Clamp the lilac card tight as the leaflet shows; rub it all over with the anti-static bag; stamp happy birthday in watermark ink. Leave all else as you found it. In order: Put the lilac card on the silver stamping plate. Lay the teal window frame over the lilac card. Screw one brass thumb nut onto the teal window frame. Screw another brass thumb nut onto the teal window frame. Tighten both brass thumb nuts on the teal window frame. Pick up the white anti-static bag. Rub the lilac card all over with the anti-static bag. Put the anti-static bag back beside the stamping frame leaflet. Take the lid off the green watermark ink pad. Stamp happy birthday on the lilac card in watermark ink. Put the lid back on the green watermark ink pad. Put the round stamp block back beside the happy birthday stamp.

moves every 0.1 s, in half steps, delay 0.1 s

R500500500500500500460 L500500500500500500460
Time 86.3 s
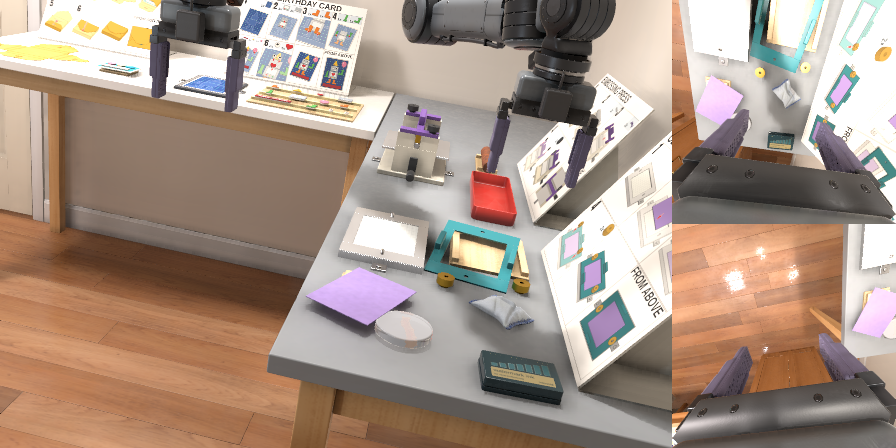C522 R463554486500600500598500482094e430516568 L580559470500600500598500482094e550519554

R495506513500502500460 L483502504500502500460
R486514536500502500460 L459506511500506500460
R477526559500504500500 L434512521500512500500
R474534576500506500465 L419514526500514500460e484512540
R475538585500508500500 L412514527500514500469e488510542
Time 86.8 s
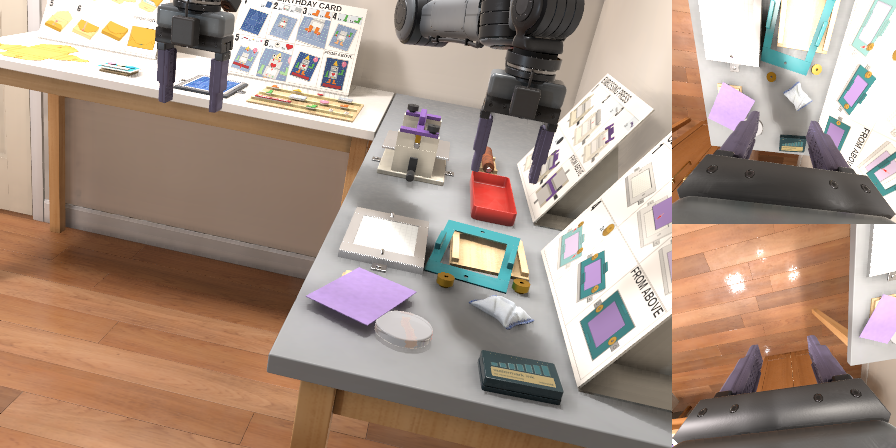C522 R460558495500600500598500480057e426519575 L569560473500600500597500476060e547520558

R481538586500508500500 L410514528500516500500e488508540
R485538588500506500500 L411516529501516502500
R491540589500506500500 L413522533501516502500
R494540587503506501500 L416528536500518500500
R497540587502506499500 L421534540500522500500
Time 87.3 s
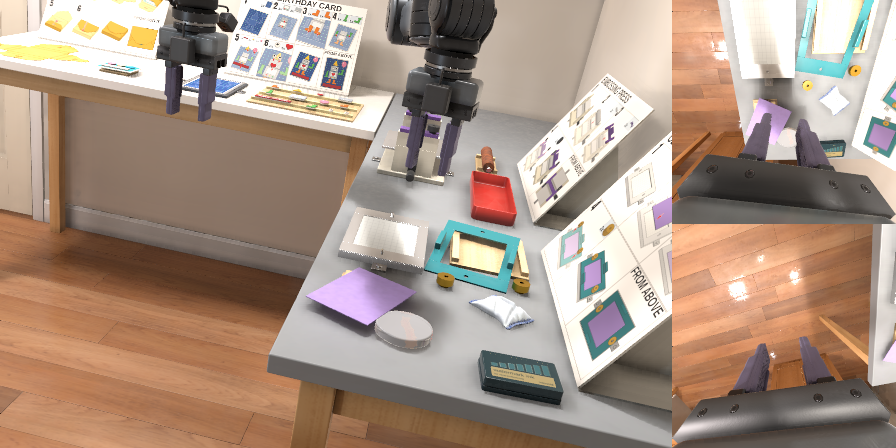C522 R456569520500600500596500473043e416523598 L544565481500600500592500461036e544522570

R498540589500506500500 L430540543500534500500
R496540590500506500500 L435546550501548502500
R497540587500506500500 L441552552501556502500
R498540589500506500500 L448556555498558501500
R498538582500506500500 L459552550498552501500
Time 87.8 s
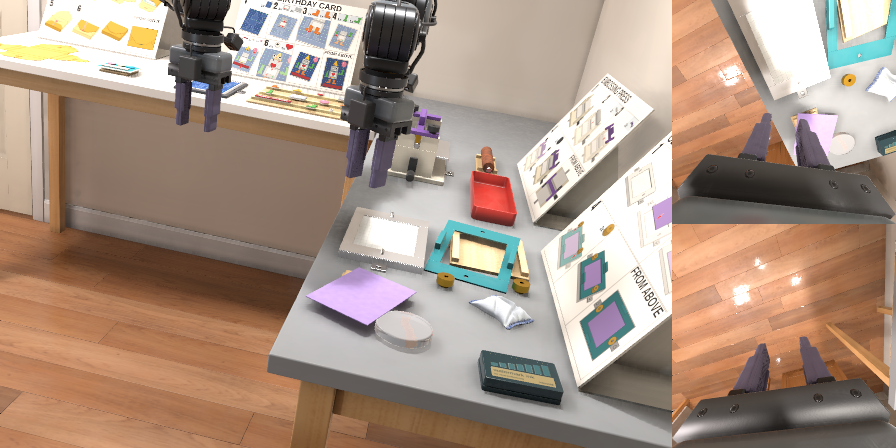C522 R455580544500600500595500468043e405521617 L526578495500600500569500427036e541523582

R497530567 L469544543500542500500
R499520542500502500500 L481528525500528500500
L492512510
hold
hold
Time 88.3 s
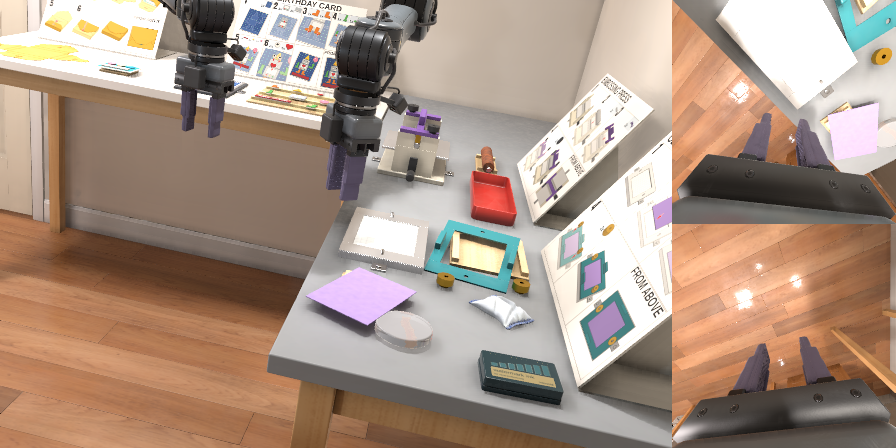C522 R455586557500600500594500465043e398517625 L520586503500600500546500411036e543522590

hold
B503502503
B510508512
B520516525
B529524537
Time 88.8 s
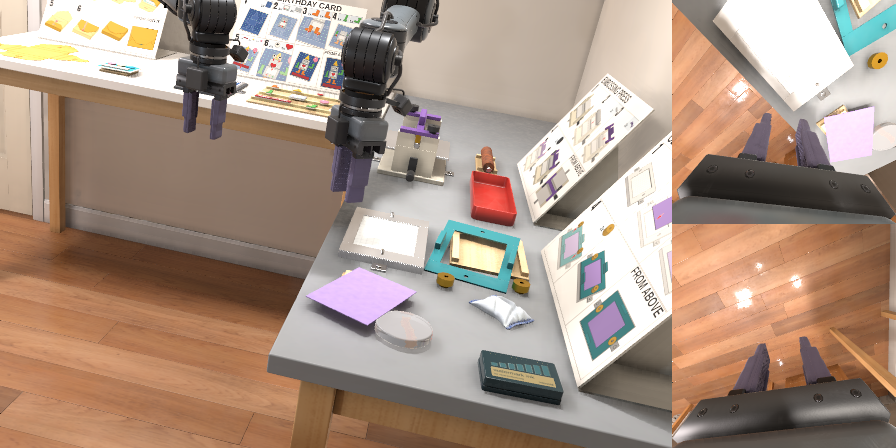C522 R457586554500600500595500468043e399517622 L524587501500600500549500413036e544522589

B536531546
R502500499 B542536552
B545539557
L502500499 B547541560
B546540559
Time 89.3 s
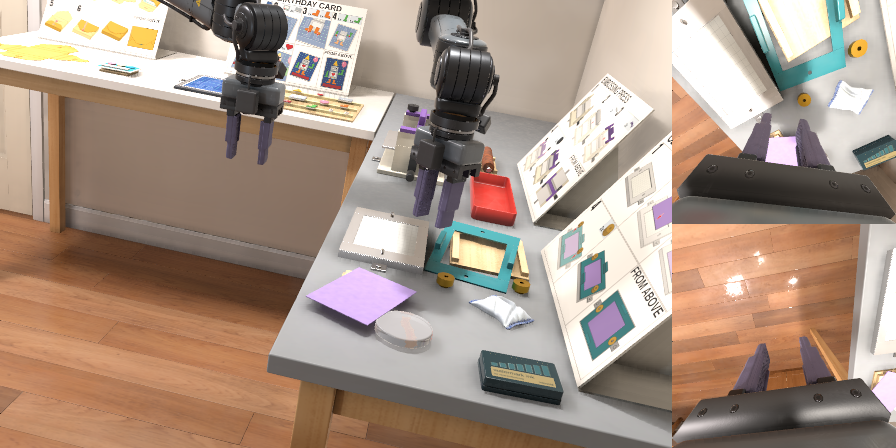C522 R483586525500600500599500486043e411517584 L558586486500600500565500424036e559522578

B543538556
B539534550
B533528542
B526521532
B516513521
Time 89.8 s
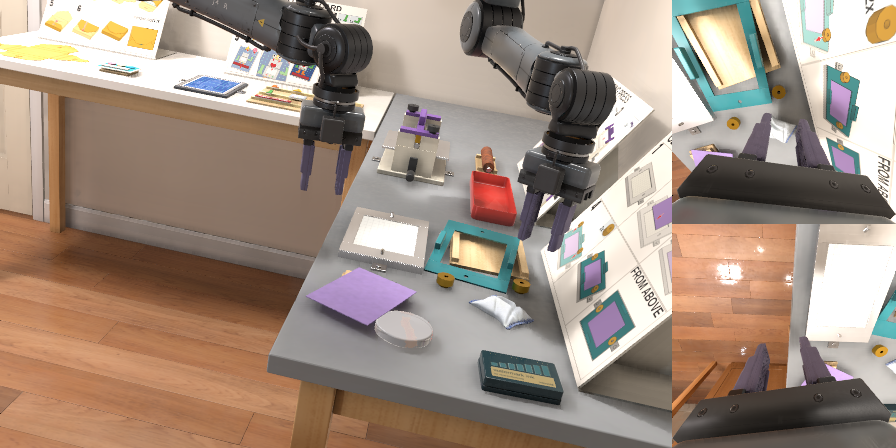C522 R514586503500600500600500506043e432517545 L596586479500600500578500438036e579522569

B507505509
hold
hold
hold
hold
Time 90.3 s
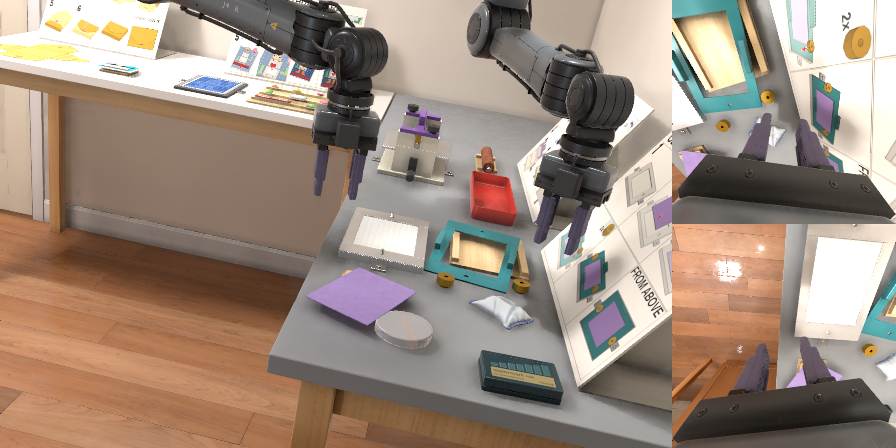C522 R517586501500600500600500508043e437517538 L599586479500600500580500440036e583522568

hold
hold
R496506483489510483485 L480506521500494500500
R492512467479520466500 L458510545500490500500
R484516462475526456500e496458629 L440516568500486500500
R483516454473530450500e504454619 L435518571500482500500
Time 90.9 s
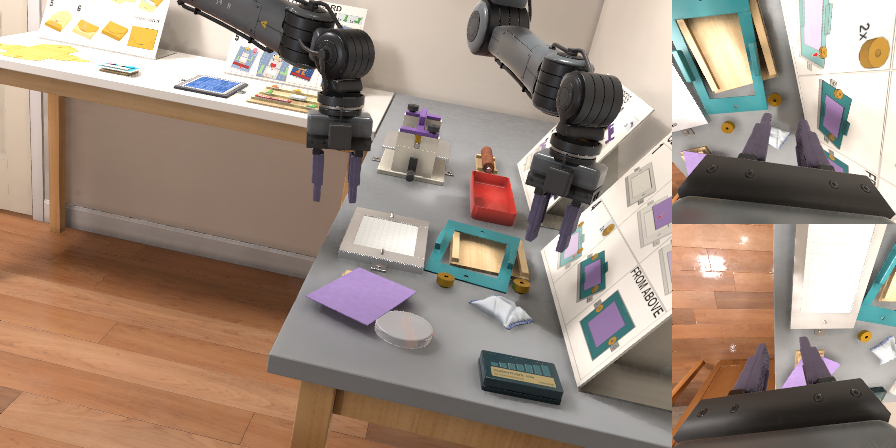C522 R517588497512599492599488501043e435514548 L595587484500600500582500443036e583522573

R479514449473530446500e493460578 L433518572500482500500
R479512451475528442500 L430518572500482500500
R481510455478526440500 L430518575500482500500
R481510455480522439500 L433518572500484500500
R480508453483520436500 L442516564499486503500
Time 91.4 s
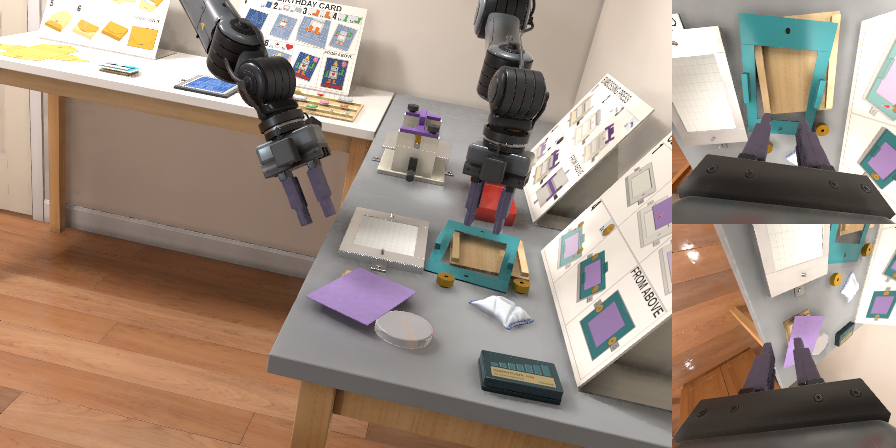C522 R512592484552577462578440485028e433506566 L576592505501600500591499458036e589516591

R478506454486518437500 L453512549499488503500
R482506456488516436500 L473506528
R489508459488512440500 L494502509500498500500
R497512463492508457500
R505516468496504473500
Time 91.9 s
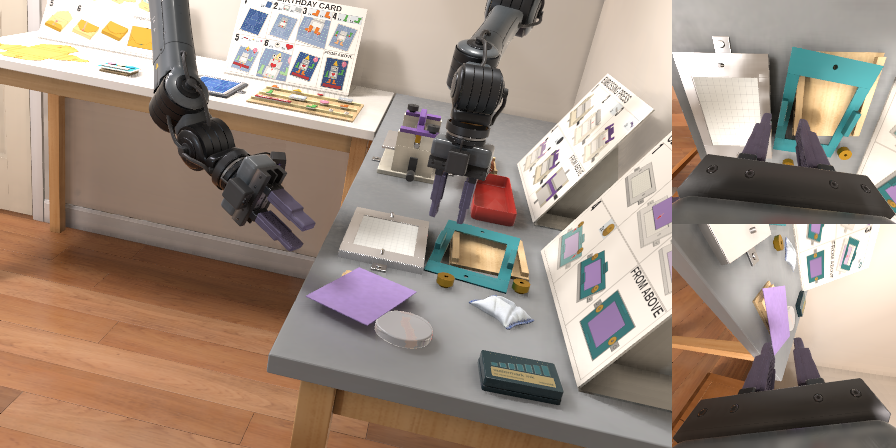C522 R507594472577531444529405486028e435511555 L567595516500600499594500466036e594513597

R516524474
R523526477
R517518486
R505506494500500500500
hold
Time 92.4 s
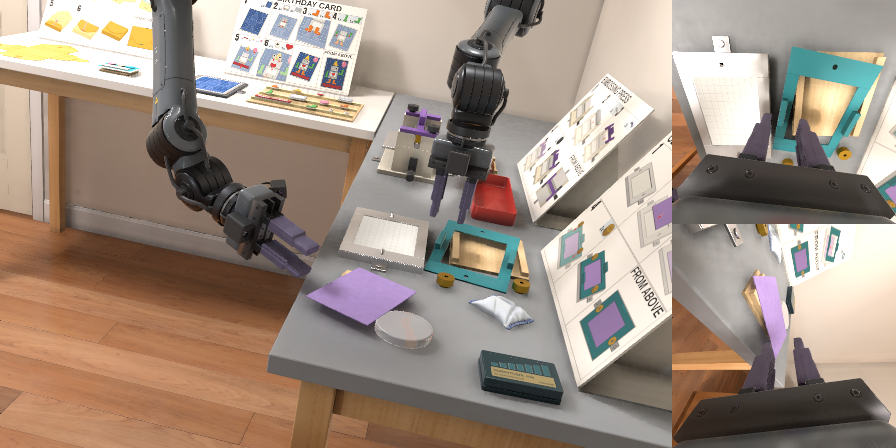C522 R511600465579521442517402488028e441517543 L567595516500600500594500466036e594513597

hold
hold
R505510489500498500500 L497522499
R510520479500496500500 L497544499
R516520474 L499550498
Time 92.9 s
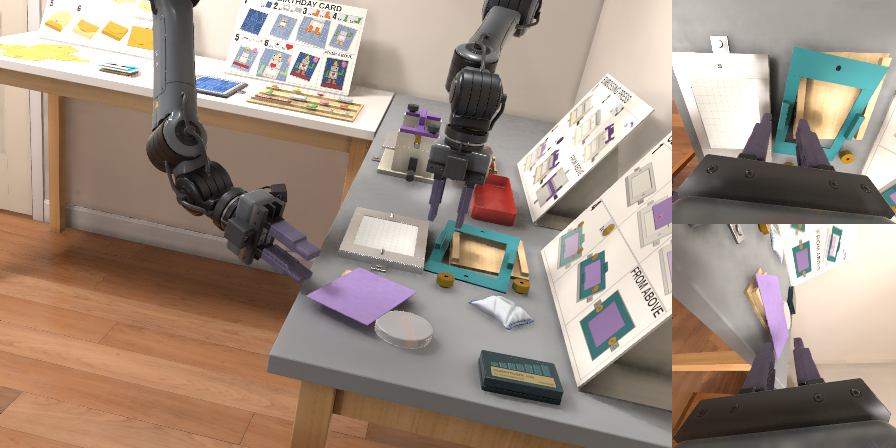C522 R511601464579521443517402488028e441518541 L566599516500600500594500466036e593513597

R521516481 L498544501
R521510488 L499528503
R517504489
R515502490
R517500489
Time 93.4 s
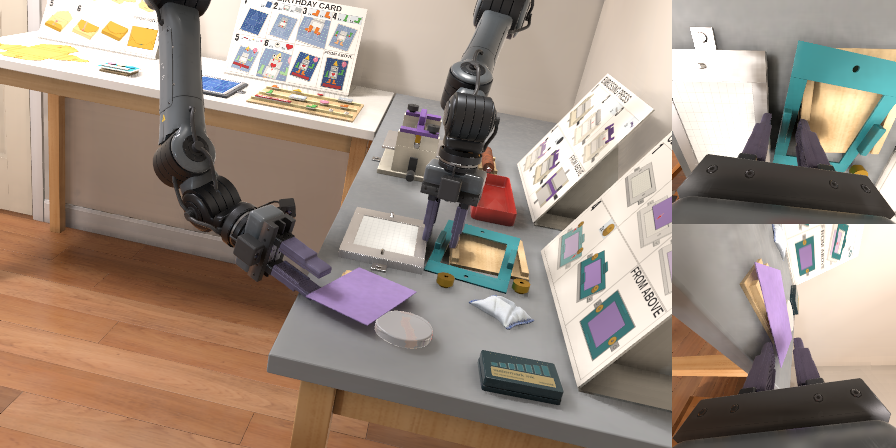C522 R516604459580521443517402488028e445520534 L566606516500600500594500466036e589514595

R515500490
hold
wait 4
R499502503
R498502504
hold
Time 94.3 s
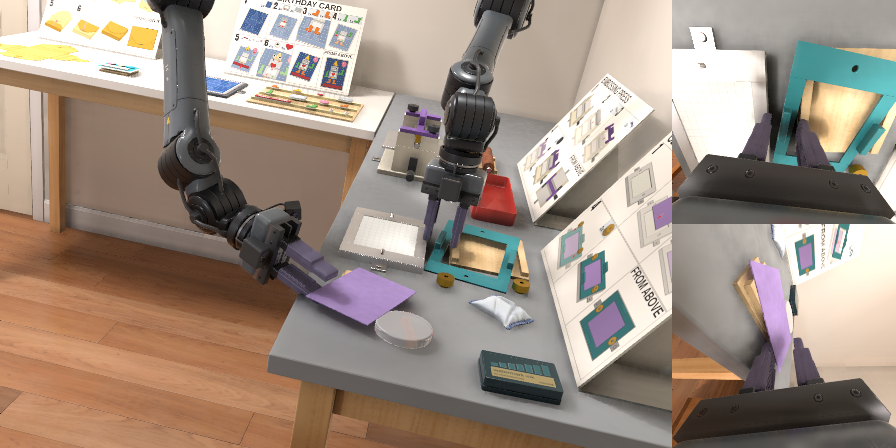C522 R518604458580520443517402488028e447521533 L566606516500600500594500466036e589514595

hold
hold
R498502501501500502472 L498500501500500500464
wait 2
R498500501500500500500
hold
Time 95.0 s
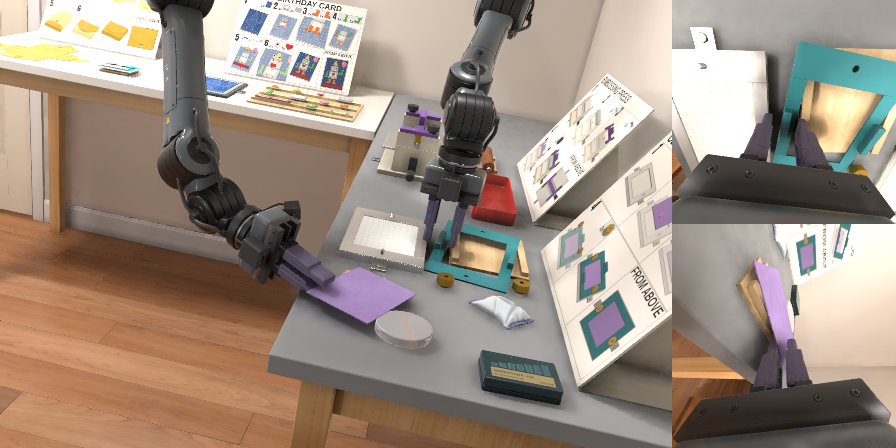C522 R517605458580521443517402488005e447521533 L566606516500600500594500466026e589514595

R502500499
hold
hold
R500494500 L503488501
R500476500 L503468501
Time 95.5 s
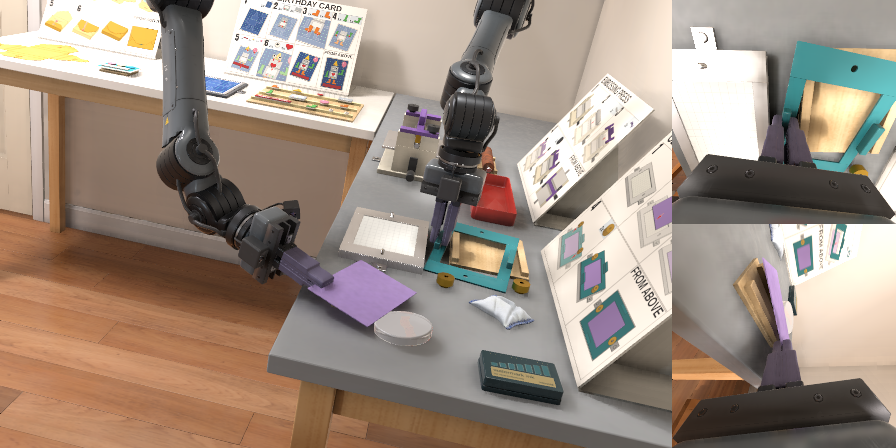C522 R517604458580519443516402489000e447521533 L566606516500600500594500466009e589514595

R506468515502496503500 L507454510500494500500
R514472541502490503500 L514450524502486499500
R519482567501484504500 L522456536502482499500
R526490584501478504500 L527468542500480500500
R527496593501474502500 L521482534500484500500
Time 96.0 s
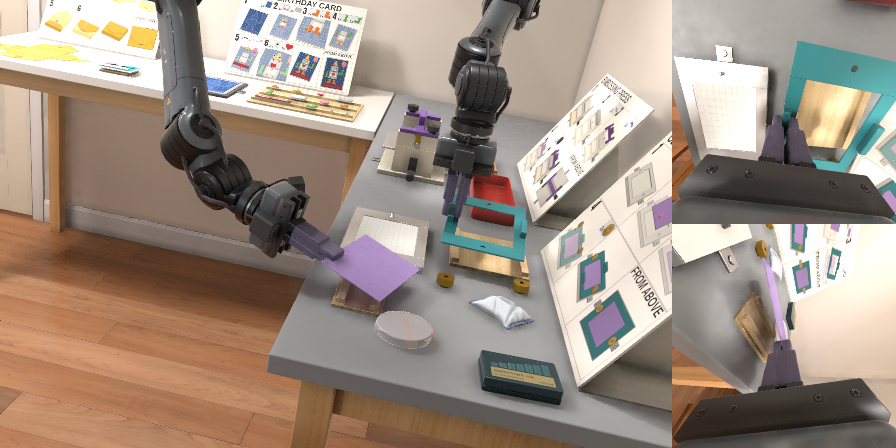C522 R521597469584523451520403489000e442518542 L570594522500600500597500477009e593510601

R528498597501474502500 L510494515500492500500
R527498596501474502500
R528498597501474502500 L499500498
R526498591501476502500
R525502587501478502500
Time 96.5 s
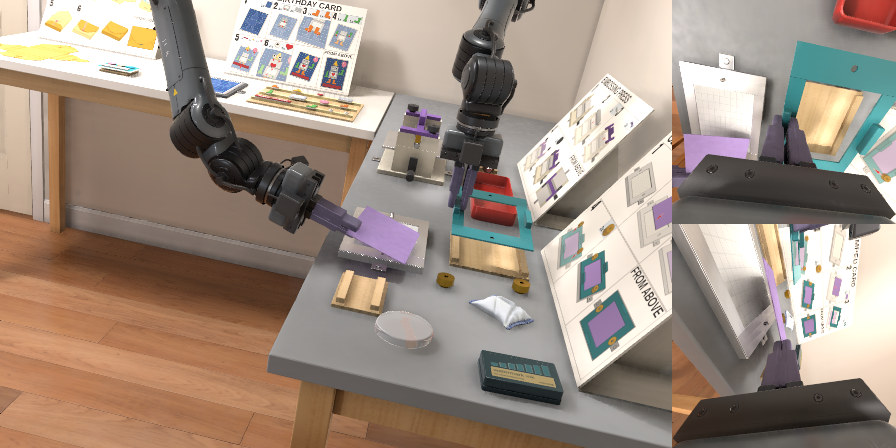C522 R529597496593525474525403493000e436515547 L572593525500600500598500482009e592507607

R520508569501484502500
R513516547500492500500
R508516526
R504508509
hold
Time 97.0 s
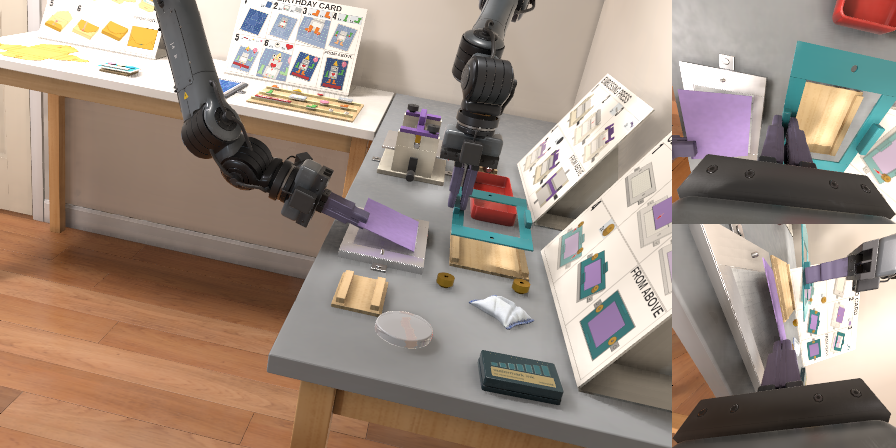C522 R533599510595526483526403495000e437515548 L572593525500600500598500482009e592507607

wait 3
R501500497
hold
hold
R500498500
hold
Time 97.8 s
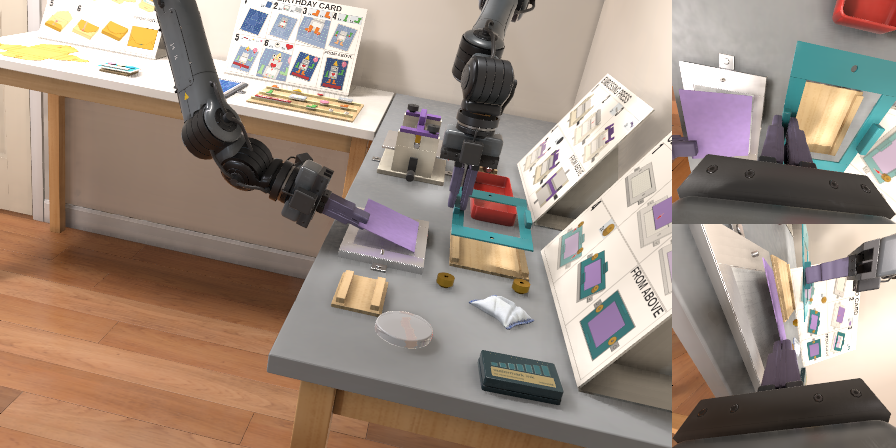C522 R533599510595526483526403495000e437515548 L572593525500600500598500482009e592507607

hold
R499508498
R498514497501500502500
R500510500
R502504506
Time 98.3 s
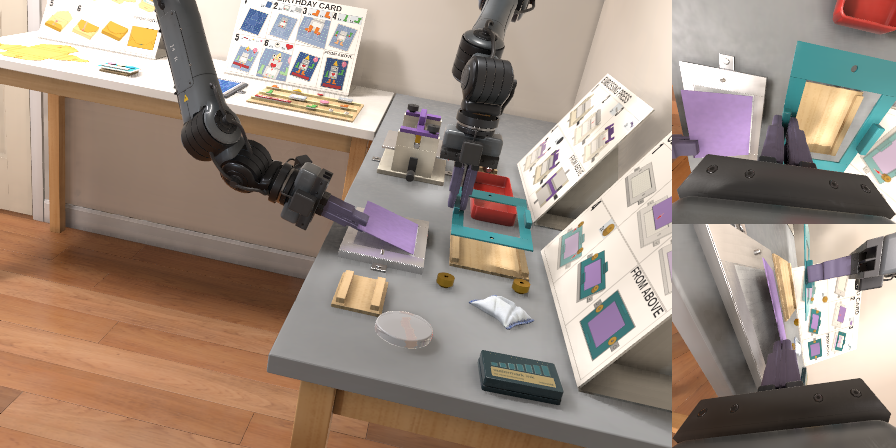C522 R533601509595526483526404495000e437515547 L572593525500600500598500482009e592507607

hold
hold
R499500498
hold
hold
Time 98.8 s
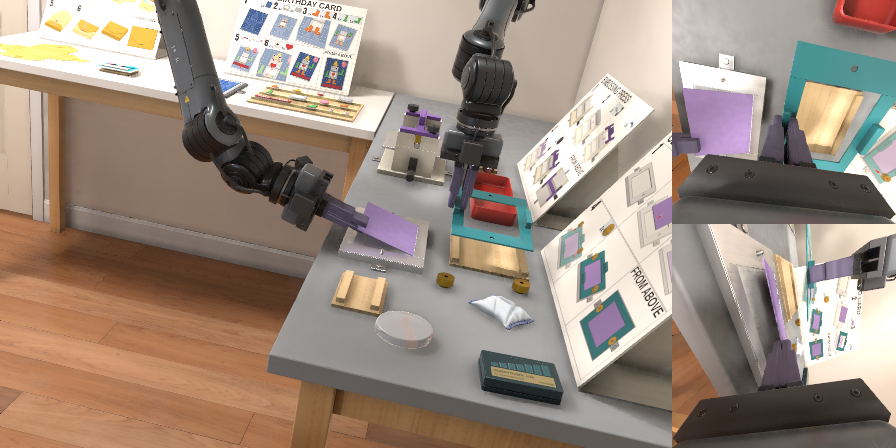C522 R533601510595527483526404495000e438515547 L572593525500600500598500482009e592507607

hold
R499500498500500500514
hold
hold
hold
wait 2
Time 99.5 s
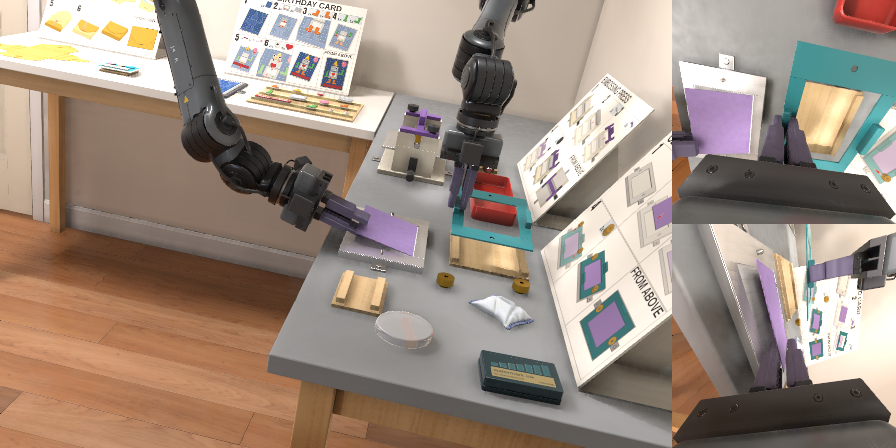C522 R533601509595527483526404495014e438515547 L572593525500600500598500482009e592507607

R503500501501500504500
R503504501503500522500
R501506502508500543500e482478544
R501506502511500558500
R499508498510500564500
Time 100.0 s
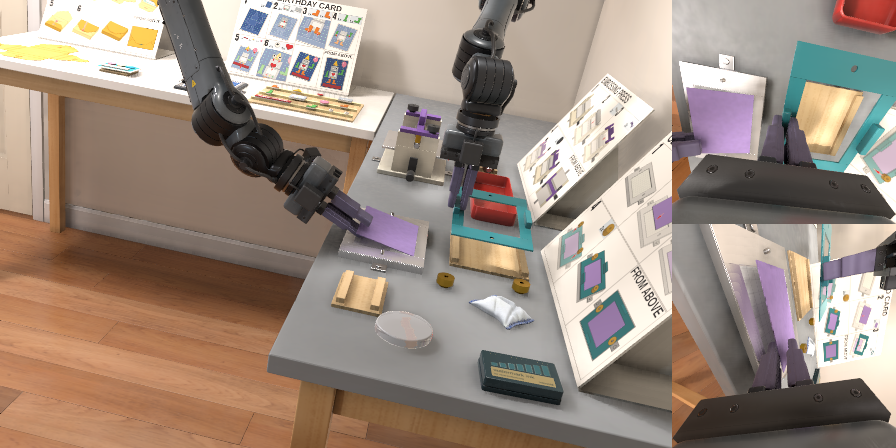C522 R533602510586548485548412491014e435513552 L572593525500600500598500482009e592507607

R499508498510500564500
R496506501511502558500
R492504503508502543500
R486504505505500528500
R482502505504498519500
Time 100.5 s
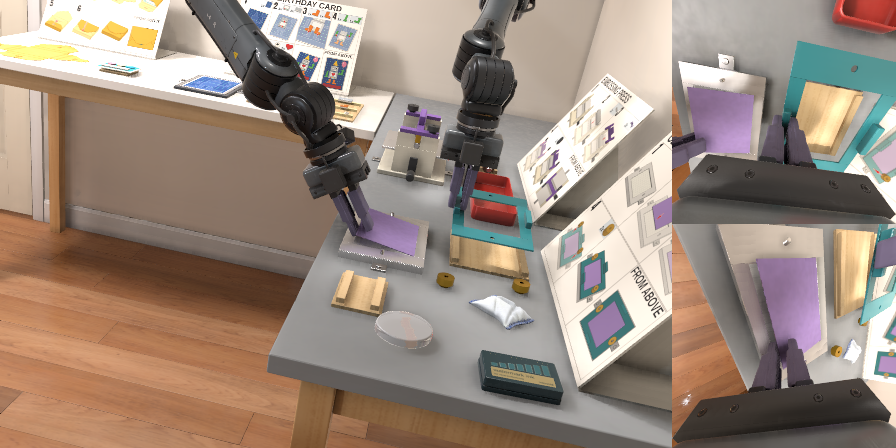C522 R532604510552585490583447485014e439511560 L572593525500600500598500482009e592507607

R478500503504500517500
R476494504502500518500
R475486505504500519500
R479480505504500519500
R487478502503500515500
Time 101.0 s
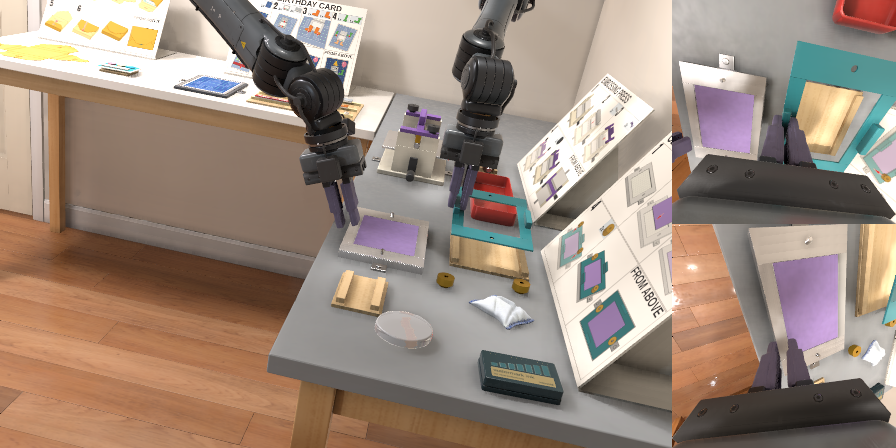C522 R525601511536593493591463483014e439510561 L572593525500600500598500482009e592507607

R493484500501500509500
hold
hold
hold
R501498484495480503530
R503494466487460506500
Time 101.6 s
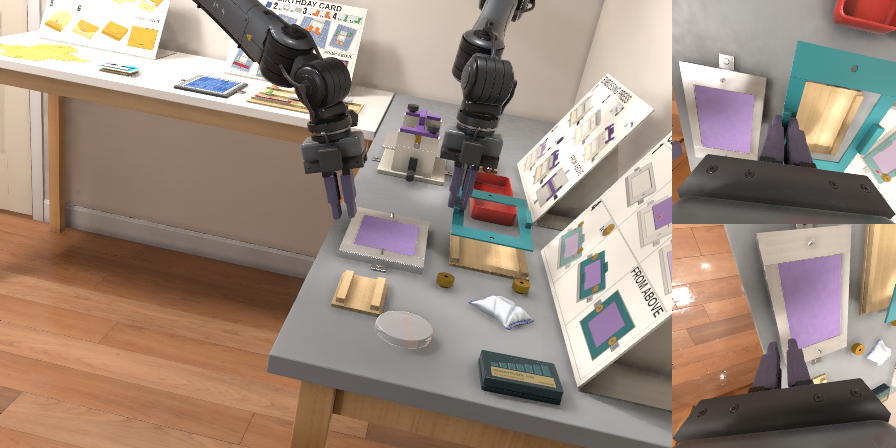C522 R524599511531595494593468483014e438510561 L572593525500600500598500482009e592507607

R506494455484450509500
R507494454485444510500 L494500499
R506492452485442510500 L471502496497500499500
R505492451487440509500 L443504491496500501500
R505494451488440511500 L417508489496500501500e527528450
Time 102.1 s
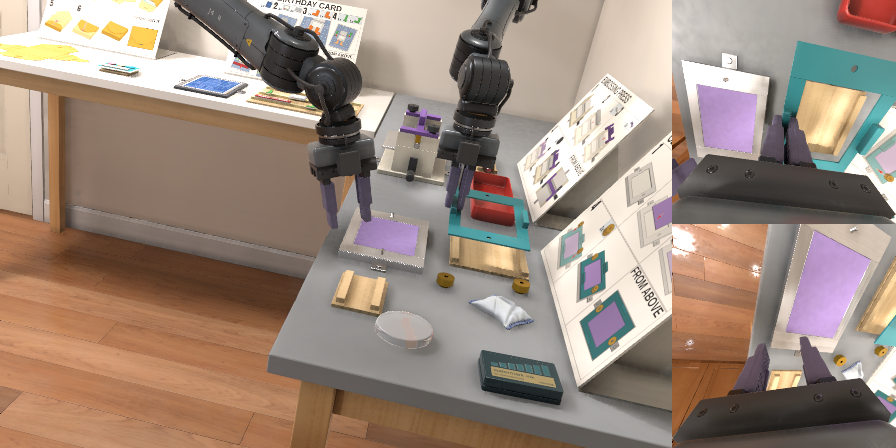C522 R525597500526596495592477532044e436515545 L569593524500600499598500482009e594508605

R508492451488442511500 L402510487494500502500
R509492453490440510500 L396510489493500500500
R511494456490440510500 L397510488493500500500
R512496460490440510500 L406514487494500502500
R513496467491440508500 L414520491495500503500
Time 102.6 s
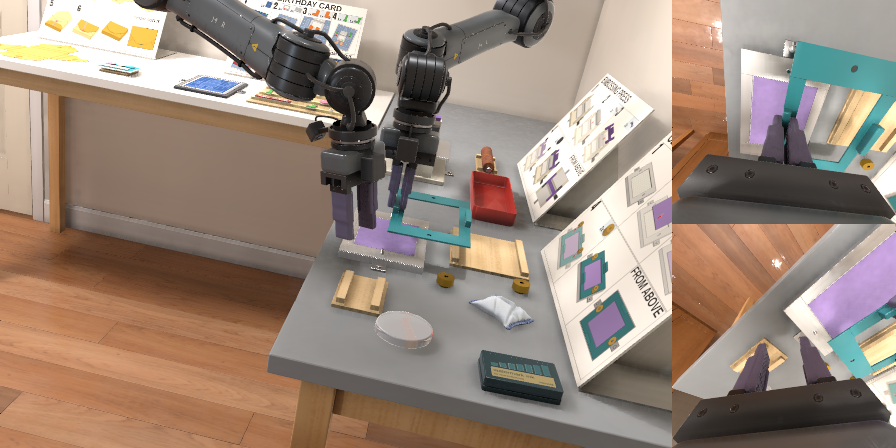C522 R527595486519598496560492580044e442519530 L543596521500600493598499482009e597516588

R520496472493442507500 L441526495
R525498476494440509500 L464526498
R533500477494440509500 L484516499
R541502482494440509500
R549504491496440508500
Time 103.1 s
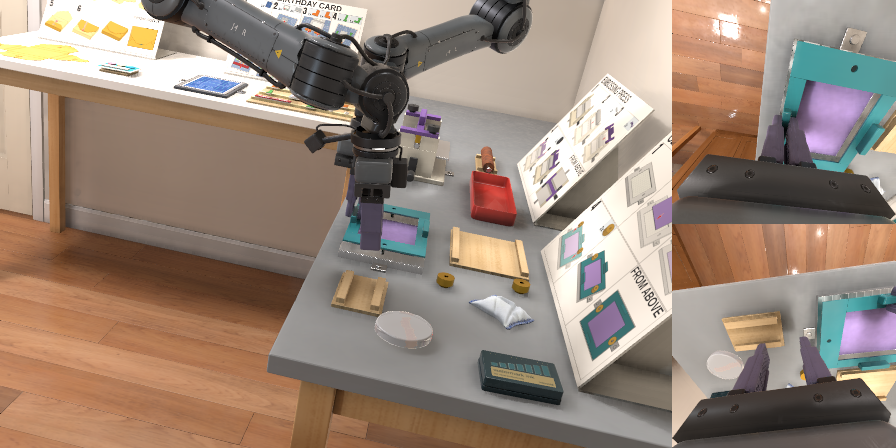C522 R533594478512599498505502600044e451521515 L528602520498600490598500483009e586519583

R558506499496440508500
R562508509496440508500
R566510515498438508500
R567510517500438507500
R567508517499442506500
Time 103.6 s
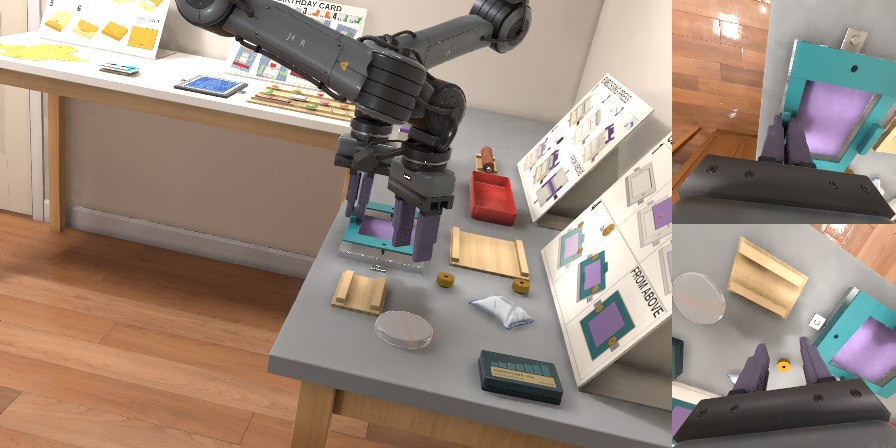C522 R549597479505600499448503585044e469519500 L528602520498600490598500482009e586519583

R559508515499448506500
R550508512501456504500
R529504507501474504500
hold
hold
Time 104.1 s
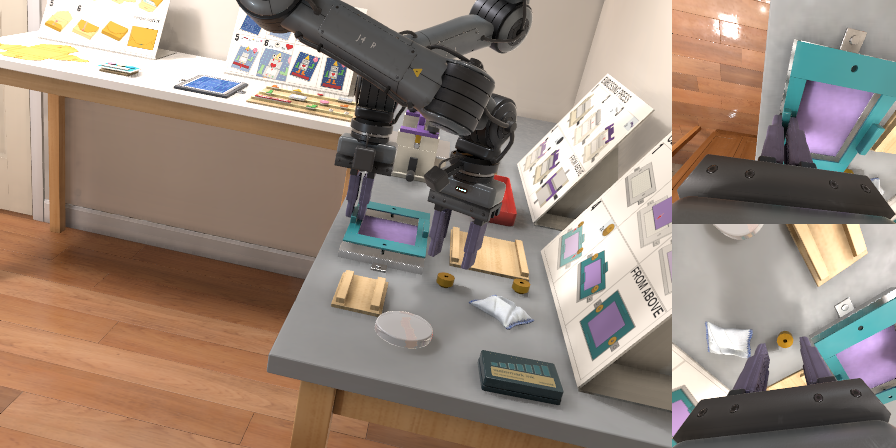C522 R564599482500600500416500555044e487514493 L529602520498600490598500482009e586519583

hold
hold
hold
hold
R500510500502488499500 L500506500
R499522503502476499500 L501510497
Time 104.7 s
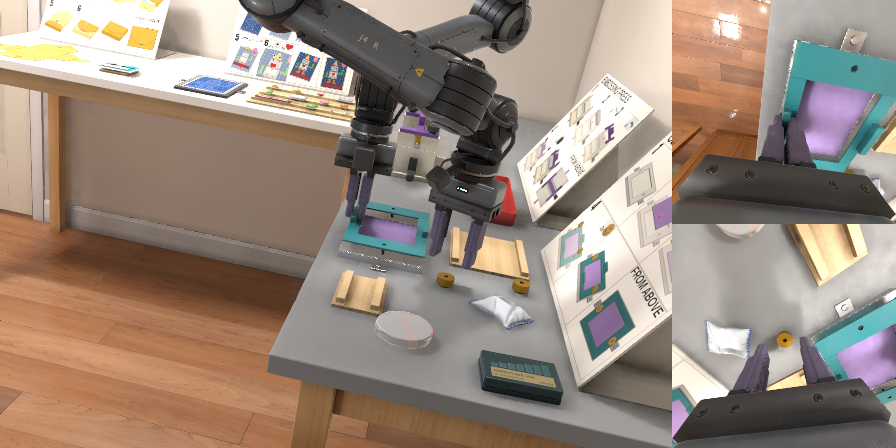C522 R564599482500600500416500554044e487514493 L528602520498600490598500482009e586519583

R498526501500478500500 L501510497
R500528500499482498500 L500510500
R500530500 L500512500500502500500
R500530500500498500500 L500510500
R503520501
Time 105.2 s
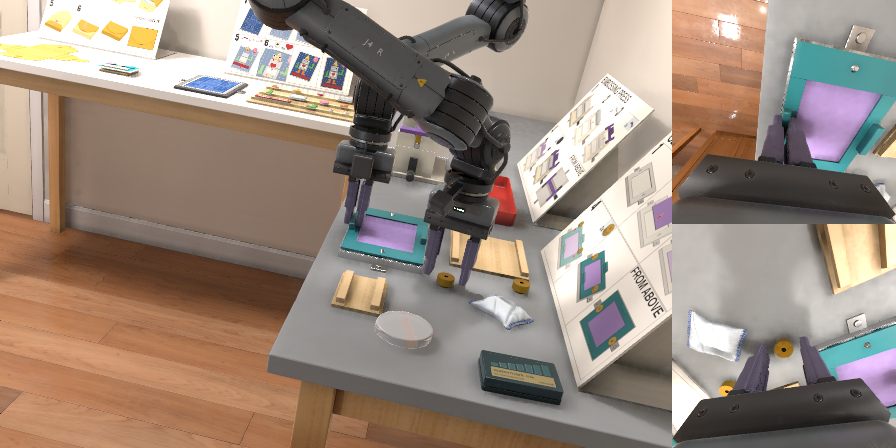C522 R563607483500600500408500540044e489512490 L528605520498600491598500482009e584519584

hold
hold
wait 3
R498500501
hold
hold
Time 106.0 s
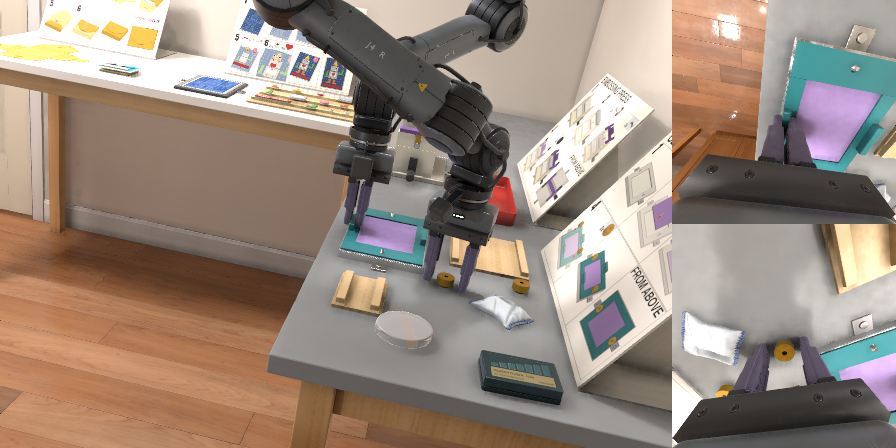C522 R563609483500600500408500540044e490512490 L528605520498600491598500482009e584519584

hold
R500500500500500500460 L502502499499500498535
R500500500500500500460
R500500500500500500460 L502502499500500500500
hold
hold
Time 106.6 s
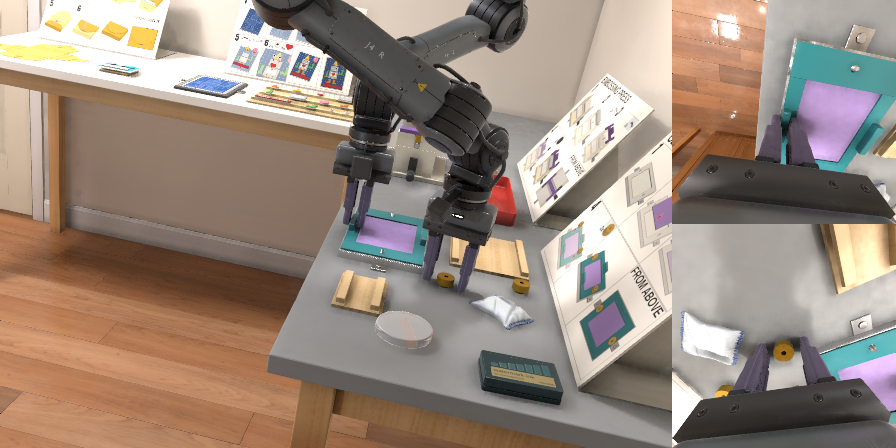C522 R563609483500600500408500540043e490512490 L528605520498600491598500482020e584519584

R500500500500500500472
hold
L500500500
L500486500
L503460498
L527452496502500499500
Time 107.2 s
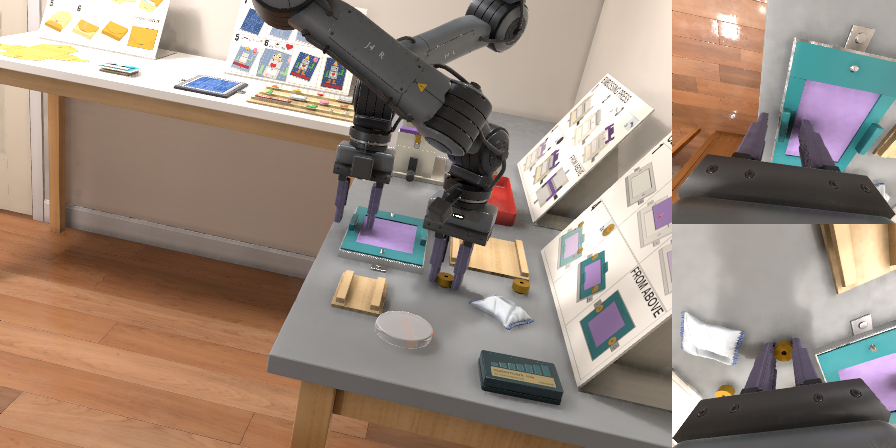C522 R563609483500600500408500540025e490512490 L528604520498600491598500482044e585519583

L563464496504500499500
L590482494506500498500
R501500502 L602496493508500497500
L603504488507502500500
L603506480507502500500
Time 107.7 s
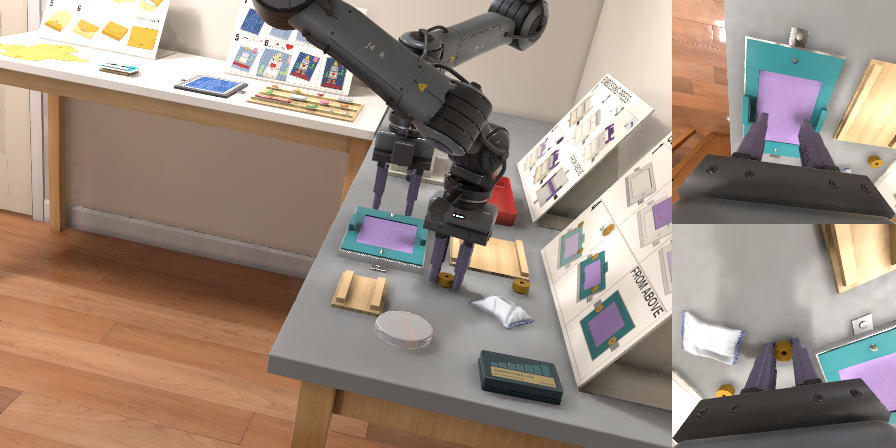C522 R564609483500600500408500540025e490512490 L546596518499600495598500482044e595517588

L600504473506500498500
L597504458503500498500
L589504446
L581504435502500499500
L577504425
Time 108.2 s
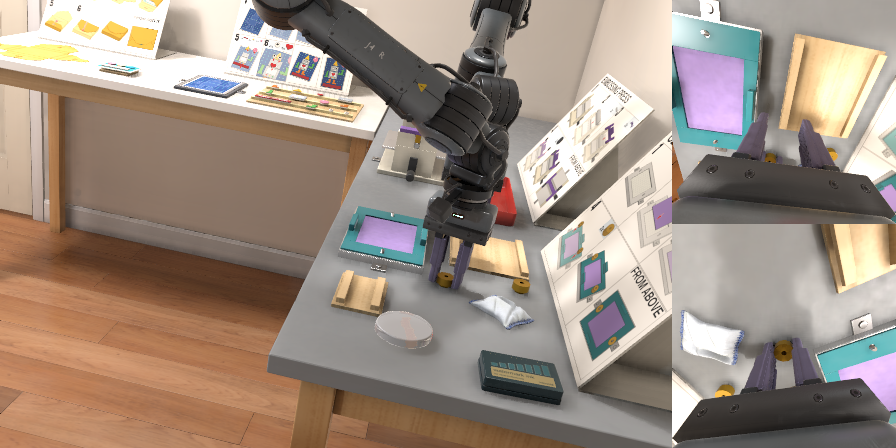C522 R563609483500600500408500540025e490512490 L573597508500600499598500481044e585515593

L572504421
L564504427
L554502437
L537502458500502500500
L515500483
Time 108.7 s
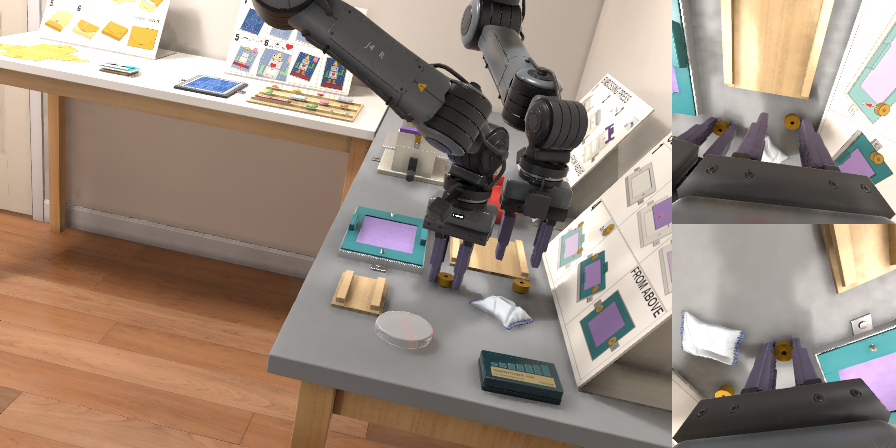C522 R563609483500600500408500540025e490512490 L592599488500600500598500481044e580521575

R498486501 L503500498
R498462501
R482448510500502500500
R458448527500508500500
R431464540501514502500
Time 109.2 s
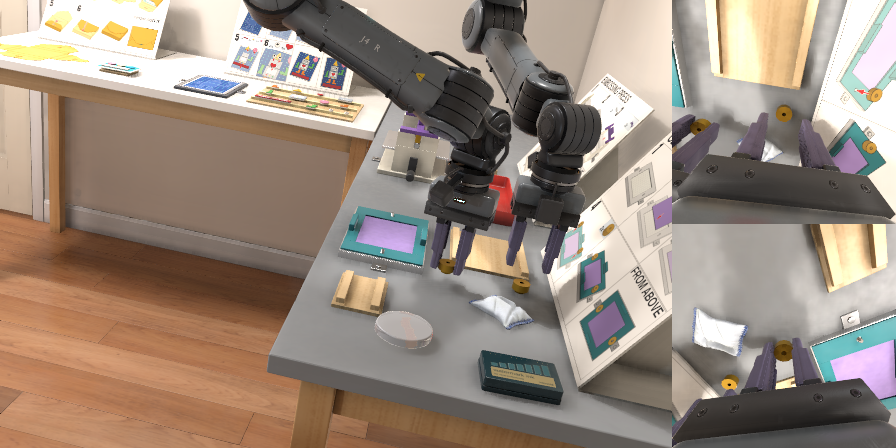C522 R562601484501600500408501540025e485513491 L594599486500600500598500480044e581522572

R417482545501518502500
R418492544499518503500
R431496540499514503500
R455498526500510500500
R481500511
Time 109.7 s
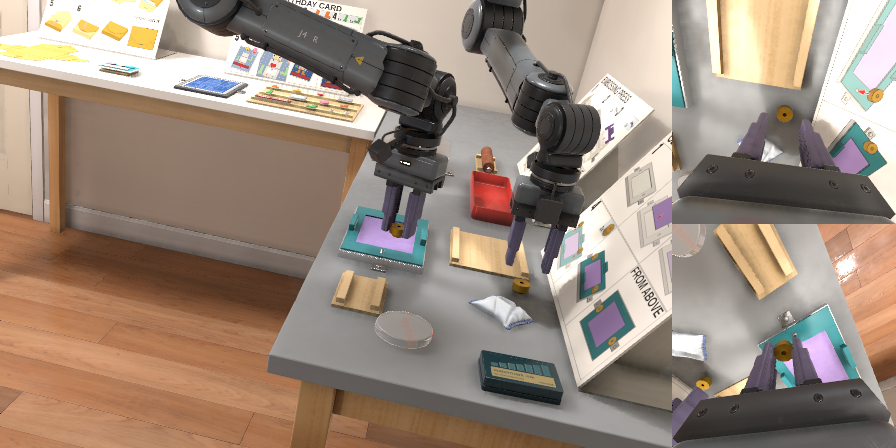C522 R542596495500600500415500553025e465520501 L594599486500600500598500480044e581522572

hold
hold
hold
hold
hold
L500510500500512500500
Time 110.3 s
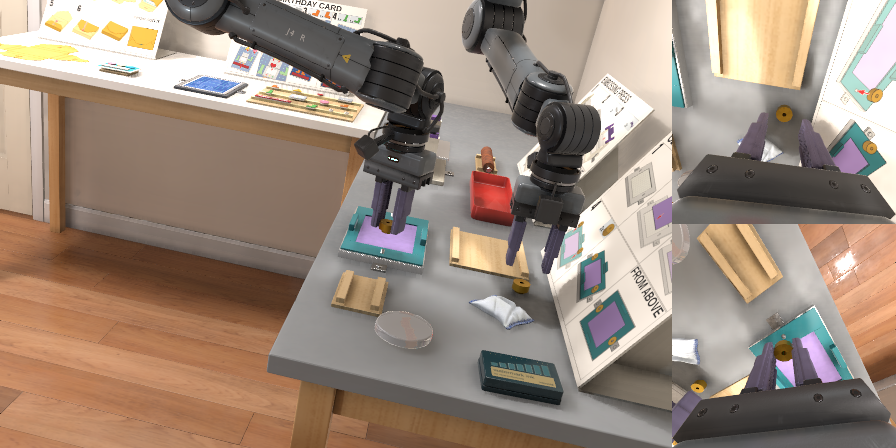C522 R540596497500600500416500555025e462520502 L594599486500600500598500480044e581522572

L501520502500526500500
L501526502500526500500
L501528502500520500500
L500530500499512498500
L500532500
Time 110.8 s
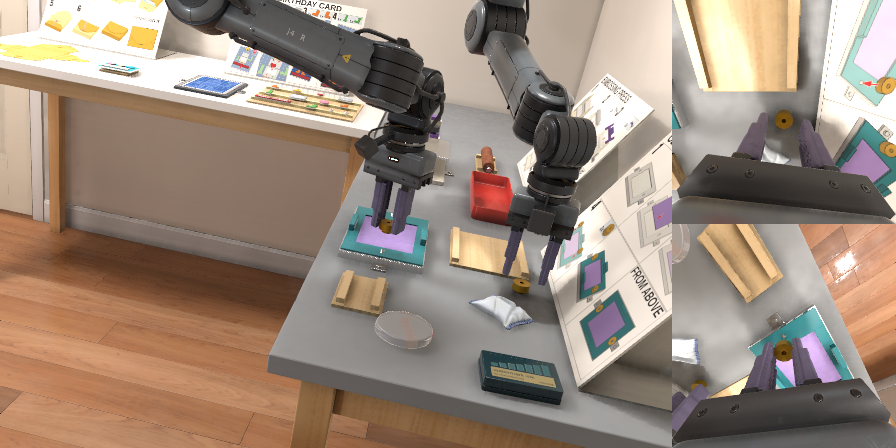C522 R540596497500600500416500555025e462520502 L594604486500600501593500463044e582522571

L500522500
hold
hold
hold
L498500501501500502460
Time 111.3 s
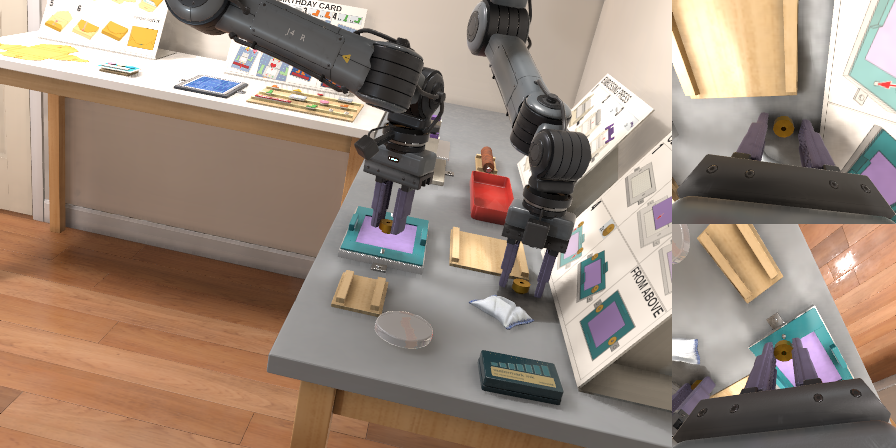C522 R540596497500600500416500555025e462520502 L594609486501600500592499461044e583522570

L498500501501500502460
L500500500500500500460
L500500500500500500460
L500500500500500500473
hold
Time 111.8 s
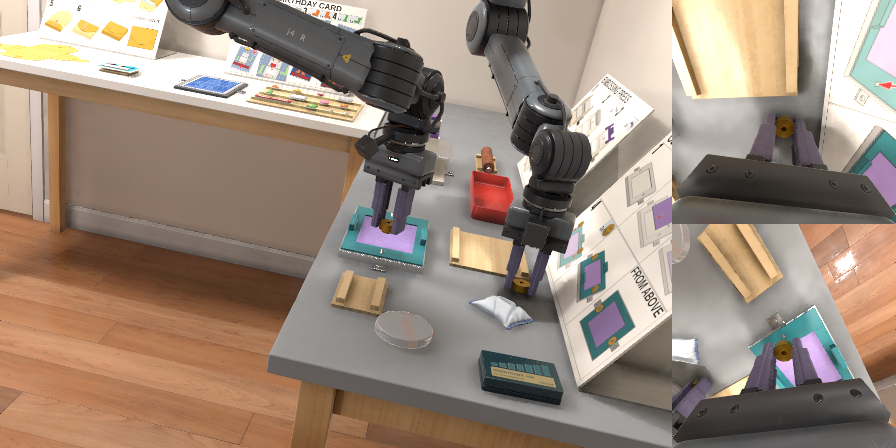C522 R540596497500600500416500555025e462520502 L594609486500600500592500461026e582522570

L500496500
L500476500
L496454505
L480448524500496500500
L462456543500494500500
L446474559500494500500
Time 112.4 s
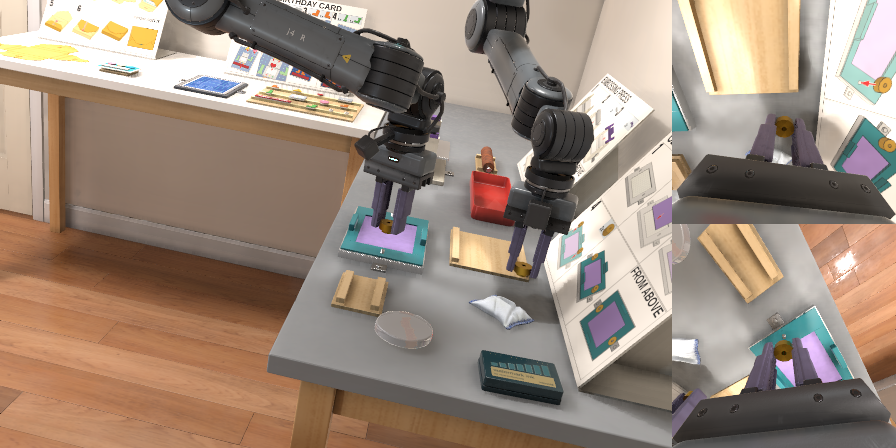C522 R540596496500600500416500555025e462520502 L592600488500600500593500462025e582521575

L440490568500494500500
L435498571500492500500
L435498571500492500500e521478556
L435498571500492500500e526478548
L433498572501492502500e536478538
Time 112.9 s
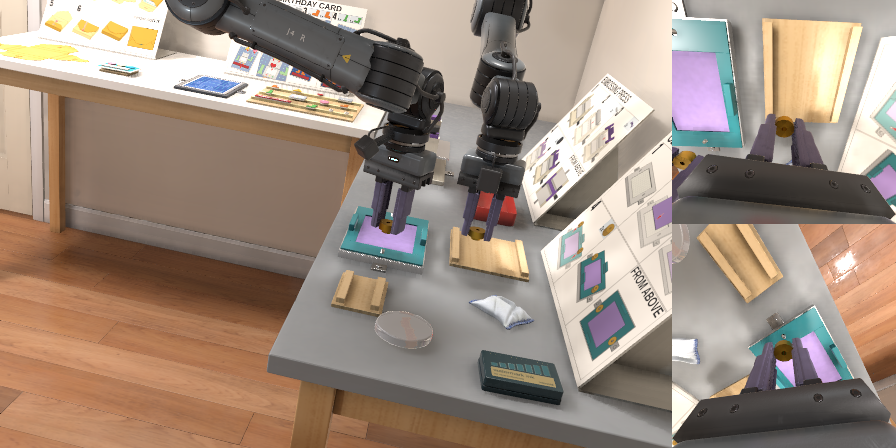C522 R540596497500600500416500555025e462520502 L576597507500600500595500469025e587515592

L436498570500492500500e545482527
L435498568500492500500e545486516
L432498571501492502500
L435498568500494500500
L445498562500494500500
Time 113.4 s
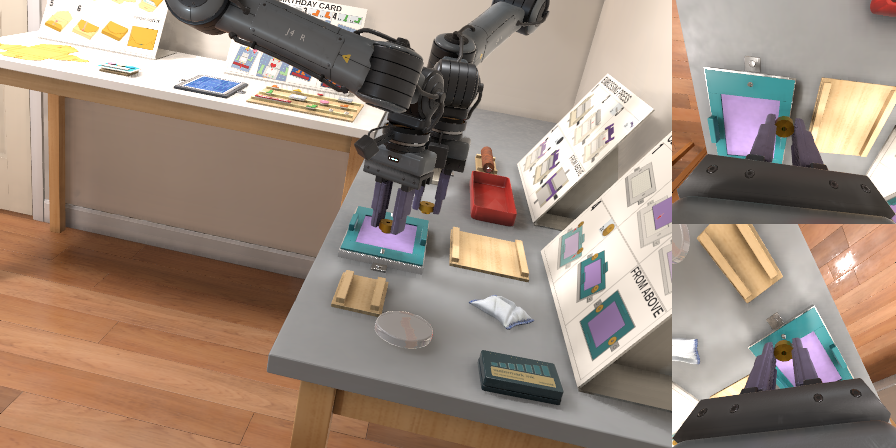C522 R540596497500600500416500555025e462520502 L557596527500600500597500476025e599511599

L456498549500494500500
L474498530
hold
hold
hold
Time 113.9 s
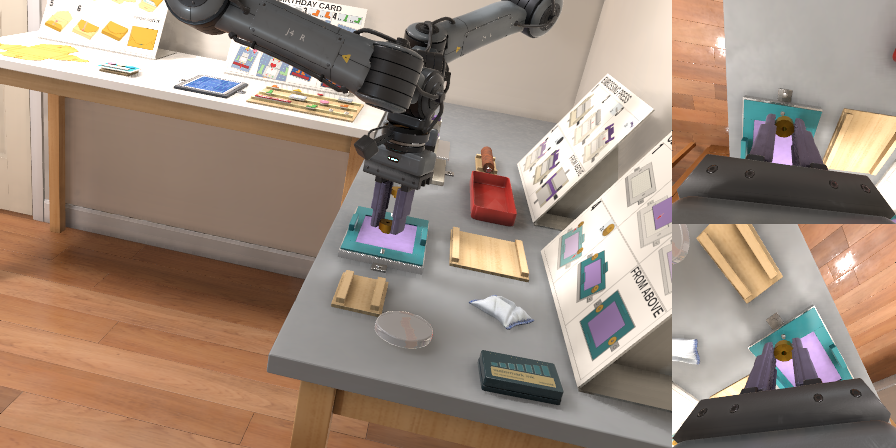C522 R540596497500600500416500555025e462520502 L548596538500600499598500480025e603511597

hold
hold
R500516500 L497514499
R500530500 L494530499
R499530498 L493530497
R499524498 L497524499
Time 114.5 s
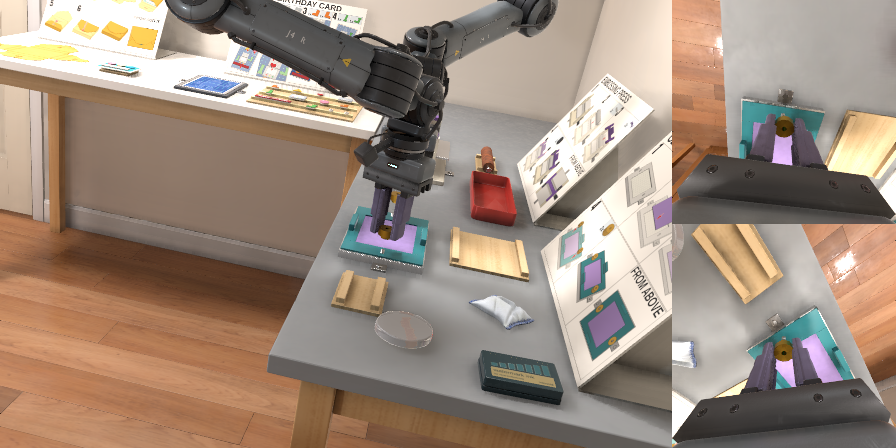C522 R540599497500600500416500555025e462519500 L547599538500600500598500480025e600511598

R500518500 L500520500
R500514500500506500500 L500514500501506502500
R502508499500538500500 L498506501500538500500
R500502500500574500500 L497502499500574500500
R500502500500588500500 L497500499500588500500
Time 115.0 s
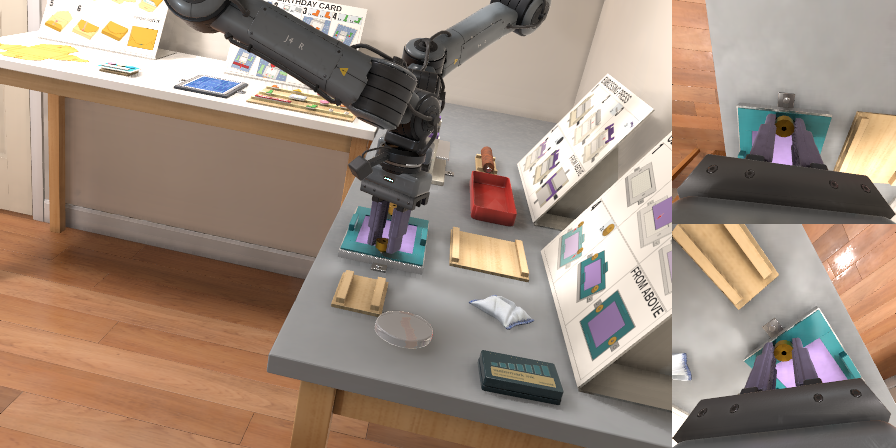C522 R540604496500600500424500565025e461519500 L547604538500600500595500468025e599511597

R500502500500592500500 L497500499500592500500
R502502499500592500500 L497500499500592500500
R502502499500584500500 L497500499500584500500
R500500500500554500500 L499500498500552500500
hold
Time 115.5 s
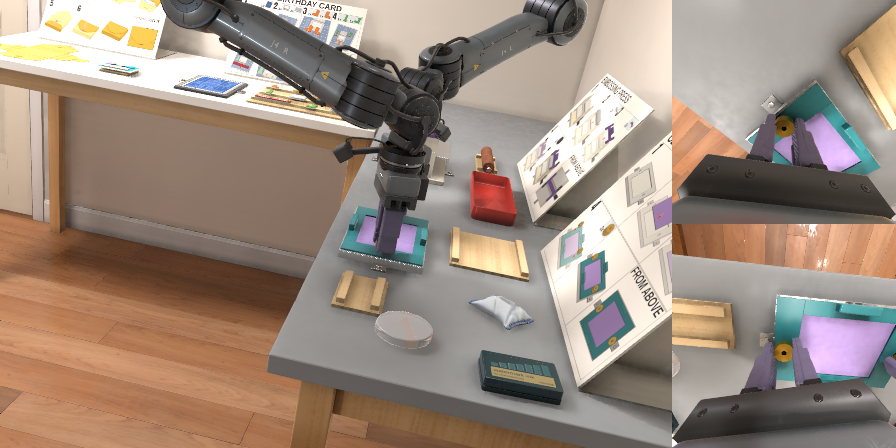C522 R540604496500600500497500600025e458522514 L547604538500600500539500408025e613513586

L499498498
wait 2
R502500499500500500510 L499500498500500500510
R502500499500500500503 L499500498500502500503
R491500501 L507500500
R475500505 L527500504500500500500
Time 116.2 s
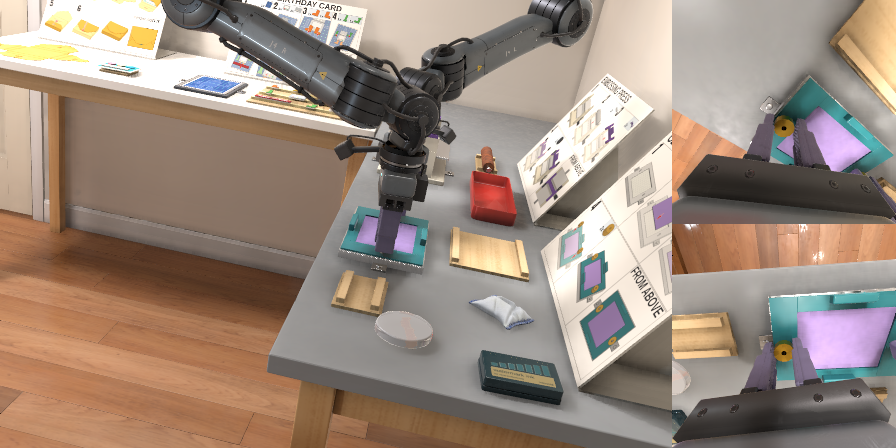C522 R540604496500600500505500600025e458522515 L547604538500600500531500405035e614513585

R469500504 L528500510
R485500496 L514500510
R517500489 L486500500
R550500492 L450500488
R557500495 L446500481
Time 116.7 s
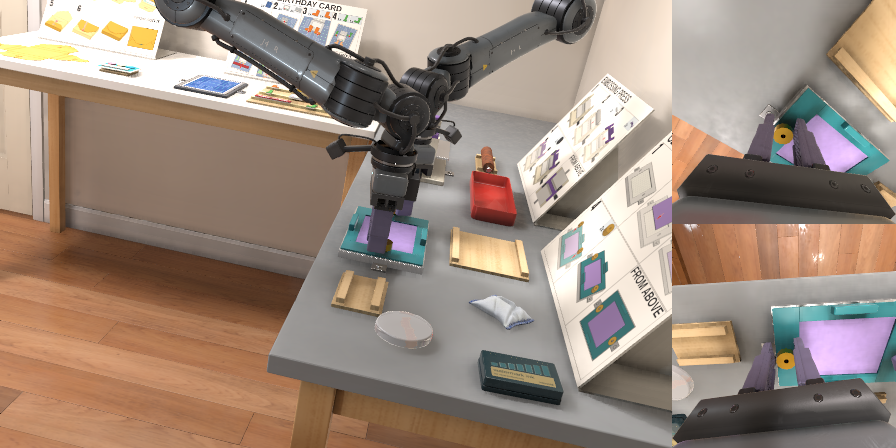C522 R538604496499600500505500600029e456522516 L548604539500600500532500405029e616511587

R531498503 L472500483
R490498507 L512500497
R450500508 L550500512
R443502502 L557500519
R469502497 L532500515e514484524
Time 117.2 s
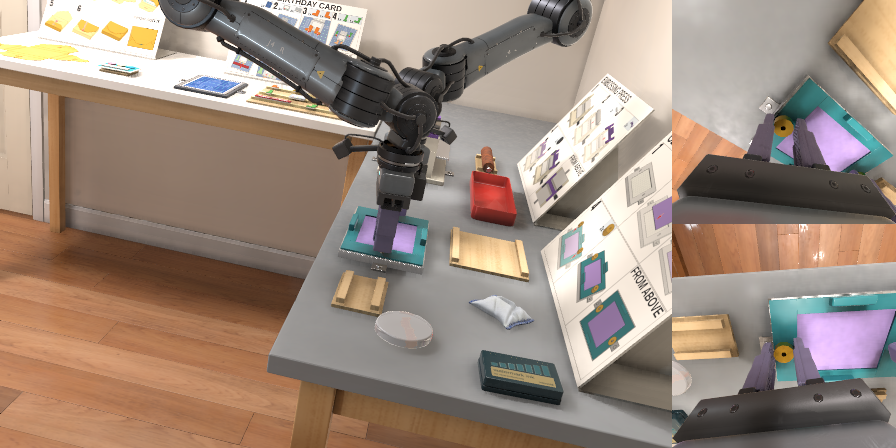C522 R537604497500600500505500600028e457522515 L549604538500600500532500405029e614512586

R513502491 L489502502e493504497
R552500491 L449502489
R557500495 L446500481
R530498501 L472500483
R488498508 L512500497
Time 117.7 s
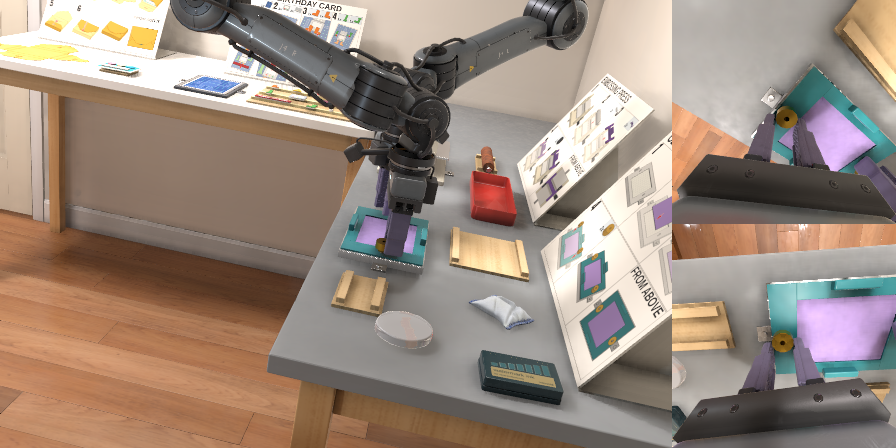C522 R544604496499600500505500600028e462522514 L543604536500600500532500405028e611514584

R449500511 L550500512
R443502502 L558500518
R469502497 L530500516
R512502492 L488500503
R552500491 L450500488
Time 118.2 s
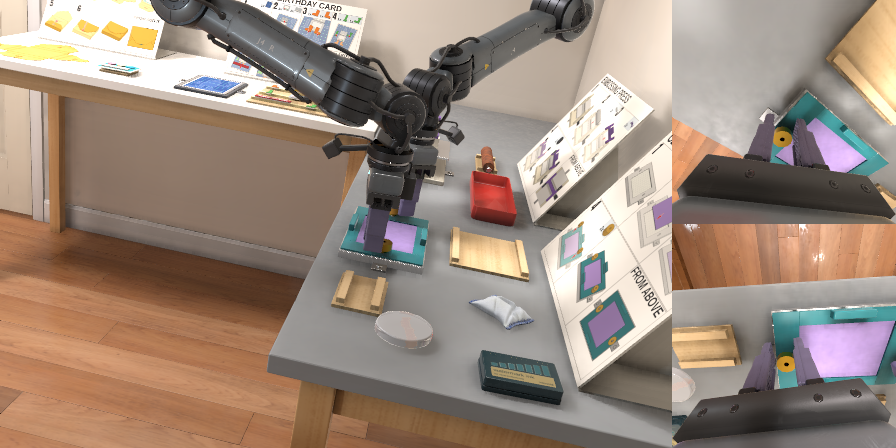C522 R535604496500600500505500600028e454522516 L551604539500600500532500405029e615511589

R555498496 L446500481
R530498501 L472500483
R490500507 L512500497
R451500509 L550500512
R445500504 L558500518
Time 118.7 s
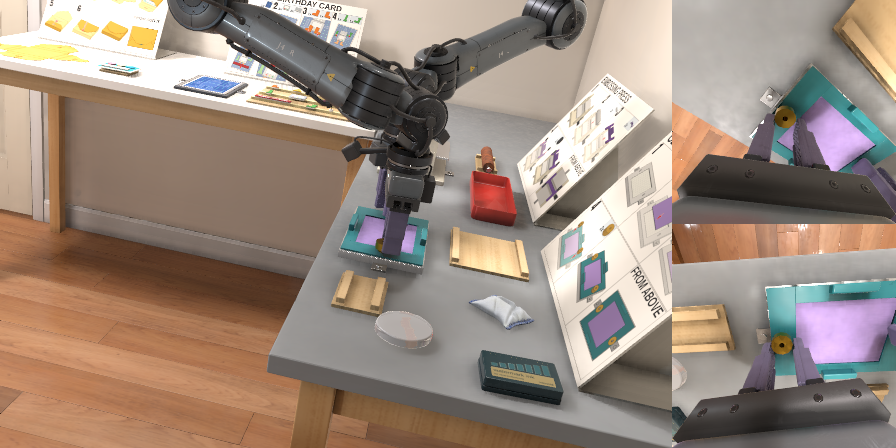C522 R541604497500600500505500600029e461522515 L545604537500600500532500405029e611514584

R471502496 L529500514
R510502490 L488500503
R551500489 L450500488
R557498495 L446500481
R533498502 L470500484
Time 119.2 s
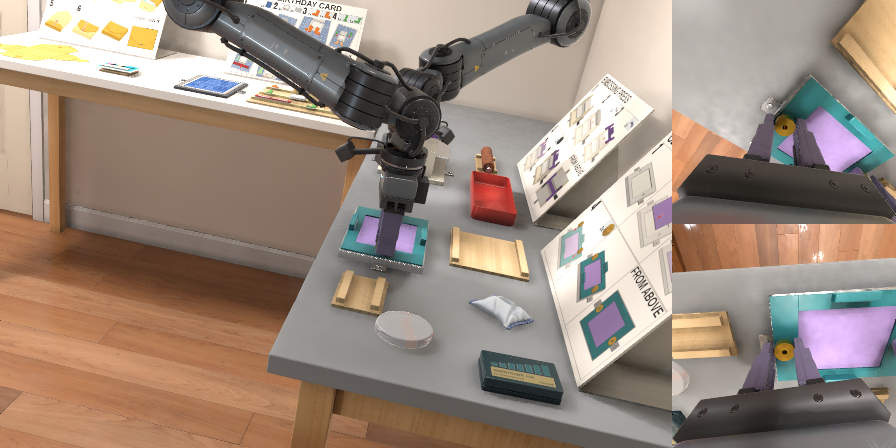C522 R542604496499600500505500600028e459522515 L545604537500600500532500405029e613513585

R490498507 L512500497
R450500508e451498502 L550500512
R443502502 L557500519
R471502496 L530500516
R513500491 L488500503
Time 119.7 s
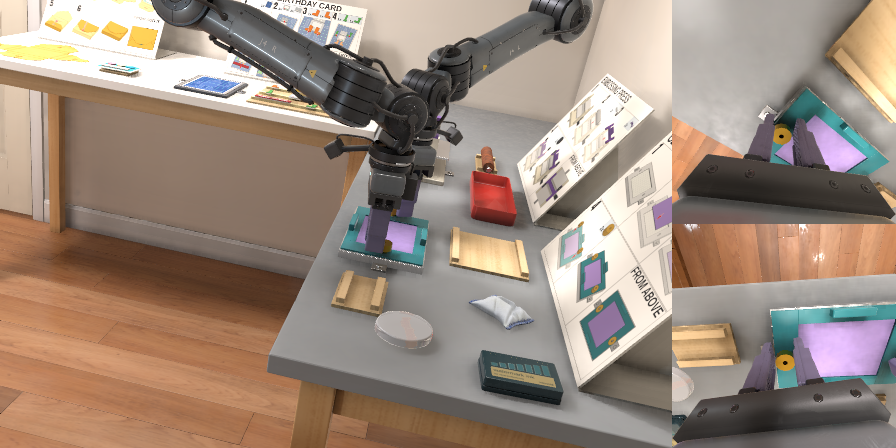C522 R535604497500600500505500600028e455522515 L551604539500600500532500405028e615511588

R552500491 L449500486
R557500495 L444500482
R533498502 L470500484
R490498507 L512500497
R450500508 L551500511e520476540
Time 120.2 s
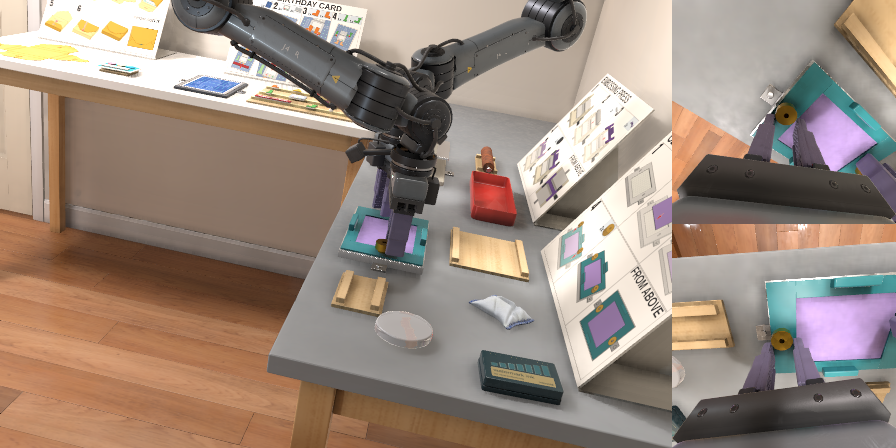C522 R544604496499600500505500600028e463522514 L543604536500600500532500405029e611515583

R445502504 L557500519
R471502496 L530500516
R510502490 L489500502
R550500492 L449500486
R557498495 L443500481
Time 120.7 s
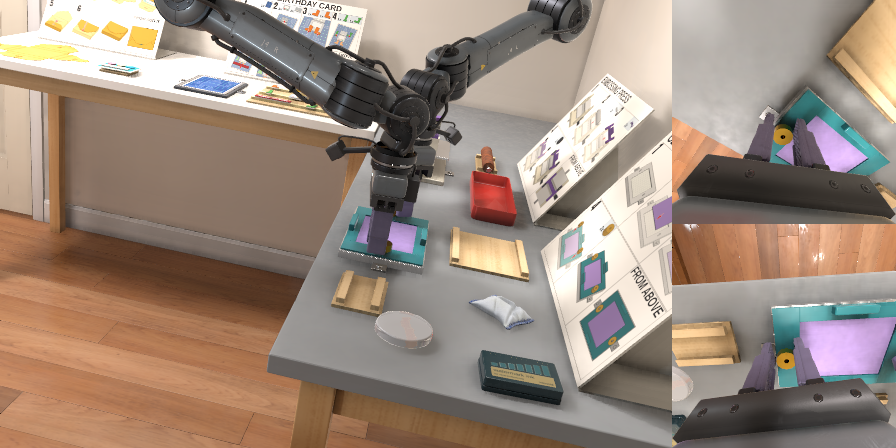C522 R538604496500600500505500600029e456522515 L548604539500600500532500405029e614511589

R531498503 L470500484
R499500506 L503500493
R476500504 L525500505
R472500502 L531500510
R486502500 L519500506
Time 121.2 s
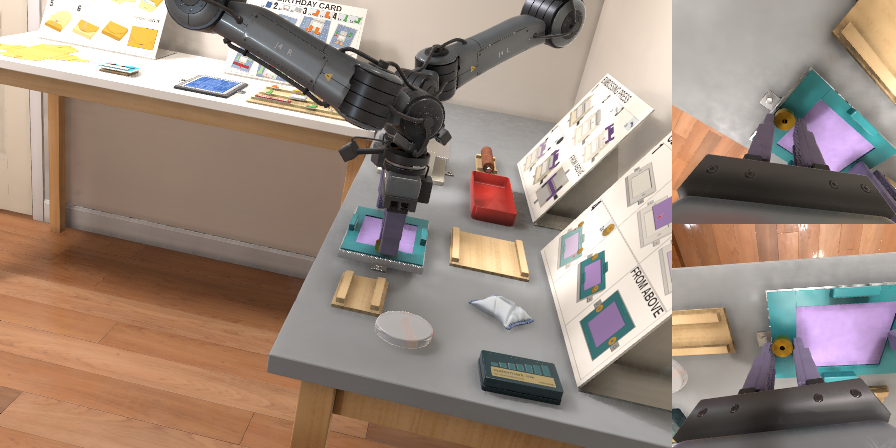C522 R540604497500600500505500600028e460522514 L545604537500600500532500405029e611514586

R496500498
L500500500
hold
hold
R482500502 L517500503
R469500504 L532500507
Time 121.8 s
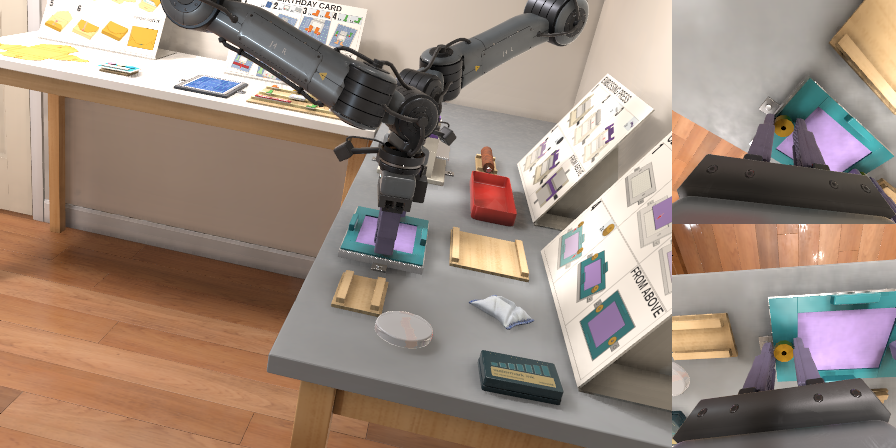C522 R539604496500600500505500600028e458522514 L547604538500600500532500405028e612513587

R478502500 L524500510
R502500492 L503500508
R534500489 L467500494
R559500494 L440500480
R548498499 L456500482
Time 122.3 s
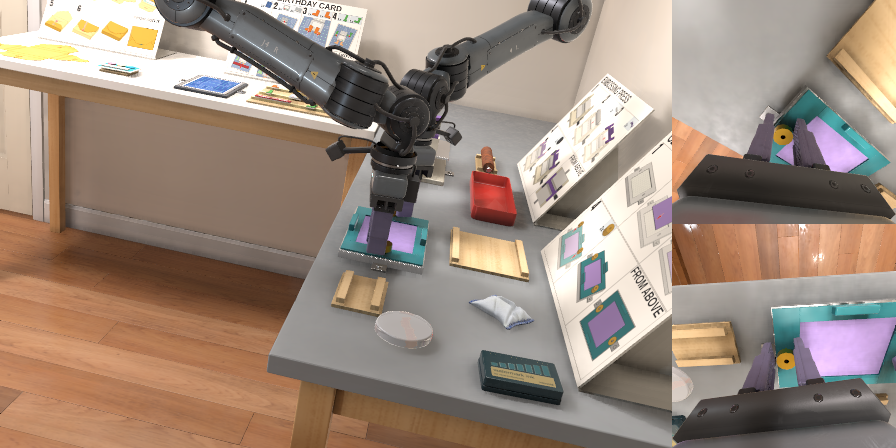C522 R538604496499600500505500600029e457522515 L548604539500600500532500405029e613512587

R512498504 L490500490
R470498509 L534500503
R440500507 L558500518
R456502499 L546500517
R490502492 L511500509
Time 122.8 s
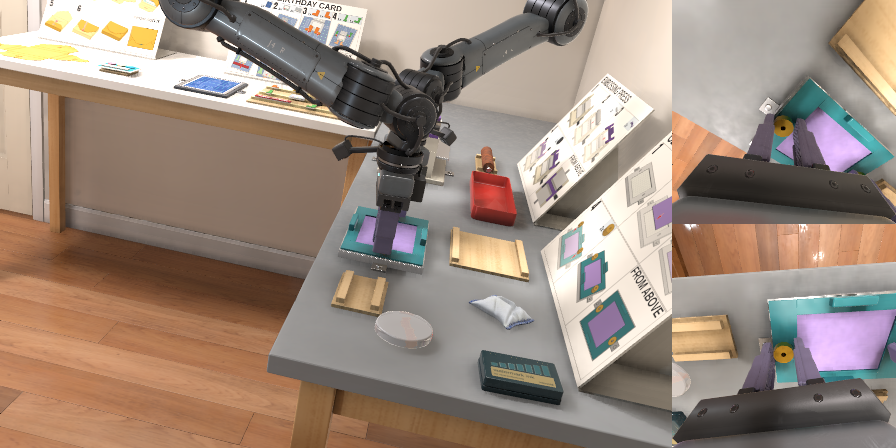C522 R537604497500600500505500600028e456522515 L549604538500600500531500405029e613512588

R532500490 L469500494
R560500493 L442500482
R548498499 L456500482
R515498504 L487500487
R486500507 L516500499
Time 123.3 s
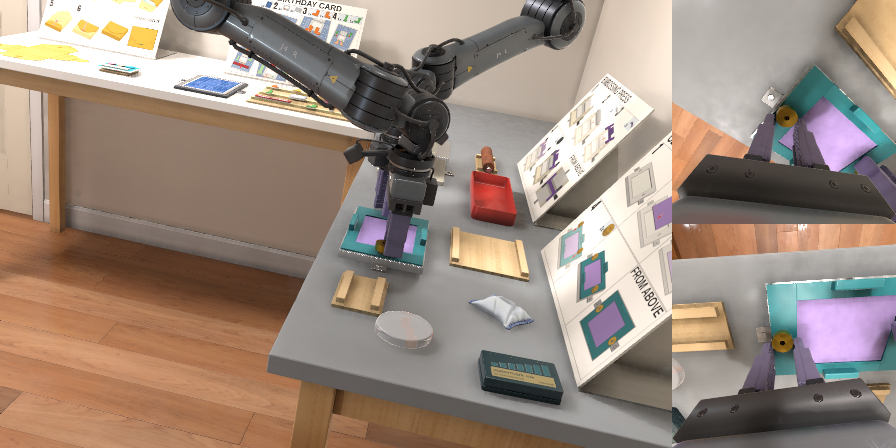C522 R544604496499600500505500600028e462522514 L543604536500600500532500405028e610514584

R471500503 L530500509
R478500500 L524500507
R492500498 L511500505
hold
hold
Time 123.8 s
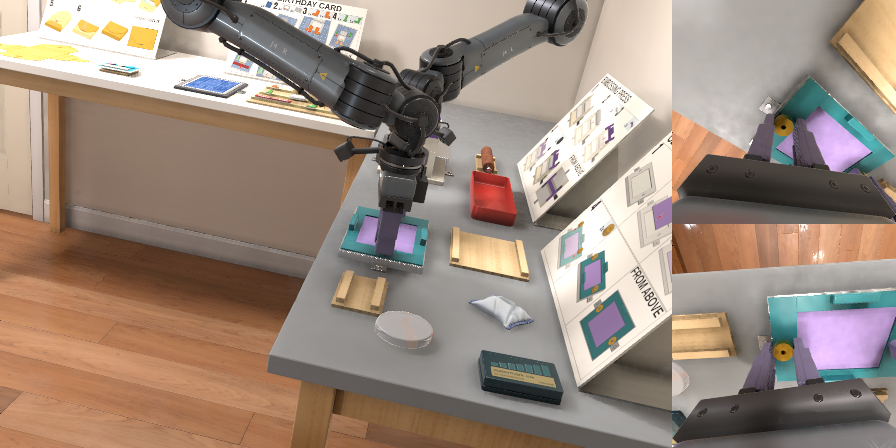C522 R540604496500600500505500600028e458522515 L547604538500600500532500405028e612513587

hold
hold
R500500500500500500472 L500500500500500500472
hold
hold
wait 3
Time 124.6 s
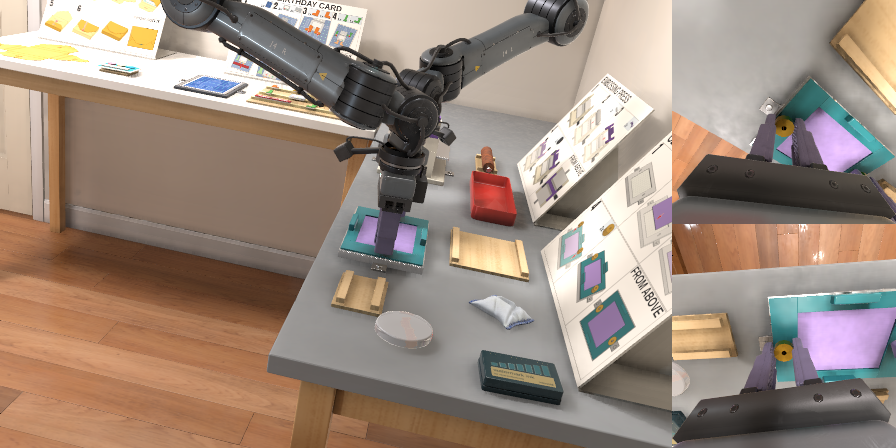C522 R539604496500600500505500600025e458522515 L547604538500600500532500405026e612513587

R500500500500504500500 L499500498500504500500
R500500500500524500500 L499500498500522500500
R500500500500544500500 L499500498500544500500
R502500499500554500500 L499500498500554500500
R502500499500554500500 L499500498500554500500
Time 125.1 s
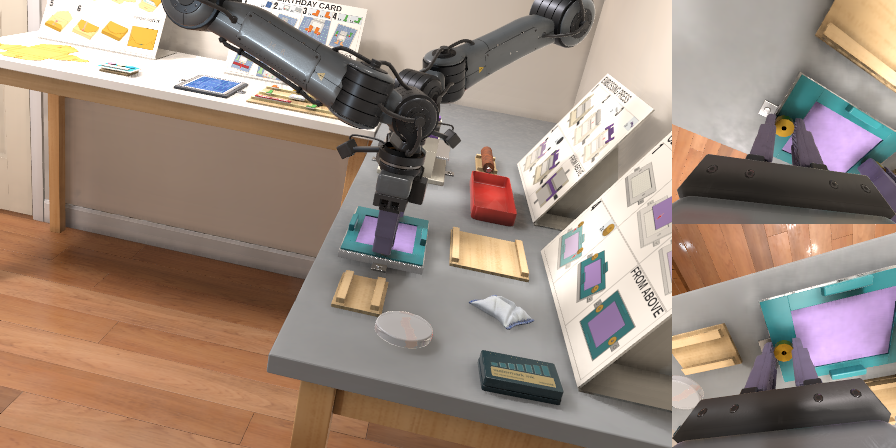C522 R539604496500600500528500596025e458522517 L547604538500600500509500400025e615513584

R501500497500554500500 L499500498500554500500
R501500497500554500500 L499500498500554500500e514502481
R501500497500554500500 L499500498500556500500
R499500498500550500500 L499500498500552500500
R499500498500530500500 L499500498500532500500
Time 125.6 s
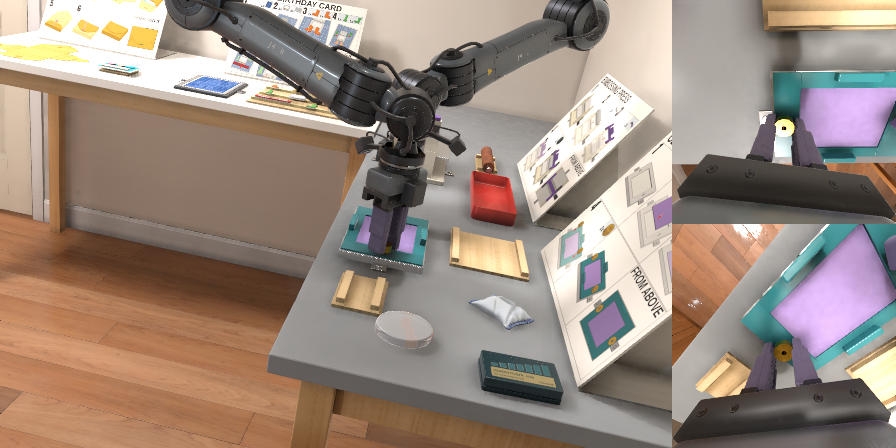C522 R540604497500600500572500569025e458523523 L547604538500600500459500409025e619513578

R499500498500510500500
hold
hold
R501500497500520500500 L499500498500520500500
R501500497500538500500 L499500498500538500500
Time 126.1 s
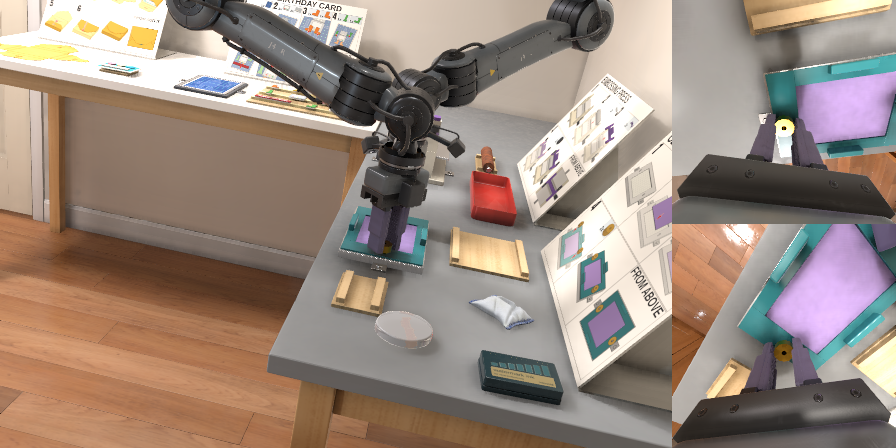C522 R540604497500600500579500561025e458523524 L547604538500600500449500414025e620513576

R501500497500544500500 L499500498500544500500
R501500497500542500500 L499500498500542500500
R499500498500526500500 L499500498500526500500
hold
L499500498500502500500
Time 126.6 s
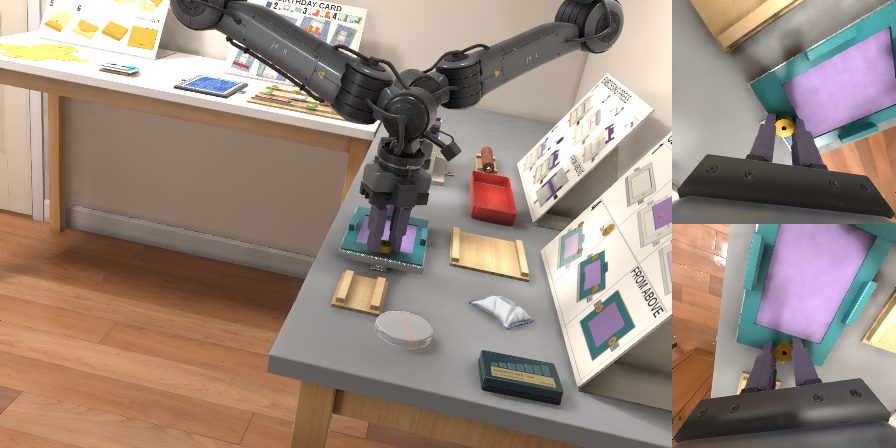C522 R540604497500600500595500532025e459523528 L547604538500600500424500435025e623513571

hold
R499500498498500501510 L499500498500500500510
R499500498498500501509 L499500498500500500509
R499500498500500500500
hold
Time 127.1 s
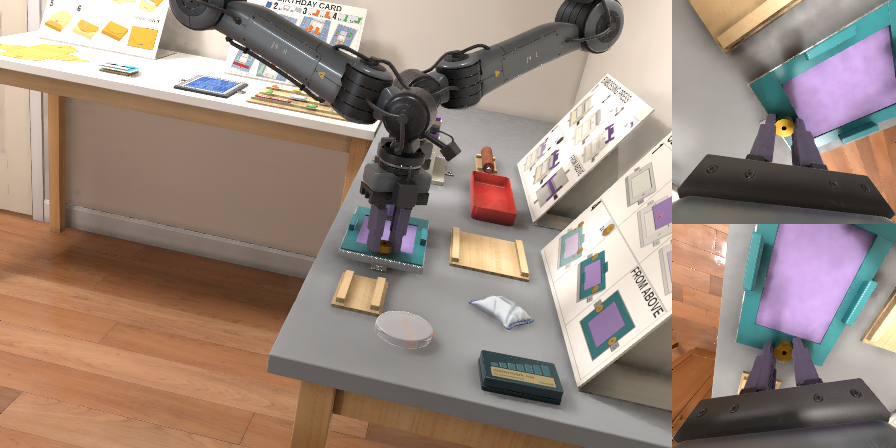C522 R539604496500600500595500532033e459523527 L547604538500600500424500435028e623513570

hold
hold
R502500499500492500500 L500500500500492500500
R500500500500456500500 L500500500500456500500
R500500500500416500500 L500500500500416500500
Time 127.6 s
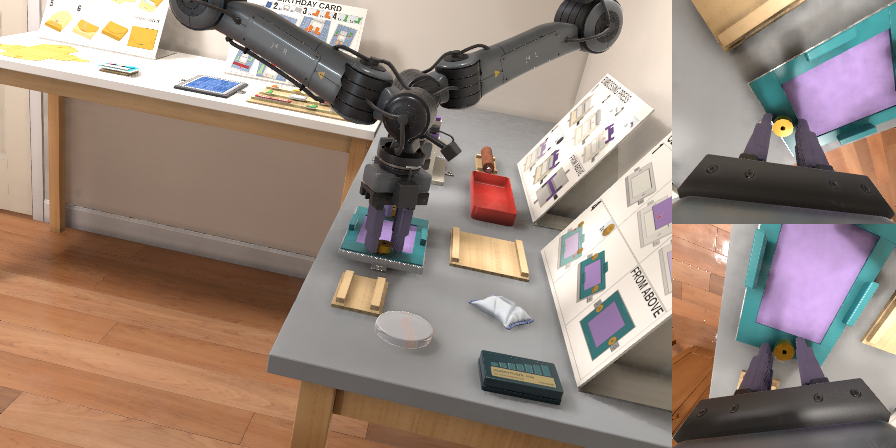C522 R540604496500600500592500539034e459523527 L547604538500600500429500430034e623513571

R500500500500400500500 L498500501500400500500
R500500500500396500500e499498457 L500498500500396500500
R498502501500398500500 L502500499500398500500
R499500498500408500500 L500500500500408500500e462498543
R500500500503444501500 L500500500499444498500
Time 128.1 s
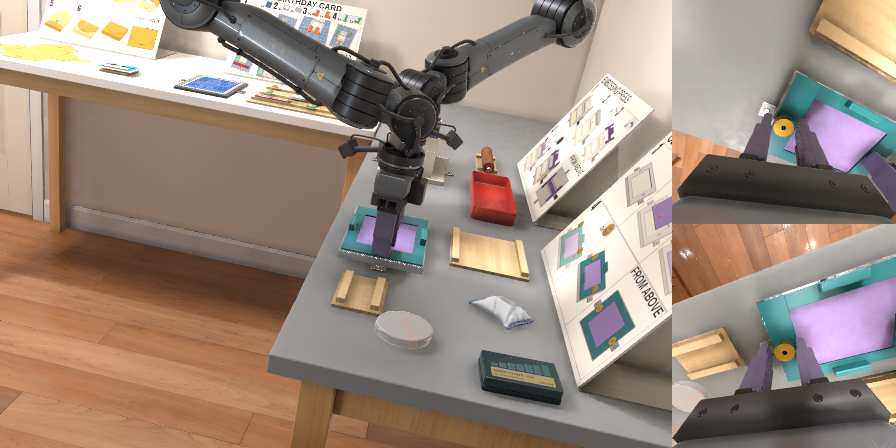C522 R539604496500600499521501598034e457522517 L547604538500600501517501401034e615513584

hold
R501500502
hold
hold
hold
R500500500500500500494 L500500500500500500494
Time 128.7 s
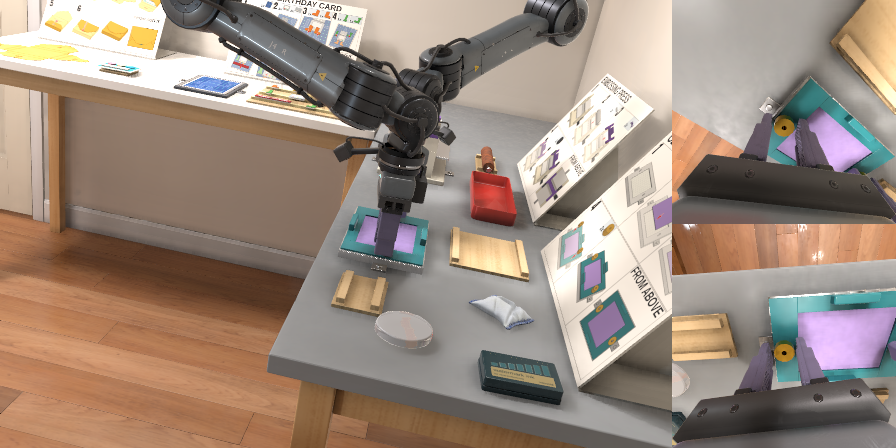C522 R539604496500600500506500600034e458522514 L547604538500600500532500405034e612513587

hold
hold
hold
hold
hold
R491500501 L510500500
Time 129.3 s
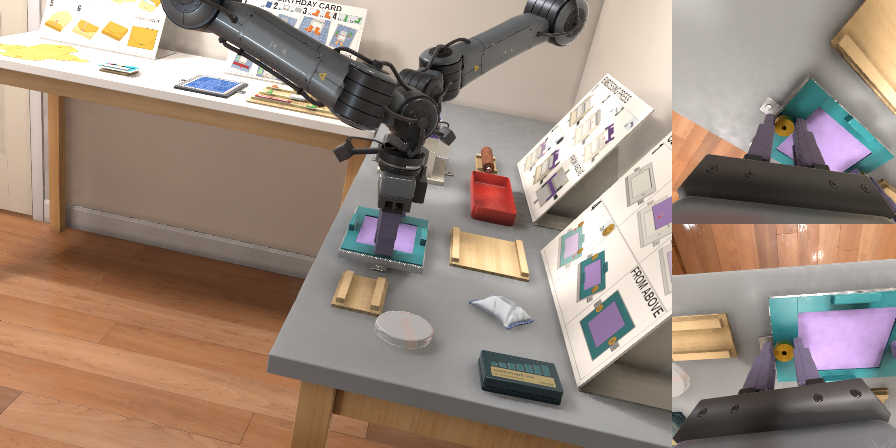C522 R539604496500600500506500600028e458522514 L547604538500600500532500405028e612513587

R475500505 L527500504
R472500505 L527500508
R487500495 L514500510
R515500490 L487500502
R552500491 L449500486
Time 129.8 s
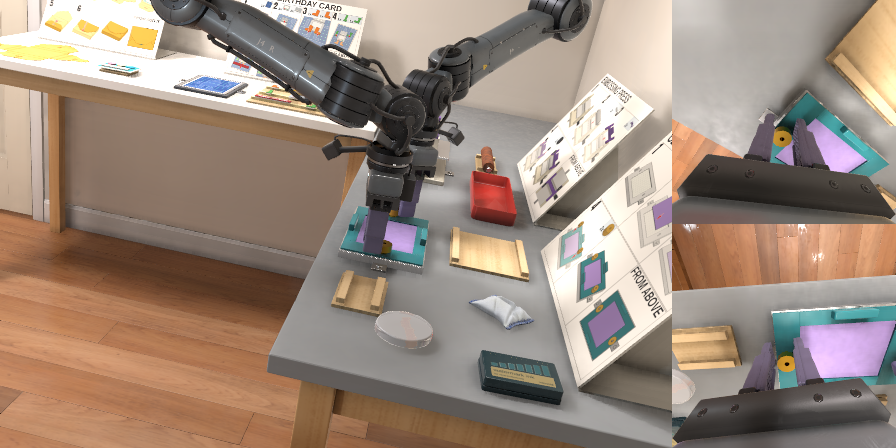C522 R535604496500600500506500600029e454522515 L551604539500600500532500405029e615511590

R558500497 L443500481
R531498503 L467500484
R490498507 L512500497
R451500509 L551500514
R445502504 L558500518
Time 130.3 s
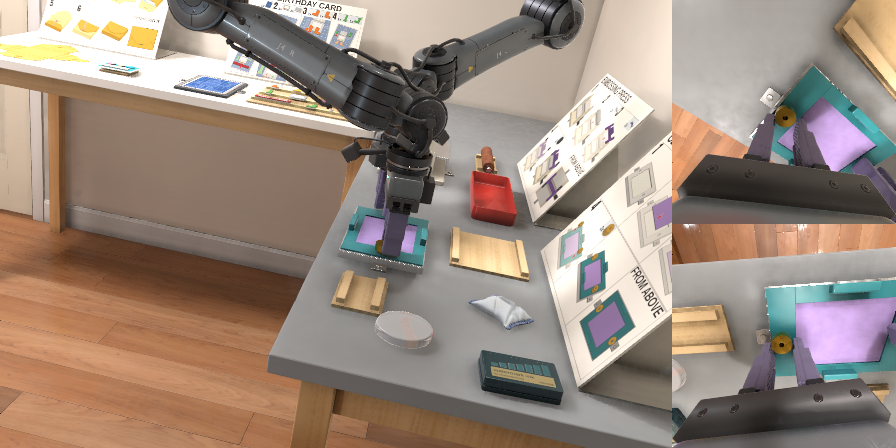C522 R541604497500600500506500600029e461522514 L545604537500600500532500405029e610514585

R471502496500500500500 L533502516
R510502490 L491500504
R551500489 L451500485
R559498494 L440498480
R533496502 L467498484
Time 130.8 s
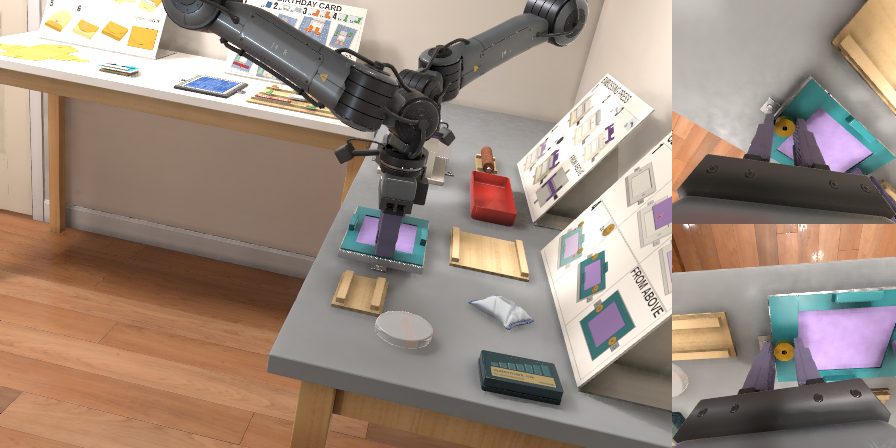C522 R542605496500600500505500600029e459522514 L545604537500600500532500405029e612513587

R503498505 L503500493
R477500506 L528500505
R471502503 L531500510e511488526
R484502499 L519500506e506494515
Le504498502
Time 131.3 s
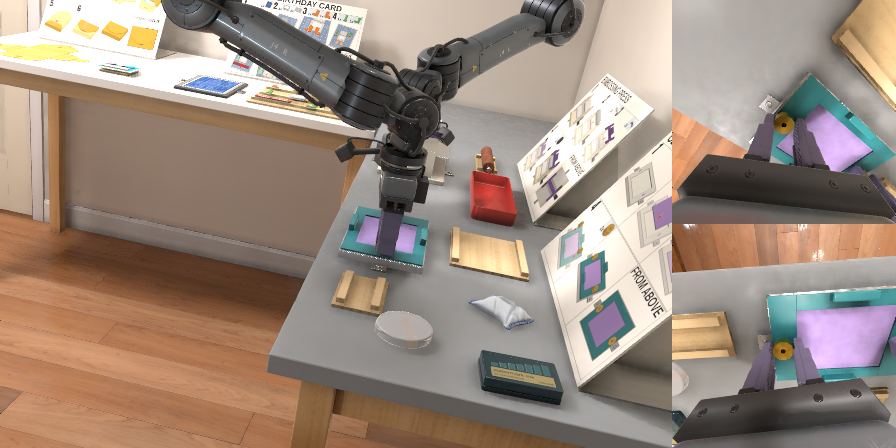C522 R540604497500600500506500600028e458522514 L546604538500600500532500405028e611513587

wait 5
R501500497
hold
hold
R499500498500500500472 L500500500500500500472
hold
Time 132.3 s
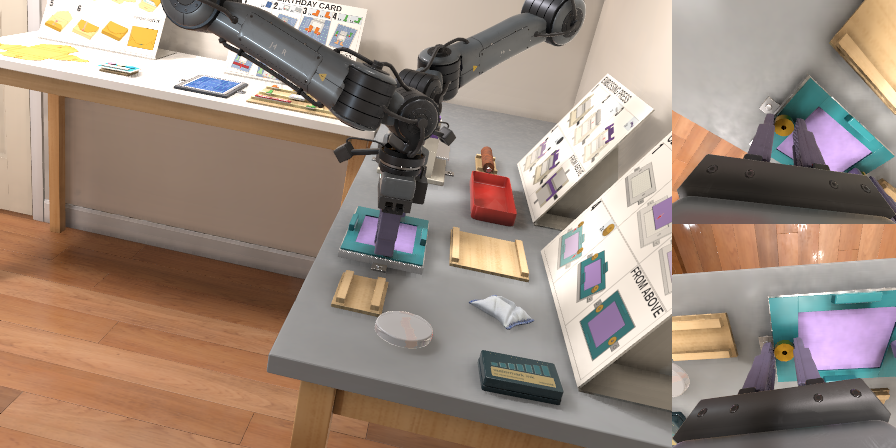C522 R540605496500600500506500600028e458522514 L547604538500600500532500405028e611513588

hold
hold
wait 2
R501500497498504501500 L500500500500504500500
R501500497498524501500 L500500500500524500500
R501500497500546500500 L500500500500546500500
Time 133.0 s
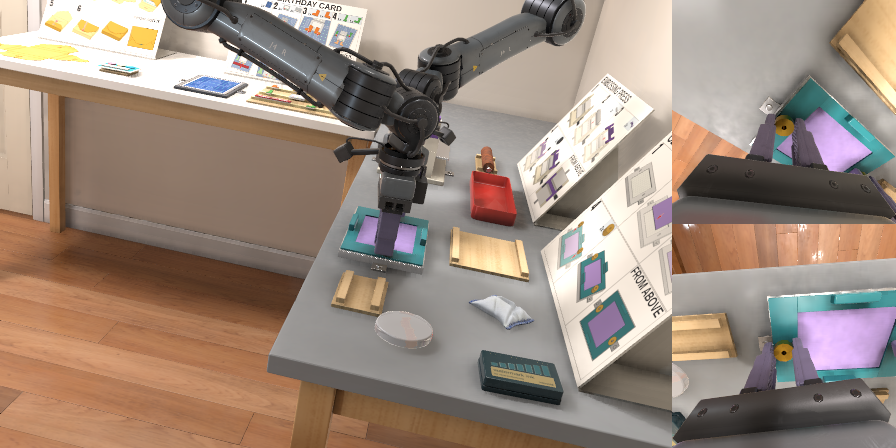C522 R540605496500600500506500600026e458522515 L547604538500600500531500405026e611513588

R501498497499554498500 L500500500500554500500
R501498497499556498500 L499500498500556500500
R501500497500556500500 L499500498500554500500
R501500497500556500500 L499500498500554500500
R499500498500556500500 L502500499500556500500
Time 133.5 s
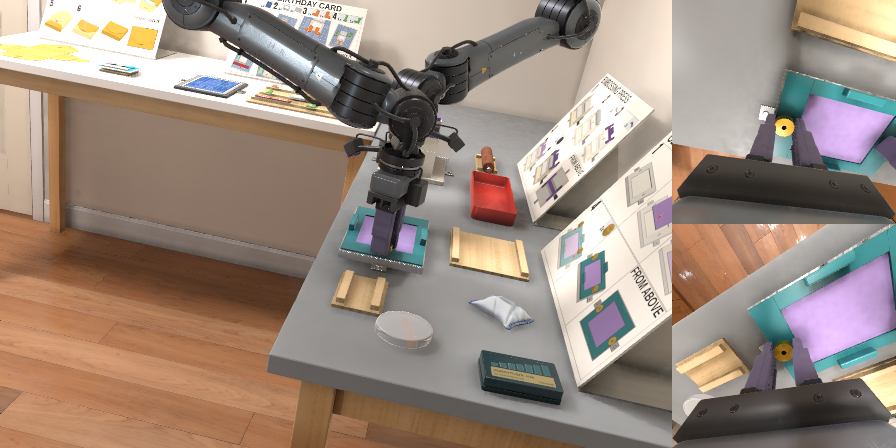C522 R540605496500600500551500586025e458523520 L547604538501600500484500401026e617513581

R499500498500552500500 L501500497498554501500
R499500498500532500500 L501500497499534503500
R499500498500512500500
L499500498
hold
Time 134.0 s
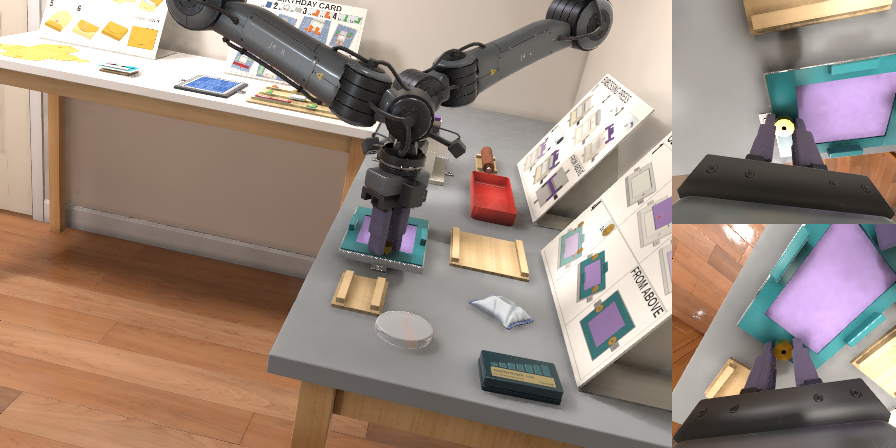C522 R540605496500600500578500563025e458523524 L547604538499600500451500413026e620513577

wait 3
L496500498
hold
hold
R497500499500500500540 L496500498500500500540
R497500499500500500540 L496500498500500500540
R497500499500500500540 L496500498500500500540
R497500499500500500540 L496500498500500500540
R497500499500500500540 L496500498500500500540
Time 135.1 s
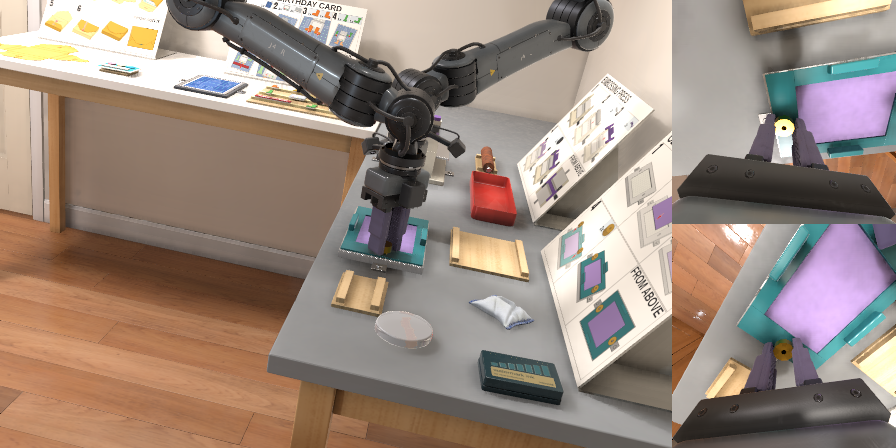C522 R540605496500600500578500562029e458523524 L547604538500600500451500413034e620513576

R500498500500500500537 L500500500500500500527
hold
hold
hold
hold
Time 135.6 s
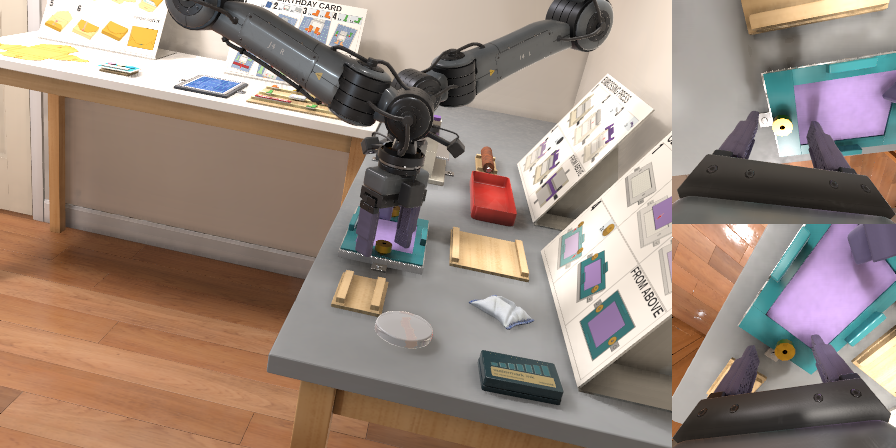C522 R539604496500600500578500562074e458523524 L546604537500600500451500413068e620513576

R502488499 L500488500
R500466500 L500466500
R500450500 L500452500
R500448500 L501448502
R500460500 L500460500
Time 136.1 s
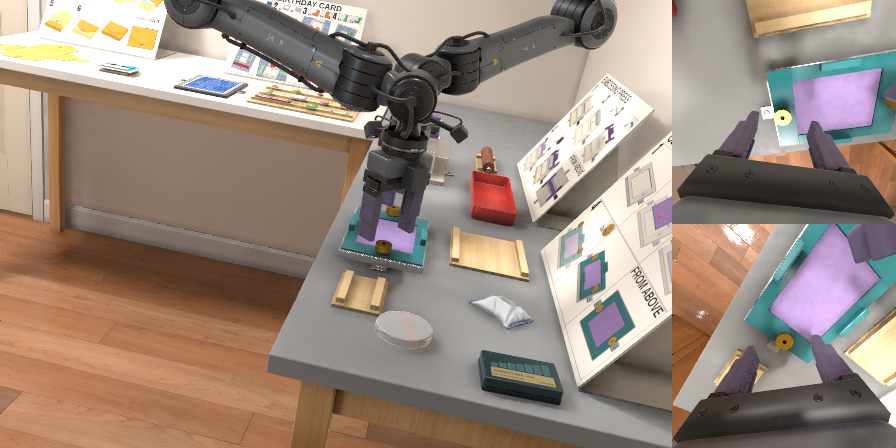C522 R540596496500600500578500562074e457523526 L546596538500600500451500413068e622512577

R500482500 L500482500
hold
hold
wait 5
B503500500
B512499502
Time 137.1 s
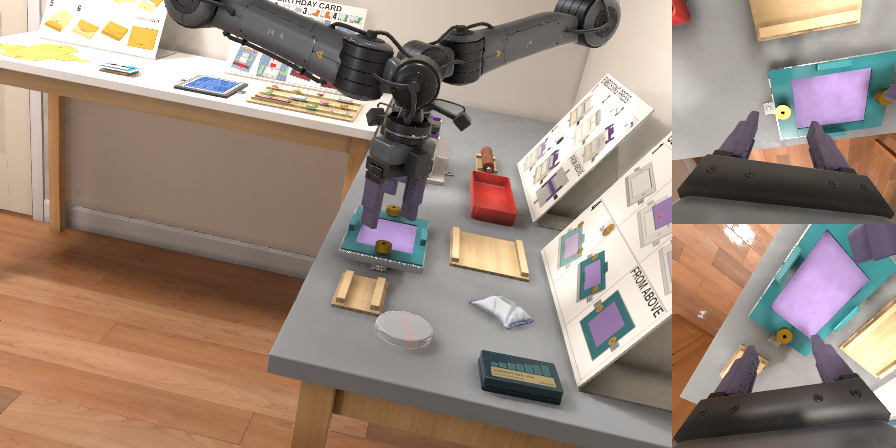C522 R540592496500600500578500562074e456523528 L547592538500600500451500413068e624511577

L502500499 B525499504
B537500505
B547500506
B555499508
B560499509
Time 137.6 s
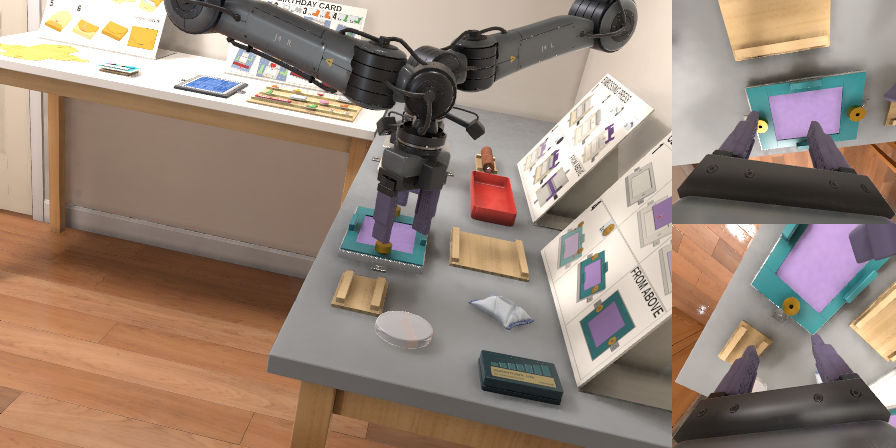C522 R544592481500600500577500564074e461523512 L551592523500600500452500412068e627511563

B561499508
B559499508
R499500503 B554500508
B547500507
B537499505
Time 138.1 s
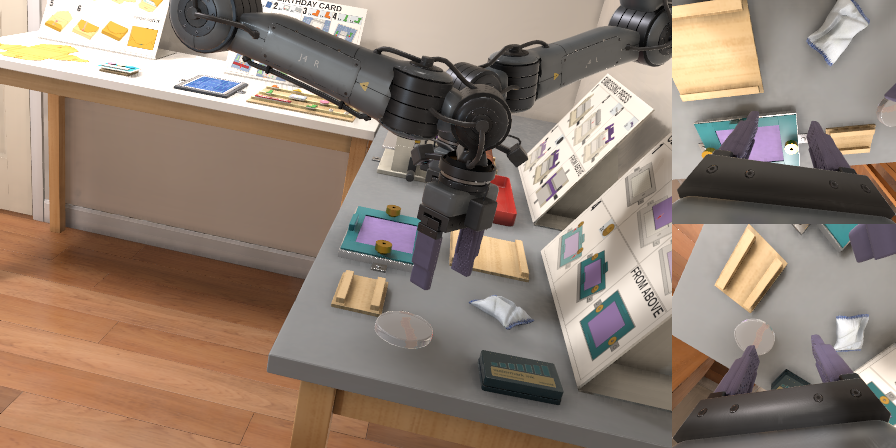C522 R555592450500600500575500566074e470523478 L560592492500600500455500411068e635511535

B525499504
B512500502
hold
hold
hold
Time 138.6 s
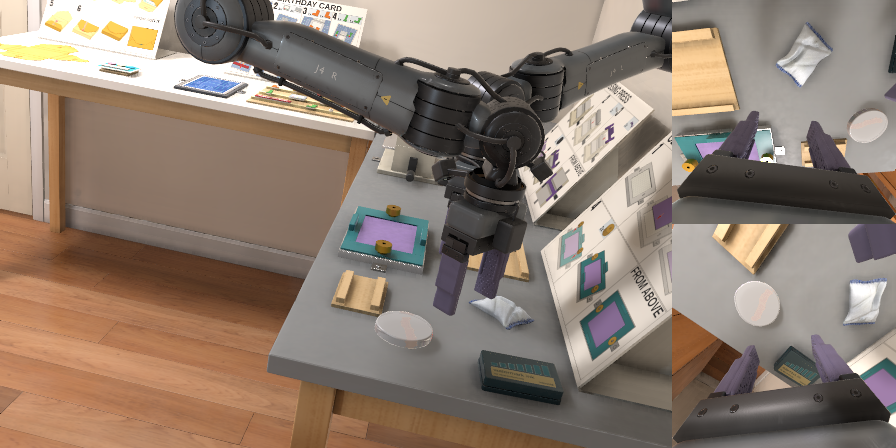C522 R559592439500600500574500567074e474523466 L564592481500600500456500410068e638511525

hold
hold
hold
L519506485500514500500
L543514468500530500500
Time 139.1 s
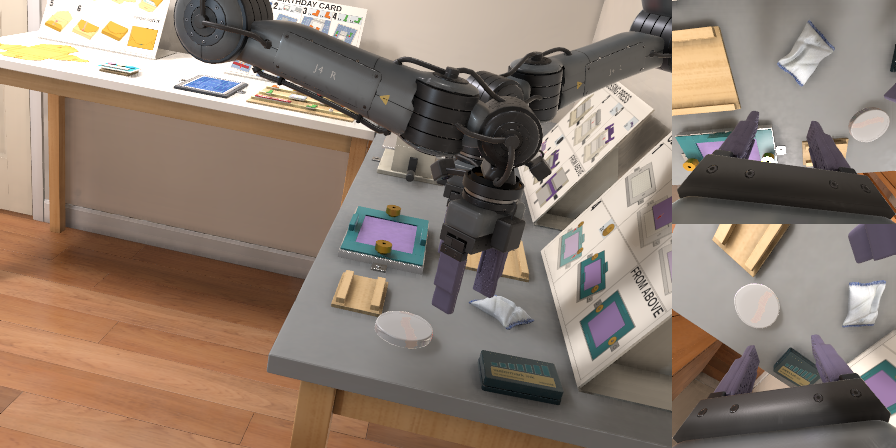C522 R559592439500600500574500567074e474523466 L563592481500600500456500410068e638511525

L562520455500544500500
L570522450500550500500
L565518453500546500500
L551514465500536500500
L526508482500518500500
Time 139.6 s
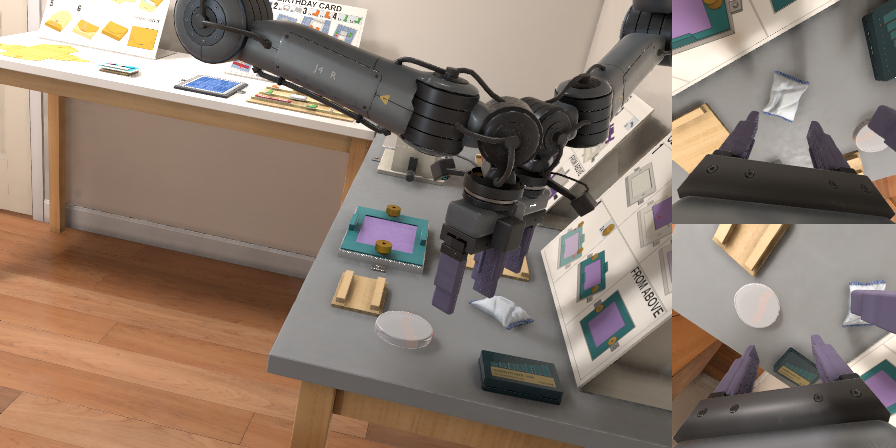C522 R559592439500600500574500567074e474523466 L579597469500600500425500434068e636510531

L507502493500506500500
hold
hold
hold
L500520500
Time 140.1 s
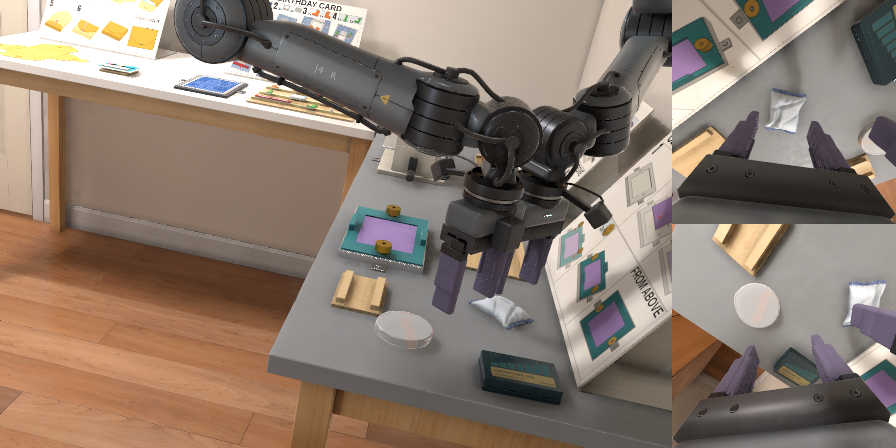C522 R559592439500600500574500567074e474523466 L583598467500600500419500441068e635511530

L499540498
L499544496
L498540497
L497524499
hold
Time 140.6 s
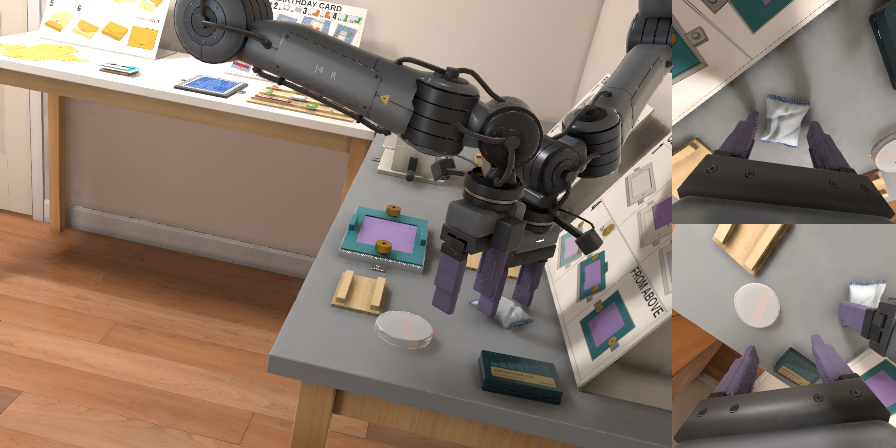C522 R559592439500600500574500567074e474523466 L582608466500600500419500441068e636512524

L501500502
hold
L500500500
hold
L500500500500500500460
L500500500500500500460
L500500500500500500460
hold
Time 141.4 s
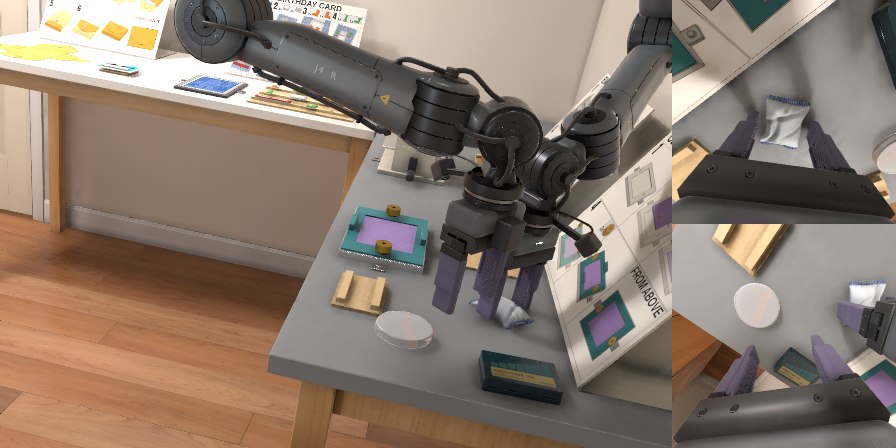C522 R559592439500600500574500567074e474523466 L582608467500600500419500441068e637512524

hold
L500500500500500500460
L500500500500500500490
L500500500500500500490
L500500500500500500490
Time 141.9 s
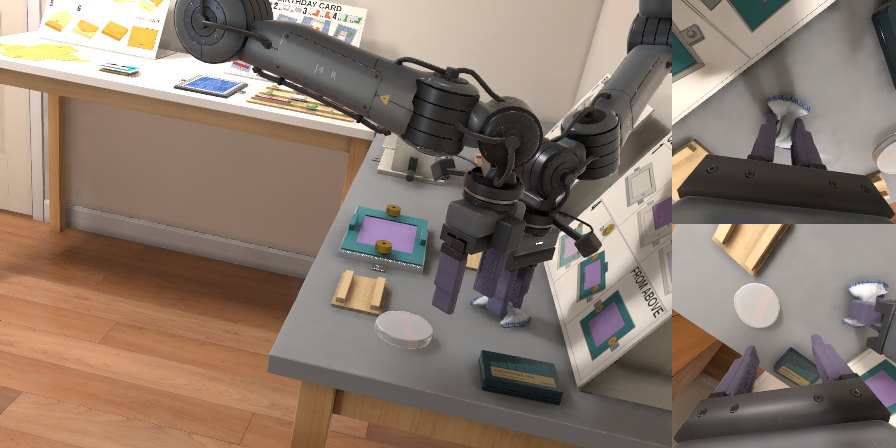C522 R559592439500600500574500567074e474523466 L582608467500600500419500441021e637512524

L500500500500500500490
L500500500500500500490
L500500500500500500490
L500500500500500500493
hold
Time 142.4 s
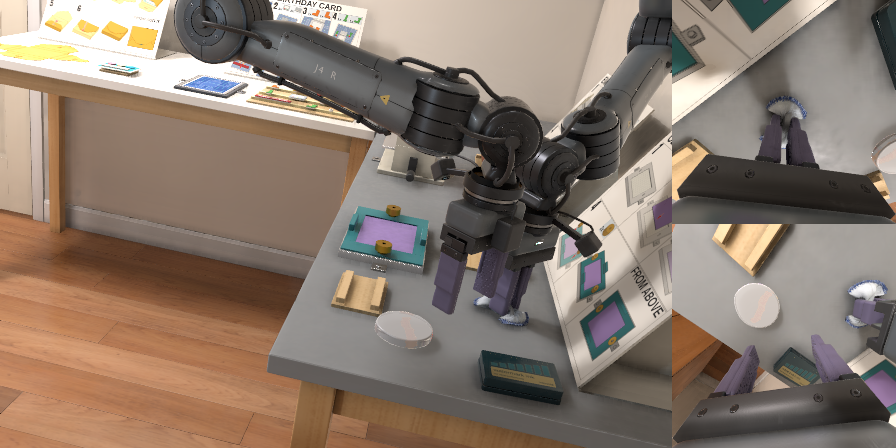C522 R559592439500600500574500567074e474523466 L582608466500600500419500441013e637512524

hold
L500500500500500500497
hold
L500502500
L500488500
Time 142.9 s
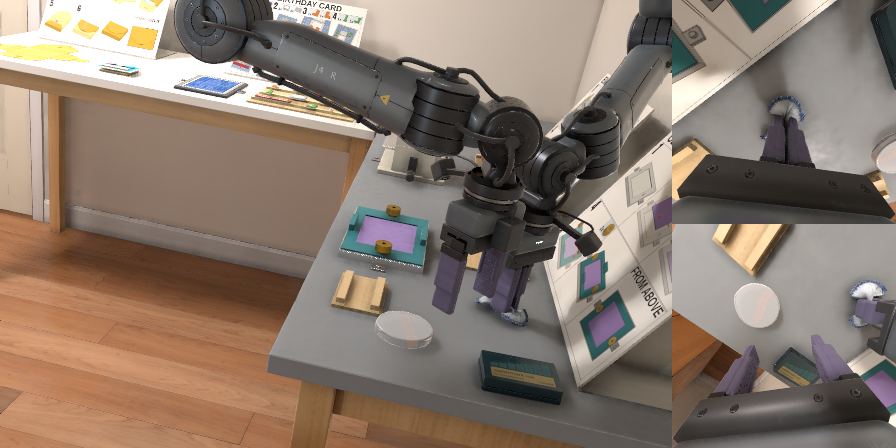C522 R559592439500600500574500567074e474523466 L582608466500600500419500441007e637512524

L500462500
L491444508500496500500
L481442522500490500500
L462458540500480500500
L442482561500468500500
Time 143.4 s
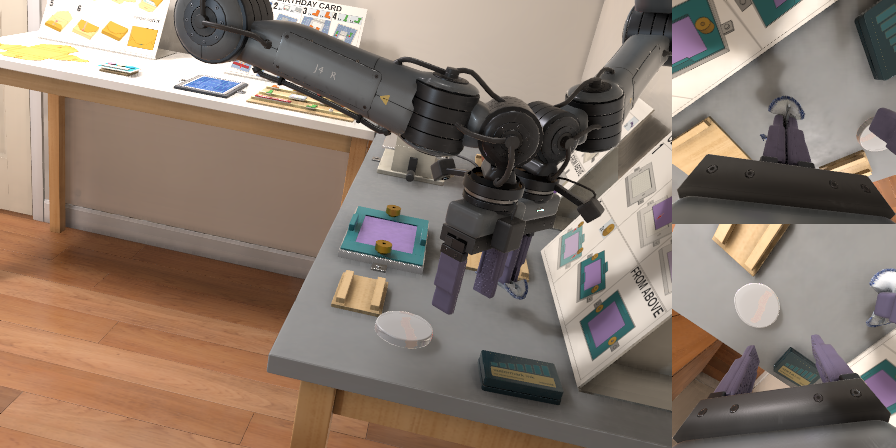C522 R559592439500600500574500567074e474523466 L579596470500600500423500436005e636510530

L432498573500464500500
L432504578500462500500
L432504578500462500500
L430504579500462500500
L430504582500462500500
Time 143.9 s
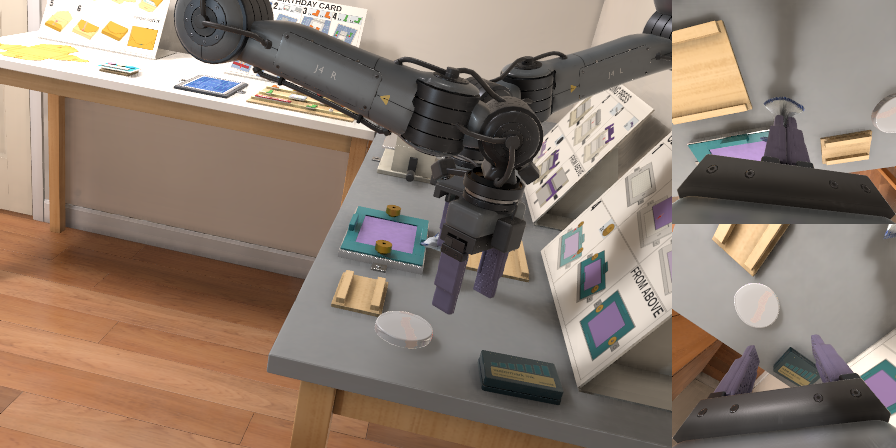C522 R559592439500600500574500567074e474523466 L561596491500600500450500413005e642510520

L430504582503462501500
L437504575503466501500
L443502566500470500500e443524483
L462502543500480500500
L482500520500492500500
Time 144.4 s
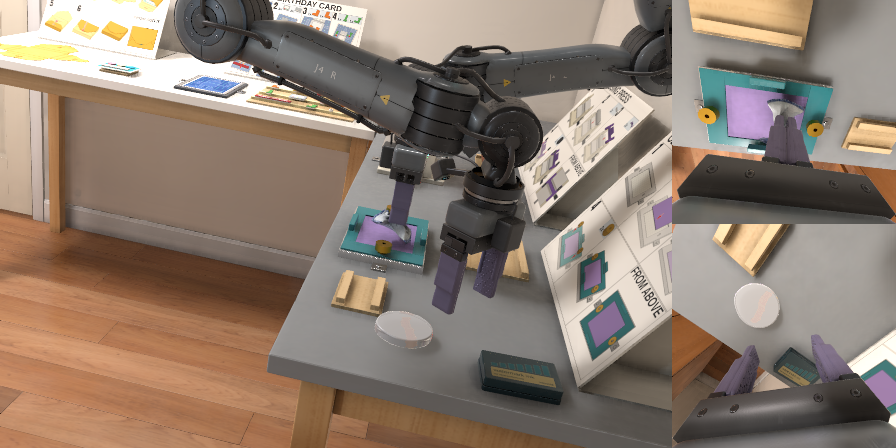C522 R559592439500600500574500567074e474522466 L544597510500600500480500402004e629518510

hold
hold
hold
hold
hold
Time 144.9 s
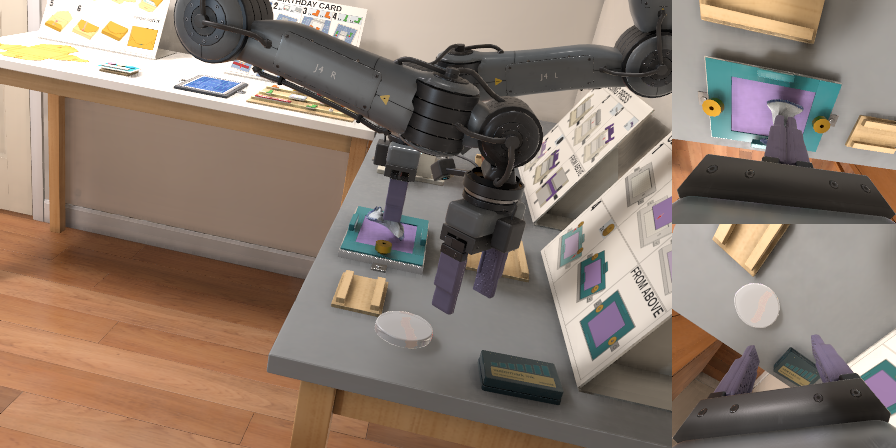C522 R559592439500600500574500567074e474522466 L543597511500600500482500402004e627518510

L497516499
L497534499
L497540499
L501536504
L504522531
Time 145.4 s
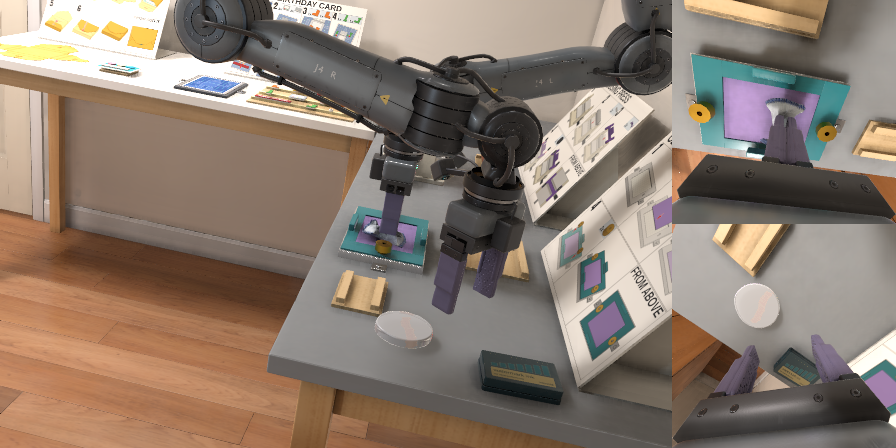C522 R559592439500600500574500567074e474522466 L542604511500600500482500402004e625518514

L513510561
L518508580
L523508579502500499500
L539508546
L552508505
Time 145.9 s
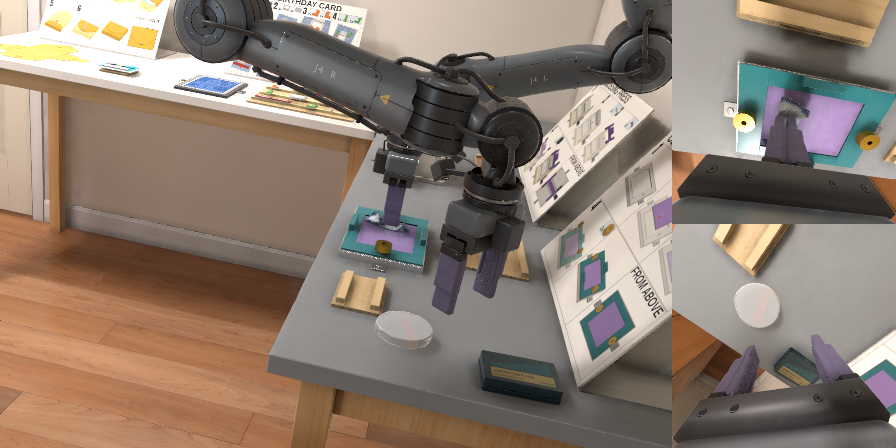C522 R559592439500600500574500567074e474522466 L545605527499600500482499402004e625518516

L534508455
L506508413
L491508392
L487508395
L469508437
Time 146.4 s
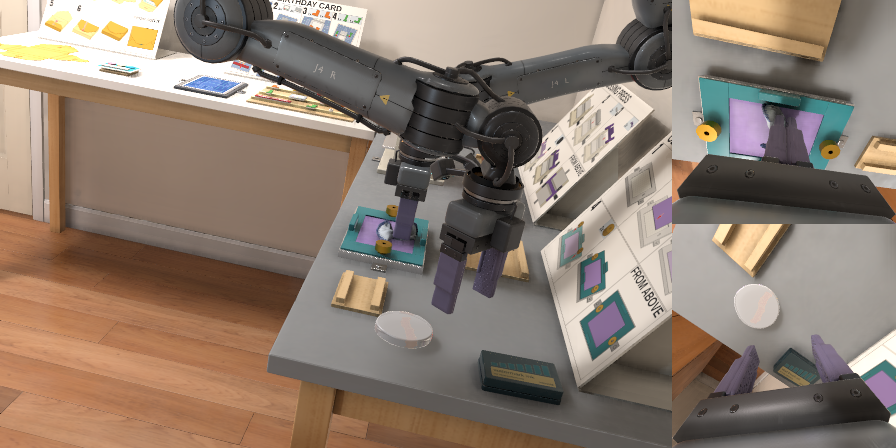C522 R559592439500600500574500567074e474522466 L548605510500600501482501402004e631516516

L449508482
L437508504
L445508511
L472508544
L500508582
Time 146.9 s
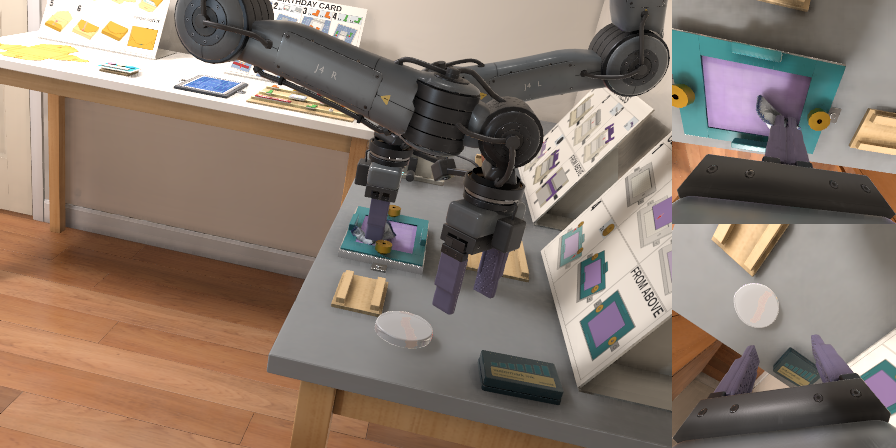C522 R559592439500600500574500567074e474522466 L536605508500600501482501402003e620520514

L516508605
L524510602
L523510562
hold
hold
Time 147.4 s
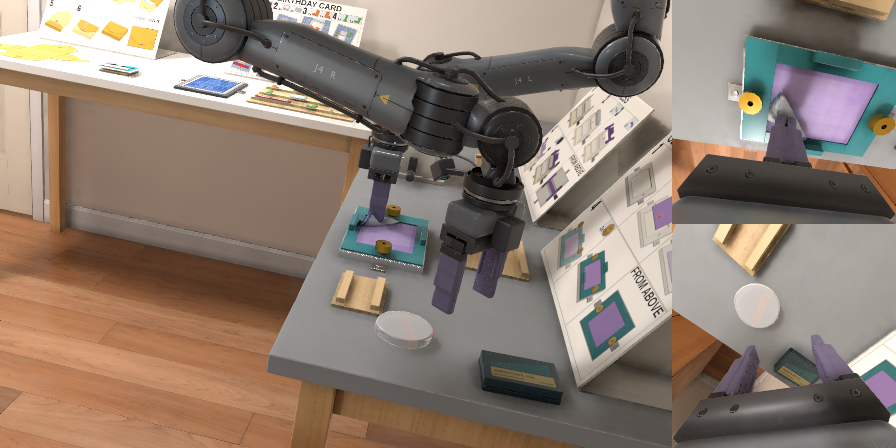C522 R559592439500600500574500567074e474522466 L539605528499600499482499402002e619520514

hold
L501500502500500500500
hold
hold
hold
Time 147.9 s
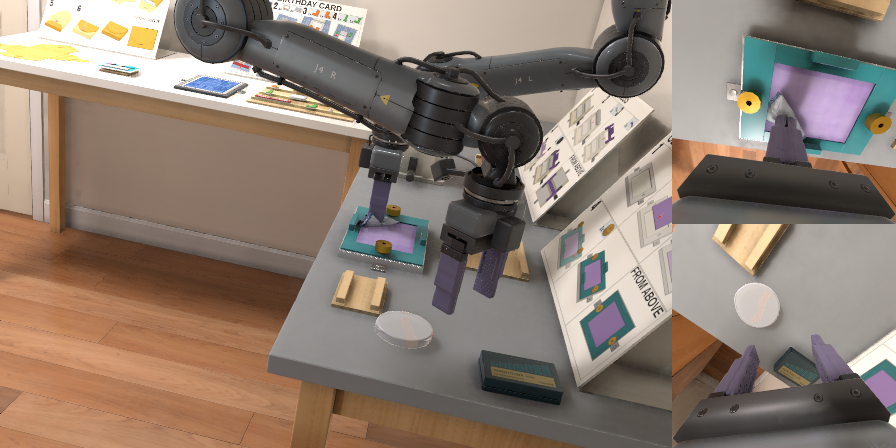C522 R559592439500600500574500567074e474522466 L538604528499600499483499402002e619520513

hold
hold
hold
hold
hold
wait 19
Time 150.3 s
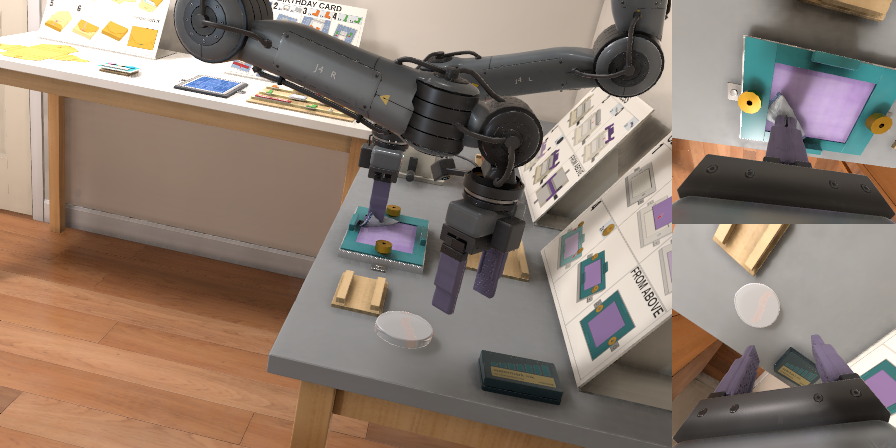C522 R559592439500600500574500567074e474522466 L538604528499600499483499402002e619520513

hold
hold
hold
hold
hold
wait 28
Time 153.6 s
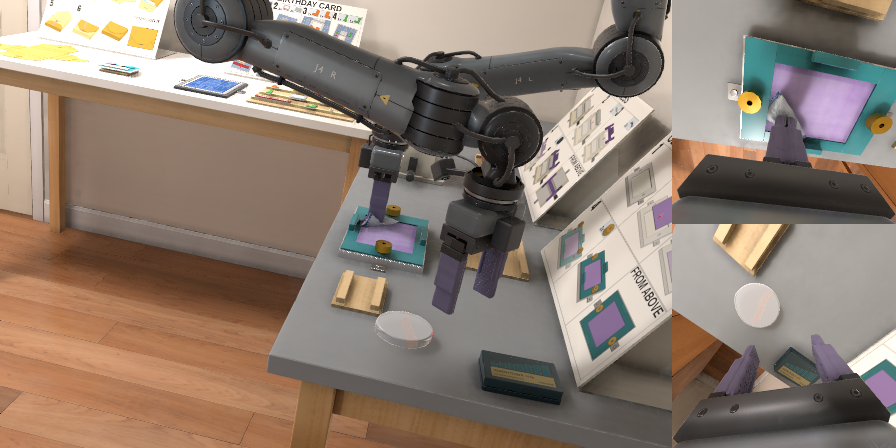C522 R559592439500600500574500567074e474522466 L538604528499600499483499402002e619520513

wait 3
L502486503502500499540
L502470503502500499540
L501462502500500500540
L500462500500500500540
L500478500500500500540
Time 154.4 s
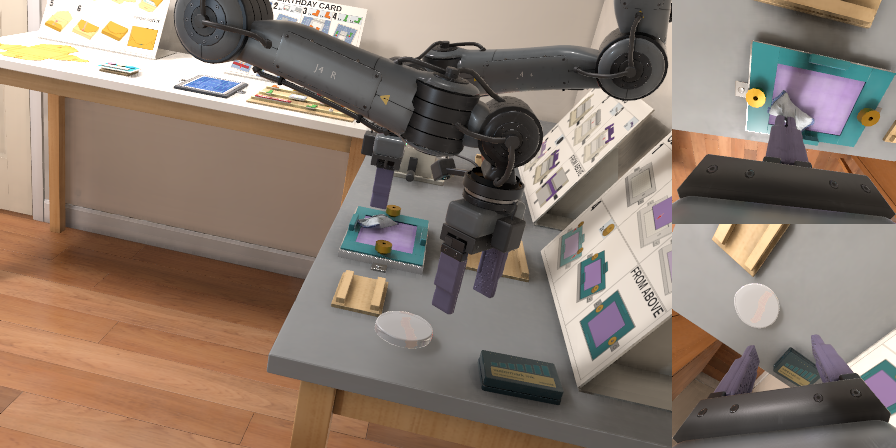C522 R559592439500600500574500567074e474522466 L539598528499600499483499402005e619521509

L500494500500500500540
L500500500500500500540
L500500500500500500527
hold
hold
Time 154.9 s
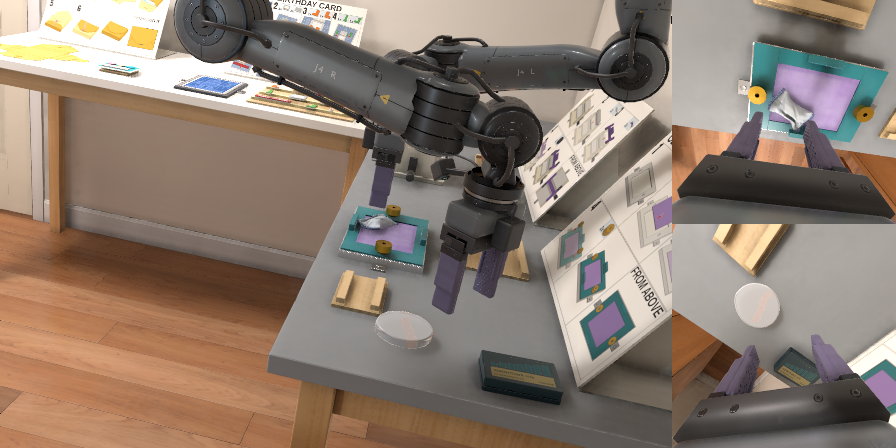C522 R559592439500600500574500567074e474522466 L539596528499600499483499402065e619521507

hold
hold
L502502499500480500492
L502504496502460499500
L504506495502446499500
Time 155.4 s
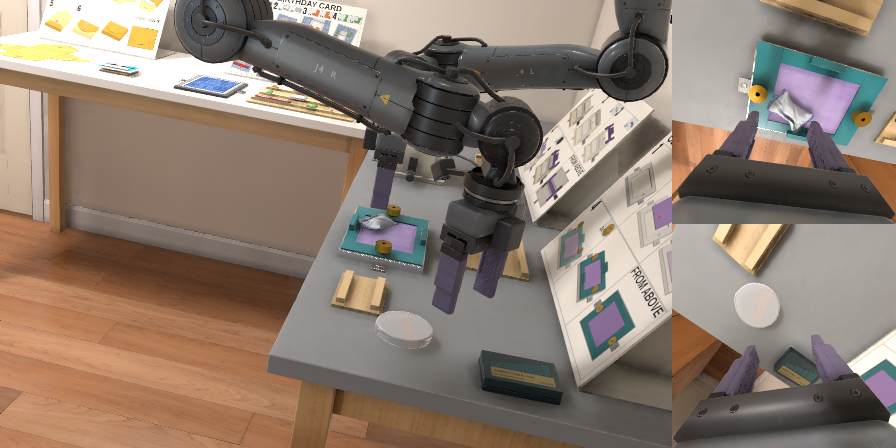C522 R559592439500600500574500567074e474522466 L539596528499600499493499400068e619521507

L504508495500440500500
L502508496500438500500
L502508496500436500500
L502508496500436500500
L502506496500440500500
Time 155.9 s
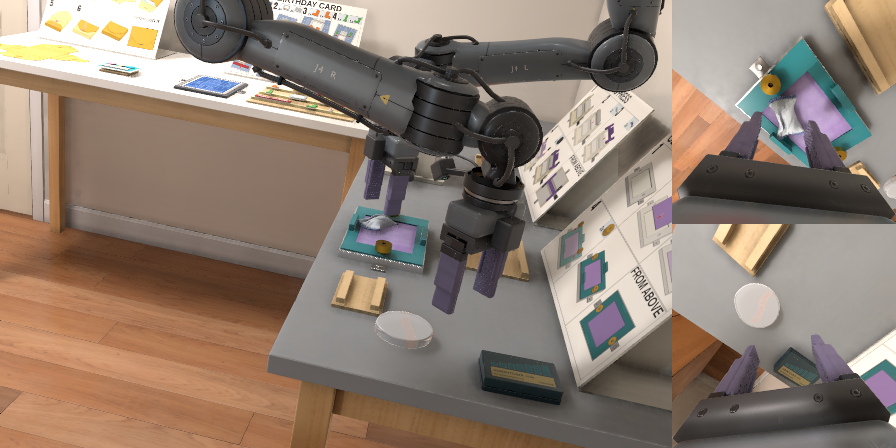C522 R559592439500600500574500567074e474522466 L540598527500600500550500413060e619519519

L502510496502450499500
L502516496499462498500
L502528496499480498500
L501538497
L502526499
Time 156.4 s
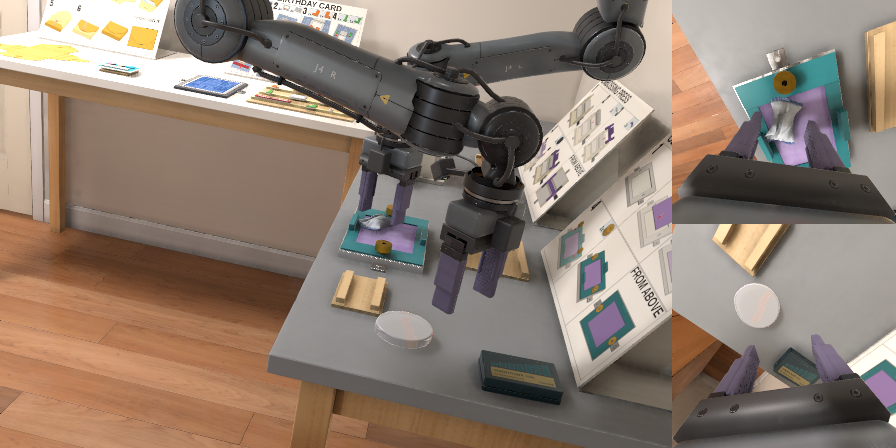C522 R559592439500600500574500567074e474522466 L540604526501600501577500436060e617517530

L500508500
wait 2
L500498500500500500460
L500496500500500500460
L500498500500500500460
hold
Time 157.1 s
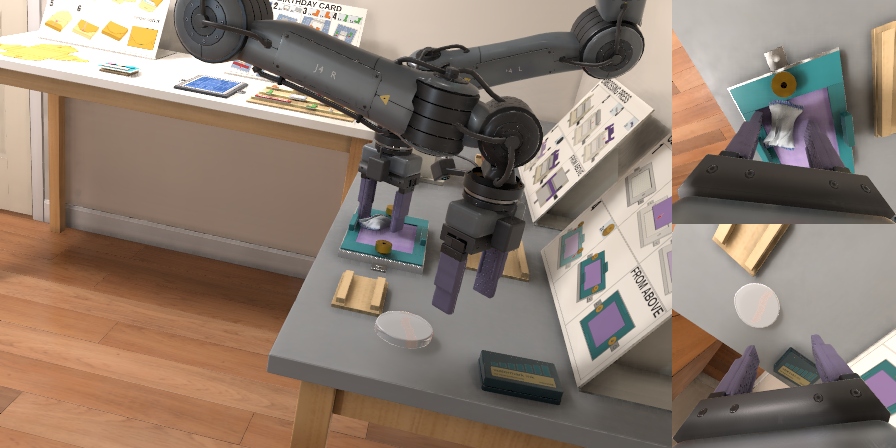C522 R559592439500600500574500567074e474522466 L540606526501600501577500436060e617516531

L500500500500500500460
L500500500500500500468
hold
hold
L500500500
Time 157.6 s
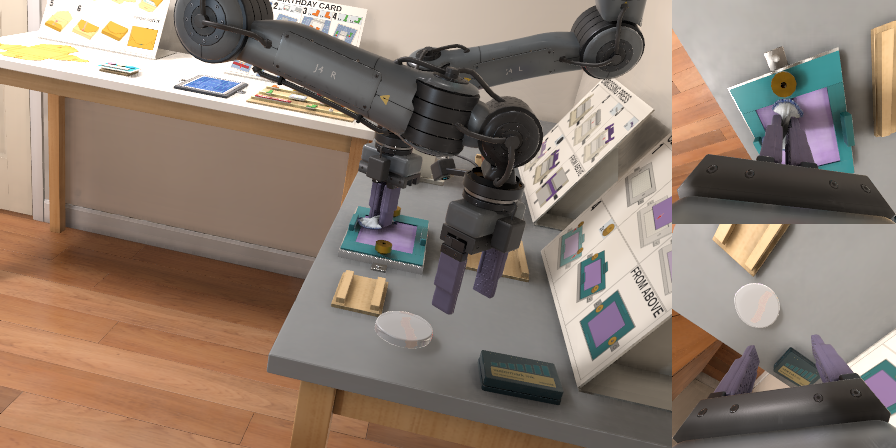C522 R559592439500600500574500567074e474522466 L540605526501600501577500436008e617516531

L500496500
L502478496500500500497
L505462494500502500500
L507472495500518500500
L505490497500538500500
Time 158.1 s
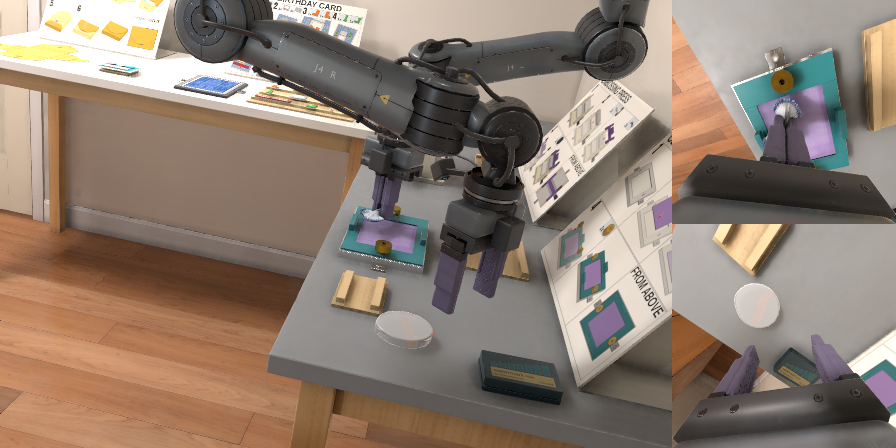C522 R559592439500600500574500567074e474522466 L541601525500600500576500436007e618517529

L504496495500552500500
L504496495500558500500
L505498494500560500500
L507500493501562502500
L507500493501562502500
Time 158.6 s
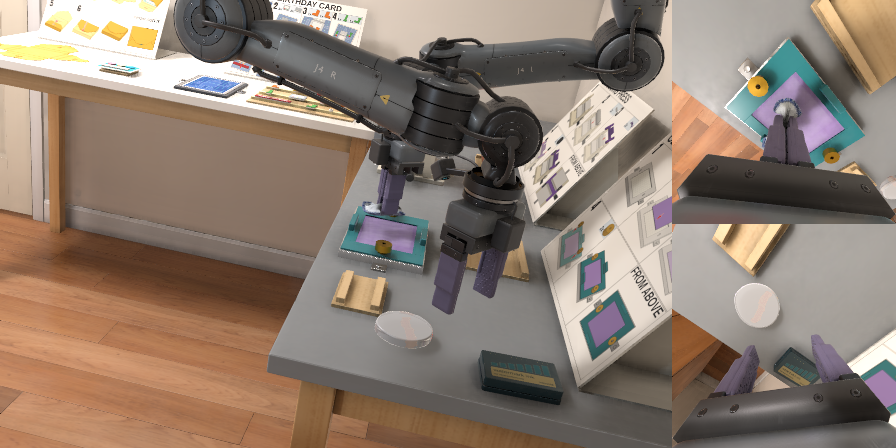C522 R559592439500600500574500567074e474522466 L542599524500600500538500407007e622519519

L508500494500560500500
L508502494500552500500
L505502494500542500500
L503500498502526499500
hold
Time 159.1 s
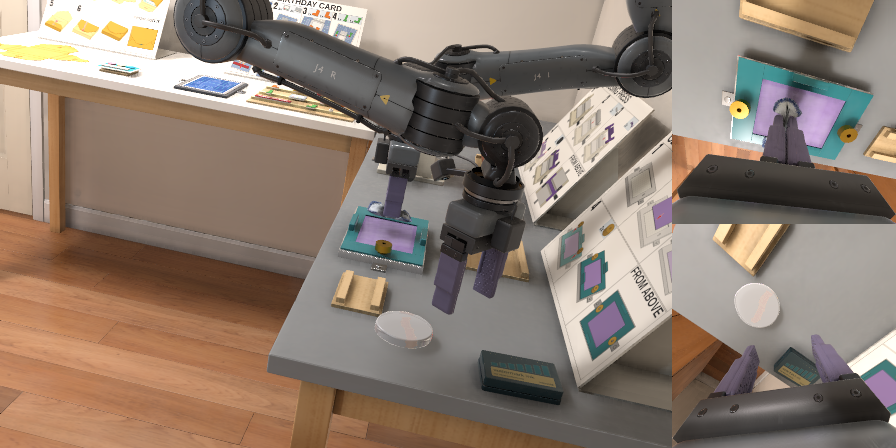C522 R559592439500600500574500567074e474522466 L544599522500600500486500401007e626519510

hold
hold
hold
hold
hold
hold
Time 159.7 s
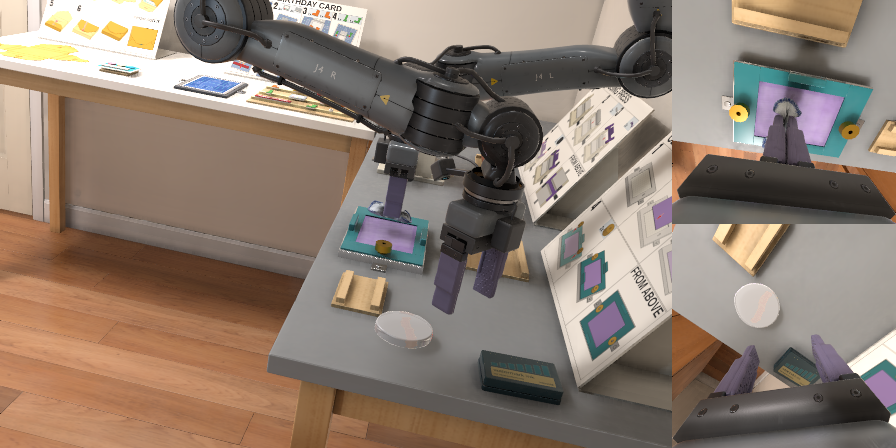C522 R559592439500600500574500567074e474522466 L544599522501600501482501402007e626519510

hold
hold
hold
hold
hold
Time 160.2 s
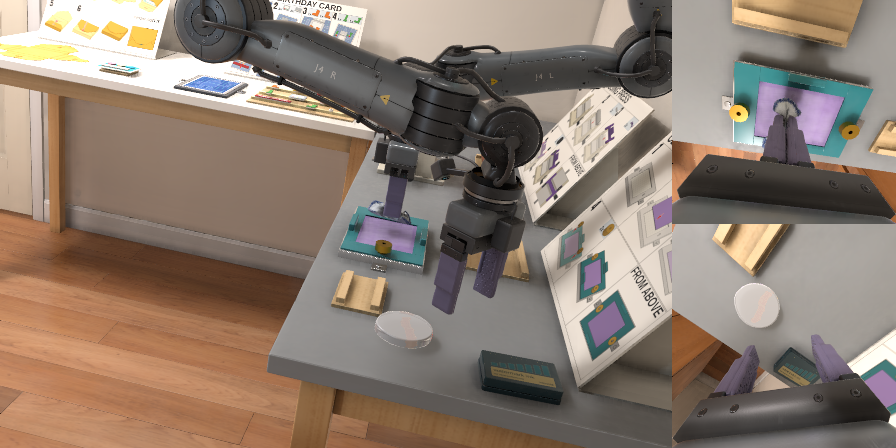C522 R559592439500600500574500567074e474522466 L544599522501600501482501402006e626519510

hold
L500500500500500500507
hold
L500504500
L501514502
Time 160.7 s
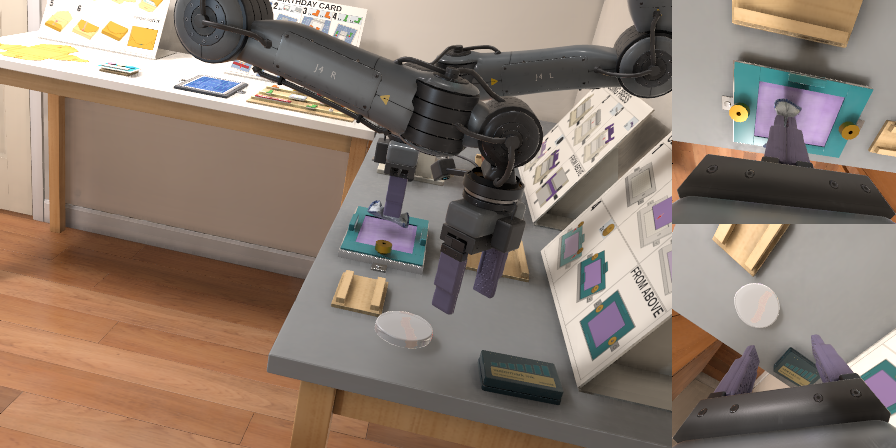C522 R559592439500600500574500567074e474522466 L544599522501600501482501402004e626519510

L501526504
L501530504
L501528509
L507516524
L504508538
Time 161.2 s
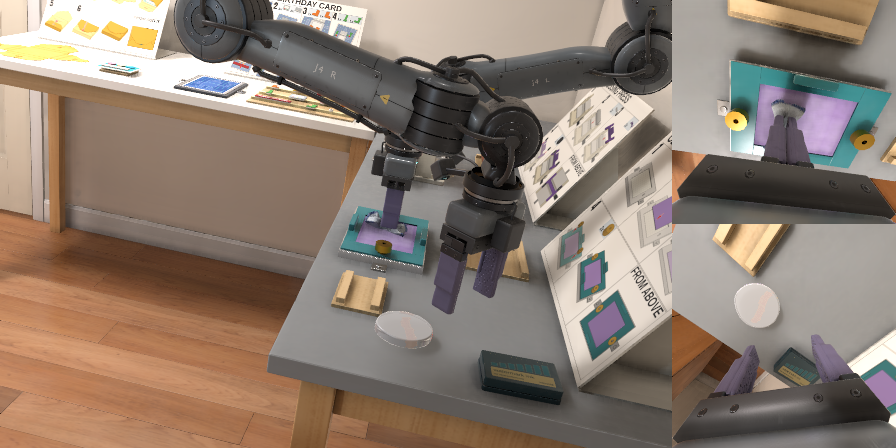C522 R559592439500600500574500567074e474522466 L544605524500600501482501402005e625518514

L482510534500500500500
L462508512
L464508464
L472508417
L477508392
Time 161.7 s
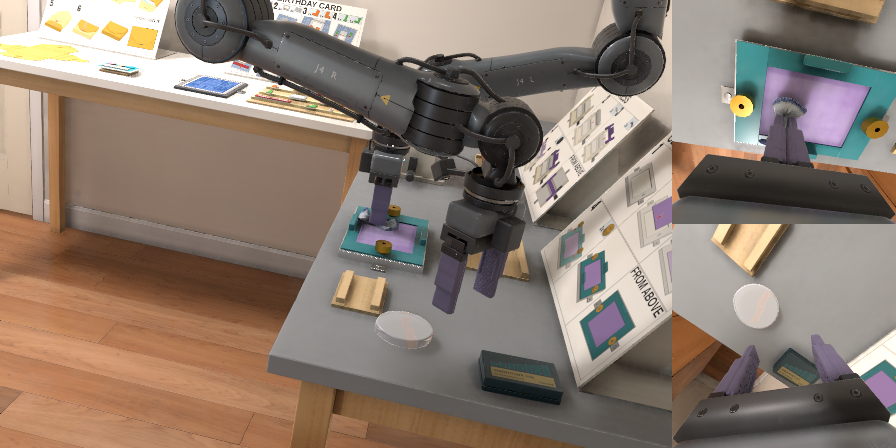C522 R559593439500600500574500567074e474522466 L539605523501600501482501402005e620520514

L484510395
L515510429
L547508463
L566510479
L561510487
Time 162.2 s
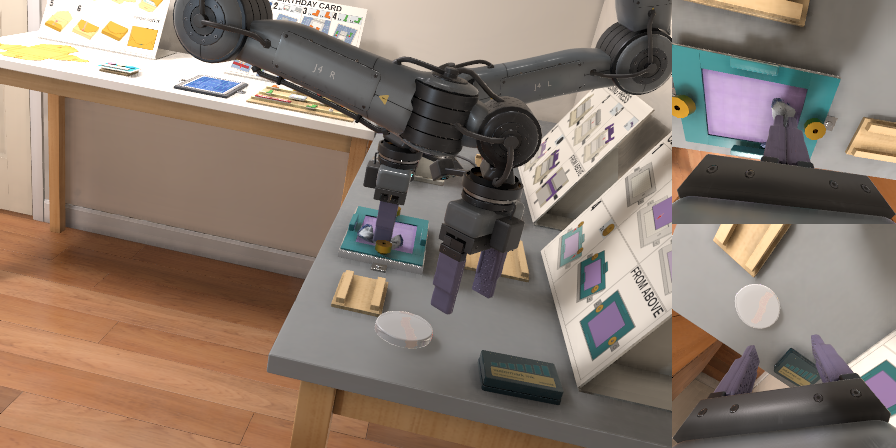C522 R559592439500600500574500567074e474522466 L541605506499600501482501402005e623519515

L543510509
L525510534
L518508562
L521510580
L522510589
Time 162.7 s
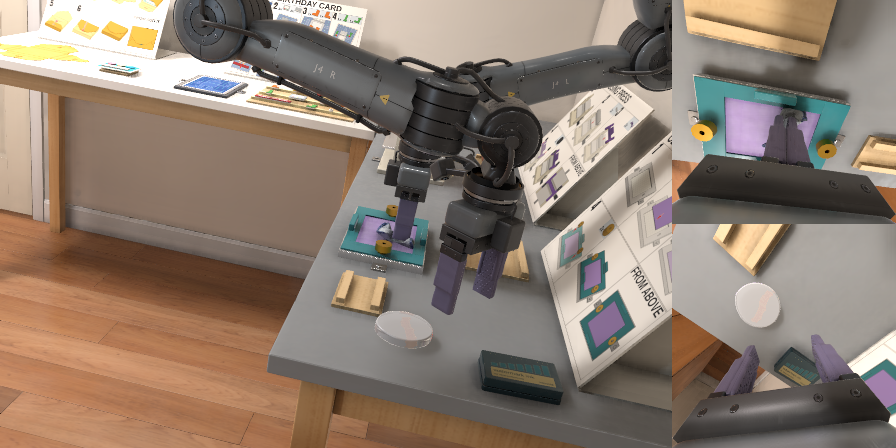C522 R559592439500600500574500567074e474522466 L549605514499600500482500402006e631516515

L516508584
L490508556
L464510518
L462510463
L475508420
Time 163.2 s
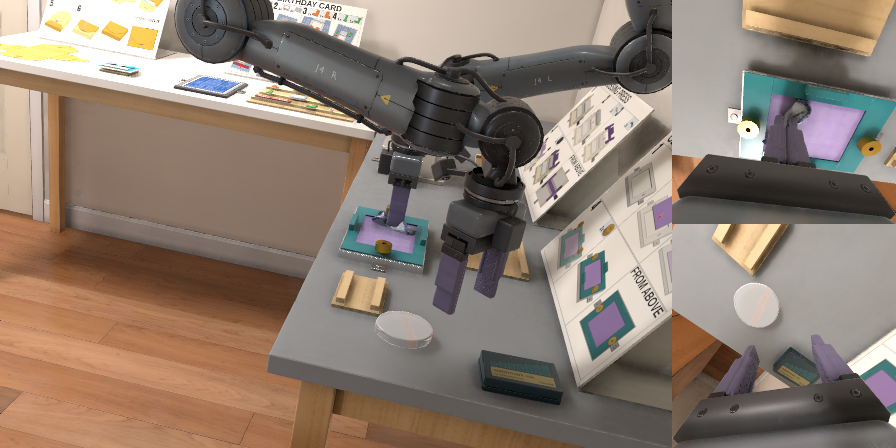C522 R559592439500600500574500567074e474522466 L546605526501600500482500402005e626518515

L481508401
L491510405
L520510430
L543510463
L538510496
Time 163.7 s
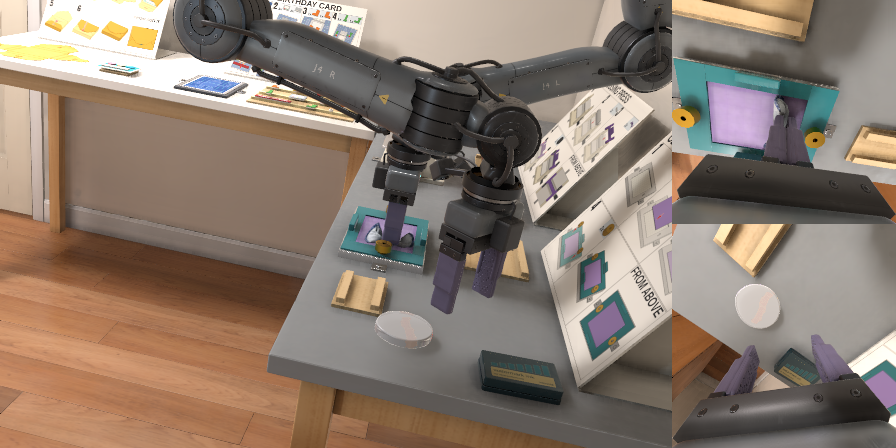C522 R559592439500600500574500567074e474522466 L545605506500600502482502402004e626518516

L519512516
L508512533
L504510538
L504510527
hold
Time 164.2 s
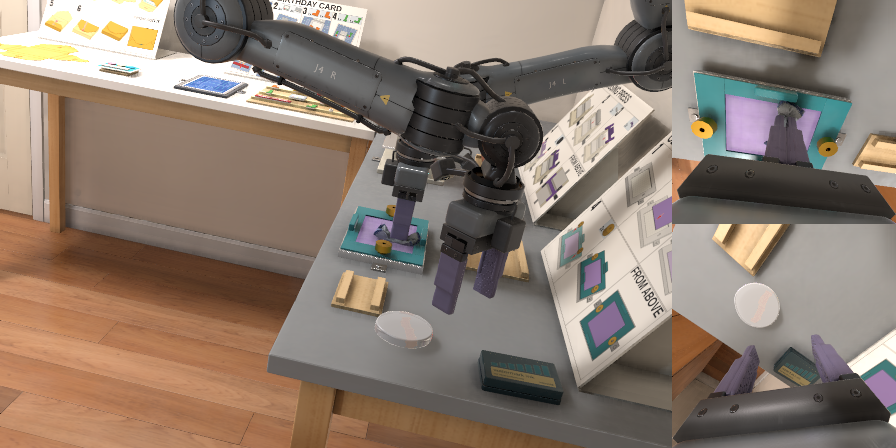C522 R559592439500600500574500567074e474522466 L547605512500600500482500402004e630517516

hold
hold
L504482502
L507458495502502499500
L521454474500512500500
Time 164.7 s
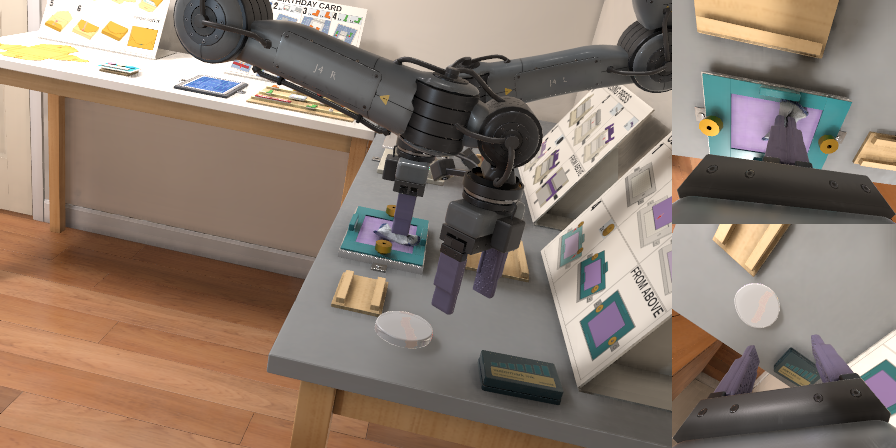C522 R559592439500600500574500567074e474522466 L548602513500600501482501402003e630517514

L537464451500524500500
L550480432500532500500
L560494421500538500500
L563500415500540500500
L563500415500540500500
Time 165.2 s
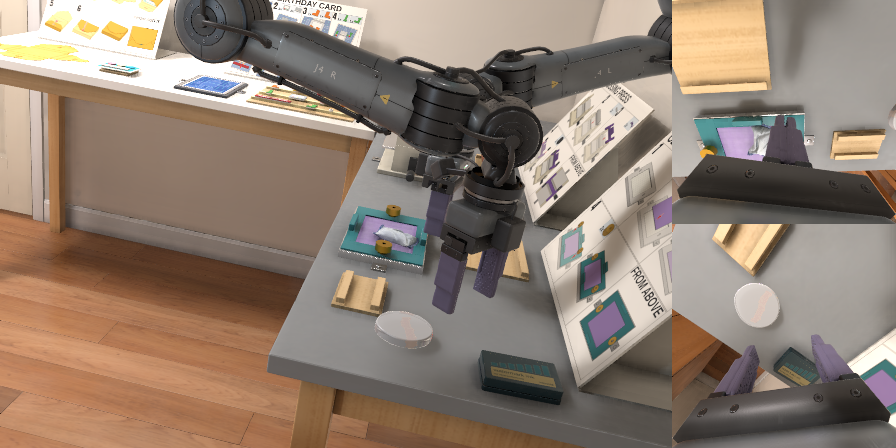C522 R559592439500600500574500567074e474522466 L560595496500600501456501410003e642511515

L562500414500540500500
L564500413500538500500
L565502414500540500500
L561508422500538500500e464514515
L545526442500526500500e482514491
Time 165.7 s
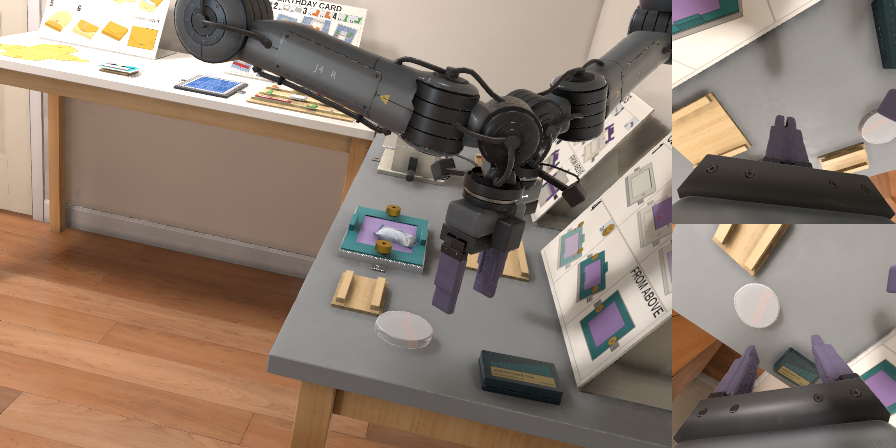C522 R559592439500600500574500567074e474522466 L577596473500600501425501434003e638509530

L525542466499512498500e499510474
L510550483499504498500
L504550495
L502530499498500501500
hold
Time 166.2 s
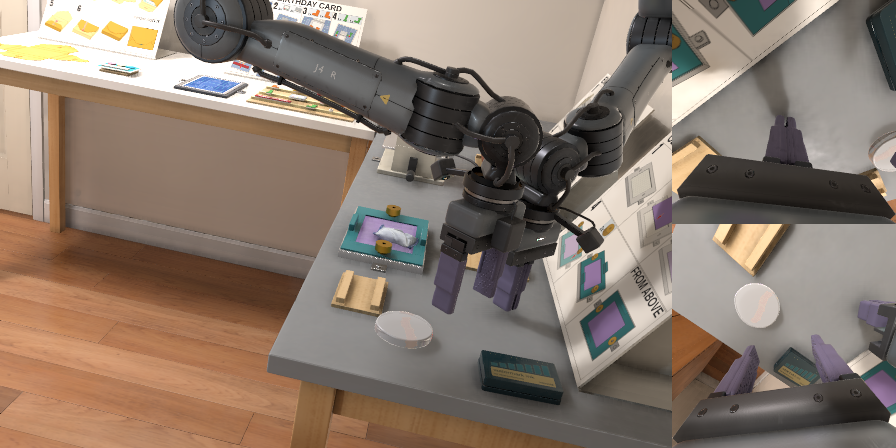C522 R559592439500600500574500567074e474522466 L582607466501600501419501441003e636512524

hold
L500500500
L500498500500500500540
L500476500500500500540
L498454504500500500540
L483446524500494500540
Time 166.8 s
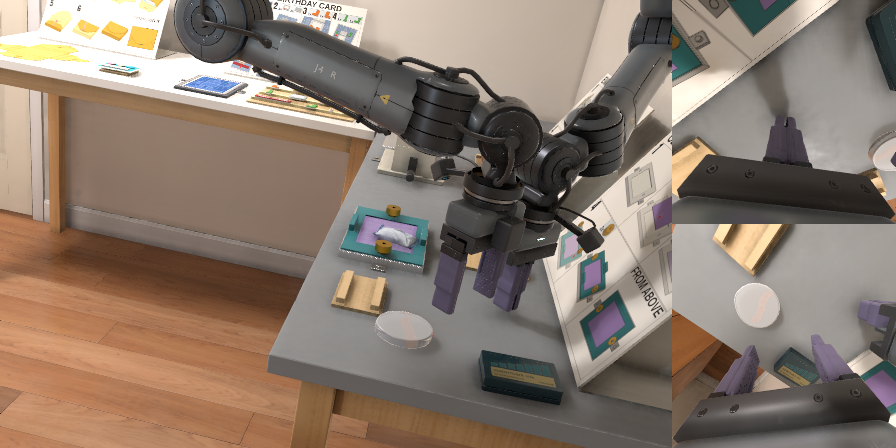C522 R559592439500600500574500567074e474522466 L582605466500600500419500441003e637512524

L463450545500486500540
L447472561502482499540
L442492571502480499530
L440500575500480500500
L439500578500480500500
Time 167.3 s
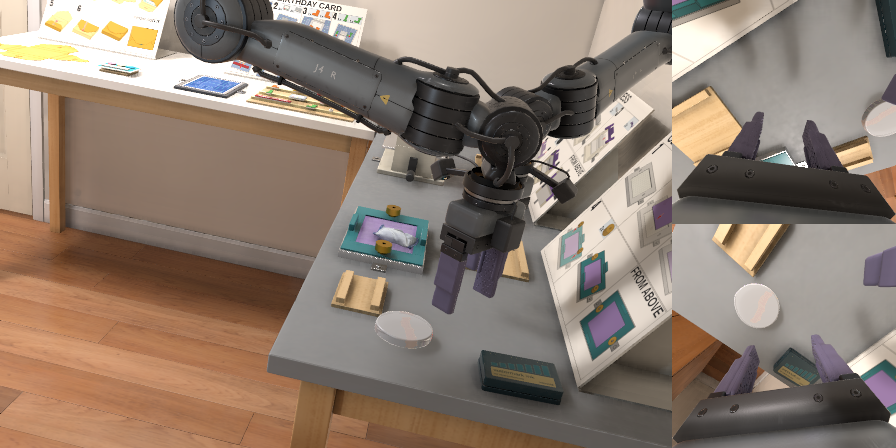C522 R559592439500600500574500567074e474522466 L572595479500600501428501431063e641509527

L438500579500478500500
L438500579500478500500
L438500579500480500500
L439500578500480500500
L450500568501482502500
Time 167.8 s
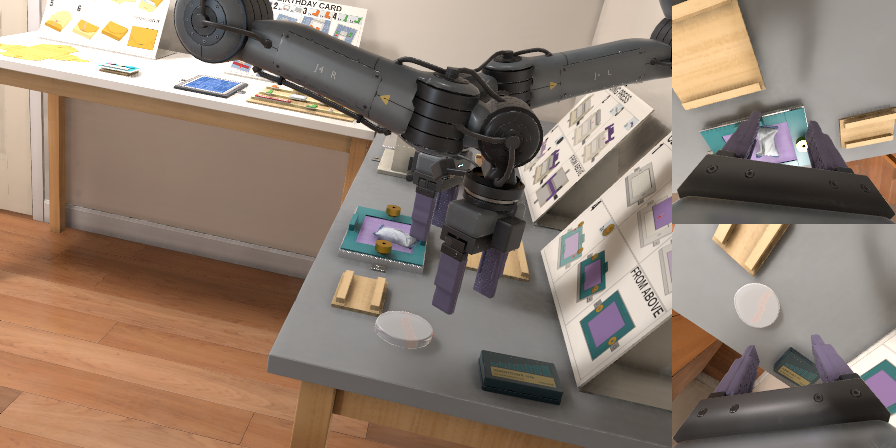C522 R559592439500600500574500567074e474522466 L555595501500600500443500418064e640513510

L460498554501486502500
L477498530
hold
L499500503
hold
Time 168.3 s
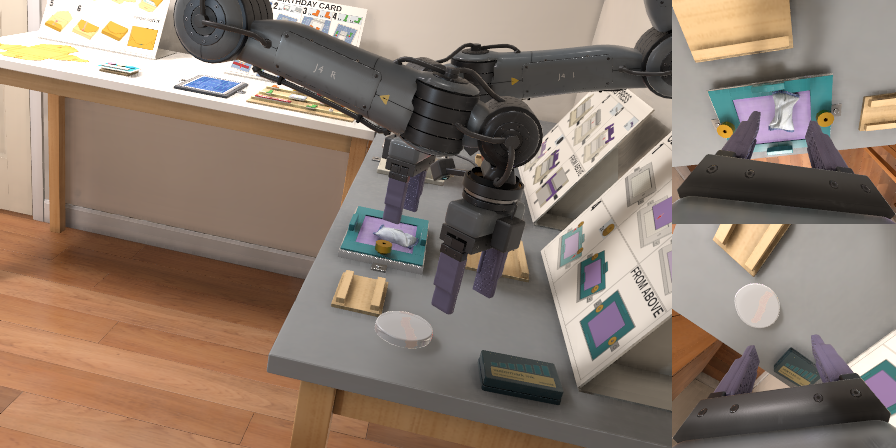C522 R559592439500600500574500567074e474522466 L546595512500600500452500412064e632517504

hold
L499500498
L499504498500498500500
L500520500500496500500
L500536500500494500500
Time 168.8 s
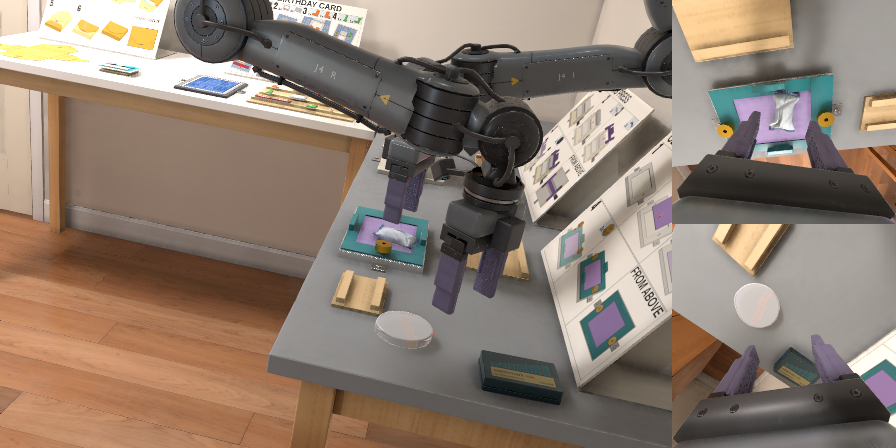C522 R559592439500600500574500567074e474522466 L546596512500600500453500412064e632517504

L501544502500492500500e488502535
L501542502500492500500
L502526503
hold
hold
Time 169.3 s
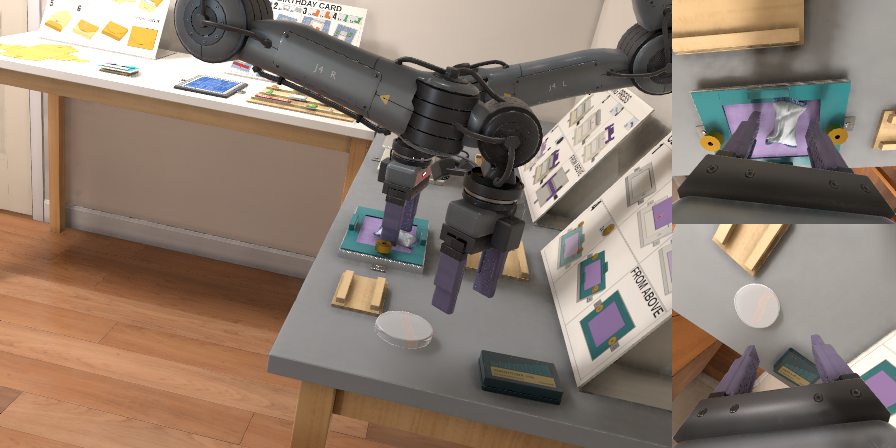C522 R559592439500600500574500567074e474522466 L546605513500600500458500409064e629517512

hold
L500500500500500500460
L500500500500500500460
L500500500500500500460
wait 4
L500500500500500500460
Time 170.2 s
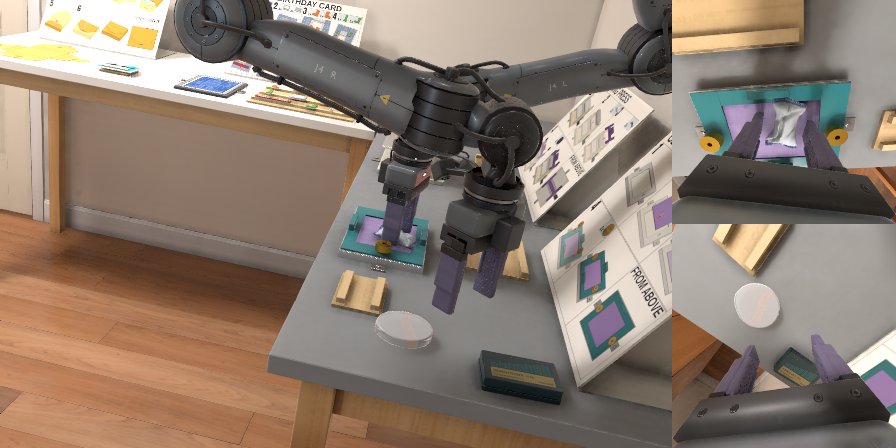C522 R559592439500600500574500567074e474522466 L546605513500600500458500409049e629517511

L500500500500500500465
hold
hold
hold
hold
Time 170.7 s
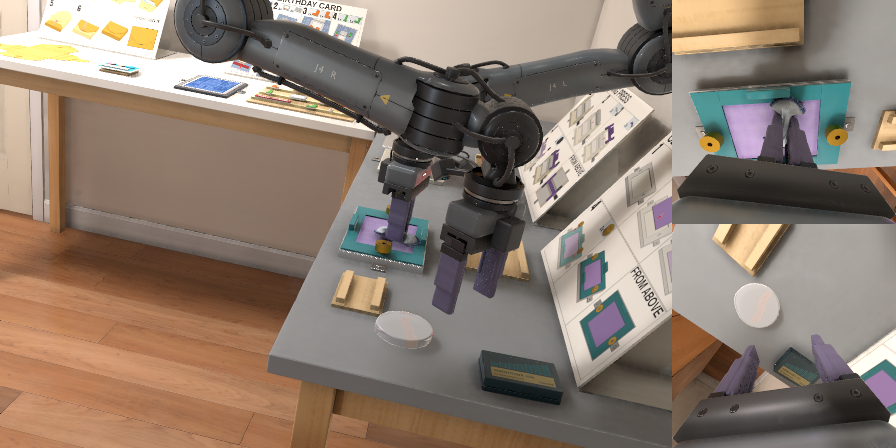C522 R559592439500600500574500567074e474522466 L546605513500600500458500409008e629517511

hold
L499498498
L501476497500500500497
L504454492500502500500
L522452473500508500500
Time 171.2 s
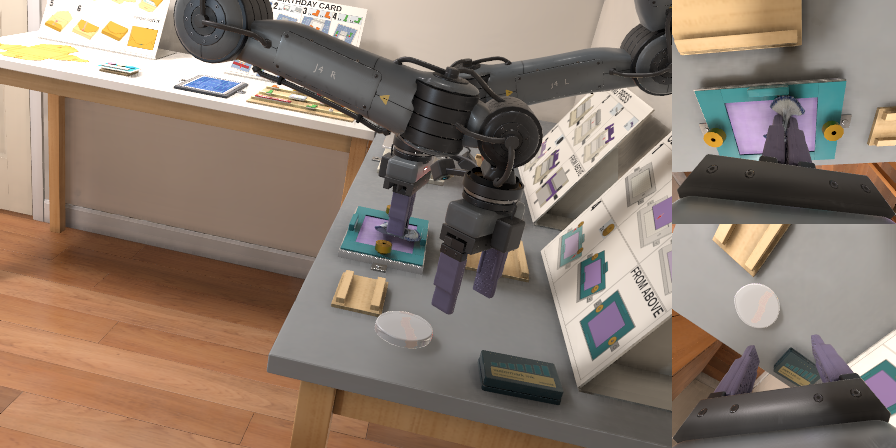C522 R559592439500600500574500567074e474522466 L546602512500600500458500409008e630517510

L542464447500516500500
L555482431502522499500
L559496423500524500500
L561500422500526500500
L564500420500526500500
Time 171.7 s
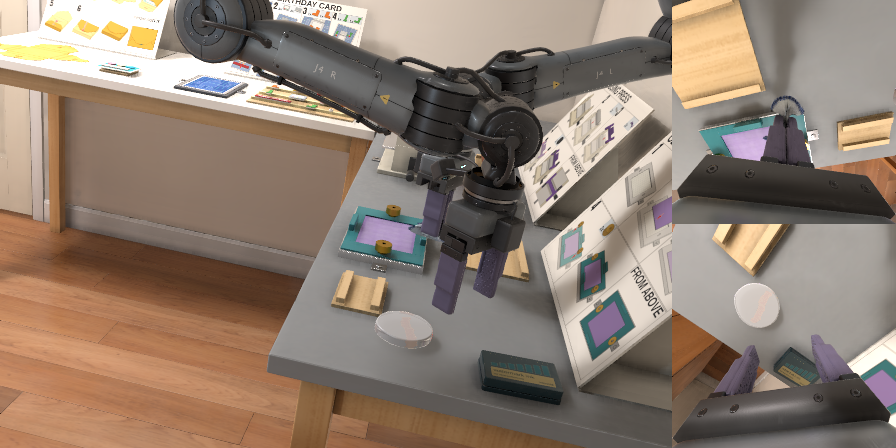C522 R559592439500600500574500567074e474522466 L559595495500600501442501419006e641512514

L564500420500526500507
L566502416497526499500
L565504414497526499500e468504539
L562510421500524500500e458514527
L546528447502516499500e476514497
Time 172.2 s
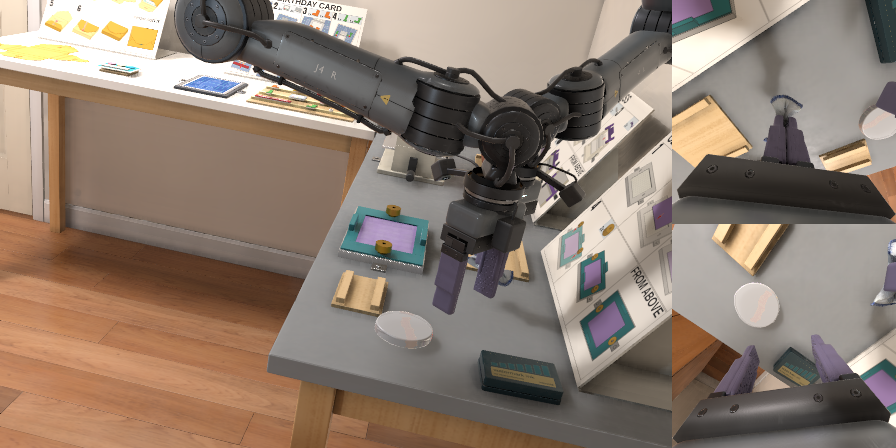C522 R559592439500600500574500567074e474522466 L577596473500600500423500436006e639509529

L530544465499508498500e498510472
L513550484
L504548495
L500528500
L500508500
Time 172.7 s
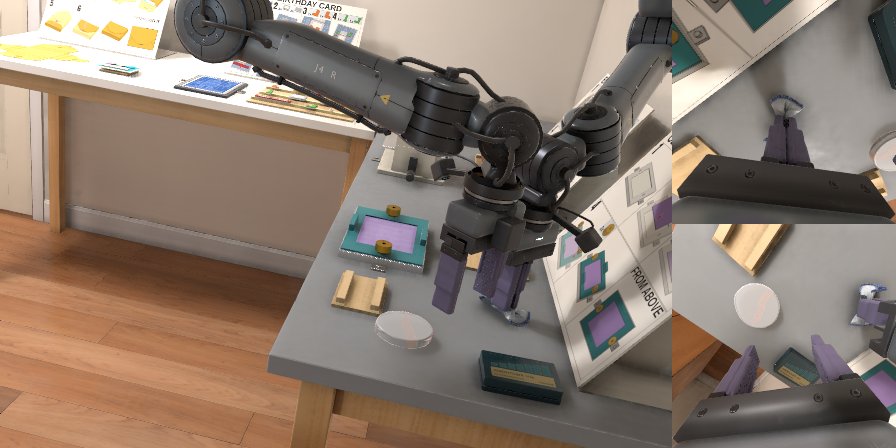C522 R559592439500600500574500567074e474522466 L582608466500600500419501441006e636512524

hold
hold
L500502500500502500540
L500502500500502500540
L500502500500500500540
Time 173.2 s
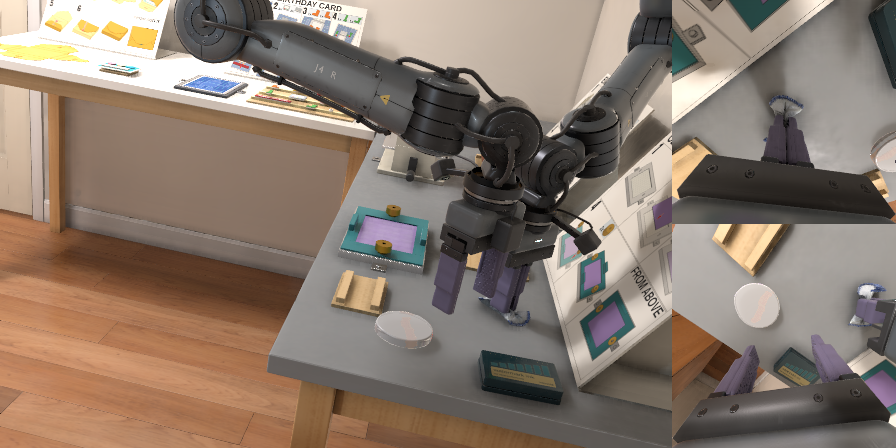C522 R559592439500600500574500567074e474522466 L582608466500600500419500441006e637512524

L501502502500498500540
L500502500500500500540
L500500500500500500540
L500498500500500500529
hold
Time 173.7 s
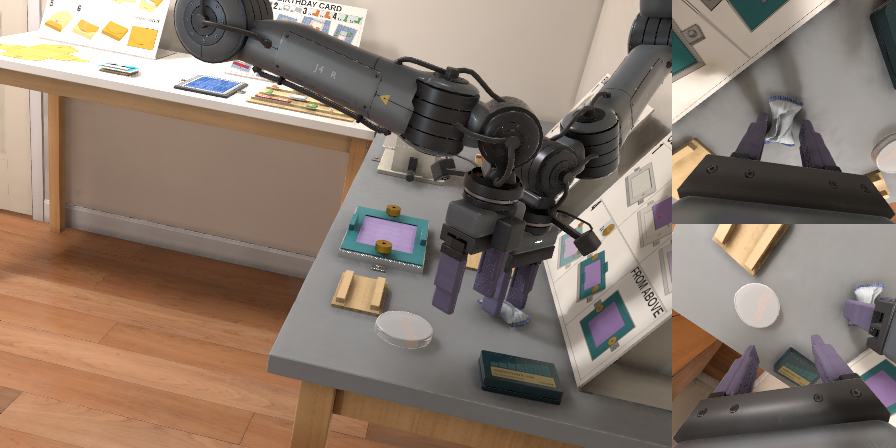C522 R559592439500600500574500567074e474522466 L582608467500600500419500441048e637512524

L500500500
hold
R502500499499498498500 L500496500
R503500491498486487500 L500476500
R505498482496474476500 L501454497500498500500
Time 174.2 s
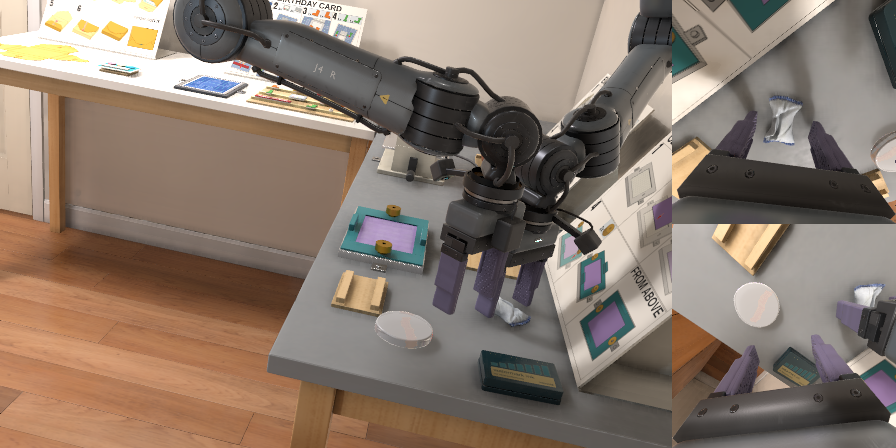C522 R560592439502600500573499569074e474522465 L582607467500600500419501441073e637512524

R505496479493464468500 L499448484500492500500
R509496474488458462500 L499456467500484500500
R510496472483458461500 L503474440500468500500
R510494472480460460500 L505492419502454499500
R508494473478460461500 L504502407502448499500
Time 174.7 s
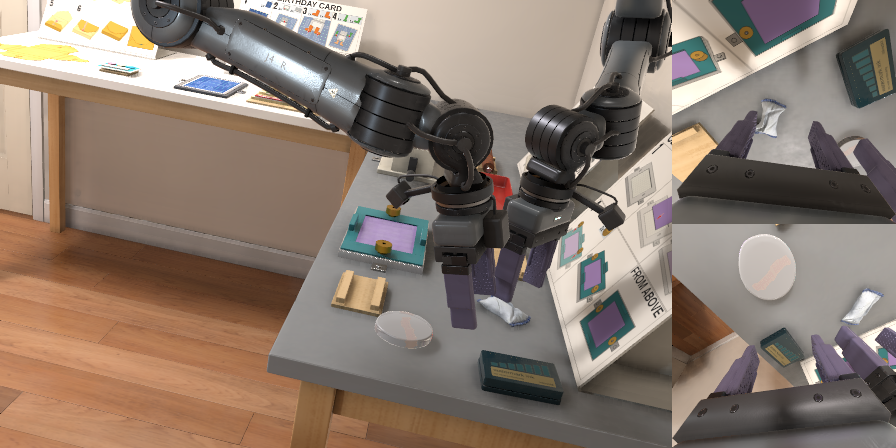C522 R562591432535594495541489591074e462520464 L583596457500600500432500427073e627514529

R507498476477462463500 L504504403500446500500
R510506479479470469500 L507504403499446498500
R510518483483480478500 L508506405499448498500
R513532487492490488500 L507504418499456498500
R513542494 L504502434500466500500
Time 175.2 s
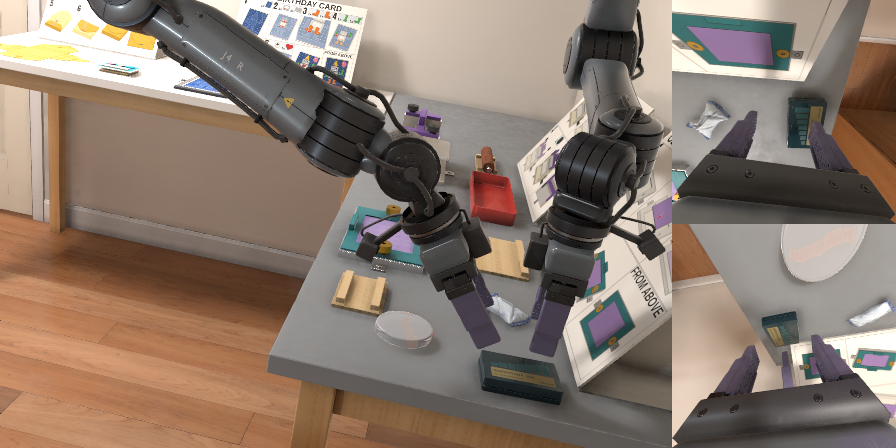C522 R564594426560579493512500599074e451516456 L584598430500600501476501403073e610522514

R508530502499500498500 L502500464500480500500
R501510502 L502500492
L499502503
hold
hold
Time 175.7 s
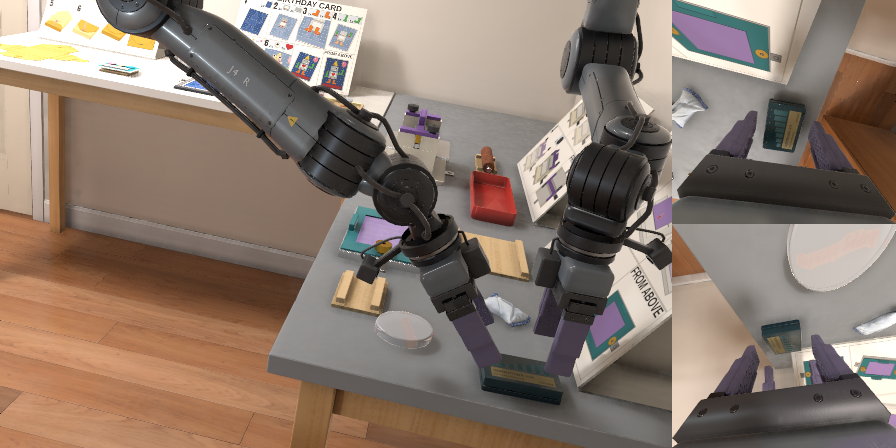C522 R565599426561579493512500599074e454517455 L584598424500600501488501401073e606523507

hold
R511514498 L502518499
R521526495501500502500 L501536497
R525528495 L502542496
R521528495 L501540497
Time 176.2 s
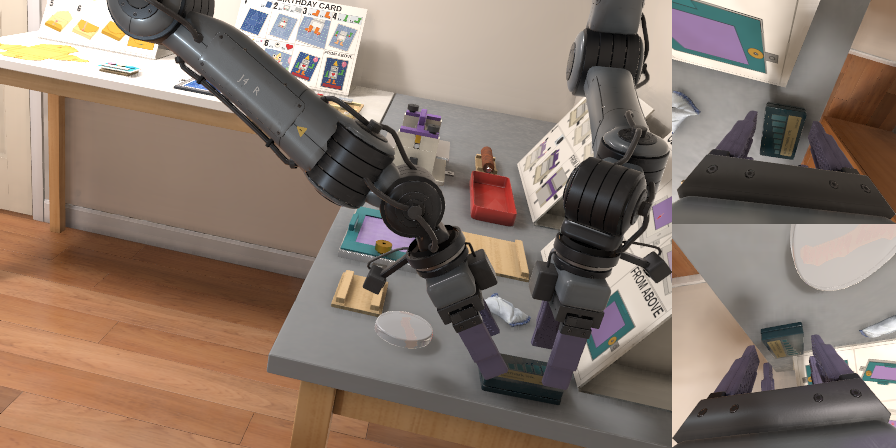C522 R569602425561579493512500599074e458518455 L584603423500600501488501401073e608523505

R518526498 L500524500
R517520500
R510512500
hold
hold
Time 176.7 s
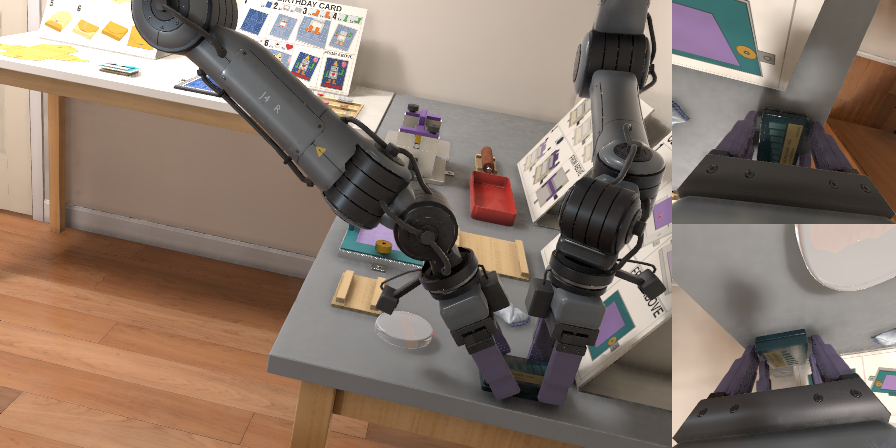C522 R573608425561579493512500599074e465520454 L584607423500600501488501401073e610522503

hold
R500500500500502500486 L500500500500500500481
hold
R500500500500500500500
hold
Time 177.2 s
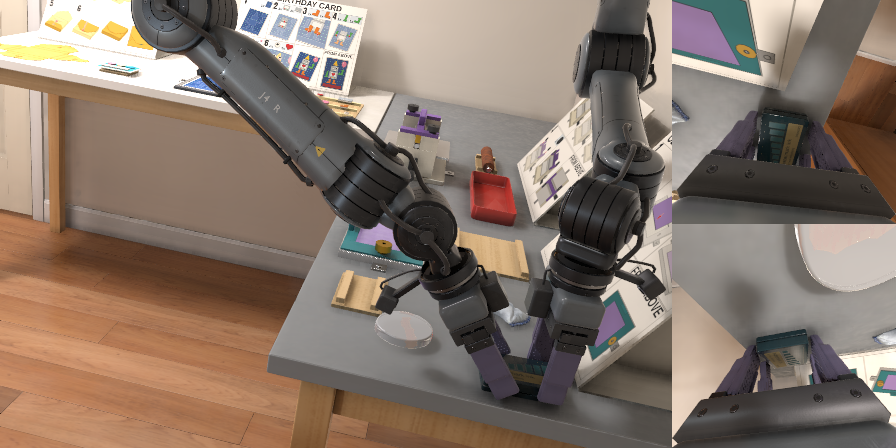C522 R572608425561579493512500599064e465520454 L584607423500600501488501401064e610522503

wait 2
L500500500500500500492
L500498500
L500494500
L500490500
L499488498
hold
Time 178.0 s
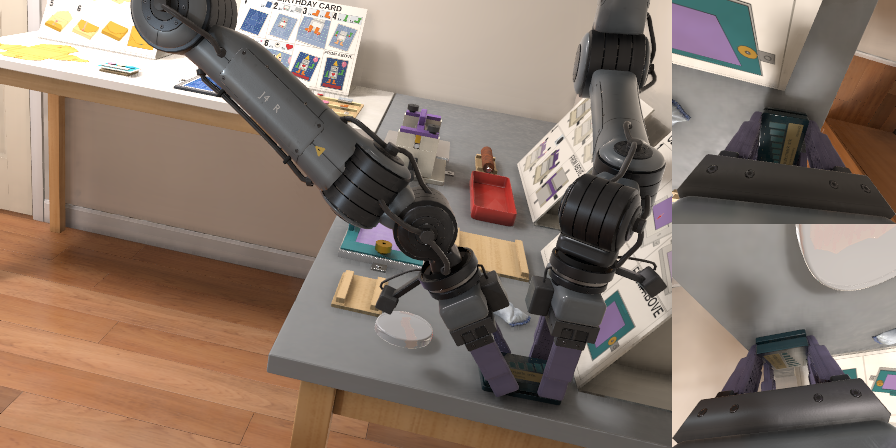C522 R572608425561579493512500599061e465520454 L584606423500600501488501401060e610522503

hold
L498498501
hold
R498502501500500500526
hold
R500502500
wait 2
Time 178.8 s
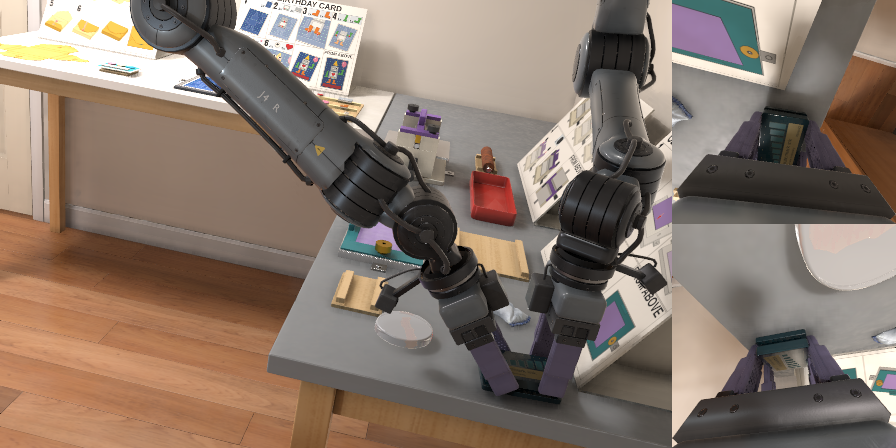C522 R572607425561579493512500599061e464520454 L584606423501600501488501401060e610522504

L500500500500500500500
R498498501
R487482502
R472466502
R462460509501500502500
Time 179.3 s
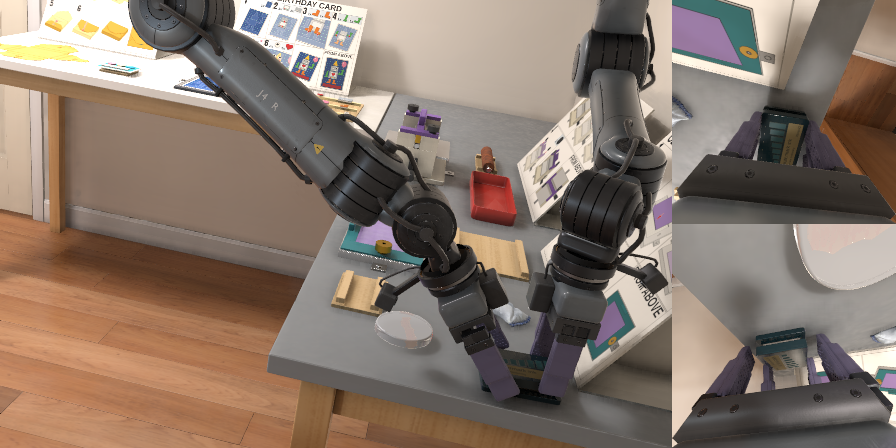C522 R571606425561579493512500599087e463520454 L585605423500600501488501401060e609522504

R460462515503504505500
R460476520510512518500
R462490526516520530500 L501496502
R460498534519526538500 L503478501
R453500542519530545500 L502462506500498500500
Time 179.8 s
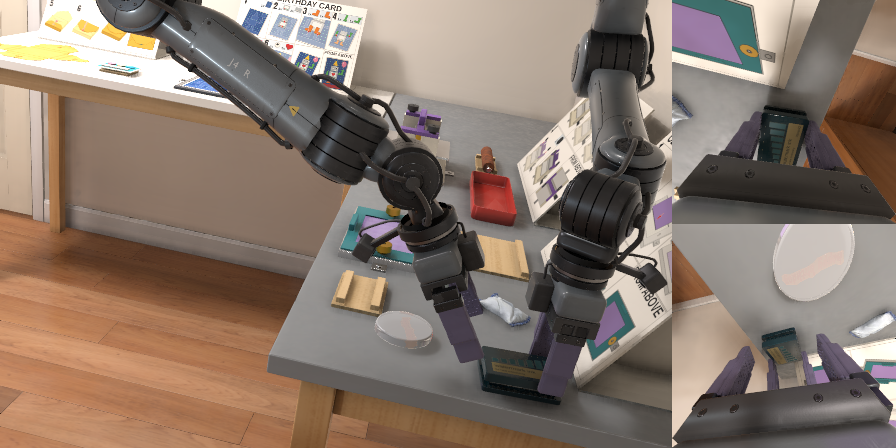C522 R560598429549587494521495598087e454517458 L584605423500600501488501401060e609522504

R448500545517532549500 L505466525500490500500
R451498546514532546500 L513480551500478500500
R458498541511530541500 L521494573500470500500
R464498532507524534500 L522500585500464500500
R480498516502514521500 L524504588500462500500
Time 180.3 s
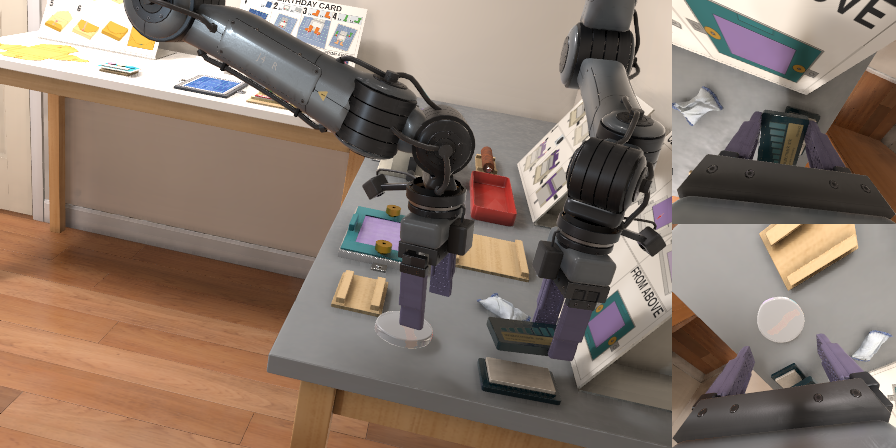C522 R547597441509600499551496586087e459519467 L587598434500600500503500400060e609521517

R495500506 L524504585500464500500e509474584
L521504573502470499500e506474569
L514502556502476499500e506478552
L508500529499486498500e506486527
L501500509e501496509
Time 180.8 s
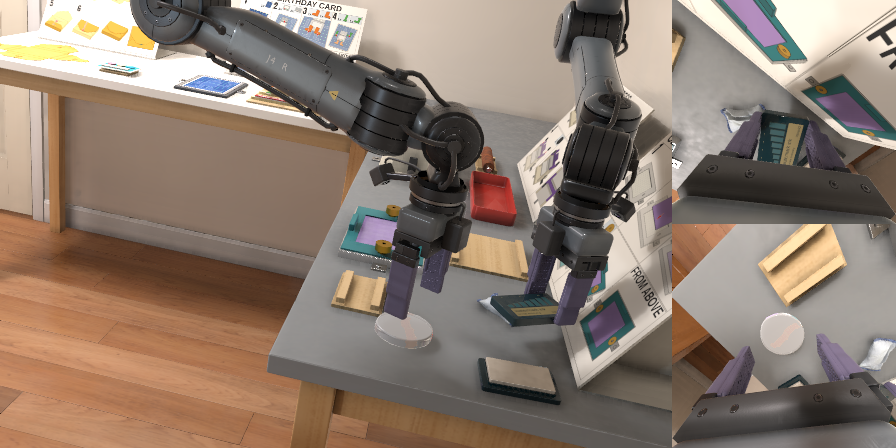C522 R544597443500600500556500583087e461520467 L593599455500600501534501406060e611515538

hold
hold
L502500499
hold
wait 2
R494522502
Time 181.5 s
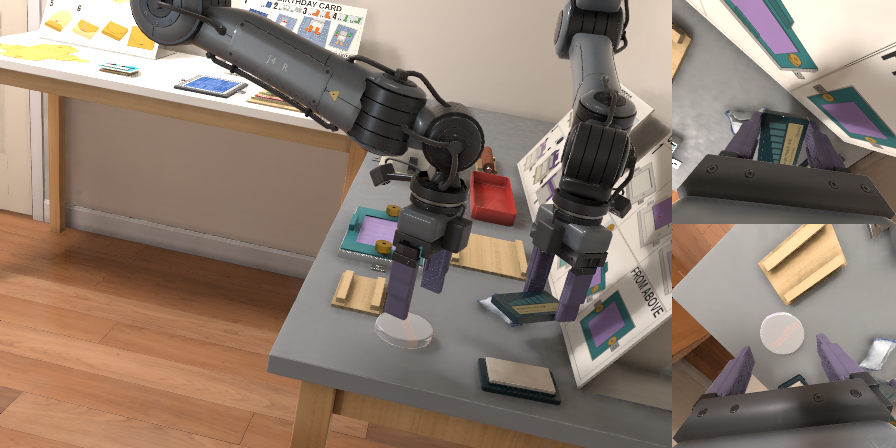C522 R545597443500600500556500583087e461520467 L593599456501600500535500406060e611514539

R491544504
R492552503
R497546499
R500526500
R500508500
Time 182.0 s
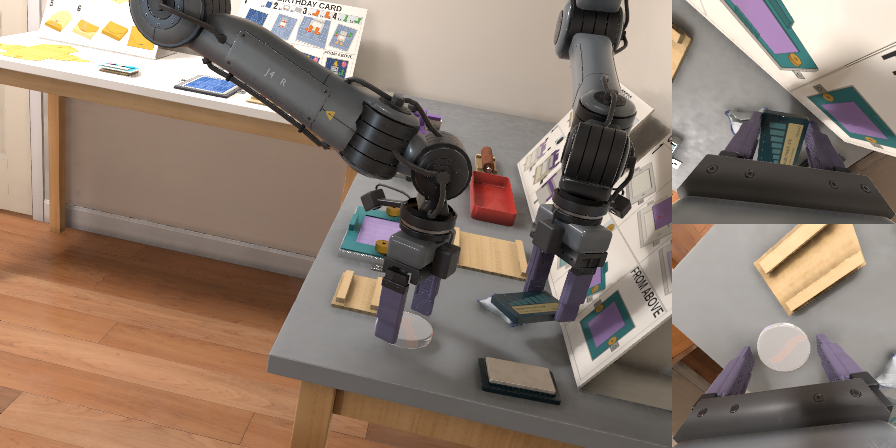C522 R543608444500600500556500583087e461520464 L593599456501600500535500406060e612514539

hold
hold
R500500500500500500476
hold
hold
hold
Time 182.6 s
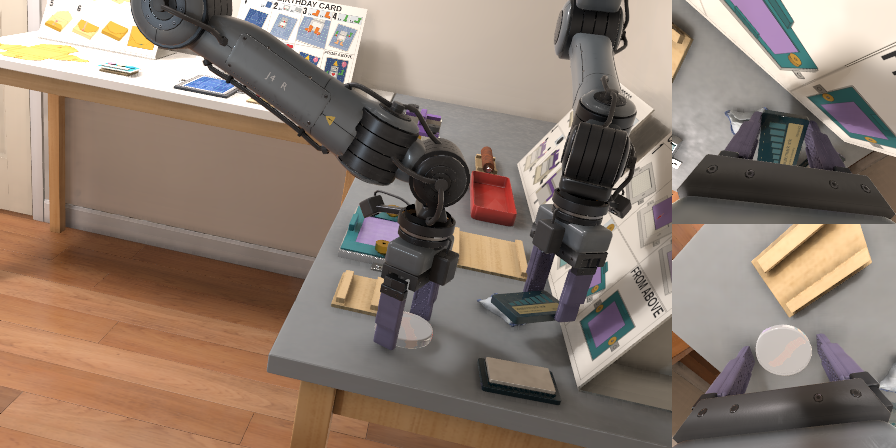C522 R543609444500600500556500583085e462520464 L593599456500600500535500406060e611514539

hold
hold
R500494500
R502476499500500500492
R503456498500498500500
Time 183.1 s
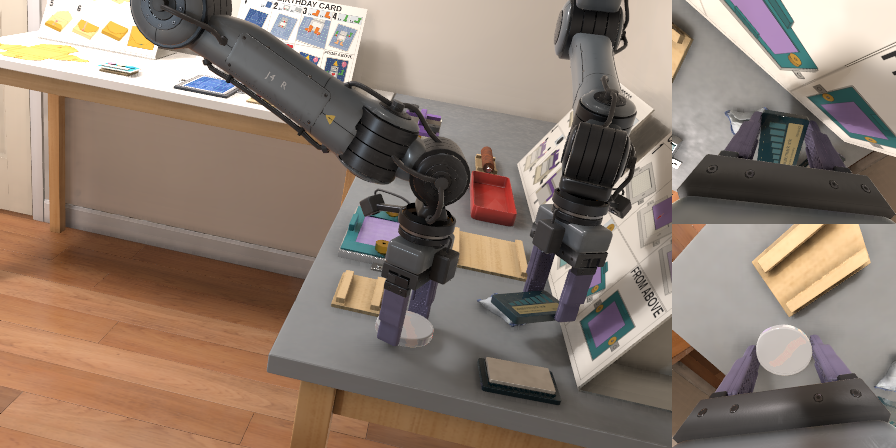C522 R543607444500600500556500583071e462520464 L593599456501600500535500406060e611514539

R511454495501490502500
R521462488501480502500
R532476480500464500500
R538488474500448500500
R545496470500442500500
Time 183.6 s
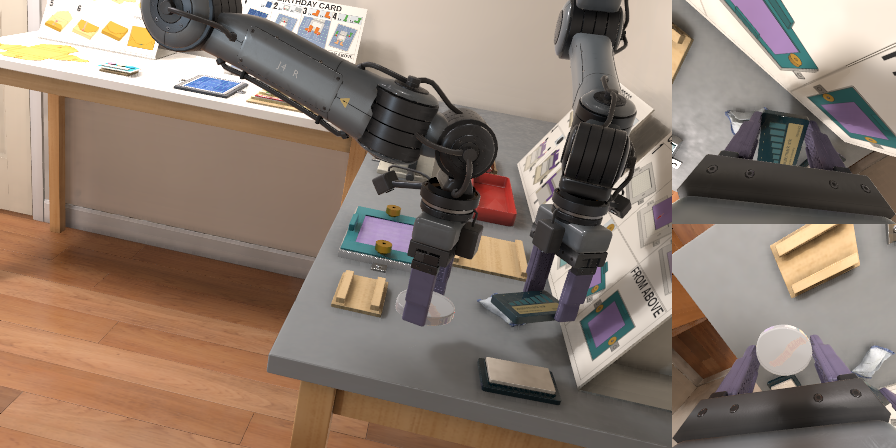C522 R549598440500600500536500593071e464521465 L593599456501600500535500406060e612514539

R549500469500442500500
R550502471500440500500
R549502469500440500500
R549500469502440499500
R549500469502440499500
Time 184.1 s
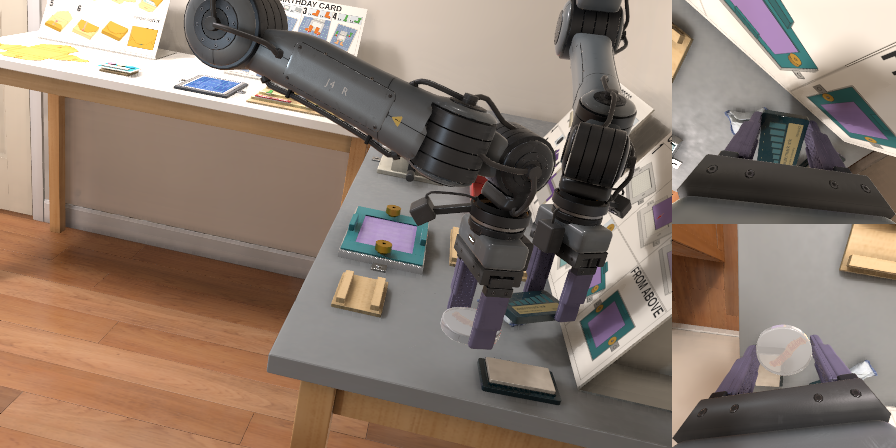C522 R562598431500600500479500598071e479523456 L593599456501600500535500406060e612514539

R549502469500442500500
R547502470500442500500
R542500473500448500500
R536500478500458500500
R520500486500476500500
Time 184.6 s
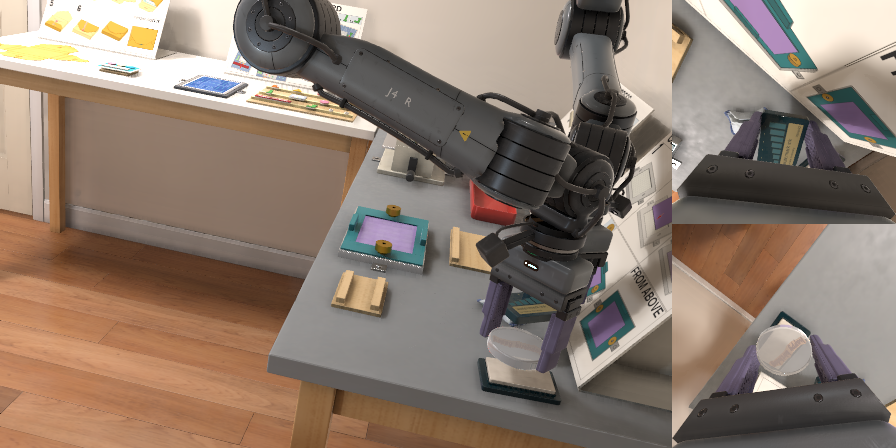C522 R575599423500600500432500573071e494520443 L593599456501600500535500406060e612514539

R505500494500492500500
R498500501
hold
hold
R501518502
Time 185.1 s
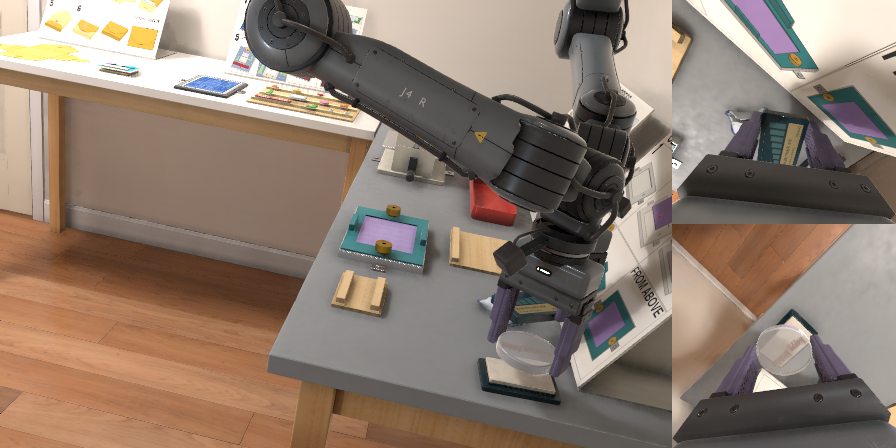C522 R576599422500600500427500568071e497518440 L593599456500600500535500406060e611514539

R503536501
R501534497
R499522498
R499510498
R498502501
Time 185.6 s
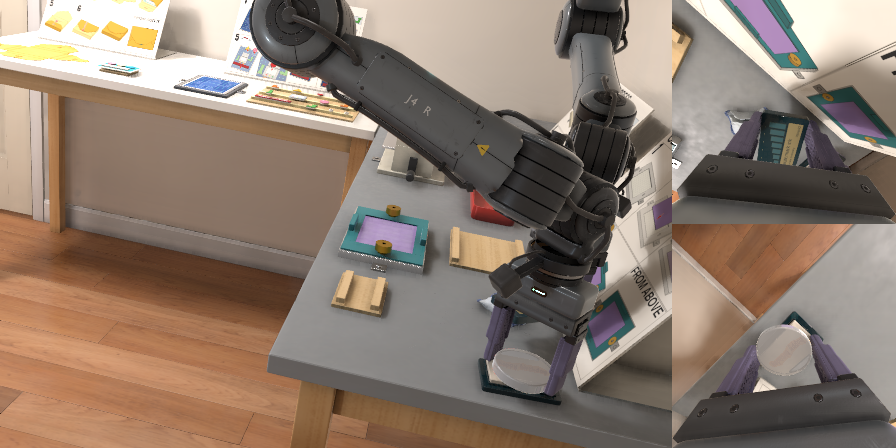C522 R577605422500600500427500568071e499517437 L593599456500600500535500406060e612514539

R498482501500500500500
R498460504
R492454513500508500500
R482460527500516500500
R466478553500528500500
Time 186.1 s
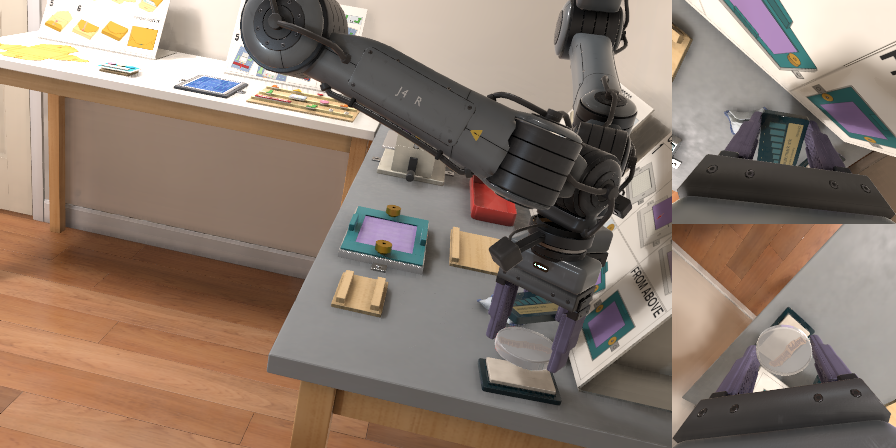C522 R575597424500600500430500571071e496519441 L593599456500600500535500406060e611514539

R453494576501540502500
R446500588501546502500
R448500587498546501500
R449500588500546500500
R450500590500546500500
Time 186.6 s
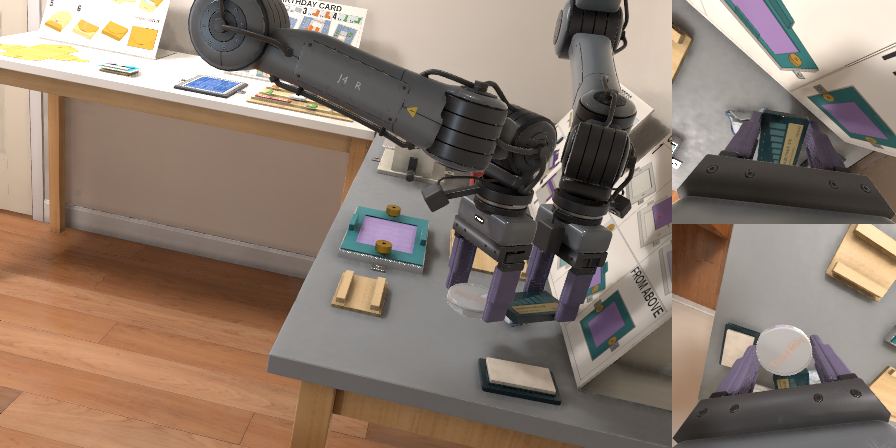C522 R562595446500600500462500593071e480523456 L593599456500600500535500406060e611514539

R456500591500546500500
R460500590500546500500
R464500593500544500500
R468500595500546500500
R472500597502546499500
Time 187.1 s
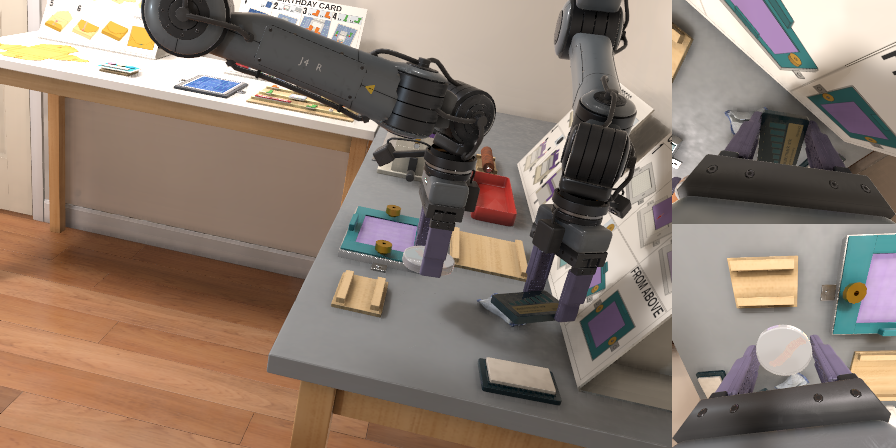C522 R551595472500600499507501600071e465521458 L593599456500600500535500406060e611514539

R476500599502546499500
R480500598500546500500
R483500599500546500500
R483500599501544502500
R485500598501544502500
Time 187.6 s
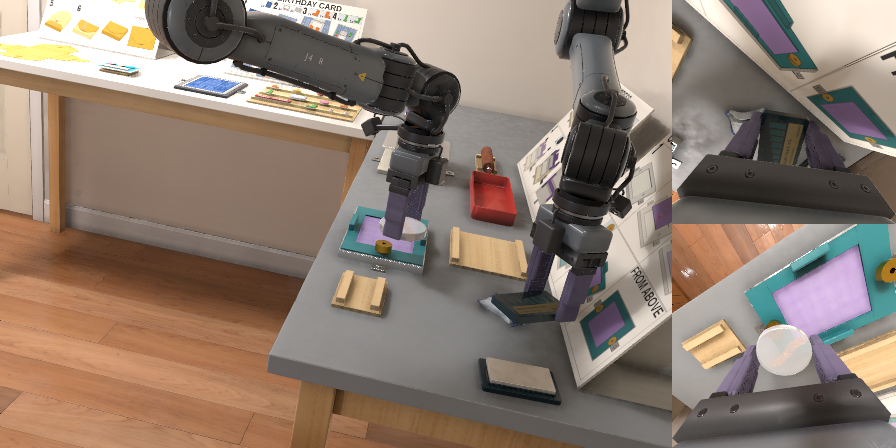C522 R545595499500600499550500587071e467521455 L593599456501600500535500406060e612514539

R487506587502540499500
R489516568502532499500
R493528539500518500500
R498536518
R501524504
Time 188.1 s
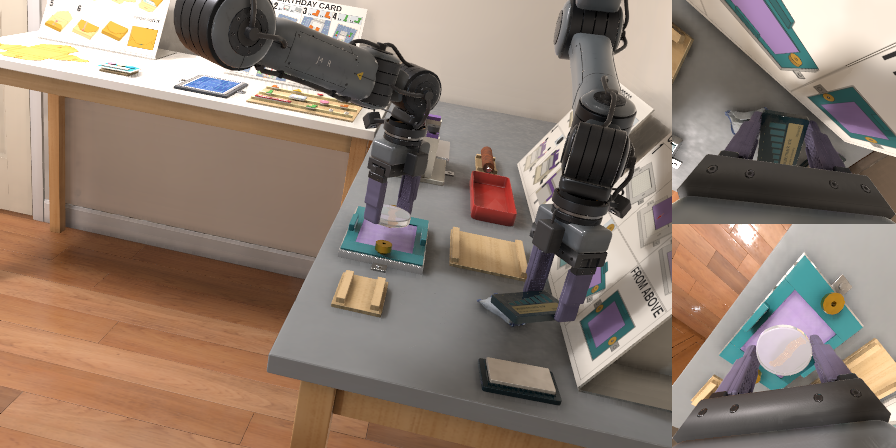C522 R542600517500600500572500569071e475523461 L593599456501600500535500406060e611514539

hold
hold
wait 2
R502500499
hold
hold
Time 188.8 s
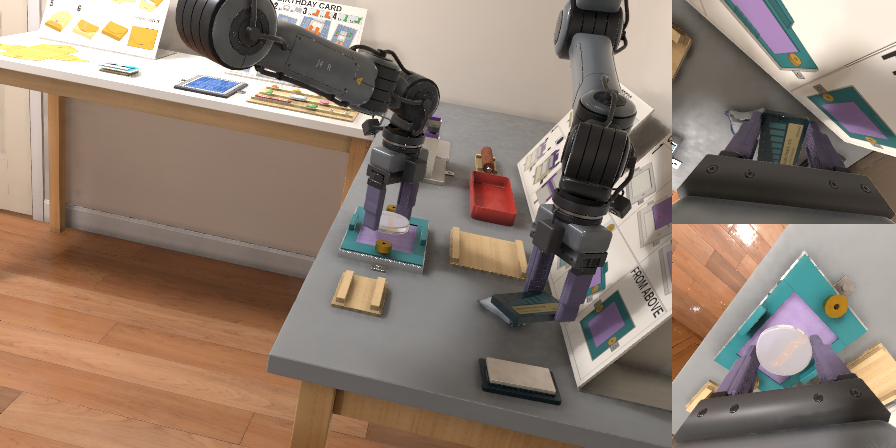C522 R542602518500600500572500569071e475523463 L593599456500600500535500406060e611514539

R500500500
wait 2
R500508500 L491502477500510500500
R500516500 L483502451501522502500
R499516498e504500499 L476500427501530502500
R500510500 L471502415500536500500
R500506500 L470502409500538500500
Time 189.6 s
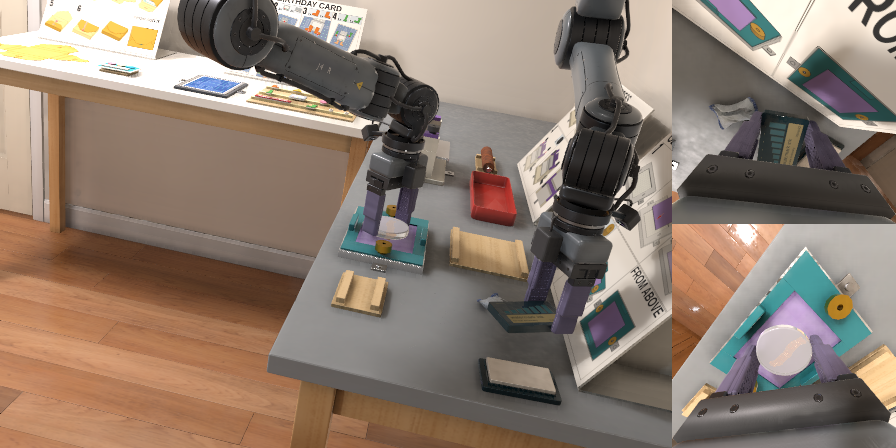C522 R542605518500600500572500569071e476523463 L590600446500600501522501402060e610518530

R500504500 L471502411500538500500
L472502424500532500500
L480502443500524500500
L490500471498514501500
L497500492
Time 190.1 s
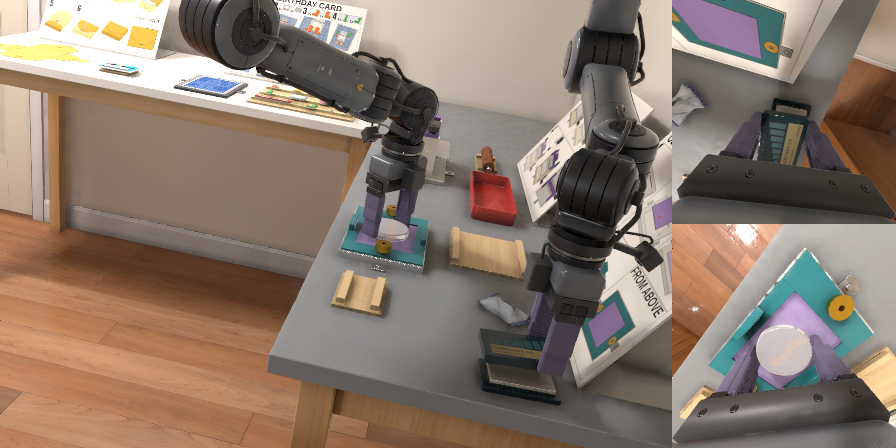C522 R542605518500600500572500570071e476523463 L582600424501600501490501401060e607523507

R500498500 L501500502
R499494498
R497484499
R498474501
R500464500
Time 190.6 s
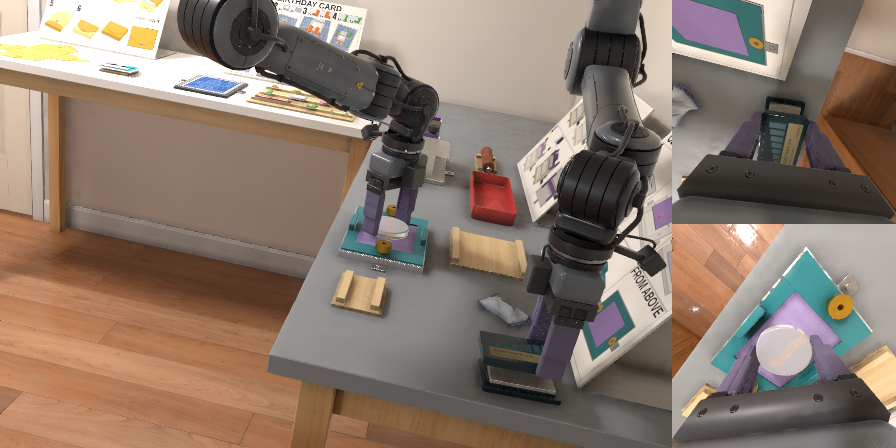C522 R542604517500600500572500569071e475523463 L582600423500600500488500401060e607523506

R502460499
R502470499
R501482502
hold
hold
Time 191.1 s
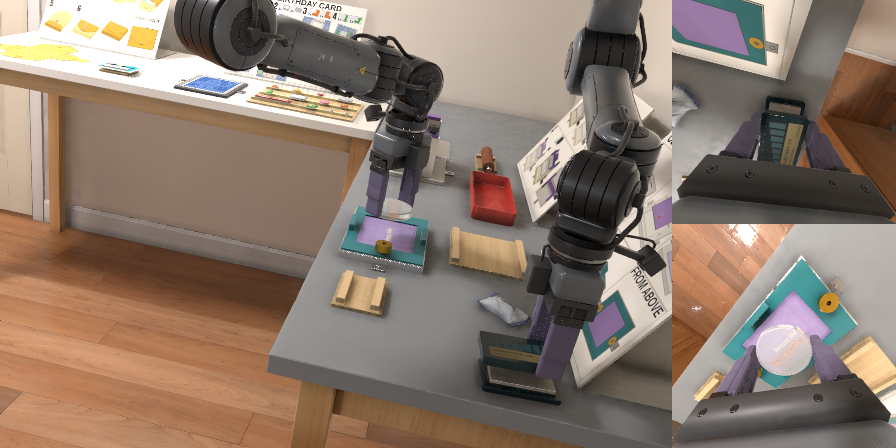C522 R542595518500600500572500569071e475522460 L582600423500600500488500401060e607523506

hold
R501500470500498500500 L507516500
R501500438500496500500 L514532500
R500502415500496500500 L512530497
R501504410500494500500 L504522499
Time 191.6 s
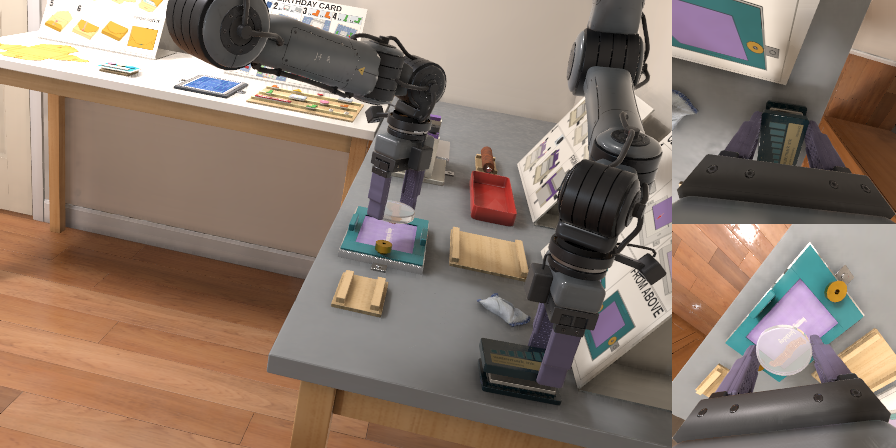C522 R542595511500600500571500571071e472522458 L584604424500600500488500401060e609523505

R502504404500492500500 L500520500
R503502401500492500500 L502518499
R501502402500494500500 L500514500
R501504402497494499500 L501512502500498500500
R501504402497494499500 L501508502
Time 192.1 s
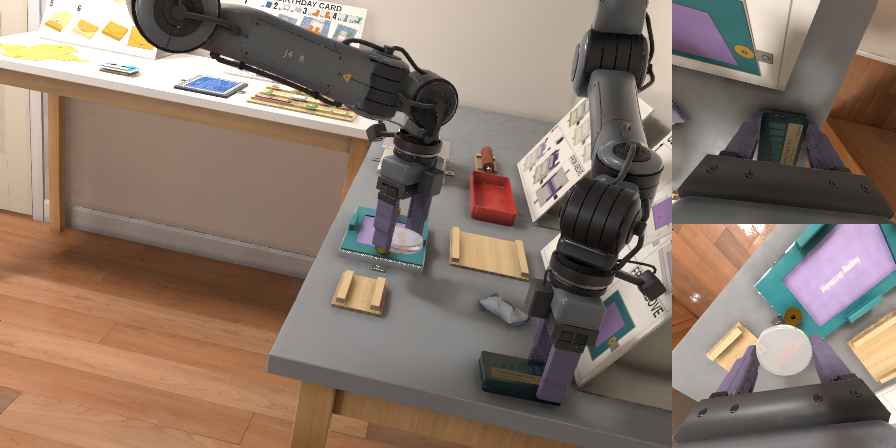C522 R543596484500600501566500575071e459519457 L584607423500600501488501401060e609522503

R501502402500494500500 L501504502
R502502404500492500500 L499502503
R504502403500492500500
R504506403500494500500
R501514412498494501500
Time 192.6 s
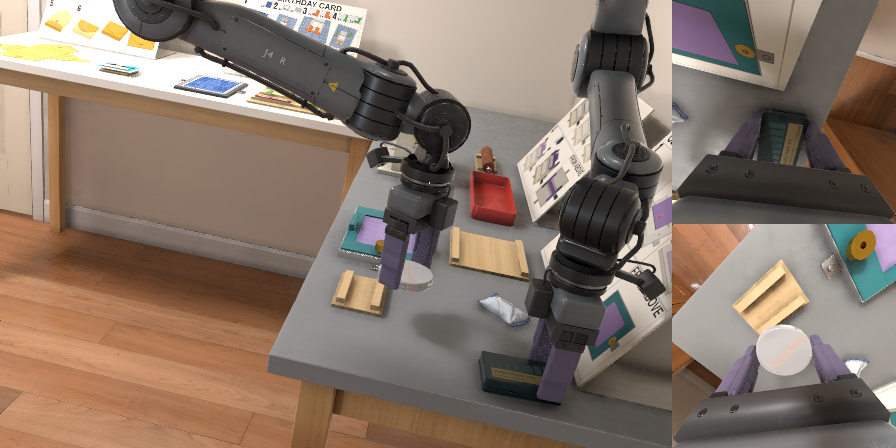C522 R543597457500600500561500580071e456519465 L584607423500600501488501401060e609523503

R500532440
R500548471
R500546493
R501534497e508502480
R499518503
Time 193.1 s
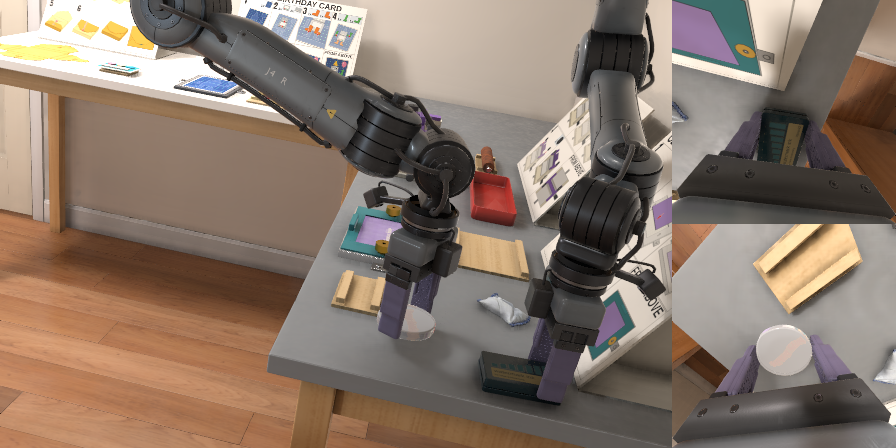C522 R543606443499600500558500581071e462520464 L584607423500600501488501401060e609523503

hold
R499500503
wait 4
R499500503
hold
hold
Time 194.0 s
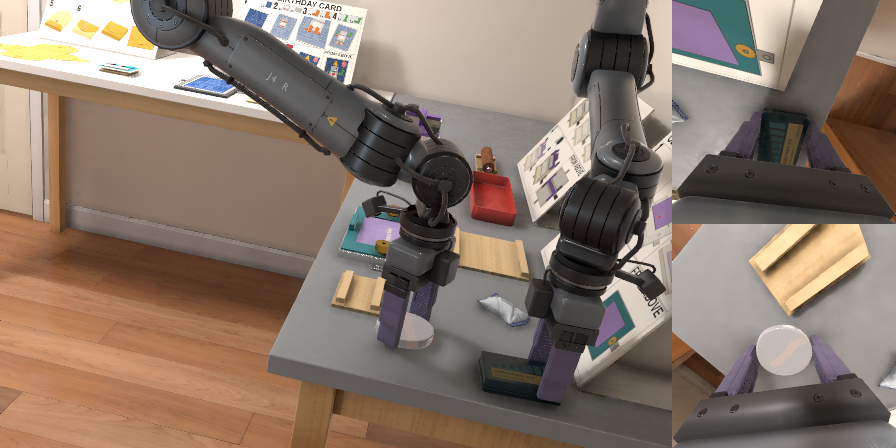C522 R543609443500600500558500581071e462520462 L584607423500600501488501401060e609522503

hold
R499502498500500500517 L501502502500500500514
hold
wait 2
R500500500
hold
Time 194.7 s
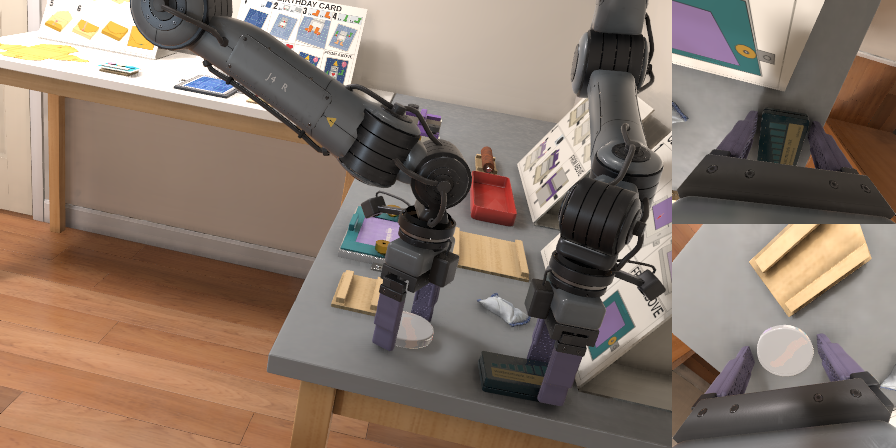C522 R543609443500600500558500581088e462520462 L584608423500600501488501401074e609523503

R500484500 L500486500
R498458501 L498460501
R489436505 L500434510
R471420508 L504418527
R462422512 L508422540
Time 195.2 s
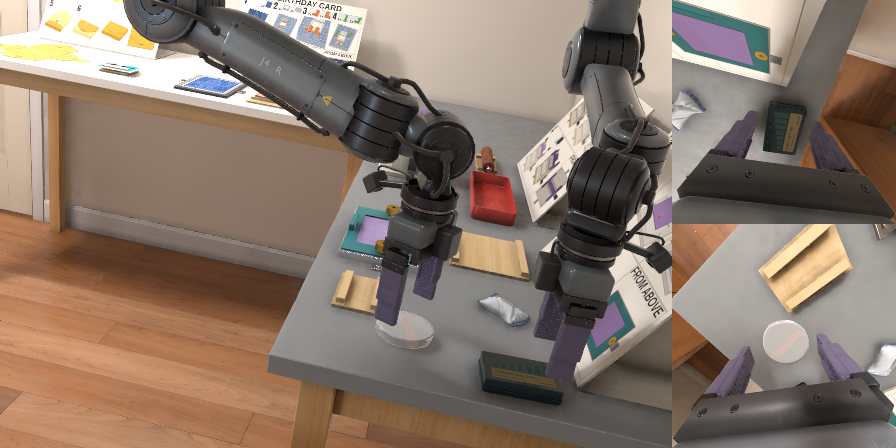C522 R541598444500600500558500581088e459519466 L585597425500600500488500401074e607523507

R456438513 L509440545
R465462509 L508462533
R485484503 L503484515
hold
L503500501
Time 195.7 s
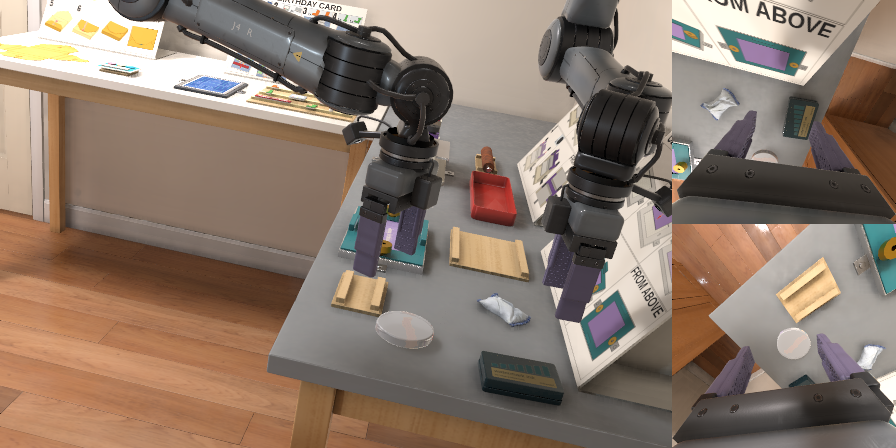C522 R534586446500600500558500581088e450515475 L586585433500600500488500401074e602521519

hold
hold
hold
hold
hold
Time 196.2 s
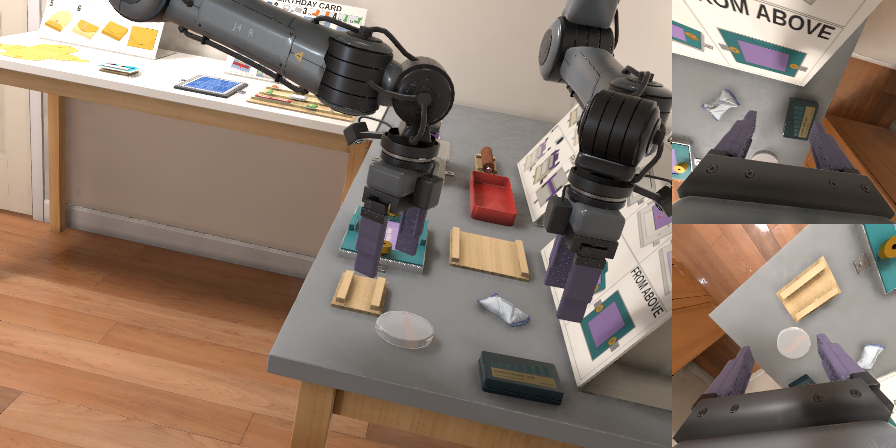C522 R534586446500600500558500581088e450515475 L587585433500600501488501401074e602521519

hold
hold
hold
hold
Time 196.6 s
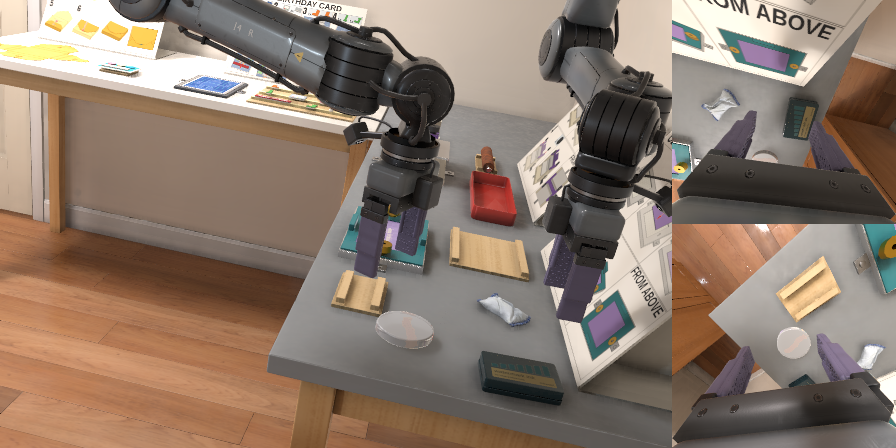C522 R534586446500600500558500581088e450515475 L587585433500600501488501401074e602521519

hold
hold
hold
hold
hold
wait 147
done
